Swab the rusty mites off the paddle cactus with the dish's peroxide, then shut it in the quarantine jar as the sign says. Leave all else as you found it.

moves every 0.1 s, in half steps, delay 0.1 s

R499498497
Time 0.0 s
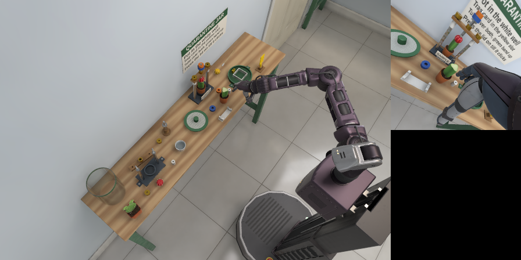C563 R552807454500600500431500573081t513490603i518589604m503590605r489590602l476588586e635747435

R497498480496498502500
R492500454491496508500
R487502421483494513500
R484502399479492516500
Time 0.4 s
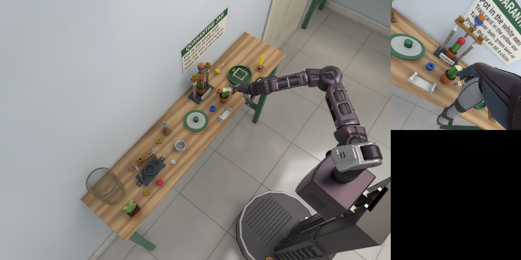C563 R551807449497600496430501571081t513490603i518589604m503590605r489590602l476588586e636748436

R482504386476490518500
R480504381475490520500e502514501
R479504382475490520500
R480504381475490520500
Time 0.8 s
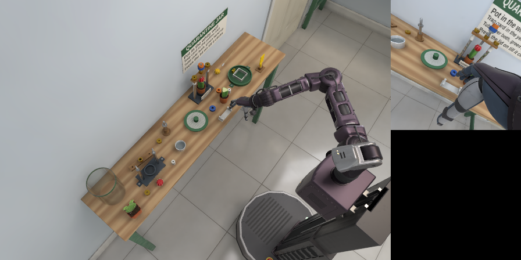C563 R548807430487597482426502567081t513490603i518589604m503590605r489590602l476588586e637751436

R482504393477490517500
R486504411480492514500
R490502444488494509500
R494500474
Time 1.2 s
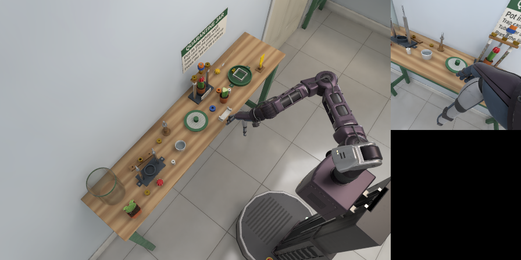C563 R544808407477591465421503562081t513490603i518589604m503590605r489590602l476588586e634756436

hold
R499500497
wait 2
B500505498
B500514496
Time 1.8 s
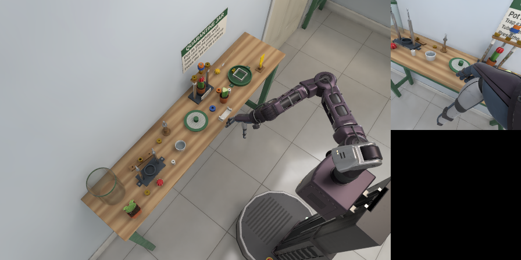C563 R544808406476590464421503561081t513490603i518589604m503590605r489590602l476588586e634757436

R498500496500500500500 B501524493
B501532491
B502541488
B502548485
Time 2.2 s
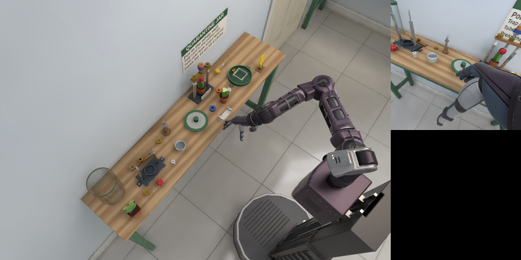C563 R539808401475590464422503562081t513490603i518589604m503590605r489590602l476588586e629757430

R501498498 B502555483
B502561482
B503565481
B504570479
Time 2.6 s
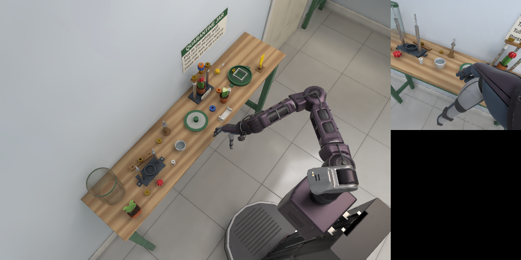C563 R528808393474590465425504566081t513490603i518589604m503590605r489590602l476588586e618757415

B504571478
B503572478
B503571478
B503571479
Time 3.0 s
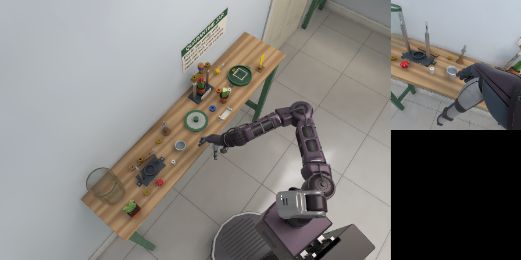C563 R508808378471590467429504571081t513490603i518589604m503590605r489590602l476588586e601757396

B503568480
B503563481
B502559482
B502552484
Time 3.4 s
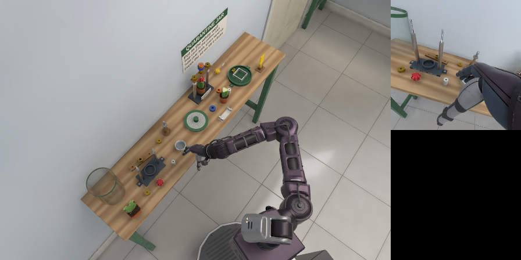C563 R492808368470590469433503574081t513490603i518589604m503590605r489590602l476588586e584757379

B502545486
B502537488
B501529491
B500520494
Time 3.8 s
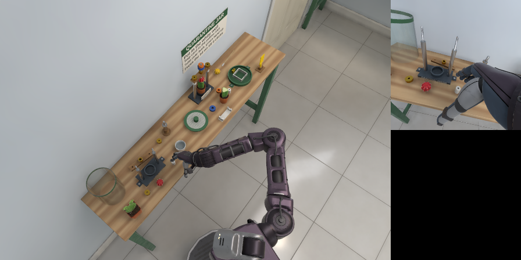C563 R477808359468590470437503578081t513490603i518589604m503590605r489590602l476588586e572757368

B500511497
hold
hold
hold
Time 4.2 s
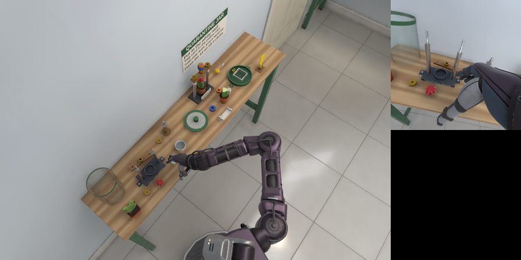C563 R473808357468590471438503578081t513490603i518589604m503590605r489590602l476588586e568757365

hold
hold
R474500481493496508500
R452504463488494516500
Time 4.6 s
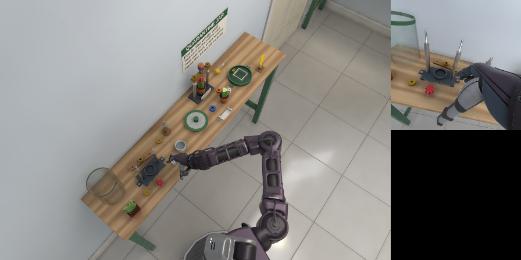C563 R474808358468590470438503578081t513490603i518589604m503590605r489590602l476588586e568757365

R427508447481490526500
R414508437476488530500
R407508433474488534500e443558491
R408508431475488532500
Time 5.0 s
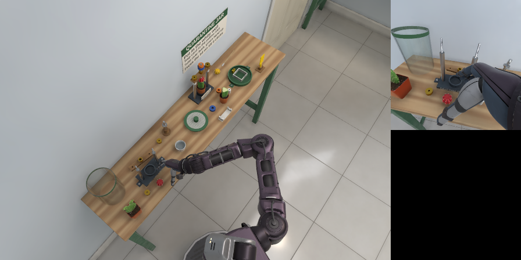C563 R463809350459582461434503575081t513490603i518589604m503590605r489590602l476588586e561765365

R421508441478490527500
R439506454483492522500
R466502474
R486500488496500507500
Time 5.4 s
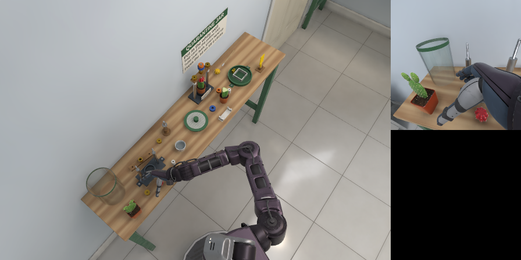C563 R446810338449566445427501569081t513490603i518589604m503590605r489590602l476588586e550775362

hold
hold
hold
hold
hold
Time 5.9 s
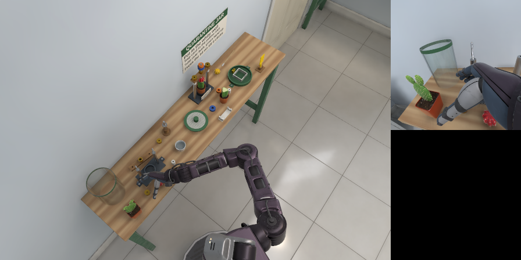C563 R444810336446562443427500568081t513490603i518589604m503590605r489590602l476588586e549778361

hold
R499498497
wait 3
Ri501500500r500493501l500499501
Rm501500500r500468497l501483506
Ri502500500m502500500r501447476l505456499
Rr502454458l506447476
Rr501476461l504464460
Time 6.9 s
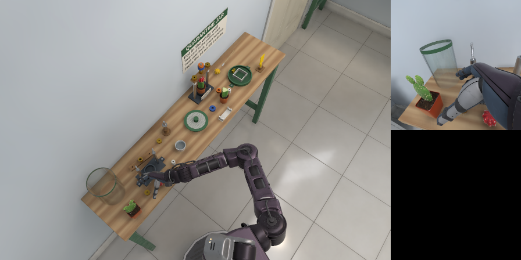C563 R444810336446562443427500568081t513490603i519589604m504590605r490557598l478569592e549778361

Rr500496477l501488466
Rr500499494l500501485
Rr501500498l501500497
R494508490t500505501i500492501m500495500r501500497l501500498
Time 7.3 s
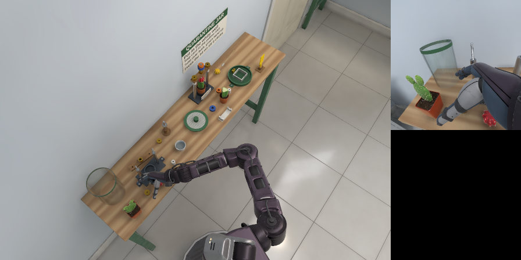C563 R444810336446562443427500568081t513489603i520589604m505590605r491534559l482533552e549778361

R483520477500502500500
R472534464m500495500
R463544456501504498500t500505500m500495500r500500499
R459548454t500505501i500498500m500498500r500500499
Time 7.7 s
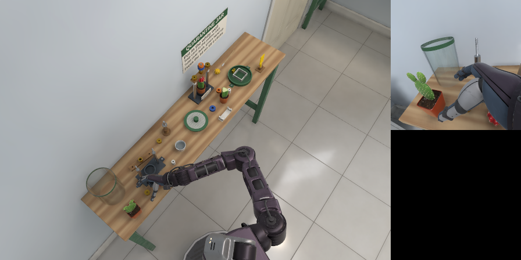C563 R441813332446561443428500569076t513494604i520581605m505585605r492534556l482533550e547782359

R461546455t500514502i500493501m500494501r500500498l500500498e459544467
R464542459t500501500i501500500m500498500r500500499l499500500e461538467
R464540461i500502500l500500501e464536466
R466538462r500500501l500500501e466532467
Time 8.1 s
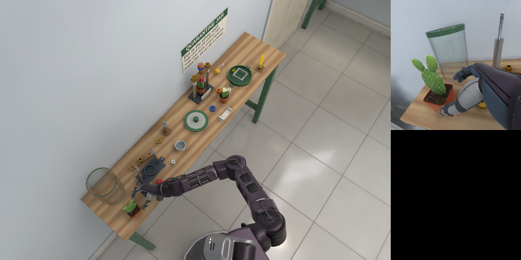C563 R433822324445562444428500570062t513504606i520577606m505580606r492534555l482533549e539791352

R469534466e469528469
R477524475e479520476
Re491510488
hold
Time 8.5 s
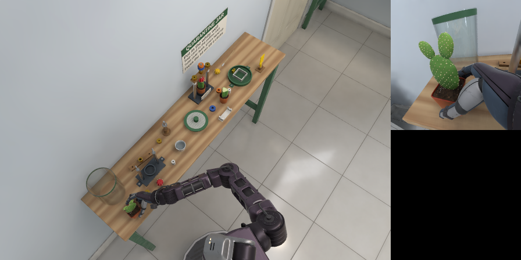C563 R427829318445562444428500570069t513498605i520580606m505580605r492534556l482533550e532797346

R501498498
hold
Rt500506500i500495500m500494500
Rt500512500i500489500m500488500
Rt500512500i500489500
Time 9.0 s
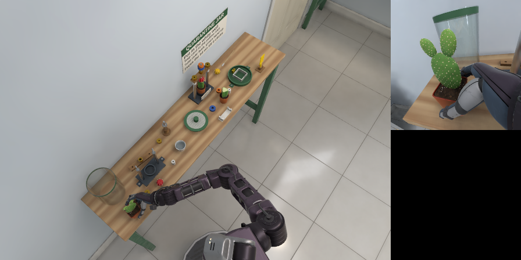C563 R427829318445562444429500570067t513499605i520579606m505579605r492534556l482533550e532797346

Rt500502500i500501500m500499500
Rt500505500i500501500m500499500r500500499l500500499
Rt500510500i500498500m500497499r500500497l501500498
Rt500511500i500495500m500495499
Rt501511499i500494500m500493499l501500498
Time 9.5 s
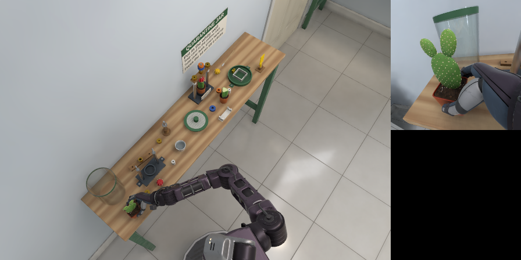C563 R427829318445562444428500570053t513508605i520574606m505572605r492534555l482533549e532797346

Rt501511499i500493500m500492499r500500498l500500498
Rr500500498
Rr500500498l500500498
Ri499495500r500500498
R499492497
R499478497t501512499r500500498l500501498
R501460498
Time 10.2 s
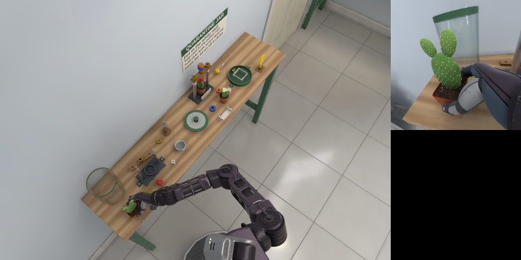C563 R427829318445562444429500570051t513508605i520572606m505571605r492533550l482533546e532797346

R501450498e497472517
R501448498r500501499l500501499e497470517
R500454500e497474514
R500468500e497482510
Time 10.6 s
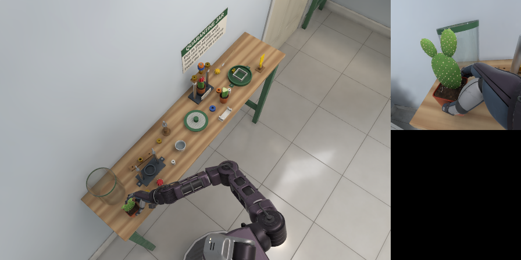C563 R427821317445562444429500570051t513508605i519572606m505571605r492534549l482534544e532792349

R499484497e499490506
Rr499501499l500501499e499496502
hold
hold
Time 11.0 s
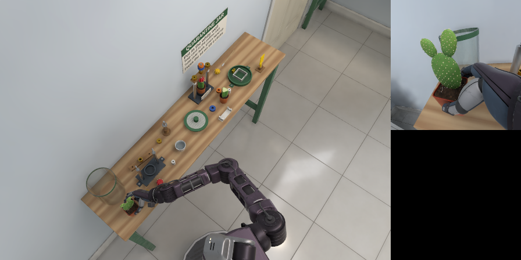C563 R427817318445562444429500570051t513508605i519572606m505571605r492535548l482535543e531790350

R519498520500508500500
R538496542500516500500
R560494564502524501500e567512520
R571492577502528501500e578510521
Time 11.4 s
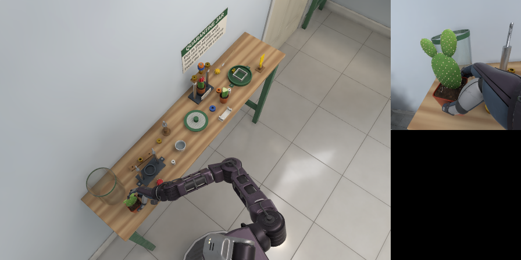C563 R431816323442562448433500575051t513508605i519572606m505571605r491535547l482536543e535791351

R577494583502530501500e583506520
R576494585500530500500e583504515
R576494585500532500500e579500510
R576494585500532500500e578498508
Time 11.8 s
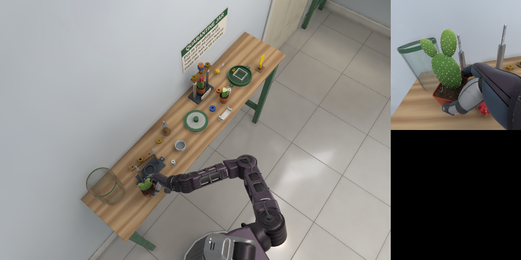C563 R446815340432562461450500586051t513508605i519572606m505571605r491535547l482536543e551793355

R576494585500532500500e576496504
R575496586502532501500e572494502
R572496584502532501500
R573498585502534501500
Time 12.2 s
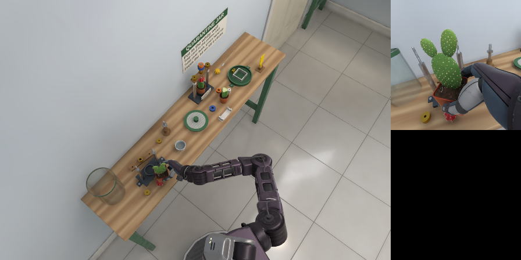C563 R461815358425562477470499595051t513508605i519572606m505571605r491535547l482536543e566792356

R572498584500534500500
R572500584501534498500e551488495
R569500585501536498500e544486495
R571500586500536500500e540488495
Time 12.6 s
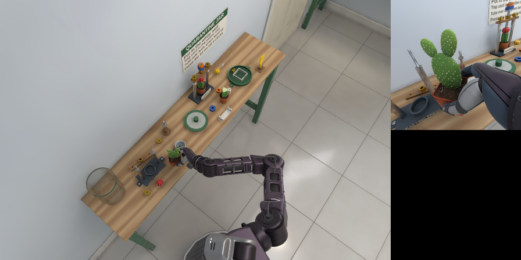C563 R475815375422562494492499600051t513508605i519572606m505571605r491535547l482536543e577791355

R570502588502536501500e538490494
R571502586502536501500
R567506584503536499500
R562514577501532498500
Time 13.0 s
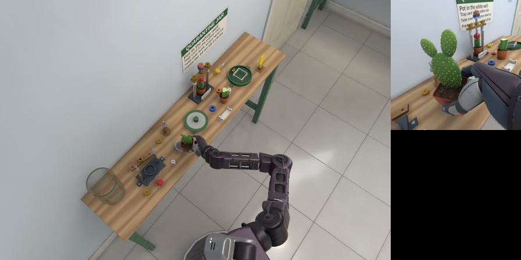C563 R489815394422562514516499599051t513508605i519572606m505571605r491535547l482536543e585789354

R545530555501524498500
R526544531500514500500
R510552510500506500500e496518491
R503546502e495516493
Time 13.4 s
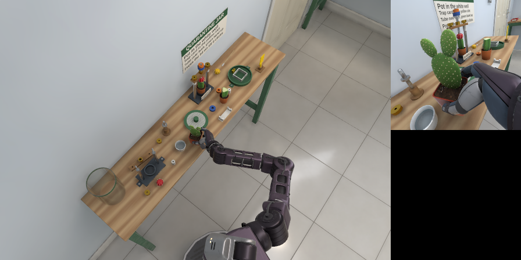C563 R497822404426562525530498595051t513508605i519572606m505571605r491535547l482536543e587791352

R499528497e496510495
R499510497e499506497
hold
hold
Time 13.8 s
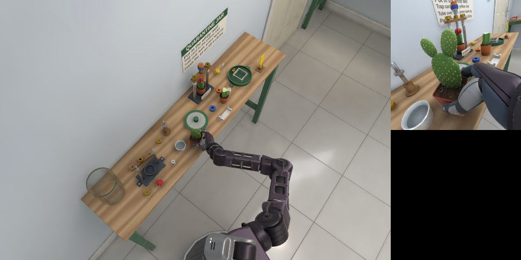C563 R497827405426562525531498595051t513508605i519572606m505571605r491535547l482536543e586793351

hold
hold
hold
R499496497
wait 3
R499500497
R499504497
R499506497
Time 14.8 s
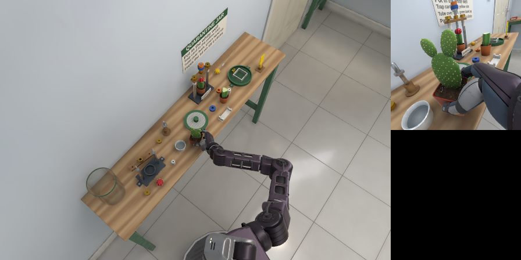C563 R497827405426562525531498595051t513508605i519572606m505571605r491535547l482536543e586793351

R499506497
R499504497
R499504497
R498502499
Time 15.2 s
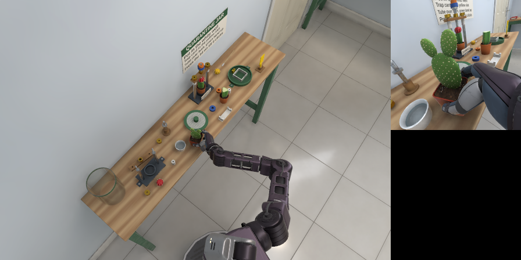C563 R497829405426562525531498595051t513508605i519572606m505571605r491535547l482536543e586794350

hold
R499500497
Rt499512499i501495500m500494499r500501500
hold
Rt499509500i500496500m500495500
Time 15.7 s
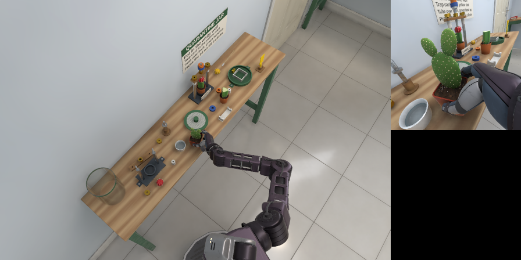C563 R497829405426562525531498595051t513508605i520572606m505571605r491535547l482536543e586794350

Rt500503500i499499500m500498500
Rt500499500i499501500m500501500r500499500
Rt500497500i500503500m500503500
Rt500495500i500505500m500505500
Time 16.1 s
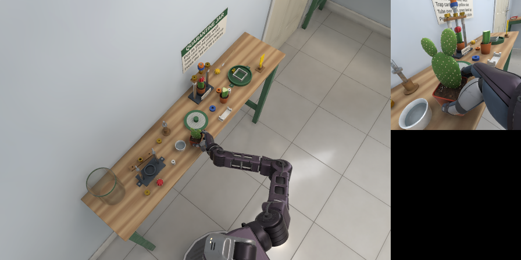C563 R497829405426562525531498595054t513507605i520574606m505573605r491535547l482536543e586794350

Rt500489500i500510500m500510500r500500501l500498502
Rt500491500i500506500m500507500r500499505l501497503
Rt500495500r500499504l500499503
R501496498l500499502
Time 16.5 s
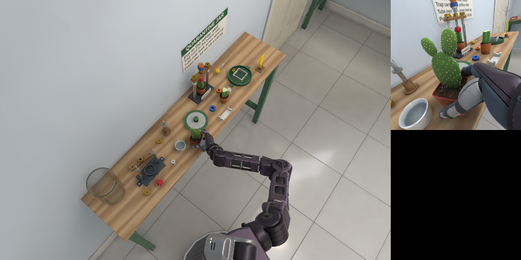C563 R497829405426562525531498595072t513497605i520582606m505581606r492534550l482533545e586794350

R518484492r500500502
R537468487l500500501
R553454480r500500502l501500501
R561448477r500500502l501500501
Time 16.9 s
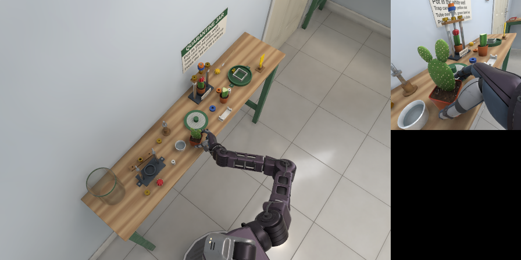C563 R502825403426562525531498595072t513497605i520582606m505581606r492534553l482533547e589792350

R568448481501496494500l500500501e570442489
R574454491502490488500r500500502l500500501e574430487
R584464511503476474500l500500501
R590478528503464463500l500500501
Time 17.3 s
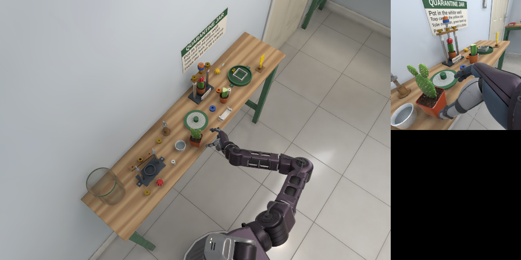C563 R516816401428566523527496596072t513497605i520582606m505581606r492534555l482533548e603782348

R595484540505458455500l500500501
R594486542506456453500l500500501
R589486541507456451500
R589486541507456451500l501500501
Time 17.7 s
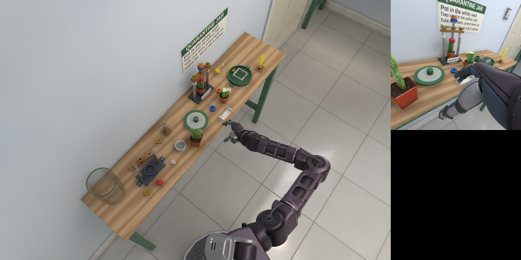C563 R534814408446584508497489599072t513497605i520582606m505581606r492534555l482533549e613768344

R587490540506456453500
R587490540506454453500
R588490539507454451500
R583490536506456453500
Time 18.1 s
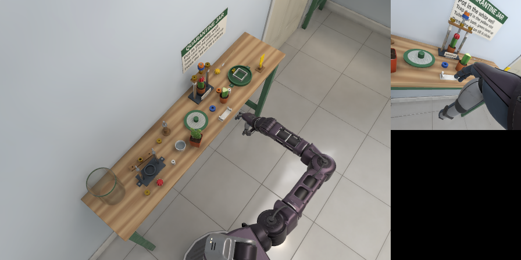C563 R553812416474597500465491593072t513497605i520582606m505581606r492534555l482533550e615762343

R568492530505462459500
R552494522503470470500
R528498511503484483500
R512498502502494492500
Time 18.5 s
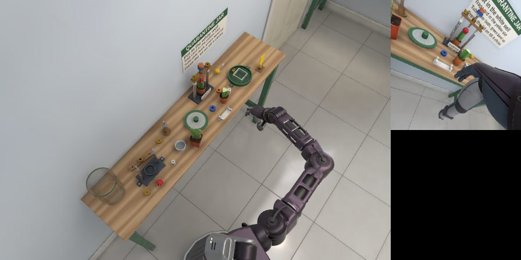C563 R567811422498600500443499582072t513497605i520582606m505581606r492534555l482533550e613761345

hold
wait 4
R497500498
hold
R498500499
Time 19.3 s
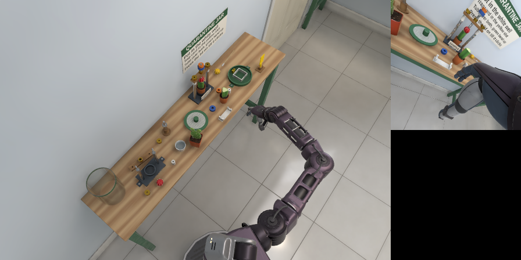C563 R567811422500600500442500581072t513497605i520582606m505581606r492534555l482533550e613761345

hold
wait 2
Rm500499500
Rt499498500i498502500m499489498
Rt500495499i496505499m499466485
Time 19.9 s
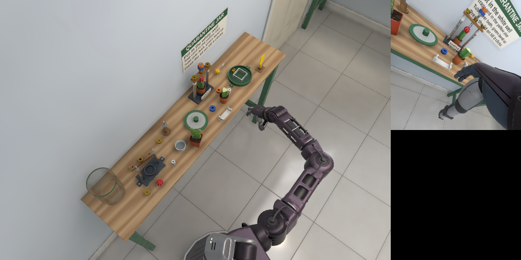C563 R568811422500600500442500581072t513497605i520582606m505581606r492534555l482533550e613761346

Rt500494498i494506498m499460469
Rt500495498i495505498m501469461
Rt500496499
hold
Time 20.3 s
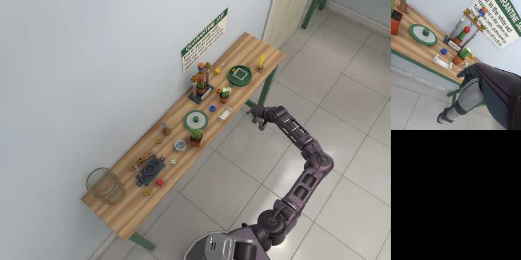C563 R568811422500600500442500581060t513492603i514588604m504540577r492534555l482533550e613761346

Rm500499496
Rm500500498
B501498501
B503494503
R498500499 B506487506
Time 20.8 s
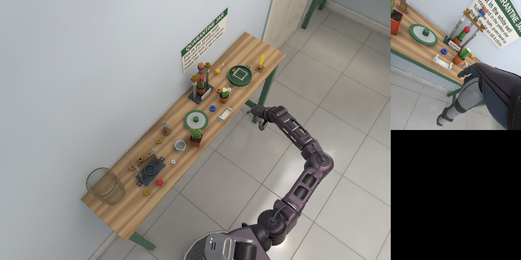C563 R567811422500600500442500581061t513489603i513589604m505536562r492534555l482533550e613761346

B509480509
B512473513
B515467516
B518461518
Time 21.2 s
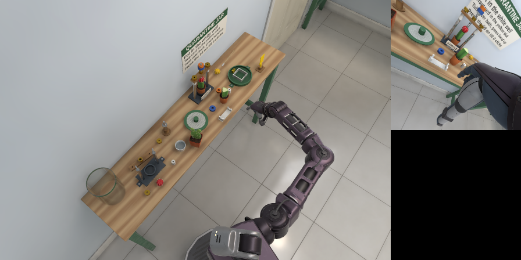C563 R568811430500600500440500580061t513489603i513589604m505537562r492534555l482533550e615761354

B521456520
B523452523
B525448525
B527445527
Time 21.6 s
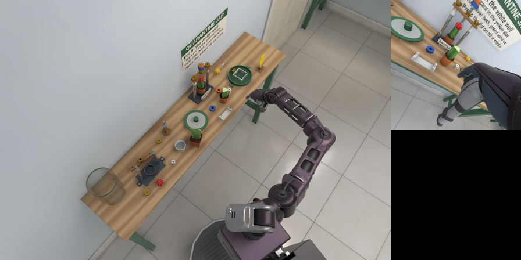C563 R569811448500600500435500576061t513489603i513589604m505537562r492534555l482533550e620761375

B528441528
B529439529
B529439529
B530439529
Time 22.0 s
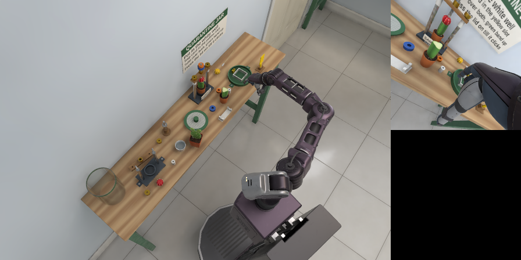C563 R568811472500600500429500571061t513489603i513589604m505537562r492534555l482533550e625761404

B530439530
B529441529
B528442528
B526446526
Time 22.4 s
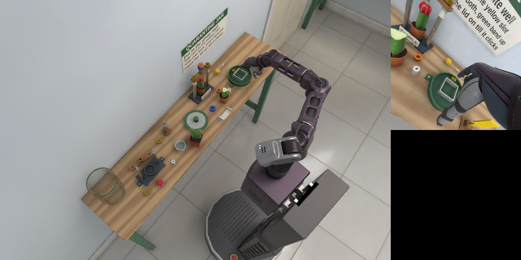C563 R564811498500600500423500564061t513489603i513589604m505537562r492534555l482533550e628761435

B525448524
B523453522
B520458520
B517463518
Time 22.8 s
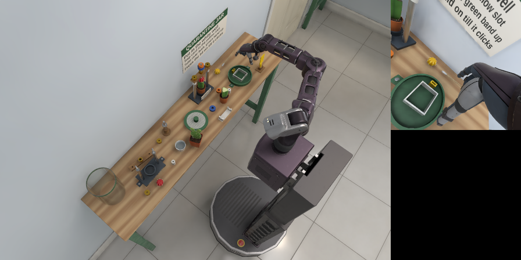C563 R560812520500600500419500559061t513489603i513589604m505537562r492534555l482533550e628761461

B514469515
B511475512
B508483508
B505489505
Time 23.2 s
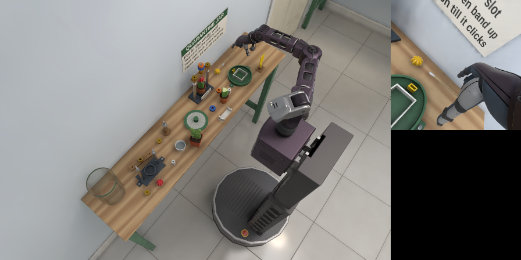C563 R557812533500600500416500555061t513489603i513589604m505537562r492534555l482533550e627761477

hold
hold
hold
hold
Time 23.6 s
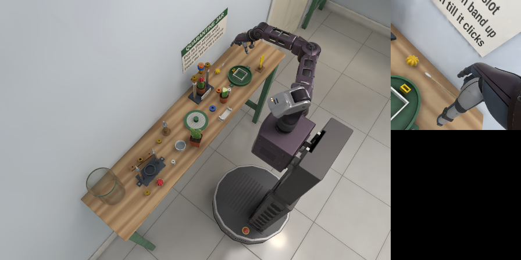C563 R556811535500600500416500554061t513489603i513589604m505537562r492534555l482533550e626761481

hold
hold
hold
hold
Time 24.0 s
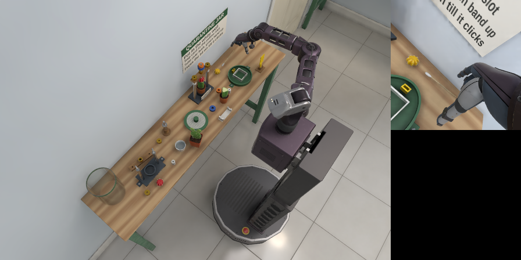C563 R556811535500600500416500554061t513489603i513589604m505537562r492534555l482533550e626761480

hold
R487512506t500508501i499491500
R473528515t500512497i500483490
R457548524t500512495i500483488
R450560527t500512488i501489488
R457566524t500511489i501490495
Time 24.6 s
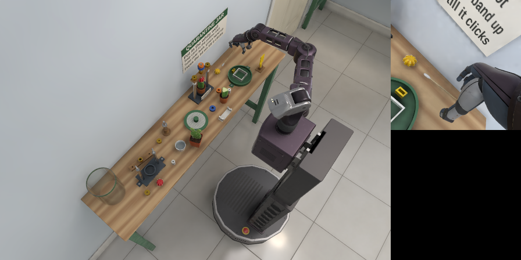C563 R552816538500600500416500554041t513501602i513572596m505537562r492534555l482533550e621764482

R470568517t500512492i500496499
R483560509t501510496i500495500
R494548503t500501500i500496500
R498526499t500501499i501493498m500500498r500500498l500500499
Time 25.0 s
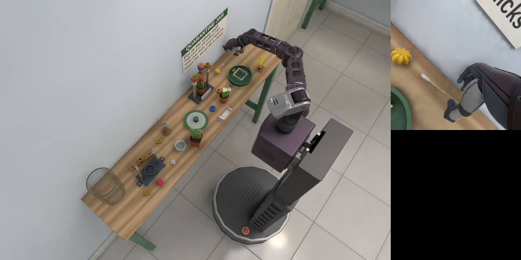C563 R545829542500600500416500554023t513514591i513564592m505537562r492534555l482533550e609771483

Rt500501500i500499500m499500500r500500501l500500501
Rt500502499i500498500m499500500r500500499l500499500
Rt501502500i500502501m500500501r500500501l500500501
hold
hold
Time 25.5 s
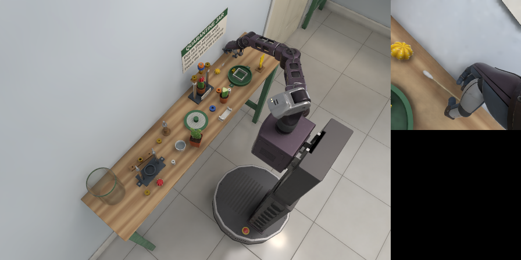C563 R545833542500600500416500554019t514517591i514560591m505537562r492534555l482533550e608773483

hold
hold
R500496496
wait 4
R499502497
R501506498500498500500
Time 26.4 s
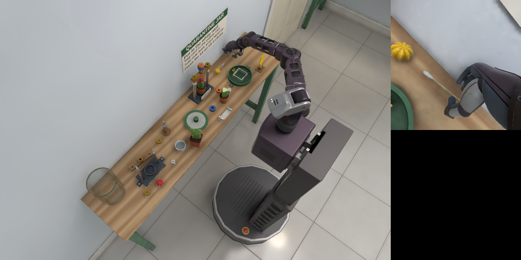C563 R545833542500600500416500554019t514517591i514561592m505537562r492534556l482533550e608772483

R501510498
R501510498
R502510497
R502510497
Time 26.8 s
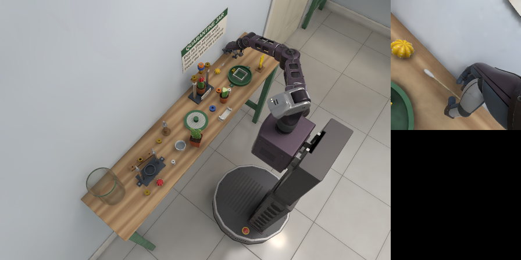C563 R545835542500600500416500553019t514517591i514561592m505537562r492534556l482533550e608773483

R502510497
R499508497500498500500
R499510497
R499510497
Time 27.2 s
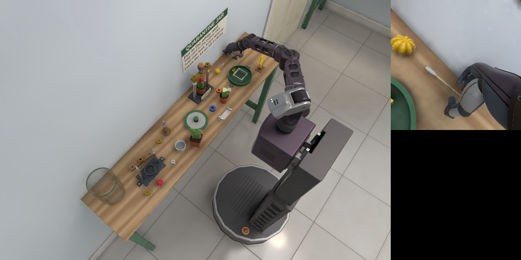C563 R545837542500600500415500553019t514517591i514561592m505537562r492534556l482533550e607774483

R501512498
R501510498
R501512498
R499510497
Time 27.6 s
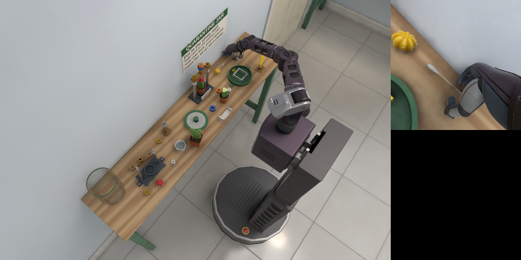C563 R545839542500600500415500553019t514517591i514561592m505537562r492534556l482533550e606776482

R499510497
R499510497
R500512496
R500498496
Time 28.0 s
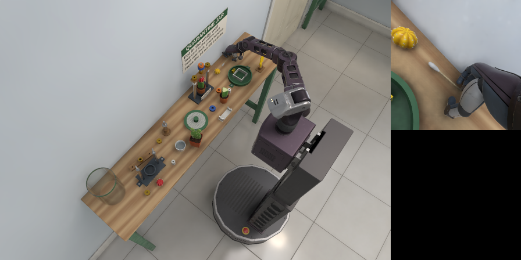C563 R545841542500600500415500553019t514517590i514561591m505537562r492534556l482533550e605777482

Ri499501501
hold
hold
hold
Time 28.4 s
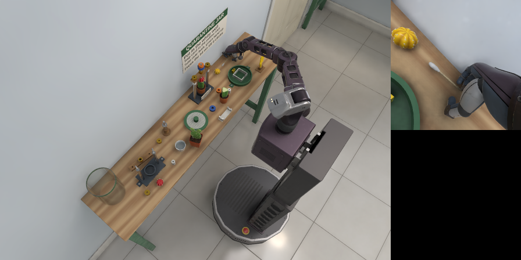C563 R545841542500600500415500553019t514517591i514561591m505537562r492534556l482533550e606777482

hold
Rt500505500i500495500
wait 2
Ri500495500
Rt500502500
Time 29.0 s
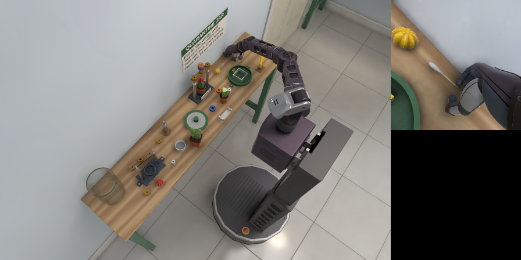C563 R545841542500600500415500553013t514522591i514557591m505537562r492534556l482533550e606777482

Ri500495500
Rt501503500i501495500
Rt501503500i501495500
Rt500503500i500495501
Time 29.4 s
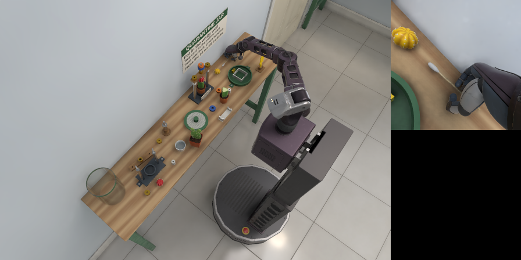C563 R545841542500600500415500553008t514524591i515552591m505537562r492534556l482533550e606777482

Rt500503500i500495501
Rt500503500i501495500
Rt500503500i501495500
Rt500504500
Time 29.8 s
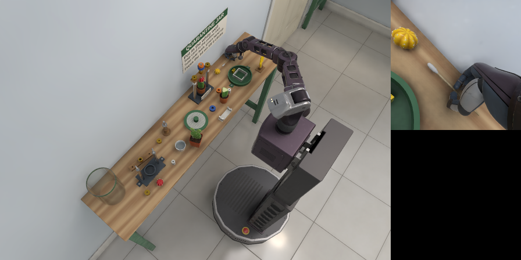C563 R545841542500600500415500553001t515527591i516546592m505537562r492534556l482533550e606777482

R499500497t500504500i500498500
Rt500500499
Rt500502498i500497498r500500499l500500499
R501502498t501503497i501495497m500500497r500500497l500500498
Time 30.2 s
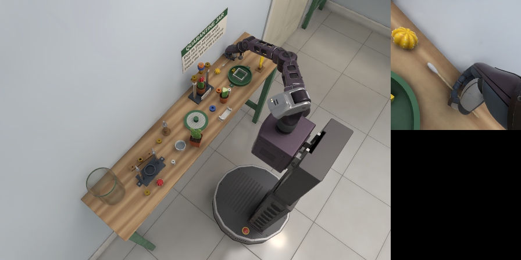C563 R545841542500600500415500553000t515530591i516543592m505537562r492534556l482533550e605777482

Rl501500498
Rt500504499l501500498
Rm500500497r500500498l501500498
Rr500500498l500500498
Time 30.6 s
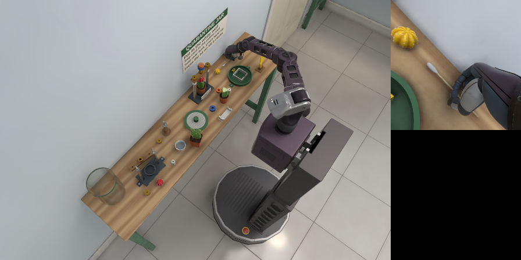C563 R545841542500600500415500553000t515530590i517542591m505537559r492534553l483533548e605777482

Rm500500497r500500498l500500498
R499494497r500501498
R499488497l500501499
R499482497m500500501r500501500l500501500
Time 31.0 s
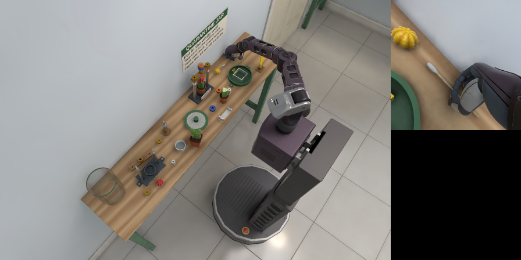C563 R545841542500600500415500553000t515530590i517542591m505537556r492534551l482533546e605777482

R499476497t501505498i501495497
R500468496
R501460498t501506497i500494496m500500499r500500499l500500499
R499456497t501507496i498494496
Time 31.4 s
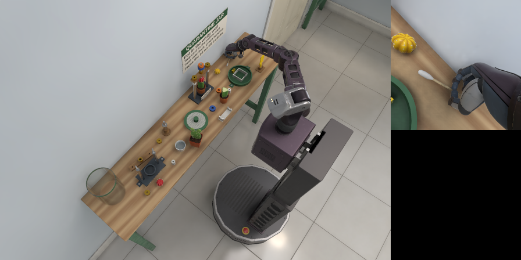C563 R545837542500600500415500553000t514531590i520541591m505537557r492535551l482534546e607775482

R499454497t502508496m500501498
R499466497i501492494r499501499
hold
Rt502505498i501494496l500501499
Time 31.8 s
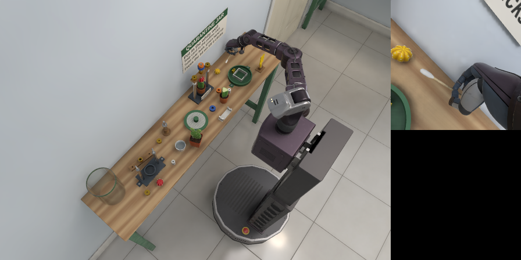C563 R545829542500600500415500553000t514532590i516542592m505537555r492535549l482534545e610771483

Rt502503499i501495497m500500501l501500500
Rr500499501
R499490490
R497470473499500502500t502504499m500499502r500499502l500500501
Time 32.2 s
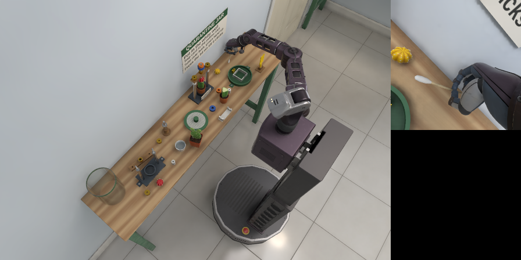C563 R545829542500600500415500553000t514531590i518541591m505538556r491535549l482534545e609771483

R493446452497500505500
R490424432496498507500
R487412421496498507500
R487406417493498508500
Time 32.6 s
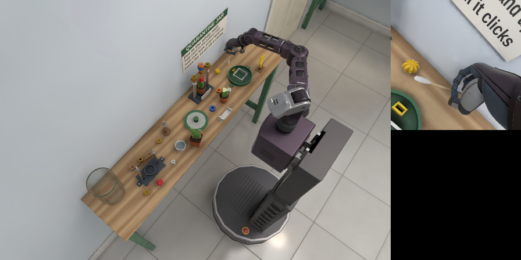C563 R544822536498600499415499553000t514531591i518541592m505537557r491534551l482534546e617767483

R486406416493498508500
R486406416493498508500
R486406416493496508500
R486408416493496508500
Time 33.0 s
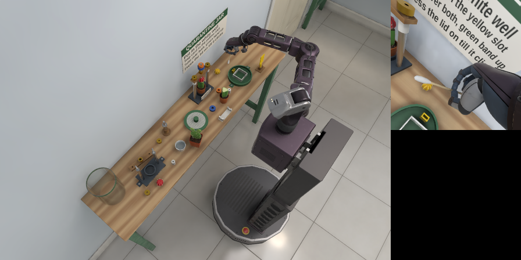C563 R541802519492600496415496552000t515531591i518541592m505537557r491534551l482534546e625761481

R479410415494496506500
R469416413496496507500e495478504
R456426411498494508500e479480509
R440438411501492507500
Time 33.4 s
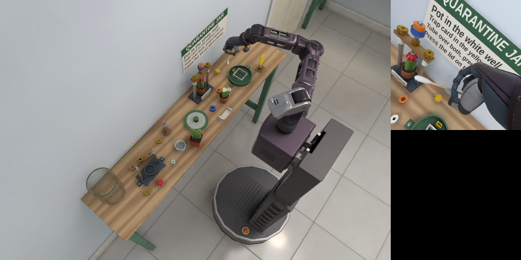C563 R538785503488599492414493550000t515531591i518541592m505537557r491534551l482534546e627757481

R429452411502492505500
R416466413502490504500
R409478418504490505500
R404488422506490506500
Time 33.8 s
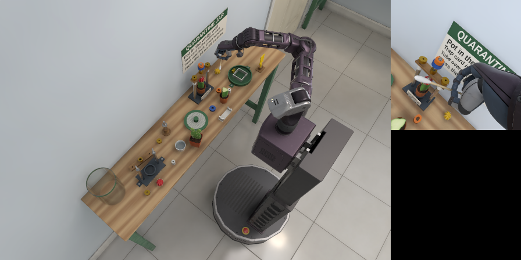C563 R525775486484598492412489545000t515531591i518541592m505537557r491534551l482534546e616755484

R402494421507490504500
R403496420508488502500
R407502417512488500500
R412510411514486496500
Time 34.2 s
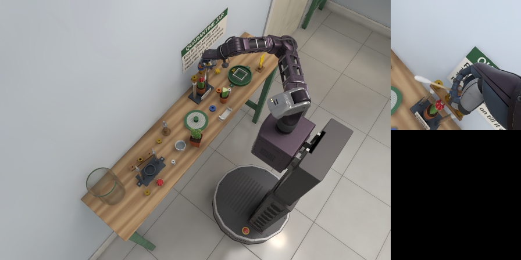C563 R506774471483598496409486538000t515531591i518541592m505537557r491534551l482534546e595755485

R418520405517486491500
R427532401519484483500
R437544395525484477500
R449552395528484470500e404332427
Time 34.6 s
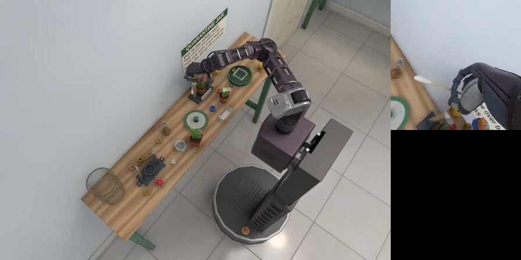C563 R490777454489599505405488528000t515531591i518541592m505537557r491534551l482534546e572755480

R459560394530484467500t502505497i499495496e401306400
R467564401532488463500e394342375
R468570399533486461500t502507496i499493495m500500499r500501499e383442369
R467570396531484462500e390528387
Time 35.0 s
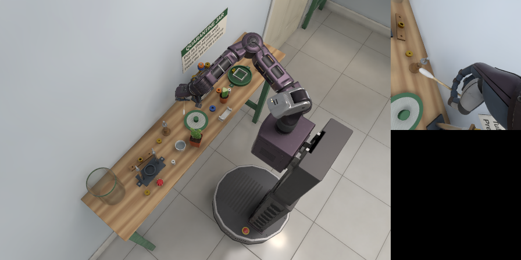C563 R481788434508597524401504517000t515531591i518541592m505537557r491534551l482534546e551729463

R469572402530484464500t502508496i500492494m500501498r500501498l500500499e398566392
R473576409527486469500
R480576426521488475500t502509496i501491494m500501498r500500498l500500498
R488572452513492485500t502510495m500500498
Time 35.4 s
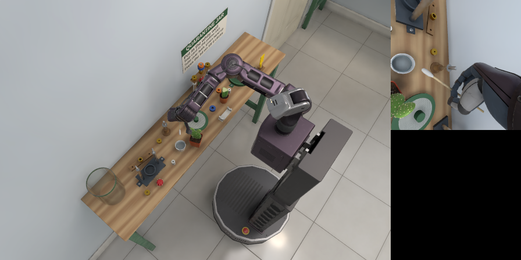C563 R476800418526587542403524510000t516531590i517542592m505537556r491535550l482534545e532738441

R495554476507496492500
R501532494
R502510501i502491493m500500499r500501499l500501499
hold
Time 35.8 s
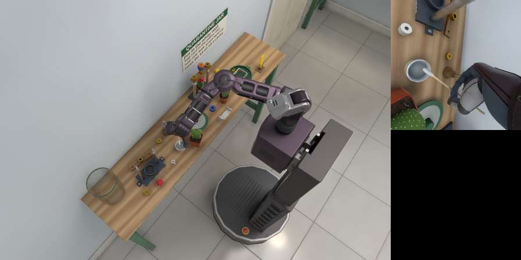C563 R474813410532580551406533508000t516531590i516542592m505537554r491535548l481534544e526746431

hold
hold
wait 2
R503502499
hold
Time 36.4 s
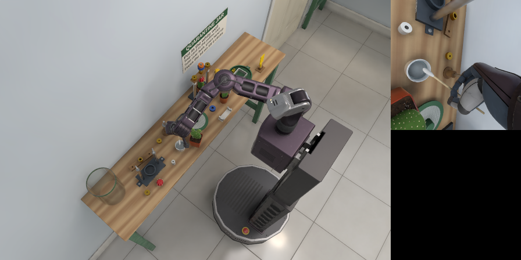C563 R474813410532580551406532508000t516531590i516542592m505537553r491536547l481535543e527746432

hold
hold
R500516500e497520501
R501534503499498497500e496538502
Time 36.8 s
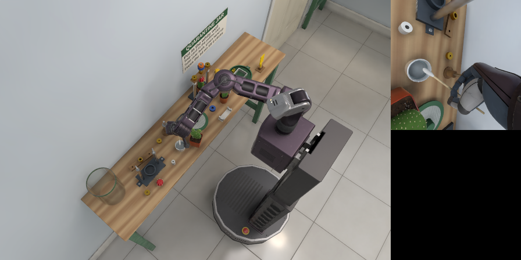C563 R474814410532580551406532508000t516531590i516542592m505537553r491536547l481535543e527746432

R501546503e498544503
R499544502e497542501
R500540500
R501536498
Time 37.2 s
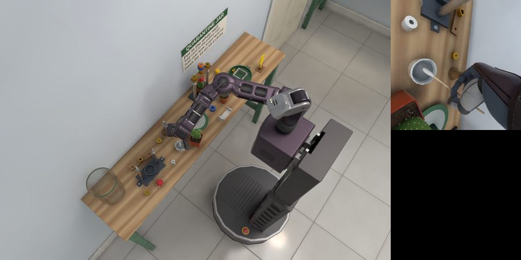C563 R474820411533580550406534507000t516531590i516542592m505537553r491536547l481535543e526753432

R501522498e502522501
R501508498
Rt500510495i502490493
hold
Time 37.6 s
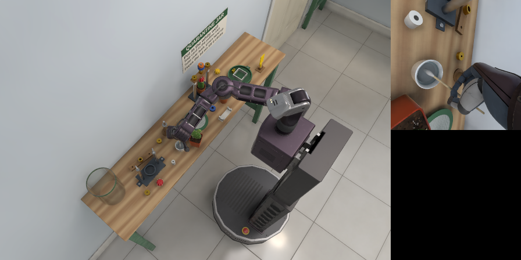C563 R474826411533580551406534507000t516531590i516542592m505537553r491536547l481535543e526758432

hold
R501476498e501478503
R503450499
R503430506498504503500e507442516
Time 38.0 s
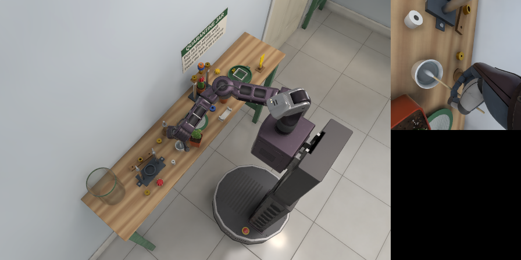C563 R474825411533580551406534507000t516531591i516542592m505537553r491536547l481535543e526757432

R508424518493508508500e514434528
R514422547483520518500
R524426576474530526500
R537436592467536534500e580438614
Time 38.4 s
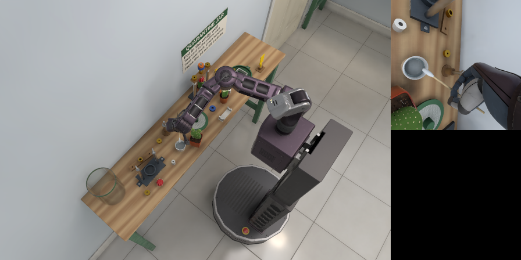C563 R475811414531584545405529511000t516531591i516542592m505537553r491536547l481535543e529745439

R551450593463534537500e596428607
R570482575460528535500e607456607
R588516555460518530500e618510613
R599546536460510526500e619556607
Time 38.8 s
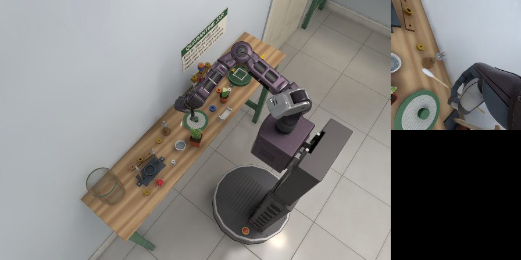C563 R484802431516597517404511528000t516531591i516542592m505537553r491536547l481535543e547734461

R602560523464504523500e621578592
R592562508469500519500
R580556497472500516500
R550540478480500511500
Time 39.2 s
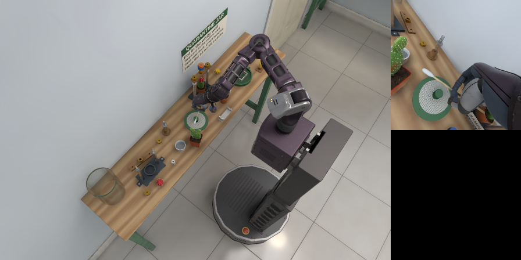C563 R502812436500600492405502530000t516531591i516542592m505537553r491536547l481535543e570747479

R518520464490500506500
R499508469496500502500
hold
hold
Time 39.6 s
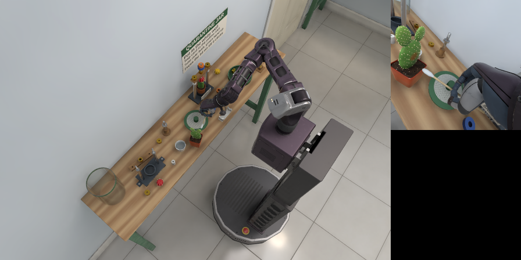C563 R508818431494598483405500530000t516531591i516542592m505537553r491536547l481535543e575755481

hold
hold
R484500488500498500500t500510495i503489492
R470502480500496500500
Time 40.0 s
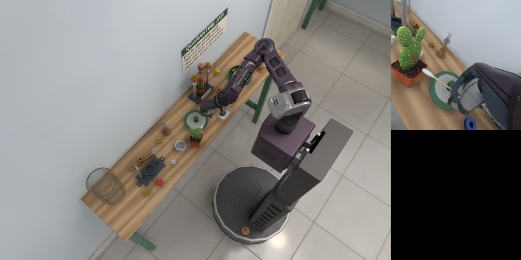C563 R508818431494598482405500530000t516531591i516542592m505537553r491536547l481535543e575755481

R467502472
R475500472e464496486
R493498475
R503498483
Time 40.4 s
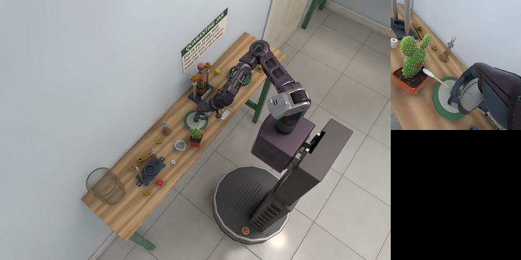C563 R503818427494598482404500528000t516531591i516542592m505537553r491536547l481535543e569756479

R503494490
R497490494
R488492498
R485500498
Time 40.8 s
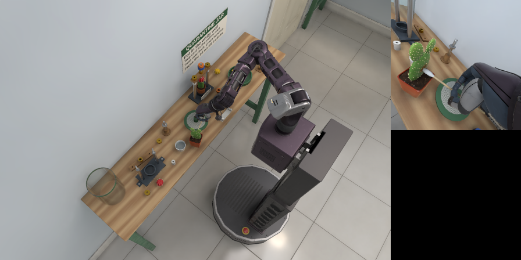C563 R503817425494598482404499529000t516531591i516542592m505537553r491536547l481535543e567755478

R488508500
R496512500
R505512496
R510510494
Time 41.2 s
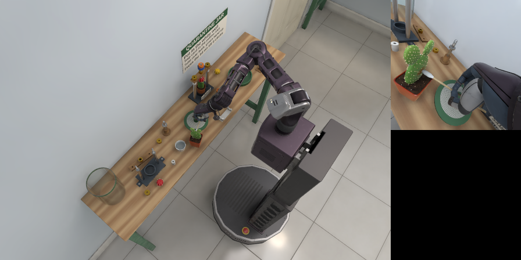C563 R501818425494598482404500528000t515531591i516542592m505537553r491536547l481535543e566755478

R511502493
R511494493
R506486494
R499484497
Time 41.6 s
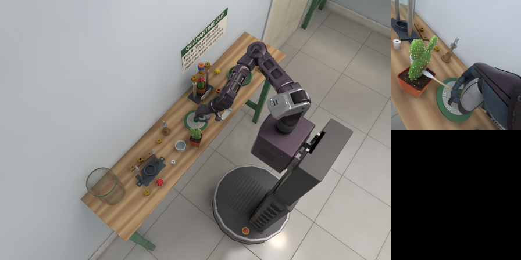C563 R503819424494598482404499528000t515531591i516542592m505537553r491536547l481535543e567757478

R491488500
R486496501
R488506500
R491512500
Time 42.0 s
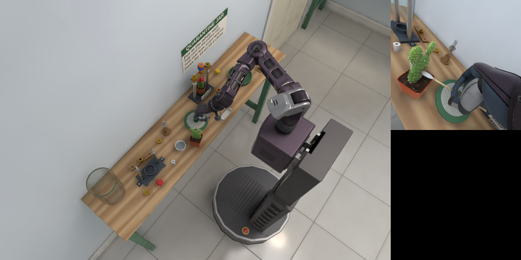C563 R502817425494598482404500529000t515531591i516542592m505537553r491536547l481535543e566755478

R499514497
R506510494
R513504494
R514498492t500509496i503489491
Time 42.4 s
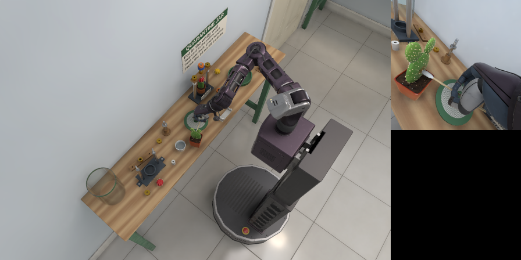C563 R501819425494598482404500528000t515531591i516542592m505537553r491536547l481535543e566757478

R508490493
R503486495
R494486499e494482499
R488492500
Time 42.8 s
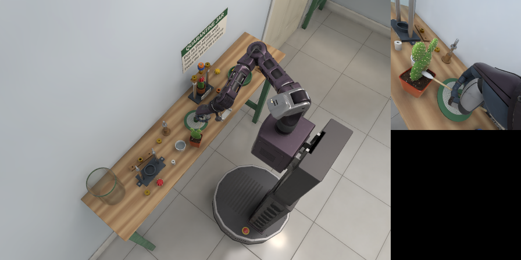C563 R503818424494598482404500529000t515531591i516542592m505537553r491536547l481535543e567756478

R486500501
R488508500
R497512498
R505514496
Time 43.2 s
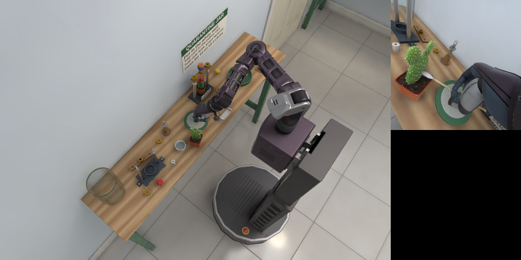C563 R501818424494598482404500528000t515531591i516542592m505537553r491536547l481535543e565755477

R510508494
R513500494
R511492493
R506488494
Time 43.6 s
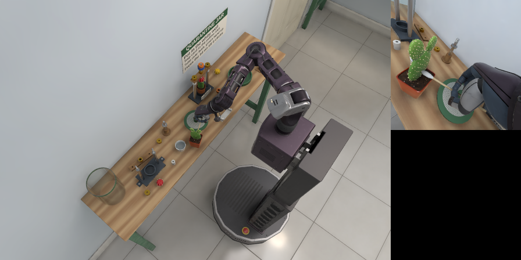C563 R502819424494598482404499528000t515531591i516542592m505537553r491536547l481535543e566757478

R498486496
R491488500
R486496501
R488504505
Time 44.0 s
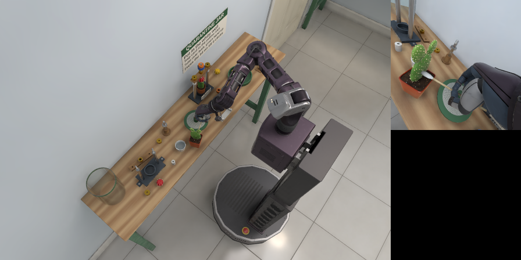C563 R502817424494598482404500529000t515531591i516542592m505537553r491536547l481535543e566755478

R503506515
R521506528
R536502530
R539502524e545494519
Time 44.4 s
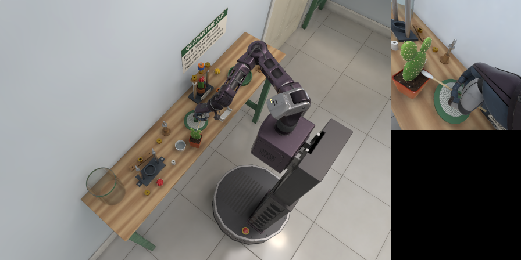C563 R502818427494598482404500528000t515531591i516542592m505537553r491536547l481535543e569756479

R528500511
hold
R501500498
hold
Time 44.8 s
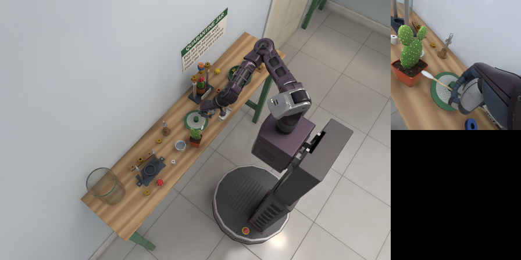C563 R508818430494598482404499528000t515531591i516542592m505537553r491536547l481535543e575755481

hold
hold
R480500491497504501500
R462502483495506502500
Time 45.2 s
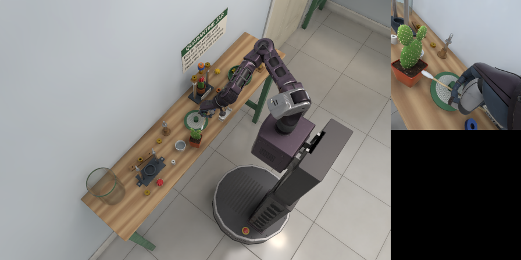C563 R508818430494598482404500528000t515531591i516542592m505537553r491536547l481535543e575755481

R460502473495506502500
R471500470
R490498473i503488490
R503498479
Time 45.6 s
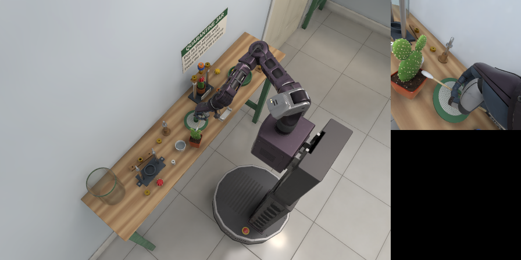C563 R501819426493598479405500532000t515531591i516542592m505537553r491536547l481535543e568757479

R502494488
R495490493
R487494499
R484500500
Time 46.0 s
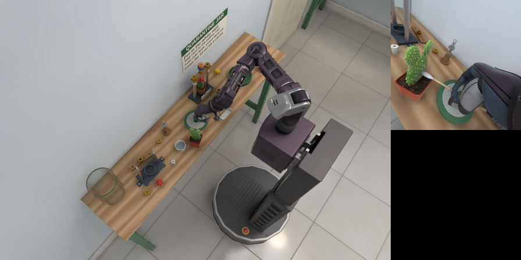C563 R501818424493598479405500532000t515531591i516542592m505537553r491536547l481535543e566757478

R488508500
R497512498
R505512496
R510508494e502500501
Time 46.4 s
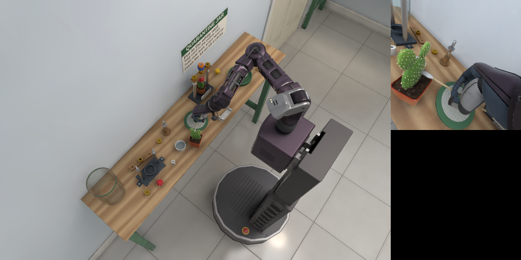C563 R499819424493598479405500532000t515531591i516542592m505537553r491536547l481535543e565758477

R513500494
R511494493
R506488494
R498486496
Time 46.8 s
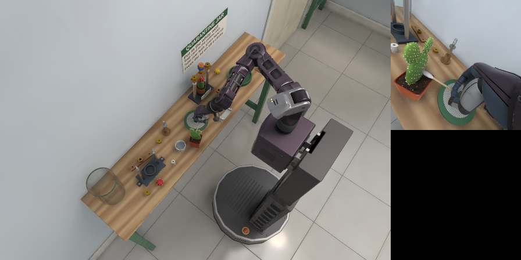C563 R501819424493598479405500532000t515531591i516542592m505537553r491536547l481535543e566758478

R491488500
R487496499
R488504500
R491510500
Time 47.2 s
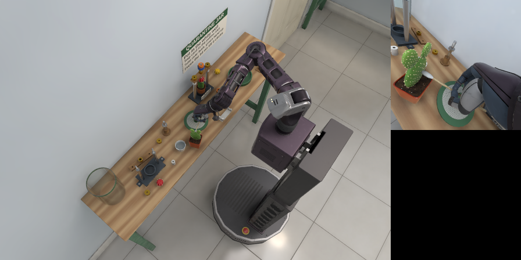C563 R500817424493598479405500532000t515531591i516542592m505537553r491536547l481535543e565756477

R499514497
R507512495
R513504494
R514498496
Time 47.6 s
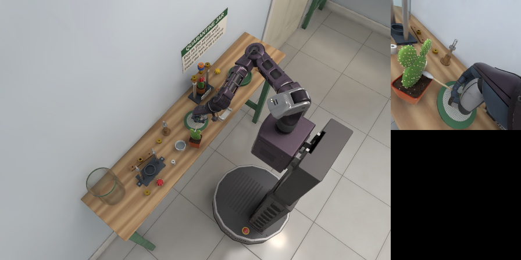C563 R499820424493598479405500532000t515531591i516542592m505537553r491536547l481535543e565758477

R514494512
R516492528
R528492532
R536494522
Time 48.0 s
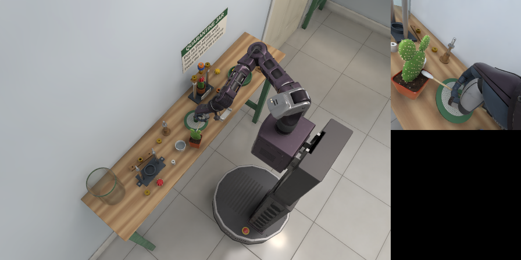C563 R502819426493598479405500532000t515531591i516542592m505537553r491536547l481535543e569758479

R529496510e528488511
Re508490502
hold
hold
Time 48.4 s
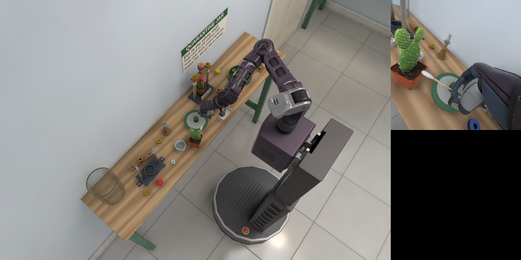C563 R507818429492598479405499532000t515531591i516542592m505537553r491536547l481535543e574756481

hold
R481502494498498499500t499508497i503488489
R462502485496496500500
R458502476
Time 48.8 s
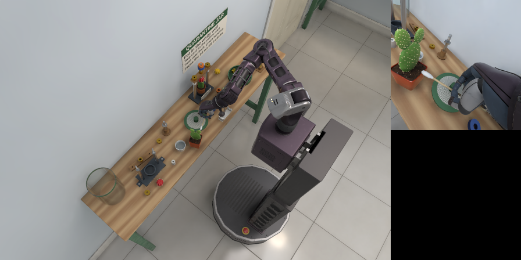C563 R506818429493597479405500531000t515531591i516542592m505537553r491536547l481535543e574756481

R470502472499498502500
R490500473499498502500
R502498480
R504494489
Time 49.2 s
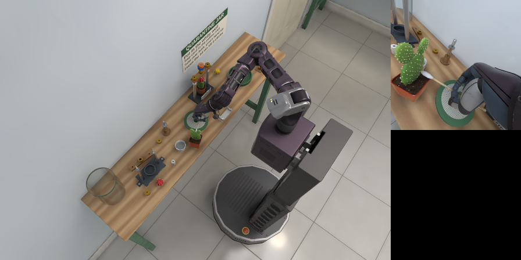C563 R500819425493597477405500530000t514531591i516542592m505537553r491536547l481535543e567757478

R496490495
R488492498
R484498500
R489508499
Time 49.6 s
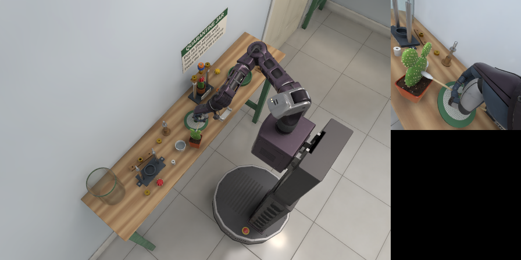C563 R500817424493597477404500529000t514531591i516542592m505537553r491536547l481535543e567757478

R495514497
R503514495
R510508494
R513500494
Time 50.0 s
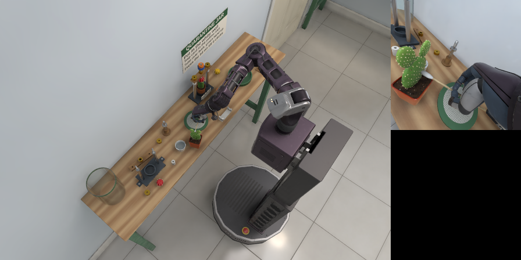C563 R498820424493597476404500529000t514531591i516542592m505537553r491536547l481535543e566758478

R513494494
R506488494
R498486496
R491488500
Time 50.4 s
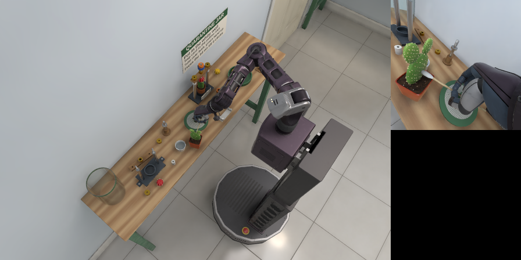C563 R501819423493597477404500529000t514531591i516542592m505537553r491536547l481535543e567758478

R486494501
R487504502e491496495
R491510500
R499514497
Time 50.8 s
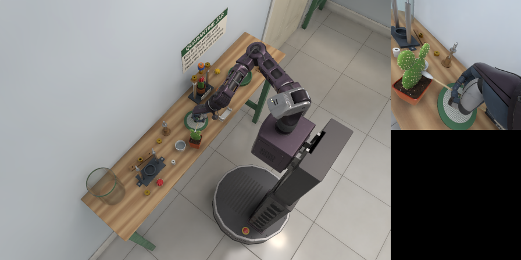C563 R498818423493597477404500529000t514531591i516542592m505537553r491536547l481535543e566757478

R507512495
R513504494
R515498495
R515494511
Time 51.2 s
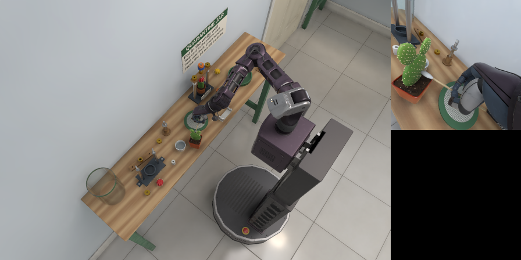C563 R499820423493597477404500529000t514531591i516542592m505537553r491536547l481535543e566758478

R515492529
R527492534
R536494522
R529496510
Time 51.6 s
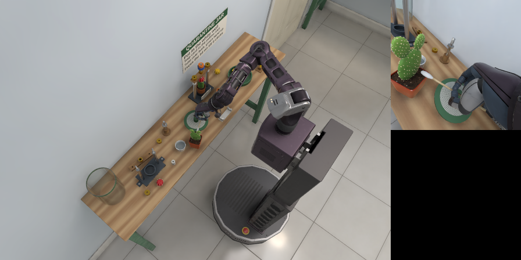C563 R503819428493597476404500529000t514531591i516542592m505537553r491536547l481535543e572757480

hold
hold
hold
R499500497
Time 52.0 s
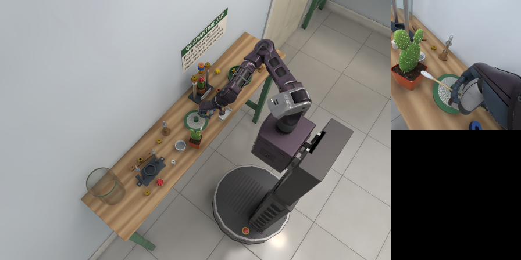C563 R507818429493597477404500529000t514531591i516542592m505537553r491536547l481535543e576757482

hold
R499500497
hold
hold
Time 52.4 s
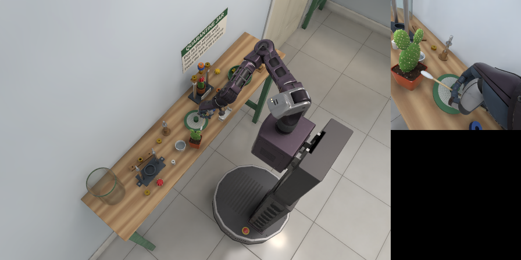C563 R506818429493597477404500529000t514531591i516542592m505537553r491536547l481535543e575757481

R510494519503504499500e515484506
R523486545508508498500
R536476574511510497500
R544470589514512496500
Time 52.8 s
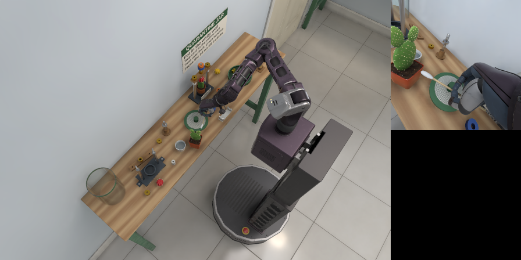C563 R508817433493597479405500532000t514531591i516542592m505537553r491536547l481535543e578755482

R546468597514514496500
R547468600512514495500e588466506
R545468599510512494500
R545466599506510494500
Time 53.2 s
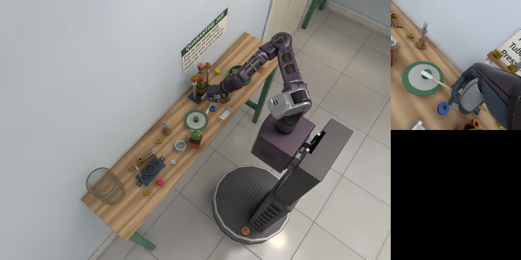C563 R517812452494599487408499539000t514531591i516542592m505537553r491536547l481535543e595749485

R544468601503508495500
R541468602498506495500
R540468603496506495500
R538468602492506493500
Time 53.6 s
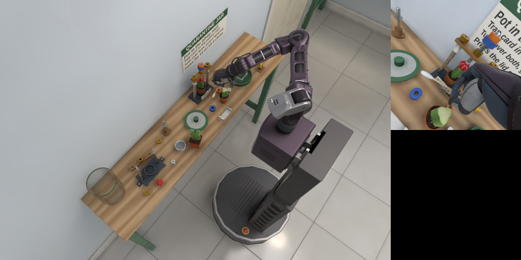C563 R526805472496599490411501545000t514531591i516542592m505537553r491536547l481535543e612746484

R538476607492504493500e543496490
R535486608494504494500e525498493
R533504608e514502496
R531518607504504498500
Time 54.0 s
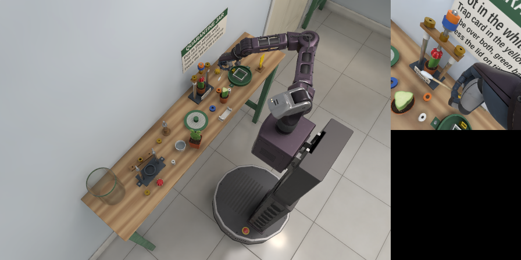C563 R533801493499599484412507548000t514531591i516542592m505537553r491536547l481535543e620745482

R527536603508504498500
R524548599510504499500
R520556594512502500500
R518560593516504500500
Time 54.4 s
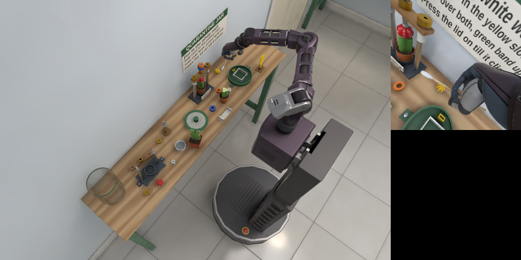C563 R539807514500599487414507550000t514531591i516542592m505537553r491536547l481535543e619748483

R517562592516504500500
R517564588516504500500
R513570570512502500500
R509574549510502499500
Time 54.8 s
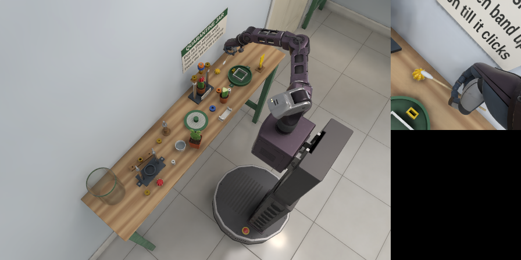C563 R542819533500600496415502552000t514531591i516542592m505537553r491536547l481535543e612754484

R503574523
R502568505
R499554497
R499540497e483520497
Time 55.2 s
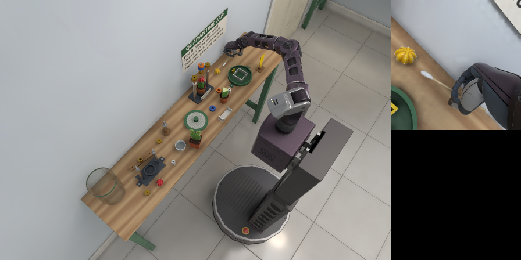C563 R544833540500600500415500553000t514531591i516542592m505537553r491536547l481535543e606763485

R499528497
R499522497
R500514496
Rt501505499i502491492
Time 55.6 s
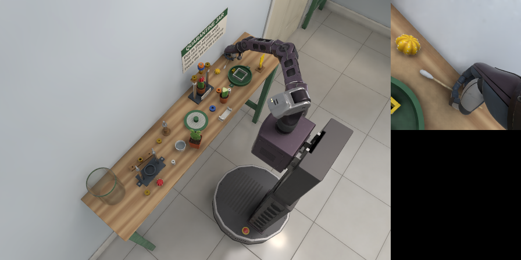C563 R544840540500600500415500553000t513531590i516541591m505537553r491536547l481535543e603766485

Rt502503499i501495495m500500501r500500501l501500501
Ri501495496m500500502r500499502l501499502
Rm500500503r500499503
hold
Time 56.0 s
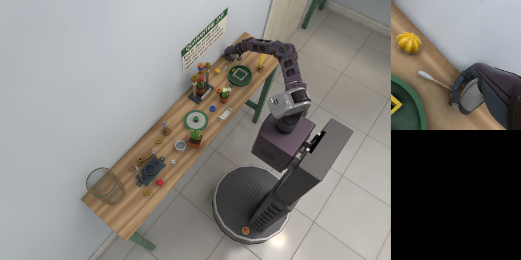C563 R544841540500600500415500553000t514531590i517541591m505537554r492536548l482535544e603767484

Rm500499502l500499502
R499496497
hold
hold
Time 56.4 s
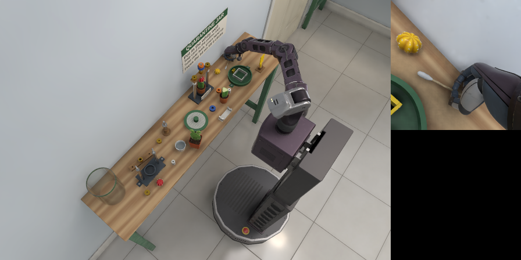C563 R544841540500600500415500553000t514531590i517541591m505537557r492535550l482533546e603767485

hold
Rt501501500i500497498
Rt500499500i500499500
Rt500498500i500502501
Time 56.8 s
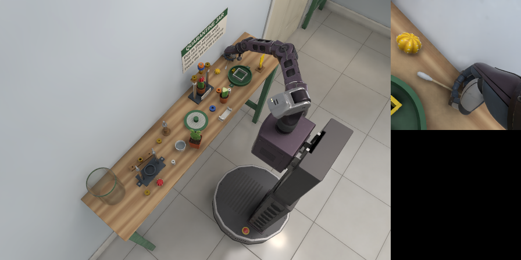C563 R544841540500600500415500553000t514531590i517541591m505536557r492535551l482533546e603766485

Rt500496500i500504500
Rt500492501i500513500m500500501r500500501l500500501
Ri498511500m500500503r500500502
Rt500499500m500500504l500500501
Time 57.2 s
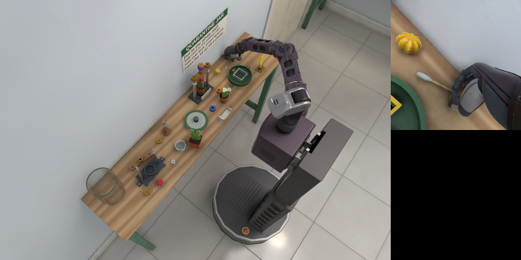C563 R544841540500600500415500553000t514528590i517544592m505536557r492535551l482533546e603766485

Ri498502500m500500504r500500502l501500501
R500484496t501502499l501500501
R502462497r500500502l501500501
R500438488l500500501
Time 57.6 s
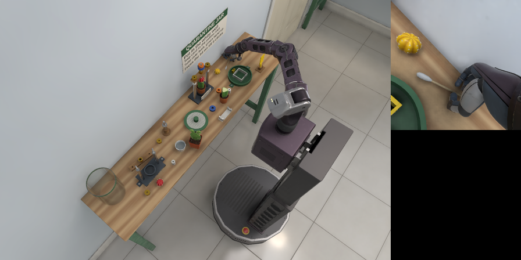C563 R544840540500600500415500553007t514525591i515554592m505536562r492535553l482533548e603766485

R498428471499498502500l500500501
R490430444496496502500r500499501l500500501
R482442414493496505500l500500501
R476454392491494504500
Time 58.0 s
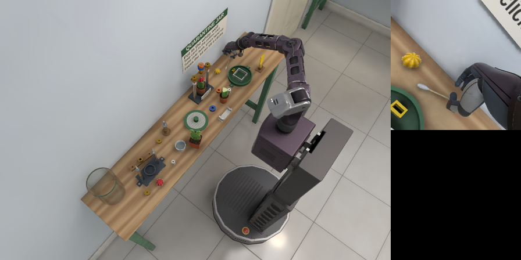C563 R543828536499600499415500552007t515525590i515554592m505536562r492535555l482533549e610758485

R474462384490494506500
R475462382490494506500
R475462382490494506500
R475462382490492506500
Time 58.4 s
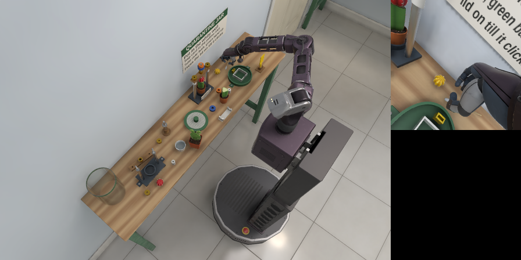C563 R538820514496600493413500549007t515525590i515554592m505536562r492534555l482533550e619752483

R474464384488492505500
R469466384488492505500
R466466386488494505500
R463468387488492505500e476488505
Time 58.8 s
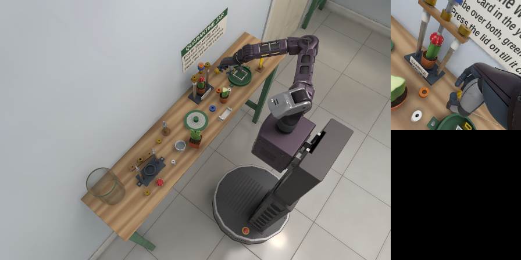C563 R533812492493599487411500545007t515525590i515554592m505536562r492534555l482533550e622751482

R460472388485492505500e468484507
R455474389485492505500
R451476392484492505500
R448476392483492506500
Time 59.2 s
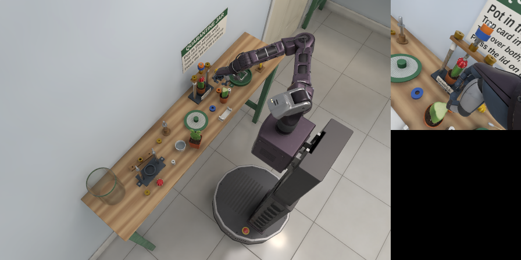C563 R526807470490597478409500541007t515525590i515554592m505536562r492534555l482533550e616749484

R445476390483492506500
R446478393484492507500
R444478392483490506500e417494501
R445480395482490508500e415496495
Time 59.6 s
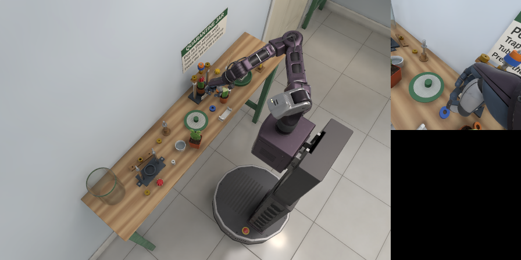C563 R515802449488594467407501536007t515525590i515554592m505536562r492534555l482533550e602748485

R443478394482492508500
R450482402485492505500
R459484419488494505500
R474490448491496504500
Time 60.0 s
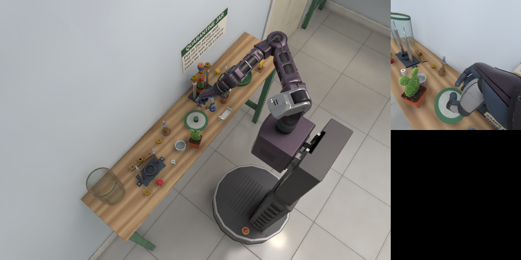C563 R505798429487589456405501530007t515525590i515554592m505536562r492534555l482533550e584748484

R489494475
hold
hold
hold
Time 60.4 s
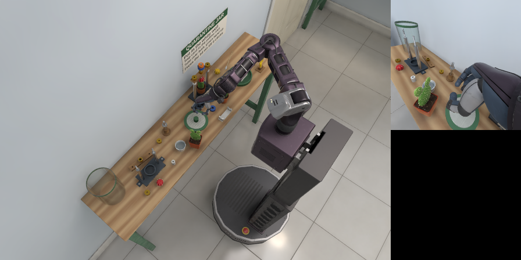C563 R501797422486586452404500528007t515525590i515554592m505536562r492534555l482533550e579749482

hold
hold
R499500497
R499502497
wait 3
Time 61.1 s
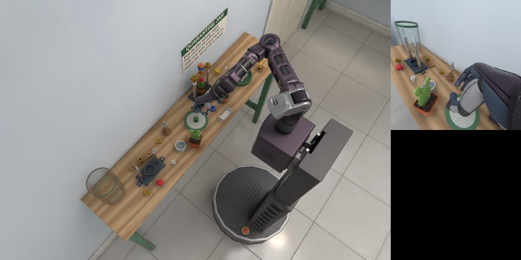C563 R501797422486586452404500528007t515525590i515554592m505536562r492534555l482533550e579749482

hold
Rt500498504i499503505m500500504
Rt500488511i500514512m499504519
Rt500475514i502527513m499523537
Rt500472510i504529507m500544538
Rt499475502i505520500m501545523
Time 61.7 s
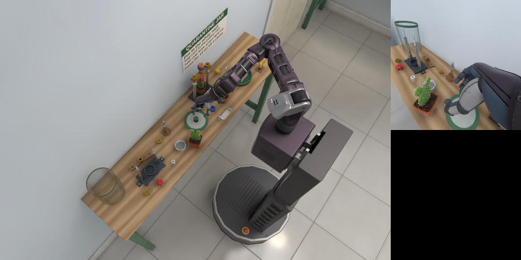C563 R501797422486586452404500528039t515509604i515575606m504546591r492534555l482533550e579749482

Rt498486498i504509498m501533507
Rm501516500
hold
Rt499503501i501500500m500498500
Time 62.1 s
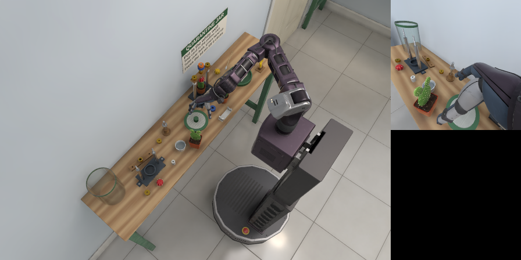C563 R501797422486586452404500528081t513490603i519586605m505587605r492534555l482533550e579749482

R497516489t500508502i500497500m500495500
R493538475t500508501i500497500
R489562464500498500500i500499499m500495500
R486576455i500502499e460560486
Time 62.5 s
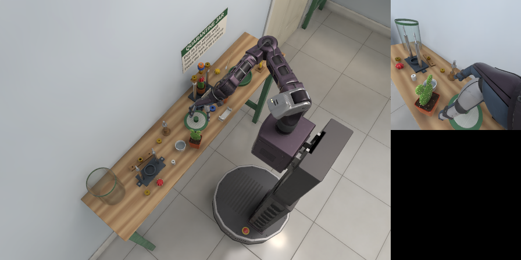C563 R500802419486587452404500528072t513497605i520580607m505584605r492534555l482533550e577752482

R487580454i500503498e458562481
R489576455t500501500i500507498
R490570457t500506501i500505499m500497500
R490566460t500500501i501503498m500499500
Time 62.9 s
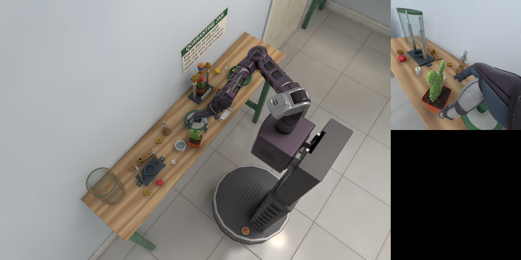C563 R498817411486586452404500527070t513498604i519581607m505581605r492534555l482533550e569764478

R490560465t500499500
R491554467i500499499m500501500
R495536476t500501500i500502500m500499500
R498516487t500499500i500499500m500501500
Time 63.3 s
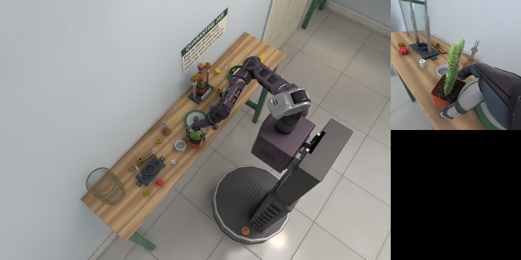C563 R496828405486586452404500528069t513499605i520582605m505580605r492534555l482533550e564776474

R499502497
hold
hold
Rt500507500i500492500m500492500
R499500497t500511500i500488500m500488500
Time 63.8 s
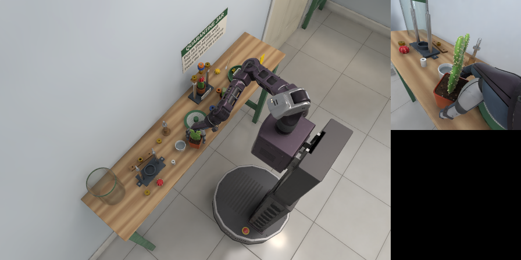C563 R496829404486586452404500528070t513498605i520581605m505580605r492534555l482533550e564778473

Rt500511500i500489500m500489500
Rt500503500i500496500m500495500
Ri499500500m500499500
Rt500506500i500498500m500498499r500500499l501500499
Rt500511500i500496500m500496499r500500497l501500498
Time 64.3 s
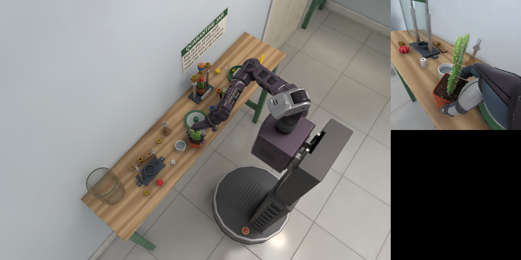C563 R496829404486586452404500528053t513505605i520571605m505571605r492534555l482533550e564778472

Rt500512499i500495500m500495499
Rt501512499i500493499m500494499l500500498
Rm500493499r500500498l500500498
Rr500500498
Ri499494500r500500498l501501498
hold
Rt501512499r500500498l500500498
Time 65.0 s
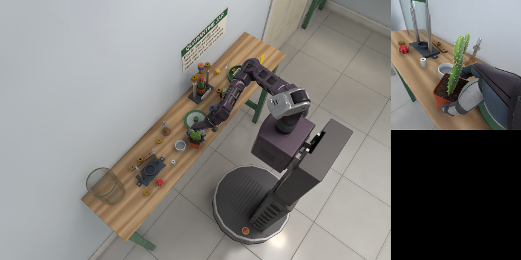C563 R496829404486586452404500528051t513507605i520570605m505570605r492534550l483534545e564778472

R501488498
R501474498
R499458497r500501498l500501499e492464507
R499448497
R499450497
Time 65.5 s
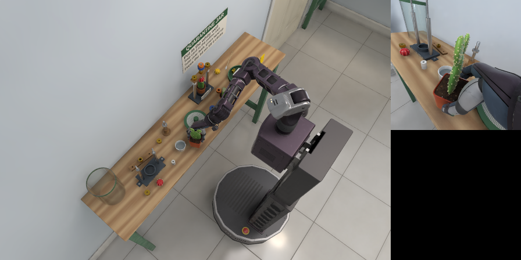C563 R496825404486586452404500528051t513507604i520570605m505570605r492534549l482534544e563775473

R501456498
R501472498
R501486498
Rr499501499l500501499
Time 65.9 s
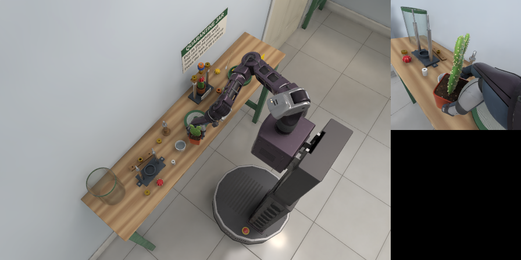C563 R496817404486587452404500528051t513507604i520570605m505570605r492535548l482535543e562769474

R499498497
hold
R499492502
R496470519
R494446538
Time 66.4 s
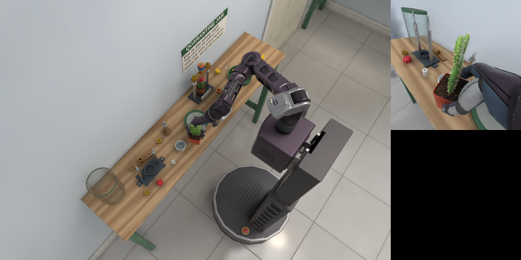C563 R496817404486586452404500528051t513507604i520570605m505570605r491536547l481536542e562768474

R492422558502500501500e535422527
R491408568
R489402572502502501500
R489406568e548418516
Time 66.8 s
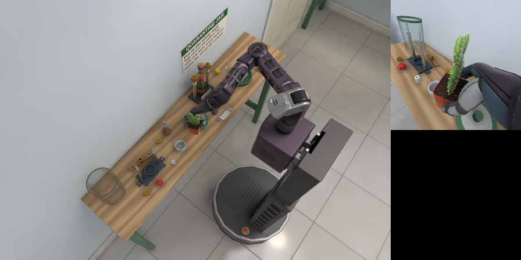C563 R495804415486587452404499528051t513507604i520570605m505570605r491536547l481536542e568756479

R491422557499502502500e541436509
R493442540e529458505
R497468521e515480502
Re505488498
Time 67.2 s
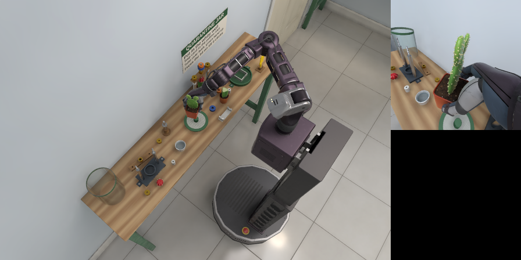C563 R493789426485586452404499529051t513507604i520570605m505570605r491536547l481536542e576743481

hold
hold
hold
B500496495
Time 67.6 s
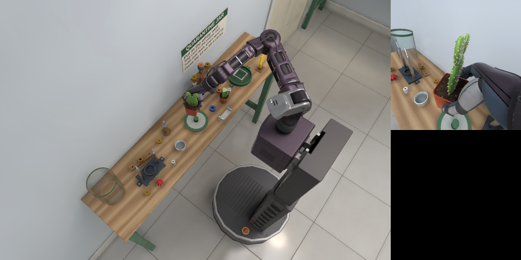C563 R492787427484586452404499529051t513507604i520570605m505570605r491536547l481536542e577741481

B498486484
B496473470
B494460456
B493451445
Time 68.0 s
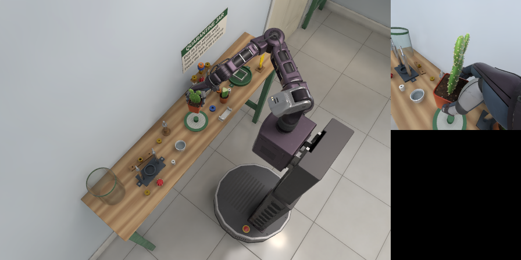C563 R496787432484587453405499531051t513507604i520570605m505570605r491536547l481536542e586741485

B491445438
B490443435
B491444437
B492448442
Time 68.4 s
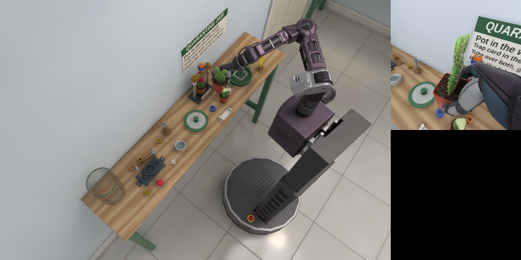C563 R530787464475586456413499549051t513507604i520570605m505570605r491536547l481536542e623741498

B493455450
B494465460
B497479475
B499491489
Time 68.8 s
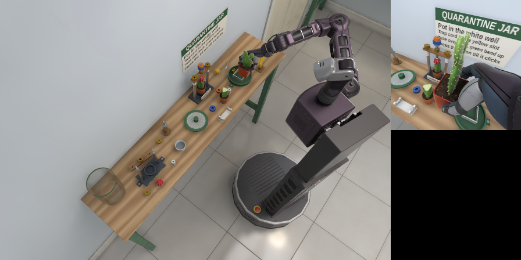C563 R561787485468586461421499561051t513507604i520570605m505570605r491536547l481536542e657741504

hold
hold
hold
hold
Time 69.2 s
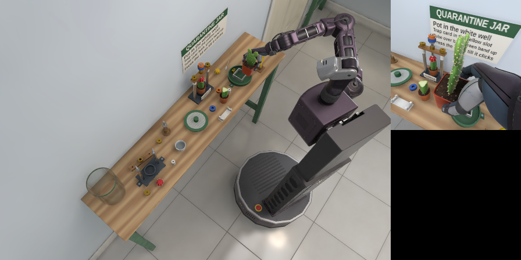C563 R563787486468587462422499563051t513507604i520570605m505570605r491536547l481536542e661741504

hold
hold
hold
R494516515
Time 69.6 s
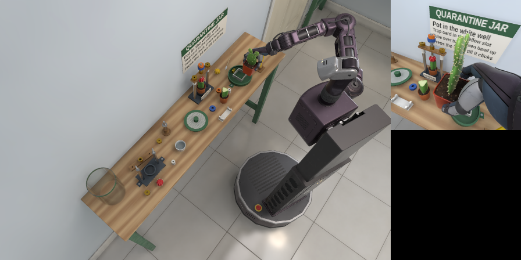C563 R564787486468586461422499563051t513507604i520570605m505570605r491536547l481536542e661742504

R491536536
R486558557
R481570570
R480576576502500501500
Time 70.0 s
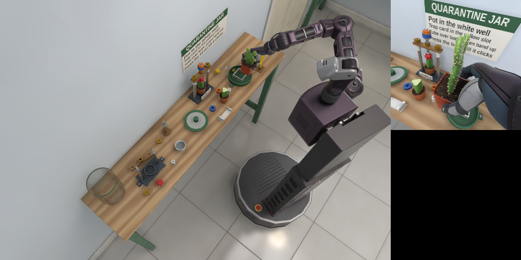C563 R562791491468586461422499563051t513507604i520570605m505570605r491536547l481536542e661745505

R481578574e473536503
R484578560
R488576541
R494568519
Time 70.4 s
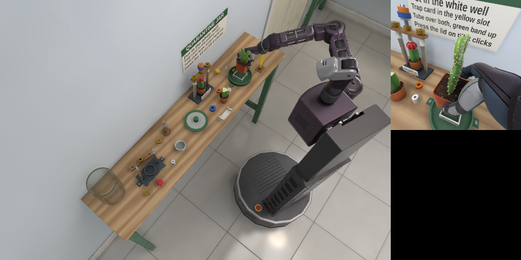C563 R558809507468586461422498562051t513507604i520570605m505570605r491536547l481536542e656753506

R498556508
R500532500
hold
hold
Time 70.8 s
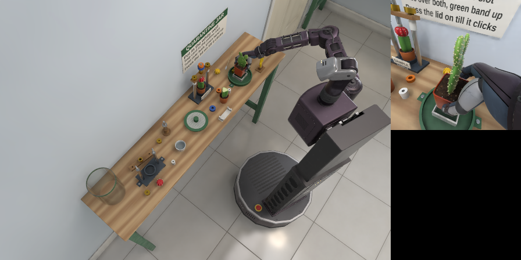C563 R558820510467586462422498562051t513507604i520570605m505570605r491536547l481536542e653760505

hold
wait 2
R499496497
hold
hold
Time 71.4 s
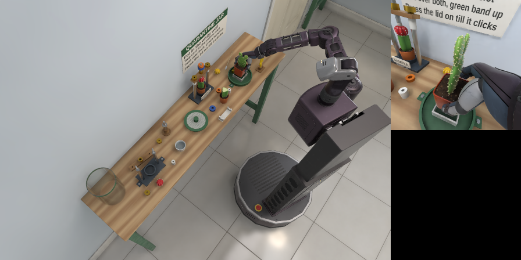C563 R558820510467586462422498562051t513507604i520570605m505570605r491536547l481536542e653761505

hold
R500498496
R502500497
R502504497
R504506498
R505508496
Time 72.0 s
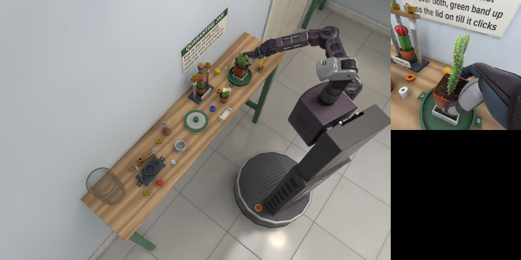C563 R558820510467586462422498562051t513507604i520570605m505570605r491536547l481536542e653761505

R502508497
R500510496
R499510497
R499510497t500512500i501494500m499494500r500501500
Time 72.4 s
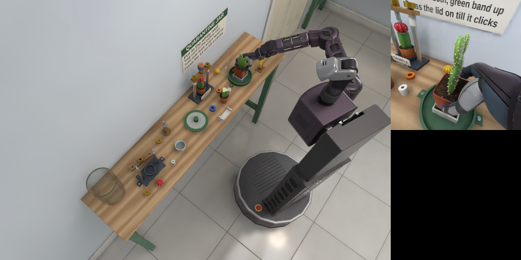C563 R558822510467586462422498563051t513507604i520570605m505570605r491536547l481536542e654762505

R499510497
R499510497
R501510498
R501510498
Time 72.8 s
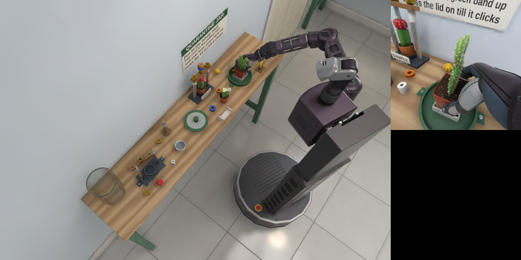C563 R558825510467586462422498562051t512507605i521570605m505570606r491536547l482536542e653764505

R499510497
R499508497
R499504497
R499502497t502512499m500494498
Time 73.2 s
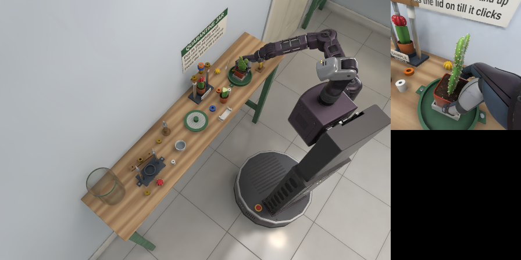C563 R558827510467586462422498563051t512507605i521570605m505570606r491536547l482536542e653765505

R499502497
R499498497
hold
hold
hold
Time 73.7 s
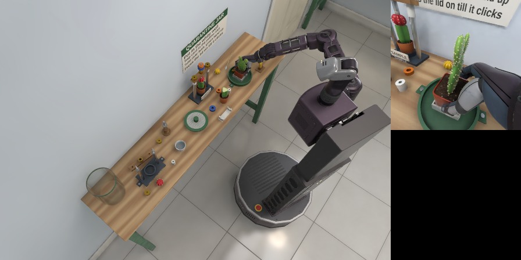C563 R558827510467586462422498563051t513507605i521570605m505570605r491536547l482536542e653765505

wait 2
Rt500510500i499495500m500495500
Rt500504500i500498500m500498500
Rt500499500i500501500m500501500
Rt500497500i500503500m500503500
Rt500495500i500505500m500505500
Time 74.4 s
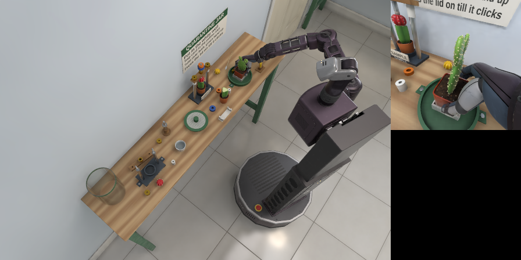C563 R558827510467586462422498563052t513506605i520571606m505571605r491536547l482536542e653765505

Rt500490500i500510500m500511500r500500501l500499501
Rt500493500m500509500r500498505l501498504
R499500497r500499504l501497504
R501498498i499501500r500498506l501499505
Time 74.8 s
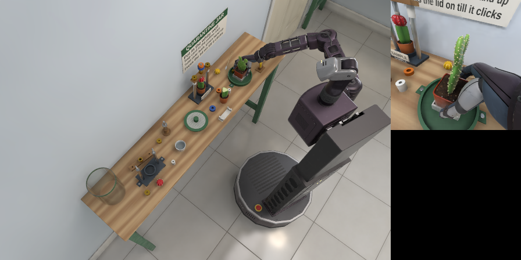C563 R558827510467586462422498562071t513497605i521581606m505580606r491536548l482534544e653765505

R507482504
R514460512r500499504l500500503
R520442521r500500502
R524434527
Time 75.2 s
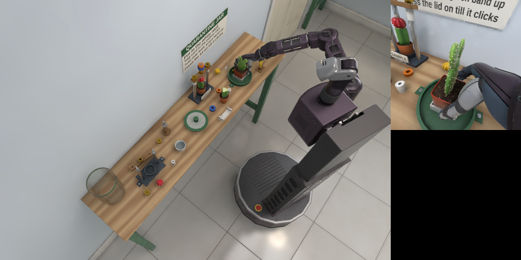C563 R560824511467586462422498562072t513497605i520582606m505582605r491534554l482533549e655763505

R529432530
R535434531496500502500
R553444537489500507500
R574458544480500514500
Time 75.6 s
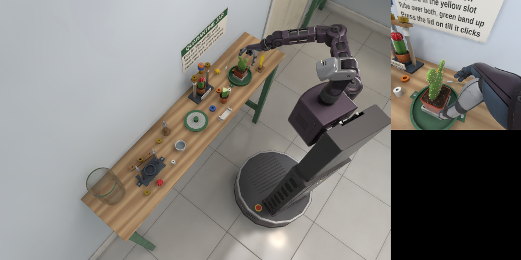C563 R565811517467586461422498563072t513497605i520582606m505582605r491534555l482533550e662757505

R591470550473498519500
R597476553471498523500
R596478550471498523500
R592480548471498523500e542528483
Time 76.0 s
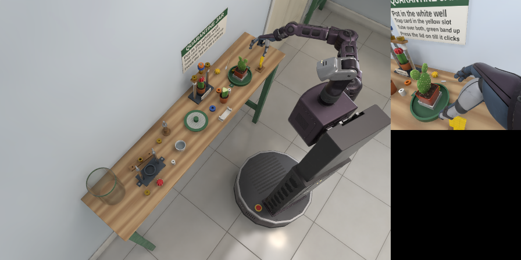C563 R581804527458575448422499563072t513497605i520582606m505582605r491534555l482533550e676765502

R579488538475498520500
R562500528479500516500
R535520511485500510500
R511534497
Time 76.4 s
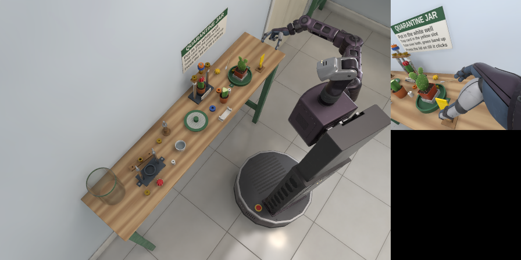C563 R597801535449558437422499562072t513497605i520582606m505582605r491534555l482533550e682770500

R496530491
hold
R498500496500500500500
hold
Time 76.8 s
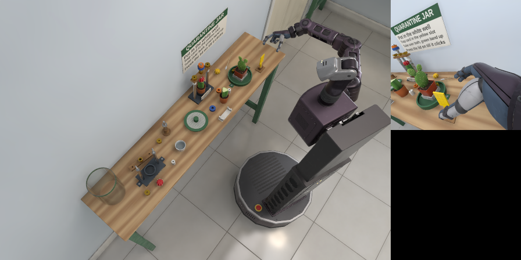C563 R598806534448555435422500562072t513497605i520582606m505582605r491534555l482533550e682773499

hold
R485512489498500496500t500510500i500491500m500490500
R470524480496502491500t500511500i500489500m500488500
R461534471494502490500t500510500i500490500m500488500
R462532469498502492500t500510500i500490500m500488500
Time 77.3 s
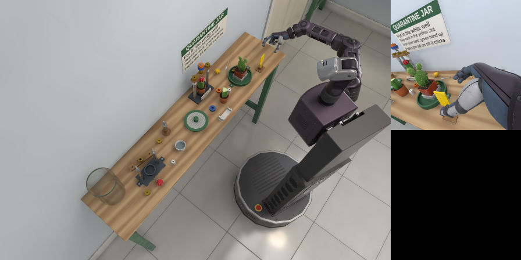C563 R596808533449555434422503562058t513504605i520574606m505574605r491534555l482533550e681774499

R470530467t500510500i500489500m500488500
R477524468t500510500i500489500m500488500
R485514478500500500500t500510500i500488500m500494500
Rt500510500i500493500m500494500
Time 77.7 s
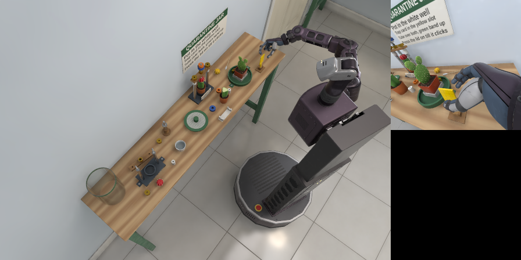C563 R590814527451556434423506563033t513515605i520562606m505560606r491534555l482533550e679776499

Rt500505500i500495500
Rt500501499i500498499m500499499
Rt500505499i500496499m500496499
Ri500494500m500495500
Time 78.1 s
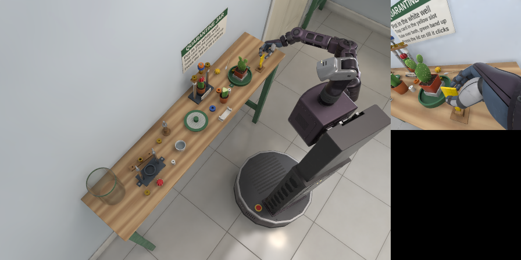C563 R589815526451556433423506563019t513523605i520554606m505555605r491534555l482533550e679776499

Rt500504500i500496500m500496500
Rt500503500i500495500m500496500
Rt500503500i500494500m500495500
Rt500504500
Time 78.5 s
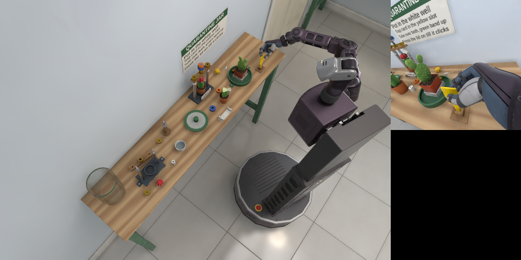C563 R589815526451556433423506563009t513528604i520549605m505550605r491534555l482533550e679776499

Rt500504500i500495500m500495500
Rt499504500m500495500
Rt500501500m500499500
Rt500506498i499496498m500498498r500500499
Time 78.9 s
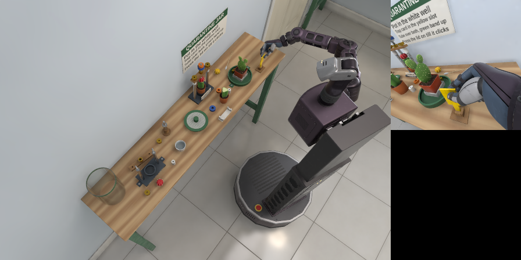C563 R589815526450556433423506563001t513530605i520544606m505545606r491534555l482533550e679776499

Rt501512495i498494497m500496496r500500497l501500498
Rt501514495i498494497m500495497
Ri498493497m499494497
Rr500500498l501500498
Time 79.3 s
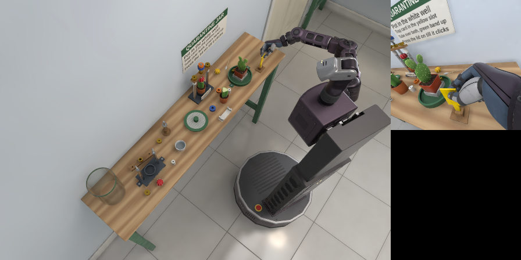C563 R589815526451556433423506563000t513532604i520543605m506545605r491534553l482533548e679776499

Rr500500498
Rr500500498l500500498
R499496497
R498480499m500495498r500500498l500500498
R497462498
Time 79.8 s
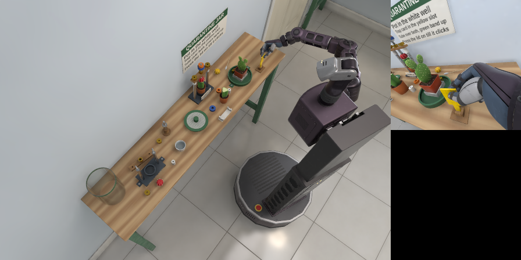C563 R589815526451556433423506563000t513532604i520543605m505544605r492534551l482533546e679776499

R496452500e507470504
R497454498t502512495r500501498l500501499
R498468499
hold
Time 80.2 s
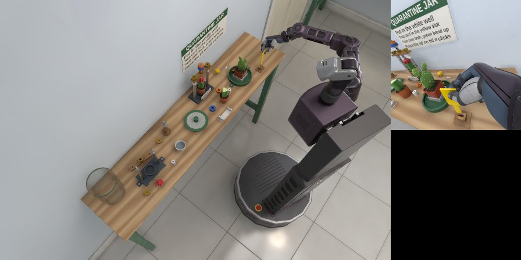C563 R589806526450556434423506563000t513532604i520543605m505545605r492534548l482533544e680772500

hold
hold
R478494499502502501500
R454486499
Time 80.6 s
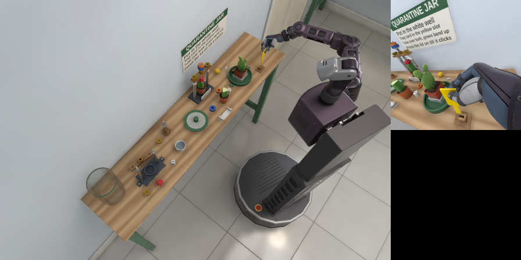C563 R589806527450556433423506563000t513532604i520543605m505544605r492534548l482534544e680771500

R427478500503504502500
R410472500503506502500
R402470499505508503500
R402470499505508503500e430482513
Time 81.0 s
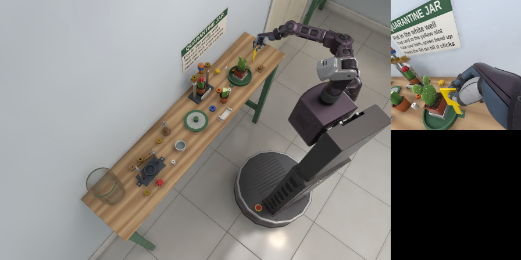C563 R574801527448556436424504565000t513532604i520543605m505544605r492534548l482534544e672770503

R406474495504506505500e430482511
R414480490504506505500
R431496475
R451510461
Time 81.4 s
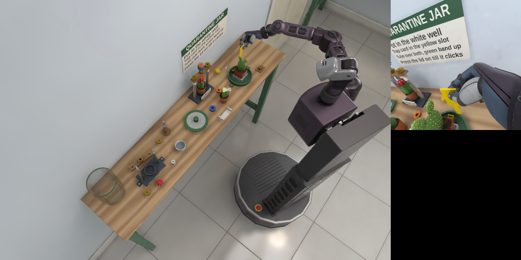C563 R556797526444557440427500568000t513532604i520543605m505544605r492534548l482534544e658767505

R470520455502502501500
R483520461
R492512474
hold
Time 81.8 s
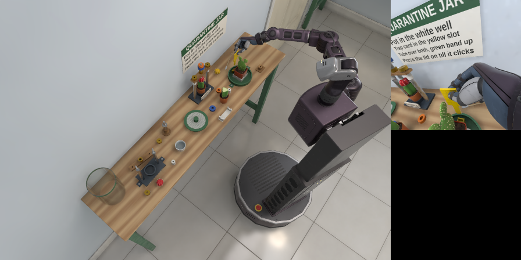C563 R551801519443557441428499569000t513532604i520543605m505544605r492534548l482534544e654767505

hold
R499500497
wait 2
R499514497501502498500
R502530497501504498500
R502536497
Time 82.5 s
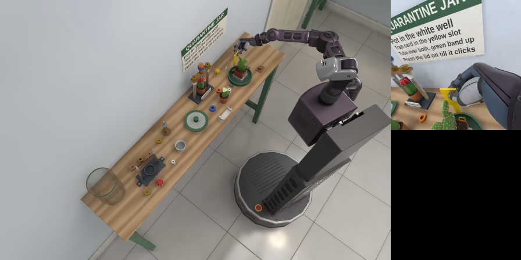C563 R550801518443557441428499569000t513532604i520543605m505544605r492534548l482534544e654768505

R499528497
R499516497500502500500
hold
R499500497
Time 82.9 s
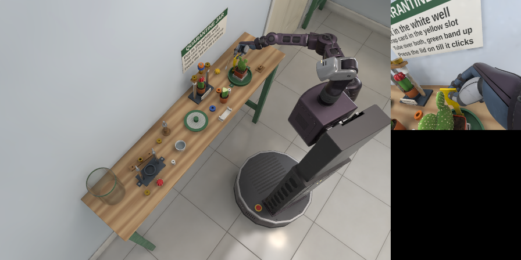C563 R551808518442557442429500571000t513532604i520543605m505544605r492534548l482534544e654771504

hold
hold
R499500497
R498504496
R498506496
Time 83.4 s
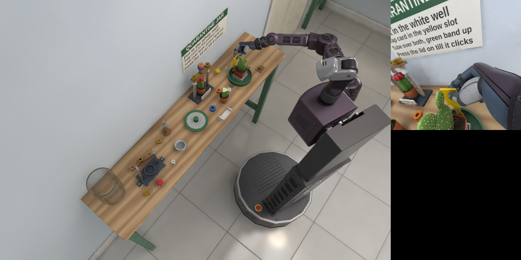C563 R551808518442557442430500571000t513532604i520543605m505544605r492534548l482534544e654771504

R498506496
R499504497
R499504497
R499504497
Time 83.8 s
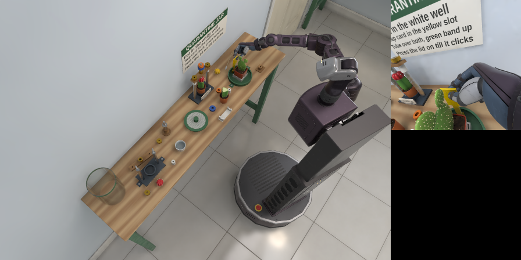C563 R550809518442557442430500571000t513532604i520543605m505544605r492534548l482534544e654772504

R499504497t503512496i498492497m500494497r500501499l500501499
R499506497
R499510497
R499512497
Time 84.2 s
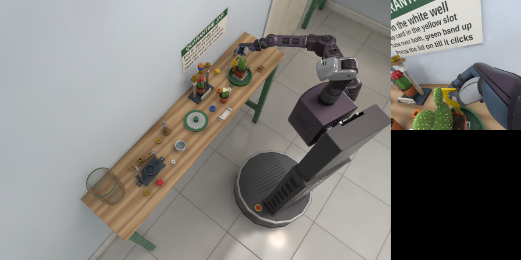C563 R550810518442557442430500571000t513532604i520543605m506544605r492535547l482535543e654773504

R499512497
R499512497
R502510497502500501500
R503508495502500504500
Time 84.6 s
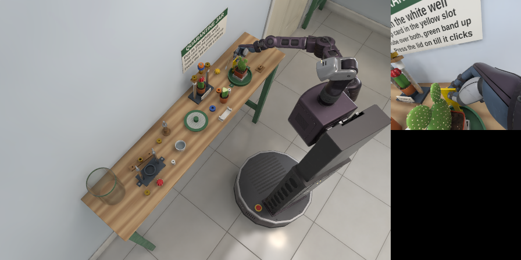C563 R550813518442557442429500571000t513532604i520543605m506544605r492535547l482535543e653775503

R503506495502500504500
R500504496502500504500
hold
hold
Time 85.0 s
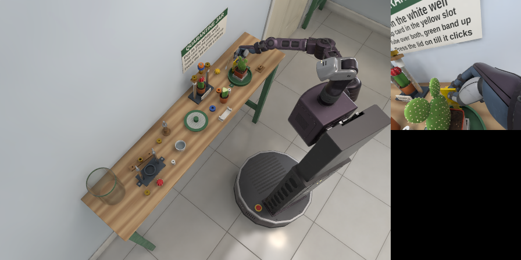C563 R551814518440557443430497571000t513532604i520543605m506544605r492535547l482535543e654777503

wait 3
R499500497
hold
hold
Rt501507498i499497499m499497499
Rt499500500i500499500m500499500
Rt500498500i500502500m500502500
Rt500496500i500506501m501504500
Rt500494500i500510500m500508500r500500501l500500501
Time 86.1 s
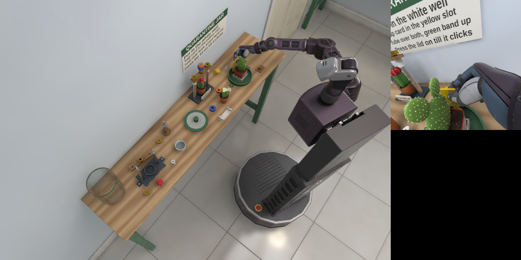C563 R551814518440557443430497571002t513530604i520544606m506545605r492535547l482535543e654777503

R499500497i500509499r500499505l501498502
Rt499499500i500505499r500499504l500498504
Rl500499503
R505488503r500500502l500500502
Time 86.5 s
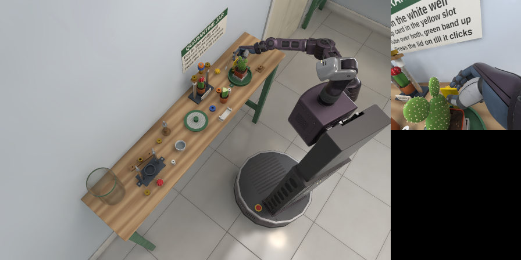C563 R551815518440557443430497571015t513525604i520553605m506552605r492534551l482533546e654777503

R514472515i500499500l500501503e510478506
R524454527r500500502
R527442534l500500501
R521430519504498498500r500500502l500500501
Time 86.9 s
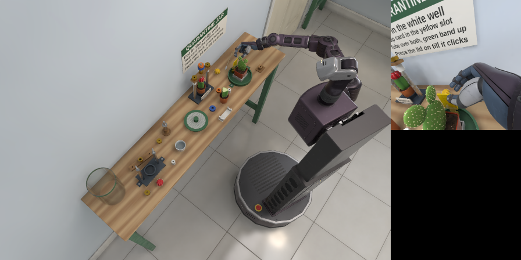C563 R553810521440557443430497571014t512526604i520553605m506553605r492534553l482534548e656774503

R509412496508494498500
R496400470514492496500r500500502l501499502
R488394456514490496500l501499501
R483388449516490495500e499404502
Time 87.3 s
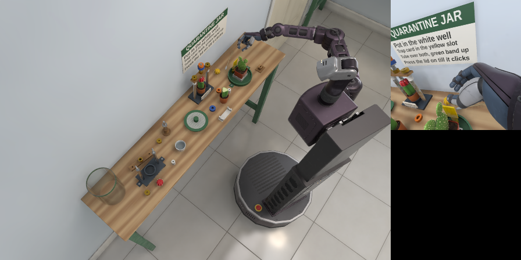C563 R556792521443561445427494568013t512526604i520552605m506553605r492534555l482533550e659764505

R482390446516488495500e495404497
R482390446516488495500
R482392446515490495500
R484402452514492496500
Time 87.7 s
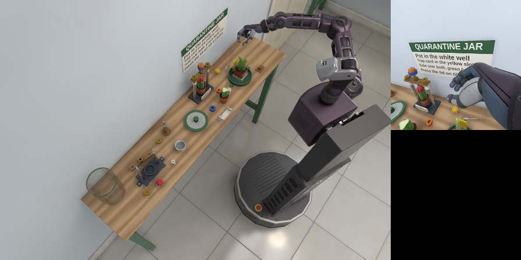C563 R553771511449569448422489562013t512526604i520552605m506553605r492534555l482533550e659745505

R487420458511492497500
R492446473508494498500
R495474485
hold
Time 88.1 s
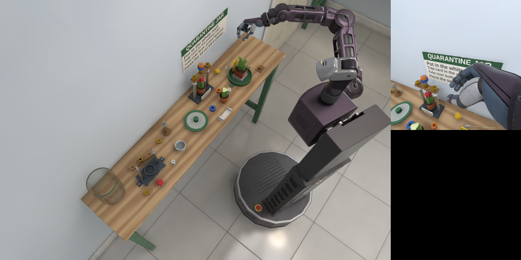C563 R551757505453573451419487557013t512526604i520552605m506553605r492534555l482533550e657734503

hold
hold
Ri500501500
Rt500496501i500506501m500502500r500500501
Rt500485502i500518502m499512502r500498510l500499503
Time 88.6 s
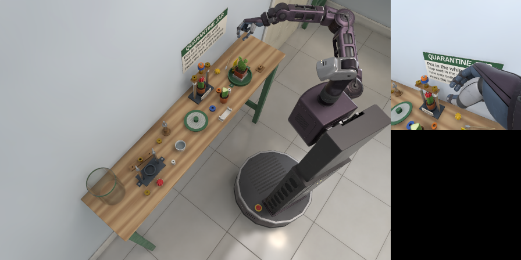C563 R551757504453573451419487557014t512526604i520553605m506553605r492534555l482533550e656734502

Rt500472501i499526501m499524502r498509534l500501522
Rt500469498i498530498m498529501r497538545l497520539
Rt500476497r497552536l493550533
Rm499516497r499544514l494554514
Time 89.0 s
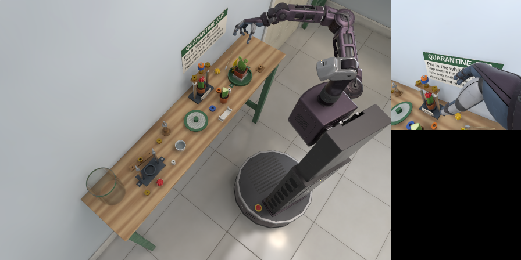C563 R551757505453573451419487557061t512502606i519579607m505574608r490541589l483533572e656734502

Rm499508498r501525500l496536498
Rr501511498l500514495
Rl500504498
B499505502
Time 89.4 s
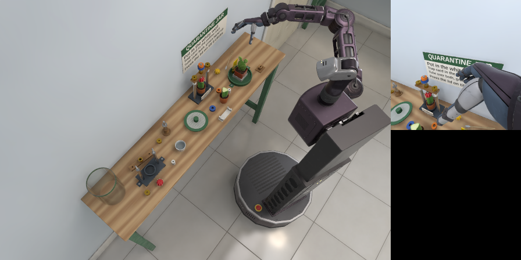C563 R551757505453573451419487557081t512490603i518589604m503589605r490588603l476586587e656734502

B497513507
B495522512
B494531517
B492540520
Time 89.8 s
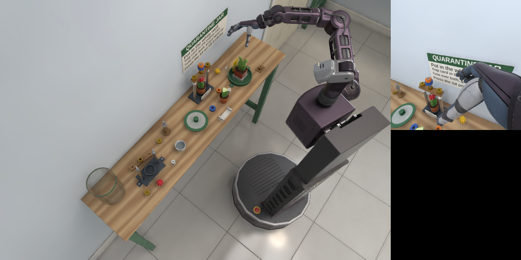C563 R546757500454573450418487556081t512489603i518589604m503589605r490590602l476588586e650734500

B490548524
B488554528
B486559532
B485564534
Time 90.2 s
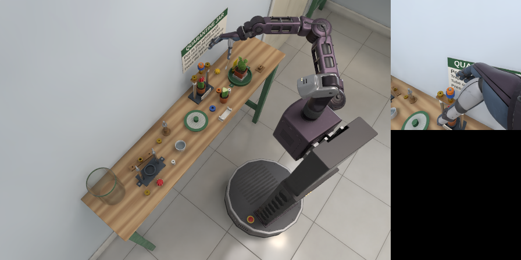C563 R520757478458573446414487549081t512489603i518589604m503589605r490590602l476588586e629734488

R502498497 B484568535
B484570536
B483571537
B484570537
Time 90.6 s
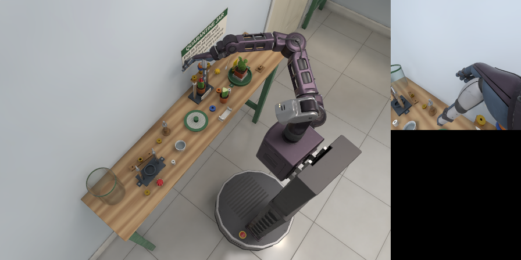C563 R491757446464573442409487540081t512489603i518589604m503589605r490590602l476588586e599734468

B485568536
B485565534
B486560532
B487556530
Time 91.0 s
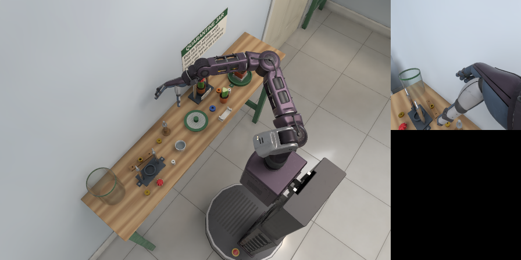C563 R465757412470573439406487530081t512489603i518589604m503589605r490590602l476588586e570734444

B489549526
B491541521
B493533517
B495525513
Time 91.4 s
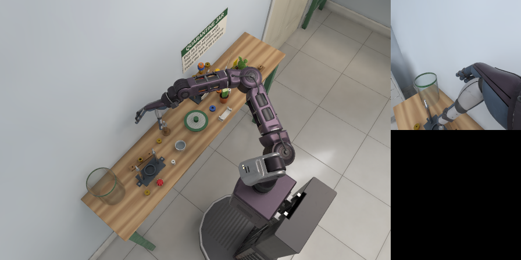C563 R449757385475573437404487523081t512489603i518589604m503589605r490590602l476588586e550734425

B497516508
hold
hold
hold
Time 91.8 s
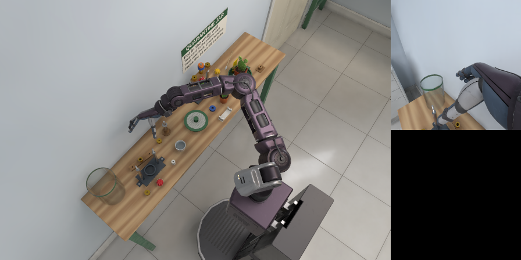C563 R445757378476573436403487521081t512489603i518589604m503589605r490590602l476588586e543734418

hold
hold
hold
hold
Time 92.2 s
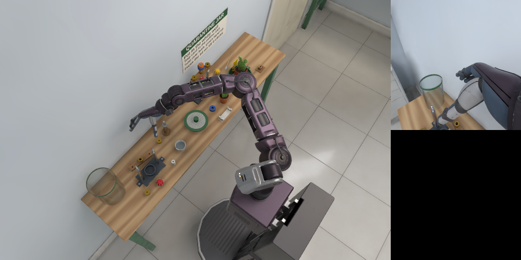C563 R445757379476573436403487522081t512489603i518589604m503589605r490590602l476588586e544734418

hold
R484510479511494501500t500509501i500495501m500494500r500495500l500496502
R463520456523486504500t500516501i500488501m500488500r500489500l501491504
R442534432535478504500t500515501i500487501m500488500r500489500
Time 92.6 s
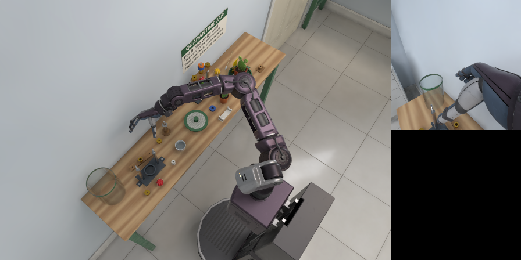C563 R444758377477575439403485519079t512494604i518585605m503586605r490587602l476585587e543734417

R431540419543474506500t500512500i500489500m500488500r500489500l500495503
R427544415547472506500t500513500i500490500m500488500r500489500l500489502e405494432
R428544413547472506500t500506500i500490500m500488500r500489500e407494422
R429544414547472506500t500506500i500491500m500493500r500489500e409502414
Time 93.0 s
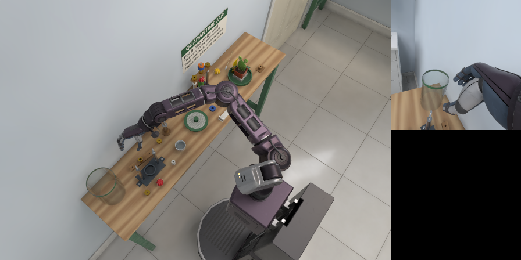C563 R430767363483589459402480496047t512511605i518570606m503570605r490572602l477573591e526733408

R429546414546472508500t500503500i500495500m500495500r500495500l500494500e413512407
R430550417544472507500i500497500m500497500r500496500e417528402
R437550425540476507500i500498500m500499500e428546408
R457554446529484505500t501506499i500495499m500498499e450558437
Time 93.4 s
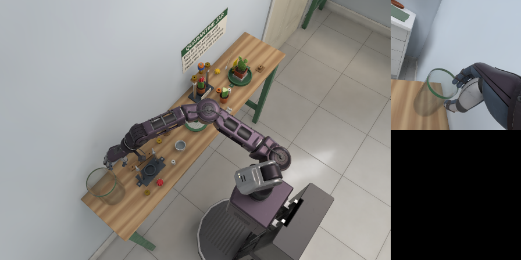C563 R417776348485598484406481471036t512515605i518563606m503564605r490564603l477566591e509736390

R478552469517490503500t500502500i500498500m500499500e473552466
R493534492t501500500i500501500
Rt500498500
hold
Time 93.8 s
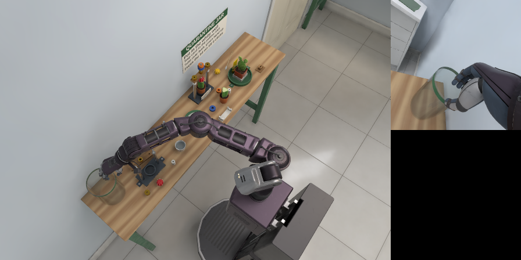C563 R412785343485599493408483463032t513517604i518561606m503563605r490563603l477565591e502745381

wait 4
R503498499
hold
R503498499
hold
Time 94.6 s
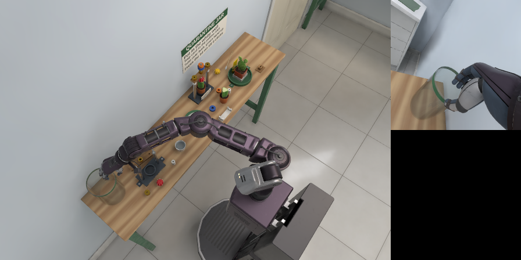C563 R412785343484599493408483464034t513516604i518563606m503563605r490563603l477565591e502745381

hold
R501518498t500504500i500495500m500495500r500495500l500495500e501516503
R502540501e501534507
R503556499t500504500e501542507
R501558498t500503500i500498500m500499500e498546503
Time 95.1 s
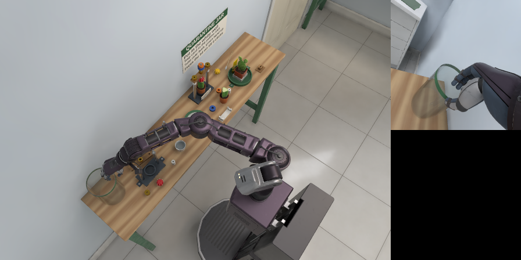C563 R412790343484599493408483464027t513519604i518559606m503558605r490559603l477561592e502748381

R501560498t500501500e496550502
R501556498t500503499i500497499m500499499e498544499
R501554498t499500500i500500499m500499500e501538498
R501546498i500501500m500500501
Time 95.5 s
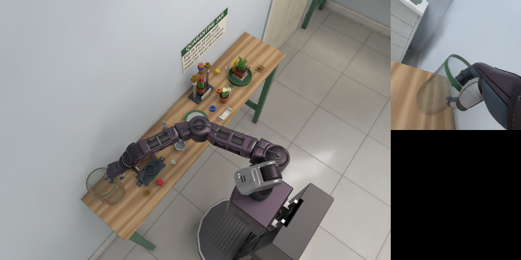C563 R412801343484599493408483464022t513522604i518556605m503557605r490558602l477560592e501757382

R502528497t500499501m500501501
hold
Rl500499500
R503500499
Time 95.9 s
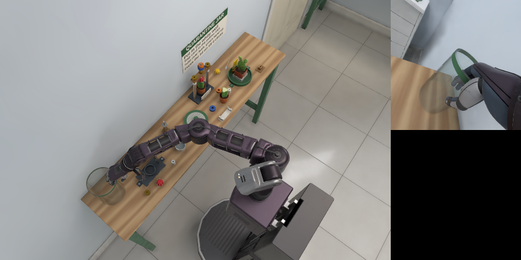C563 R412806343484599493409483463024t513521605i518558605m503558606r490558602l477560591e501761381

hold
Rt500506500i500495500m500494500r500494500
hold
Ri500495500m500494500r500494500
Rt500505500i500494500m500494500r500494500
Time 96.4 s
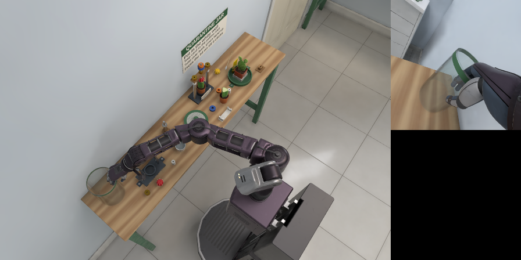C563 R412806343484599493409483463017t513525605i518555605m503554606r490554603l477560591e501761382

Rt500505500i500495500m500494500r500494500
Rt500505500i500494500m500494500r500494500
Rt500505500i500494500m500493499r500494499
Rt500505500i500494500r500499499
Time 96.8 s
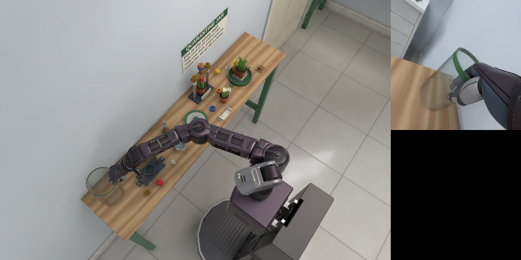C563 R412806343484599493409483463006t513530605i518549606m503548606r490548603l477560591e501761382

Rt500503499m500498499r500499499
Rt501514494i499493497m500497498r500498499
Rt503526487i499487493m501493496r500496498l500499500
hold
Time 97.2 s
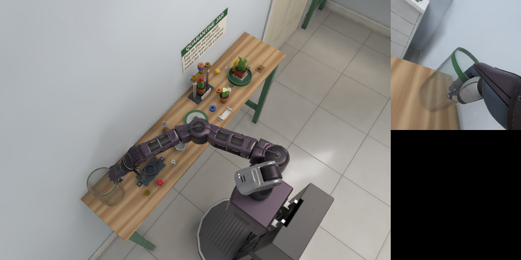C563 R412806343484599493409483463000t513532605i518545606m503544605r490547602l477560592e501761382

Ri498487493l500498500
R501496498
R501488498501500503500t501525487i497486493l501498500
R501478498502500505500t502527485i501484492m500492495l500498500
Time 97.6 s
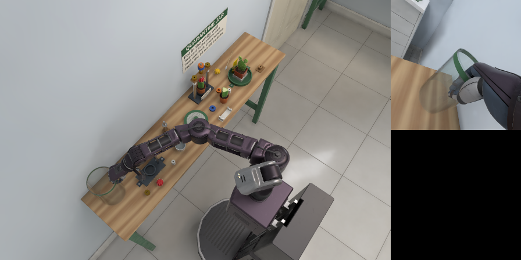C563 R412806343484599493409483463000t514535604i515545605m504543605r489545602l477558592e501761382

R503464499501500507500t503529483i502482491m500491495r501497499
R503454499t502526486i502483492m500492496
R504450498t501529483i499482491m501491495l500498500
R501454498t501531481i499481490
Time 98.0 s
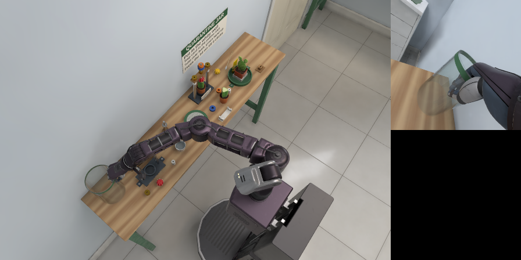C563 R412801343481598494409480463000t515535604i517545605m503543605r490545601l477556592e502758383

R501470498
Rt501530482r500497499l501498500
hold
hold
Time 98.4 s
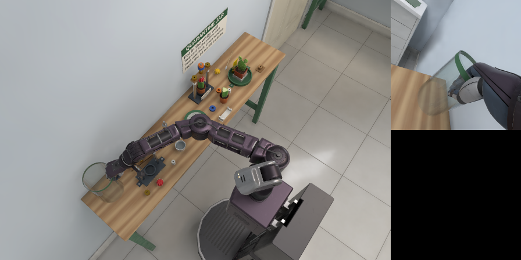C563 R412795343481598494409480463000t515535604i517545605m505543605r490545602l477555592e502755383

R508472502
R518442505501500503500
R526410510e517442526
R532394513
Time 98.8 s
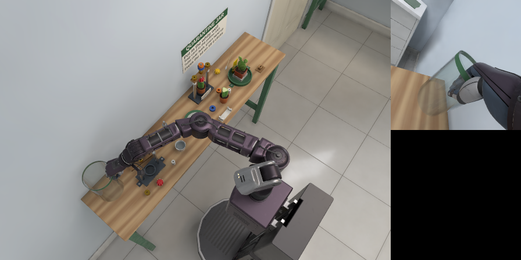C563 R413790344481598494409480463000t515535604i517545605m505543605r490544602l477553592e503752385

R532386516
R537384516
R543392522t500530482m499490494r500497499l500499500
R551398531502500501500e539446533
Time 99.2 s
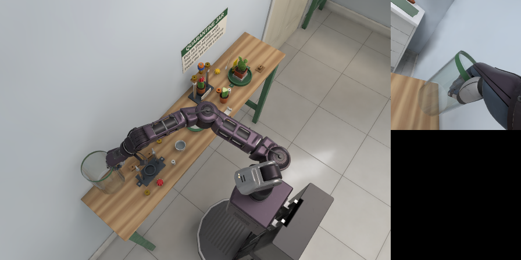C563 R419769347481598494409480463000t515535604i517545605m505543605r490544602l477553592e508740390

R562408545e550450545
R571422554e560458552
R579440563e569474560
R585456569e576486564
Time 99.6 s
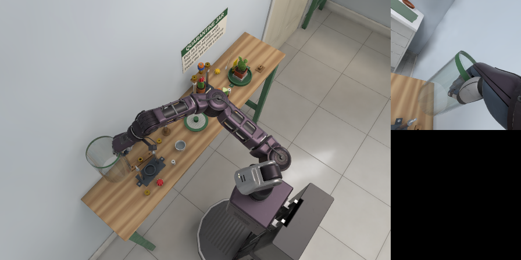C563 R431752355480598495409480463000t515535604i517545605m505543605r490544602l477553592e517731398

R587468573502500501500t499530482i499480490r501496499l500499500e581496564
R588476575e584502562
R591484575e589508558
R592492573
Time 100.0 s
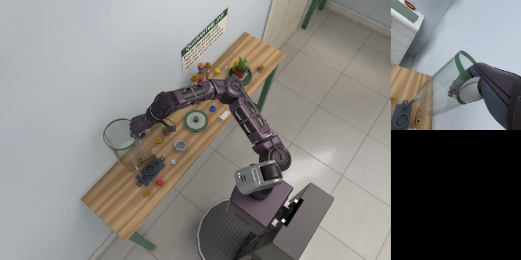C563 R447744370480598495409479463000t515535604i518545605m505543605r490544602l477552592e532729410

R592504569500498500500t498530482i498481490l500499500
R593516567
R594534561502496501500
R591546554502494501500
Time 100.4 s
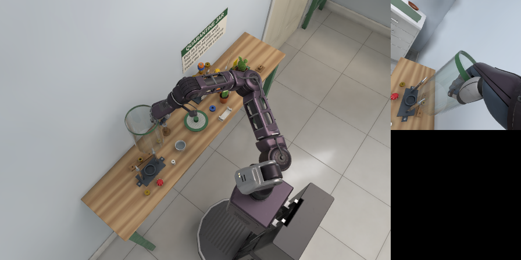C563 R465745384479598496410479463000t515535604i517545605m505543605r490544602l477551592e550733420

R589562546500494500500e599548524
R582566538500494500500e597548516
R569562528500494500500t498530482r500496498l501499500e587540508
R551546520500494500500
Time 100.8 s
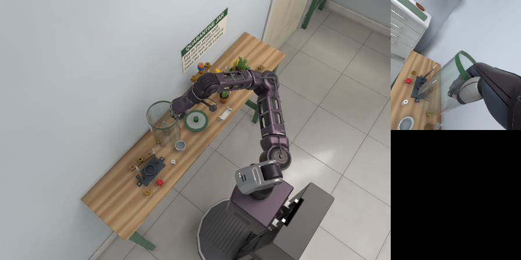C563 R482756394479598495411479459000t515535604i517545605m505543605r490544602l477551592e570743425

R527526509
Rt497530482l499499500
R499498497
R499498497
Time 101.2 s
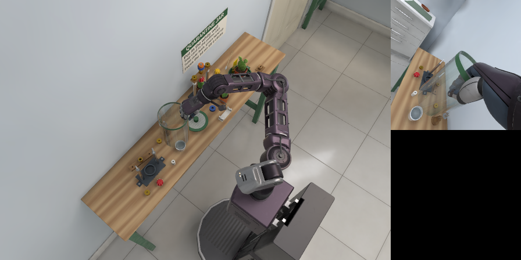C563 R489762397479598495412479457000t515535604i517545605m505543605r490543602l478550592e578747426

Rl501499500
B500498500
B500493500
B500486500
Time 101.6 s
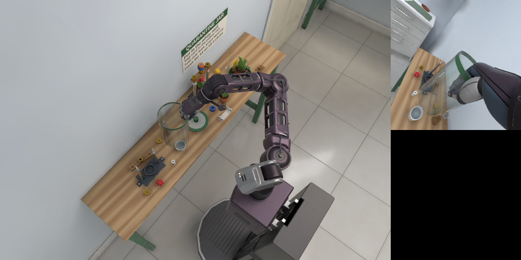C563 R489762397480598495412479457000t514535604i517545605m505543605r490543602l478549592e578747426

B500479500
B500472500
B500464500
B500458500
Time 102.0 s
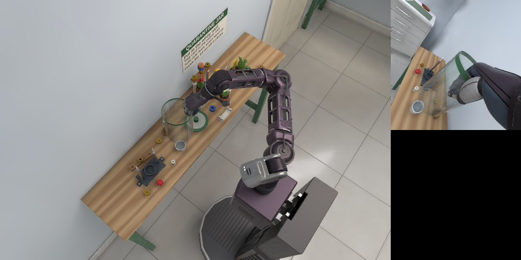C563 R493762402480598495412480457000t514535604i517545605m505543605r490543602l478549592e583747432

Rt496529483l501499499 B500453501
B501448501
B501444500
Rl500501500 B500440500
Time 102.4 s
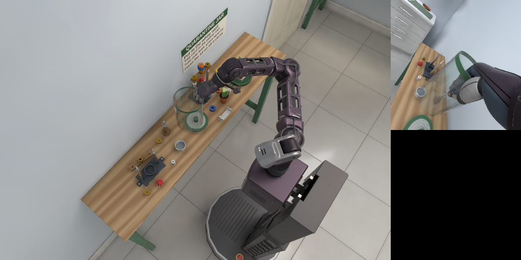C563 R506762419480598495412479457000t514535604i517545605m505543605r490543602l479549591e595747447

B500439500
B500437500
B501435500
B500436501
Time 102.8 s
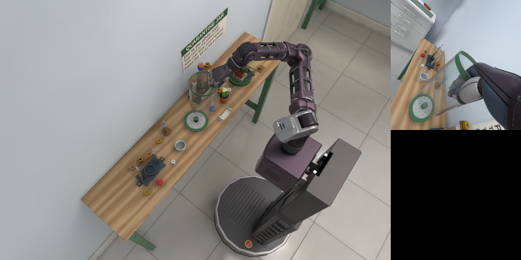C563 R522762439480598495412479457000t514535604i517545605m505543605r490543602l479549591e611747468

B500437501
B500440500
B501442500
B501445500
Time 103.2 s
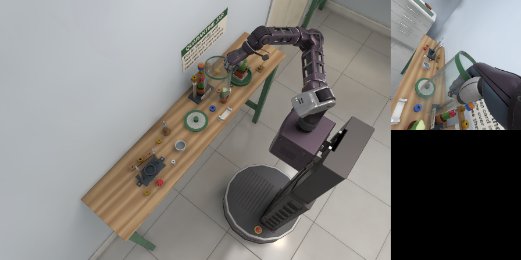C563 R538762460480598495412479457000t514535604i517545605m505543605r490543602l479549591e627747489

B500449501
B500455500
B500460500
B500467500
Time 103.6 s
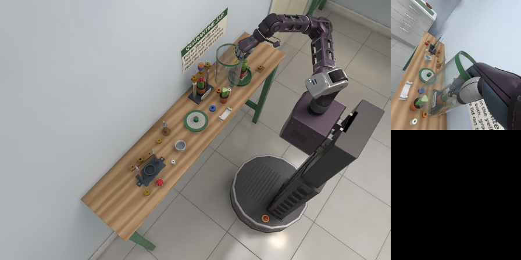C563 R551762477480598495412479457000t514535604i517545605m505543605r490543602l479550591e640747506

B500474501
Rt495529483r501495498 B500481500
B500488500
hold
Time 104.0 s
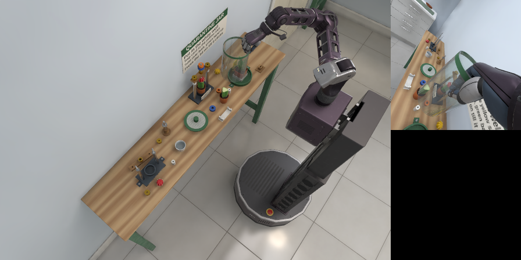C563 R558762486480598495412479457000t514535604i517545605m505543605r490543602l479549591e646747515

hold
hold
hold
hold
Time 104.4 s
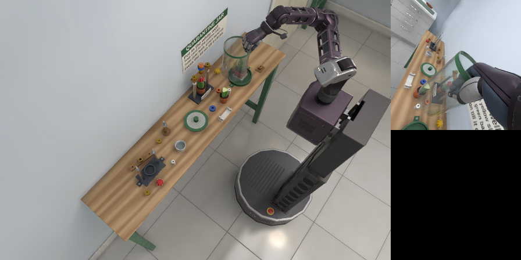C563 R559762487480598495412479457000t514535604i517545605m505543605r490543602l479550591e647747516

hold
hold
hold
R511488518
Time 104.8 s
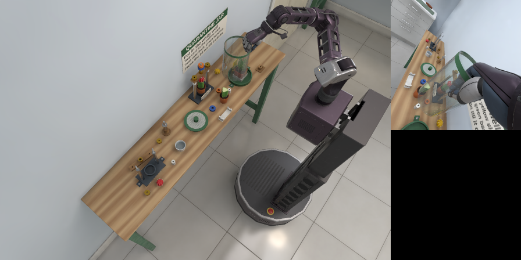C563 R559762487480598495412479457000t514535604i517545605m505543605r490543602l479550591e647747516

R525478544
R539466573
R546462586502498501500
R545462590
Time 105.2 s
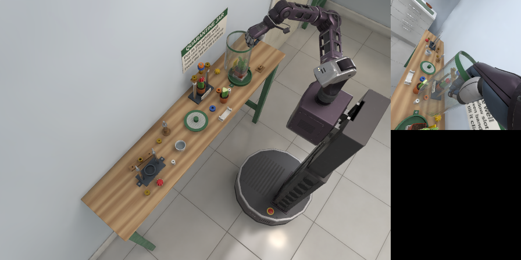C563 R562760493480598495412479457000t514535604i517545605m505543605r490543602l479550591e651747516

R541474581
R531508559502500501500
R520542537
R510570515l498501500
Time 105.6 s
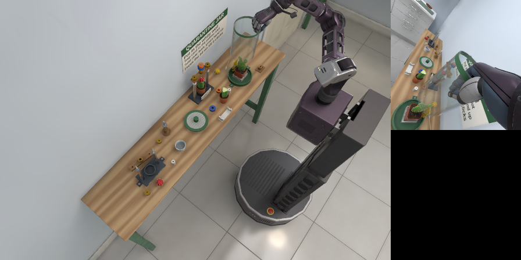C563 R571755511479598495413479456000t514535604i517545605m505543605r490543602l479550591e656748515

R503582502e529520493
R499588497l500501500
R500588496
R500584496
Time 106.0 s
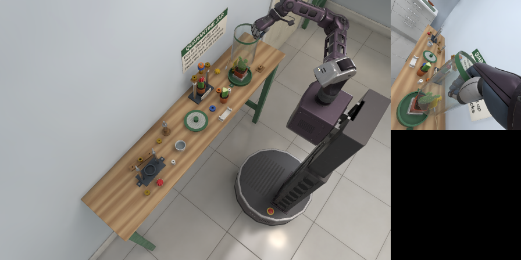C563 R572771514479598496413480456000t514535604i517545605m505543605r490543602l477551591e661752514

R503578495
R504568493
R507562492t495529483l499501500
R507554492
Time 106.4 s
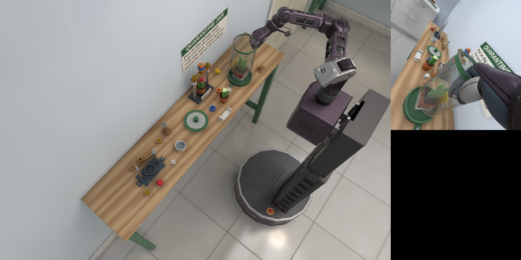C563 R572787513479598496413480456000t514535604i517545605m505543605r490543602l478551591e664757514

R507548492
R504528493
hold
R499498497
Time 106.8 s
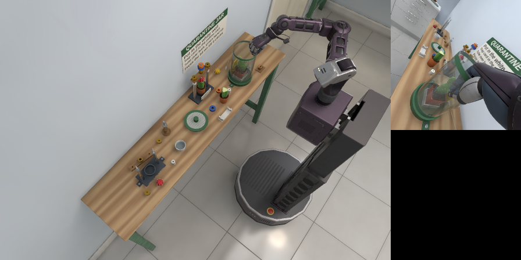C563 R574796512479598496413480456000t514535604i517545605m505543605r490543602l477552591e666760513

hold
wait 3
R498496496
hold
hold
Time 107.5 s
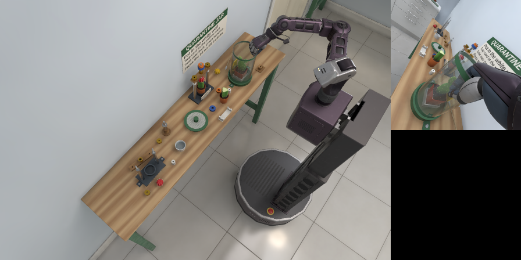C563 R573796512479598496413480456000t514535604i517545605m505543605r490543602l477552591e666760513

hold
R500500496
R500504496
R499506497
R498508499
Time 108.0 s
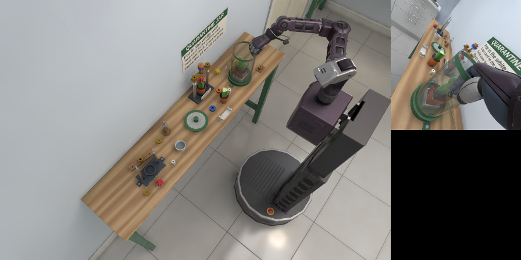C563 R573797512479598496413480456000t514535604i517545605m505543605r490543602l477552591e666760513

R499508497
R499508497
R499506497
R499508497
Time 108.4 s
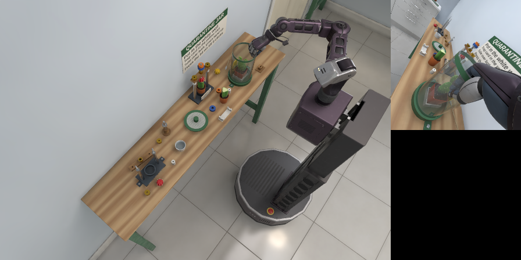C563 R573799512479598496413480456000t514535604i517545605m505543605r490543602l477552591e666760513

R499508497
R499510497
R499510497
R499510497
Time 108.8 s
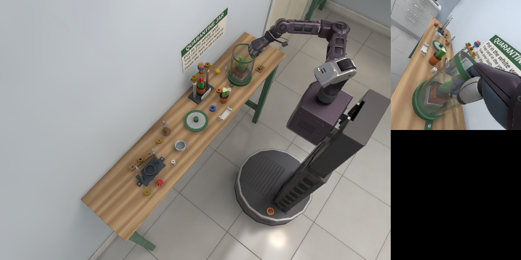C563 R573801512479598496413480456000t514535604i517545605m505543605r490543602l477552591e666761513

R499510497
R499510497
R501508498
R501506498
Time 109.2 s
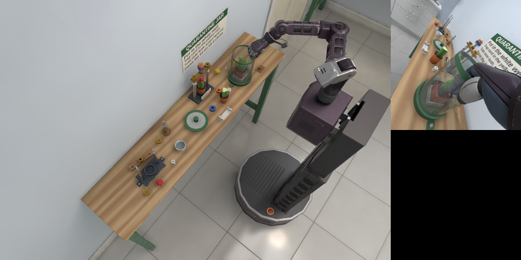C563 R573804512479598496413480456000t514535604i517545605m505543605r490543602l477552591e666762513

hold
R499500497r501494497
hold
hold
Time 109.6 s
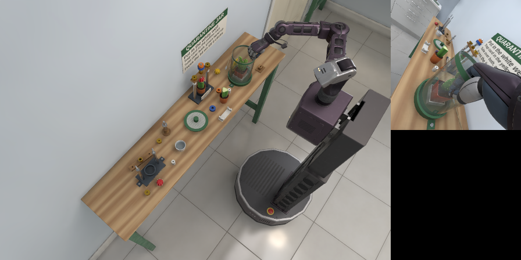C563 R573804512479598496413479456000t514535604i517545605m505543605r490543602l477552591e666762513

R499502497t496515493i500490496m499495497r500497499
Rt499500500i500499500m500499500r499500500
Rt500498500i500502500m501502500r500502500l500502500
Rt500496500i500504500m501504500r500504500l500505500
Rt499492500i500509499m500508499r500510500l500509500
Rt498490500i500509499m500510500r500510500l500505500
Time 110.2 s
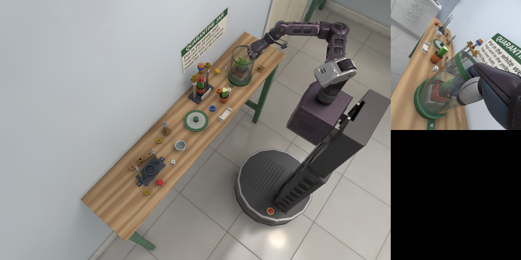C563 R573805512479598496413479456003t514531604i517548605m506546605r490546602l477555591e665762513

Rt499494500m499508500l500500501
Ri500502500m498504500r500503500
R499484497i500499501m498501501r499501500
R499460497
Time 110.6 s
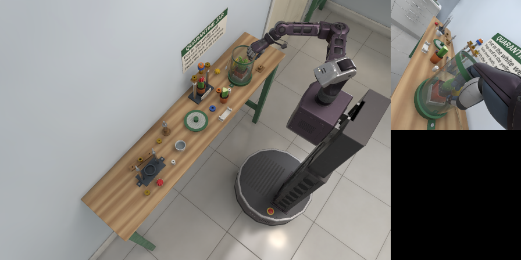C563 R573805512479598496413479456019t513524604i517556605m504555605r490555602l477557592e666762513

R499434497
R499420497e499476502
R499418497e496474502
R499426497
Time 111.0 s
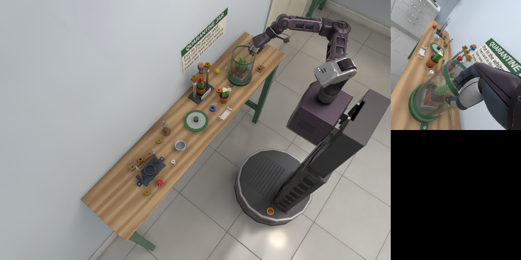C563 R573792512479598496413479456018t513524604i517555606m503555606r489555602l477557592e666759513

R499448497
R499472497
hold
hold
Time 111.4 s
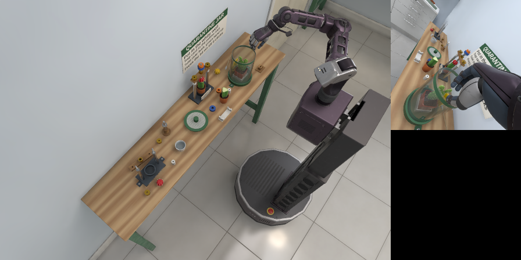C563 R573783512479598496413479456018t513524604i517554606m503555606r489555602l477557592e665756513

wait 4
R498500499
hold
hold
hold
R484496475499502497500t500489501i500511500m500511500r500510500l500510500
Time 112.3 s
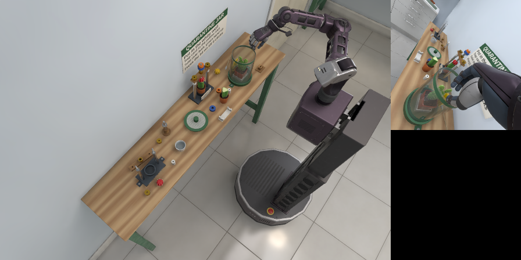C563 R573784512479598496413479456018t513524604i517554606m503555606r489555602l477557592e665756513

R468492452500504496500
R447488426501508494500t500491500r500509500l500509499
R437486413501510494500
R430486405499510493500e426480513
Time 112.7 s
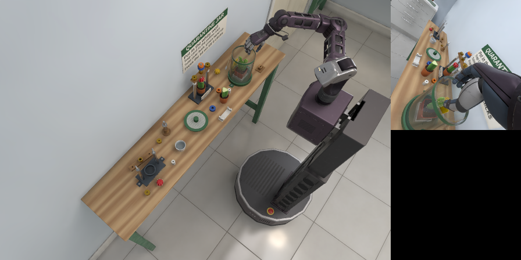C563 R566782503482598497411482459039t513514605i517565606m503565606r489565602l477567592e660756515

R432486406499510493500
R430488405499510493500
R428490404499512493500
R426500407499512493500
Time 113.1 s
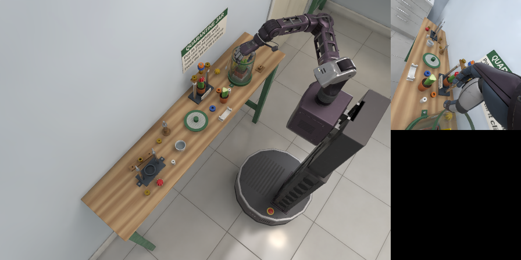C563 R553780485487599498407487465039t513513604i517565606m503566606r489566602l477568591e644752517

R424510411501512494500
R423522417500510496500
R419532420500510496500
R421542425500510496500
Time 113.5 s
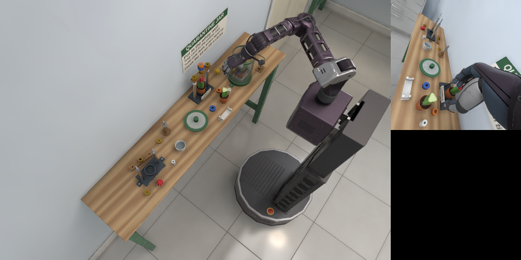C563 R538783468491600499404491472039t513513604i517565606m503566606r489566602l477568591e621749514

R421550432500510496500e402514458
R421556437500510496500e404520450
R420560438500510496500e408522443
R420564438500510496500
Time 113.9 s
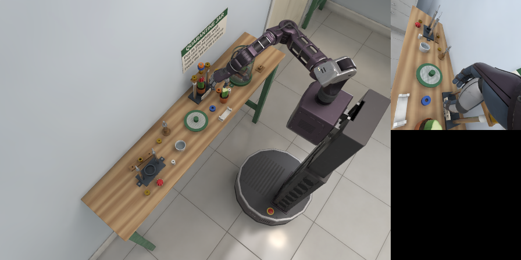C563 R523792455495600499403495478039t513513604i517565606m503566606r489566602l477568591e601751506

R419562440500508496500
R421560441499508497500
R422564442501510498500
R429568446501510498500
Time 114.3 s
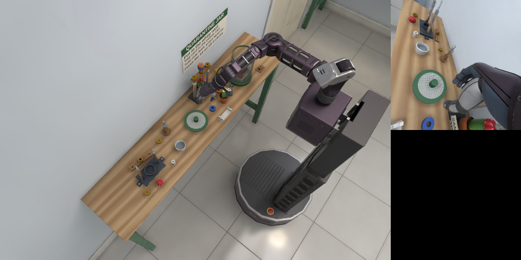C563 R509803445498600499401498483039t513513604i517565606m503566606r489566602l477568591e585758492

R439570454501508498500
R459566470501504498500
R478558485e489546466
R495536497e501536487
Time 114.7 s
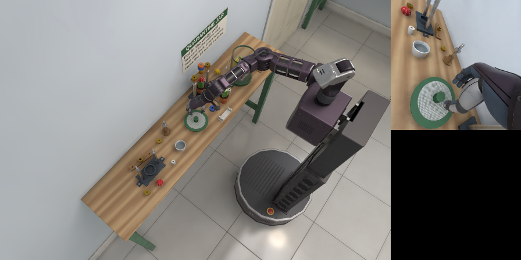C563 R496818435500600500401500488039t513513604i517565606m503566606r489566602l477568591e575766478

hold
hold
hold
hold
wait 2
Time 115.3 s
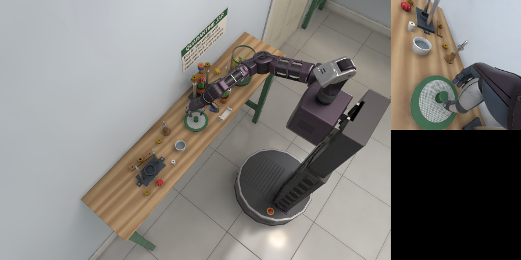C563 R496821435500600500401500488039t513513604i517565606m503566606r489566602l477568591e575770476

R502500501
hold
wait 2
R503516499t500505500i500497500m500498500r500496500l500496500
R502534501t501514498i500492499m500495499
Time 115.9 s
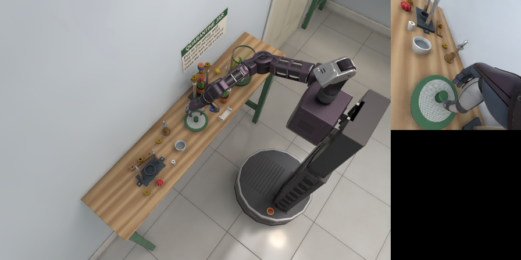C563 R496821436500600500401500488039t513513604i517565606m503566606r489566602l477568591e575770477

R500546500t500506499i500496499m500497499
R499546497t501515497i500492499m500494499
R501544498t499494501i500502500m500499500
R501536498
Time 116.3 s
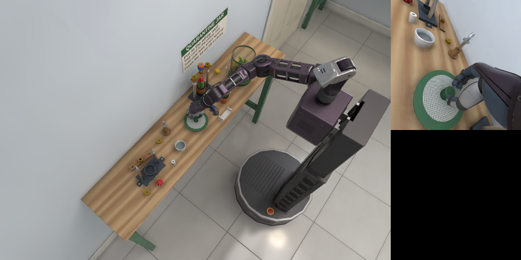C563 R496830436500600500401500488021t513526603i517558605m503560605r489562602l477564591e575775475

R503528499t499490502i500504501
Rt500496501
Rm500501500
hold
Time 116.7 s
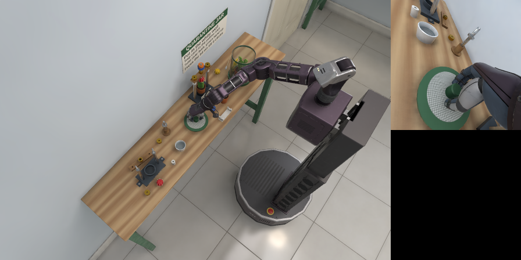C563 R496834436500600500401500488033t512516605i517562606m503561605r489562602l477564591e576778474

Rt500501500i500499500
Rt500512500i500488500m500489500r500489500l500489500
Rt501507499i500496499m500499500r500494500l500494500
Rt500504500i500495500m500497500l500496500
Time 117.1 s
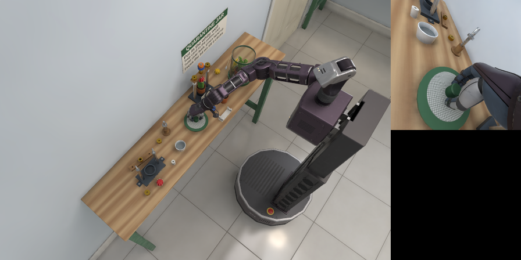C563 R496834436500600500401500488023t512521605i517557606m503557605r489557603l477558592e576778474

Rt500502499i500496499m500499500r500494500l500494500
Rt501510497i500490498m500495499
Rt502519494i500487496m500494498
Rt502524492i499485496m500494498
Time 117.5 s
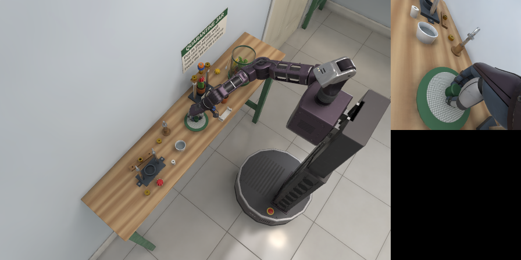C563 R496834436500600500401500488020t512523604i518556606m503555605r489550603l477552592e576778474

Rt502522492i499485495
hold
Rt503521493
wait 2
R501478498
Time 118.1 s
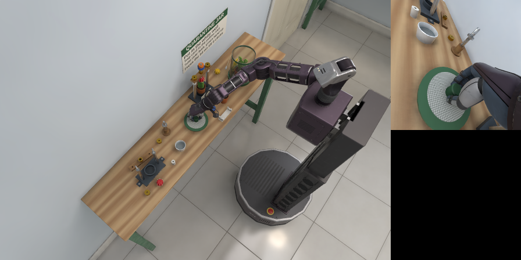C563 R496834436500600500401500488018t512524604i518556606m503555605r489549602l477551591e576778474

R501458498
R498446499
R498452499
R501468498
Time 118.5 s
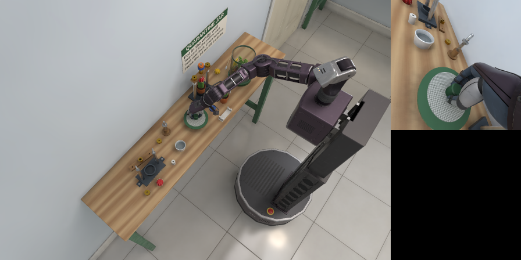C563 R496826436500600500401500488018t512524604i518556606m503555605r489549602l477551591e575775476

R501486498
hold
R501498498
hold
R510488506500502500500e505486515
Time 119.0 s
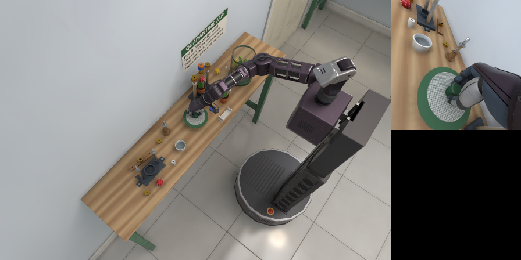C563 R496824436500600500401500488018t512524604i518556606m503555605r489549602l477551591e575773476

R525472521500506500500
R544450539500508500500
R560434552500512500500
R567424561500512500500
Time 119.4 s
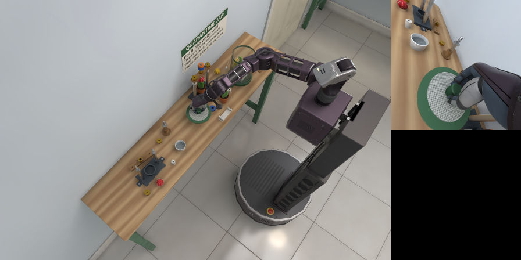C563 R501817441500600500400500492018t512524604i518556606m503555605r489549602l477551591e578769482

R570420563500514500500t504521493m501494498
R568422562500514500500e561454567
R570420563500514500500e562446561
R569424565500514500500
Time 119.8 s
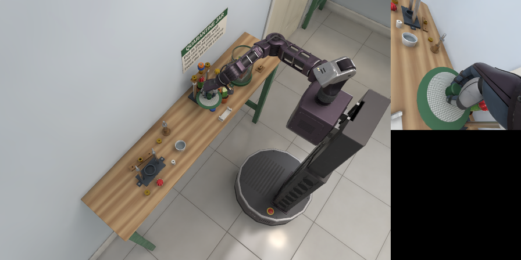C563 R514802454499600500400499502019t513524604i518556606m504555605r489549602l477551591e589762496

R570426567500514500500e574432551
R571432573500514500500e582424546
R574436576501516498500e589426541
R574446581501518498500e592452536
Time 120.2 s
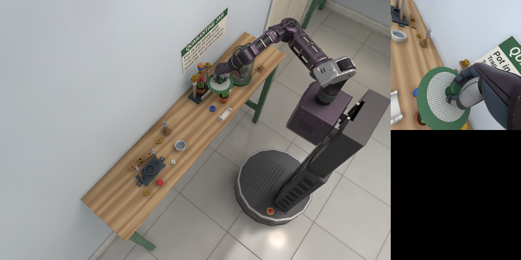C563 R528789468498600500401498511019t513524604i518556606m504555605r489549602l477551591e603749507

R571452586500518500500e594474533
R569460590500518500500e597484528
R569466592500520500500
R569472592503520499500
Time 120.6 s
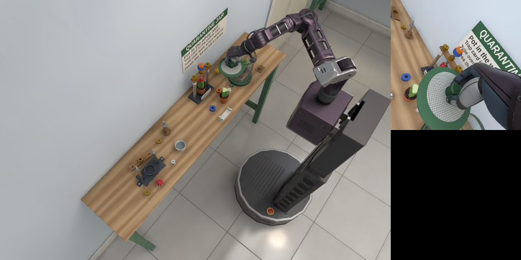C563 R540781483498600500402498522019t513524604i518556606m504555605r489549602l477551591e622743513

R568472594502520501500
R562482586500518500500
R553496576500516500500
R539518552501512498500
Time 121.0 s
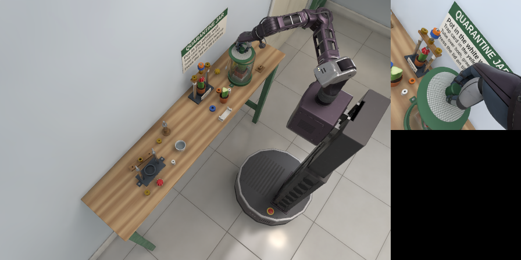C563 R555776503497600501407497536019t513524604i518556606m504555605r489549602l477551591e639743516

R521536528
R507540508
Rt503514496i499488496m500496498
R499506497
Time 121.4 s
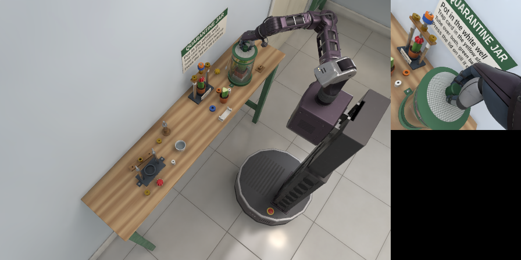C563 R558782509498600501408498539019t513524604i518556606m504555605r489549602l477551591e646747516

Rt502514496
Rm500497499
hold
hold
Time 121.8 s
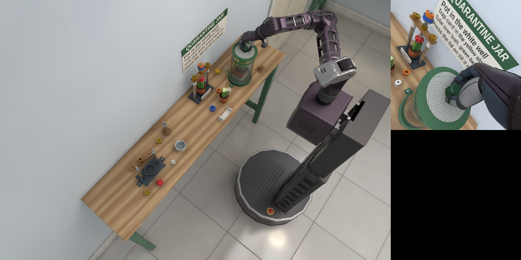C563 R559782509498600501408498539019t514523605i518556606m503554604r489549602l477551591e646748516

R498498496
hold
hold
hold
R499504497
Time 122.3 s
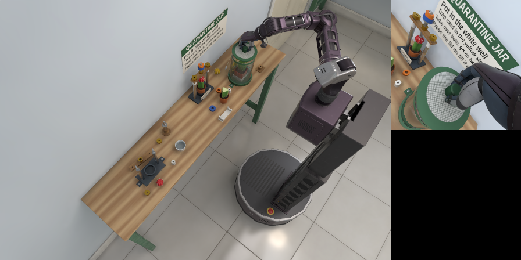C563 R558782509498600501408498539019t514523605i518556606m503554605r489549602l477551591e646747516

R499508497498502499500
R499510497498502496500t500515496
R498510499
R498512499
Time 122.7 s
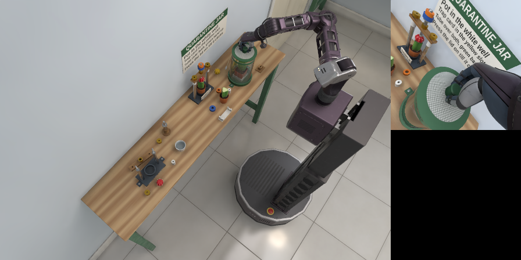C563 R558784509499600500408499540019t513523605i518556606m503554605r489549602l477551591e645748516

R499512497
R499514497e504498500
R501516498
R501516498
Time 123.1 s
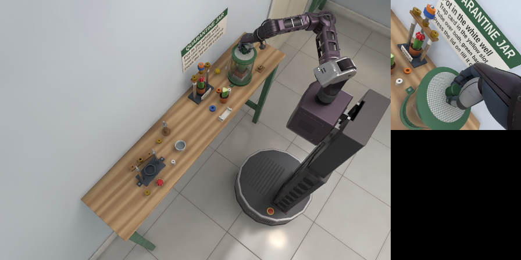C563 R558786509500600500408500540019t512523605i518555605m503554605r489549602l477551591e645749517

R500518496
R499522497t503518495i499488497m501496499
R501526498t503520493i499487496m501495498
R501532498t503522492i500486496m500495498
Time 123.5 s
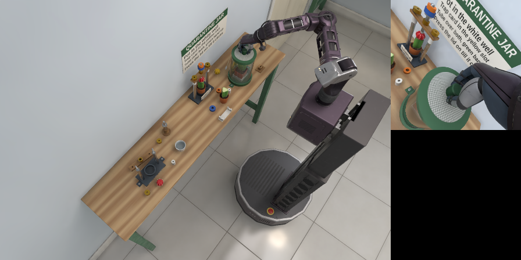C563 R558788509499600500408499540019t512524604i517556606m503555605r489549602l477551591e645749517

R498536499
R498534499
hold
R498524499498498495500
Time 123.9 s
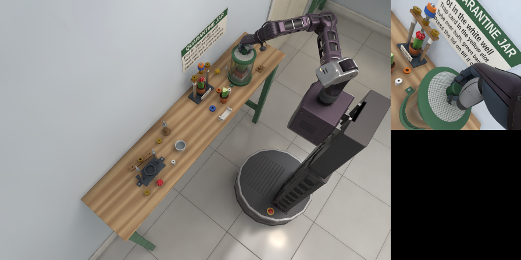C563 R558788509498600501409498540018t512525604i518556606m503555605r489549602l477551591e645749517

R498516499
R498506499
R498500499
hold
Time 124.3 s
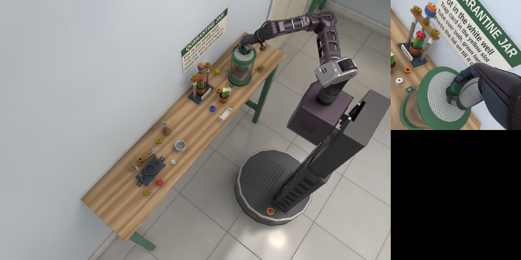C563 R558788509499600500408499540018t512525604i518556606m503555604r489549602l477551591e645749517

R499500497
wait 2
Rt502516495i499489497m501496499
Rt501505499i500496499m500499500
Rt500499500i500501500m500501500r500501500l500501500
Rt500497500i500503500m500503500r500504500l500504500
Rt500495500i500505500m500505500r500506500l500506500
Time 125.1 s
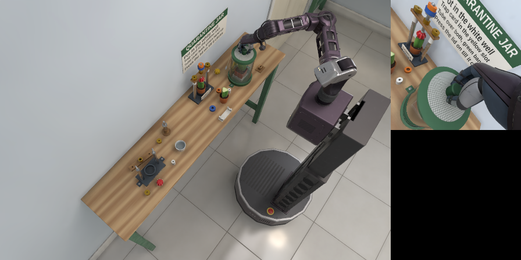C563 R558788509500600500408500540020t512523604i519557606m503556605r489549602l477551591e645749517

R499500497t501489500i500510499m500511500r500513500l500513501
Rt501491500i499510499m500508500l500511500
Ri499509499r500509500l500510500
Rt500498500i499501500r500505500
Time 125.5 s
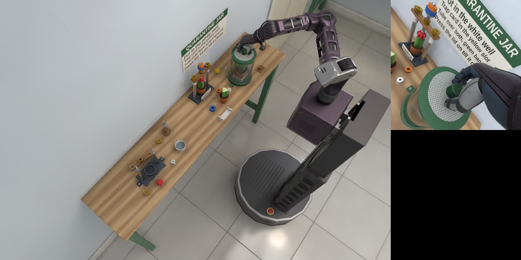C563 R558788509500600500408500539038t512515604i518566605m503565605r489561603l477563592e645749517

Ri500498500
R499494497
R499474497i500498500
R500450496
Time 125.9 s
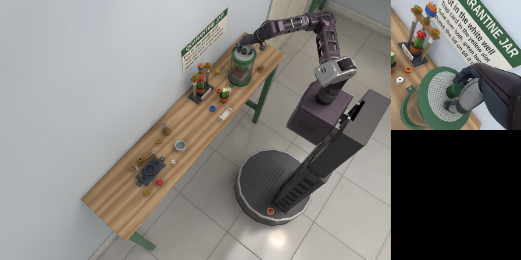C563 R558788509500600500408500539041t513512604i518567605m503566605r489565603l477567592e645749517

R508432491
R519424483e513460494
R535426471e525450489
R548436460e540448486
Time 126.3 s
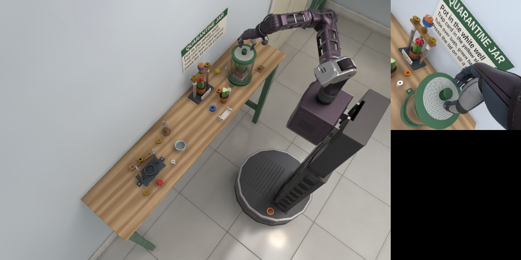C563 R560776508500600500408500539041t512512604i518566605m503566605r489566603l477568592e646744516

R550452457e543460485
R544466463e537470487
R527482476
hold
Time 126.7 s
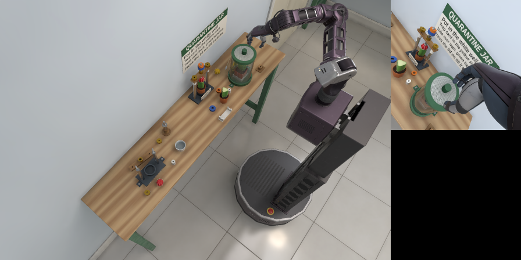C563 R568767501500600500408499540041t512512604i518566605m503566605r489566603l477568592e653735513

hold
hold
hold
hold
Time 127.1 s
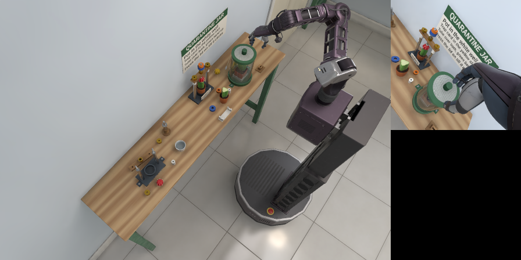C563 R570765500500600500408500539041t512512604i518566605m503566605r489566603l477568592e654735513

hold
hold
hold
hold
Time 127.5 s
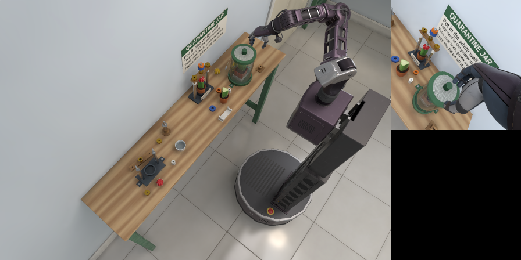C563 R570765500500600500408500539041t512512604i518566605m503566605r489566603l477568592e654735513

hold
hold
hold
hold
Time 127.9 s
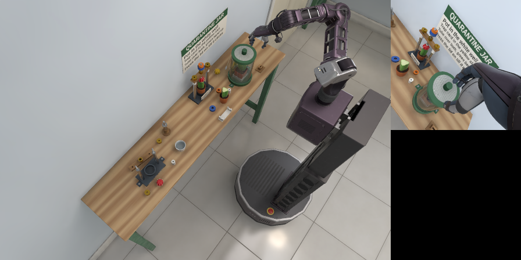C563 R570765500500600500408500539041t512512604i518566605m503566605r489566603l477568592e654735513

done
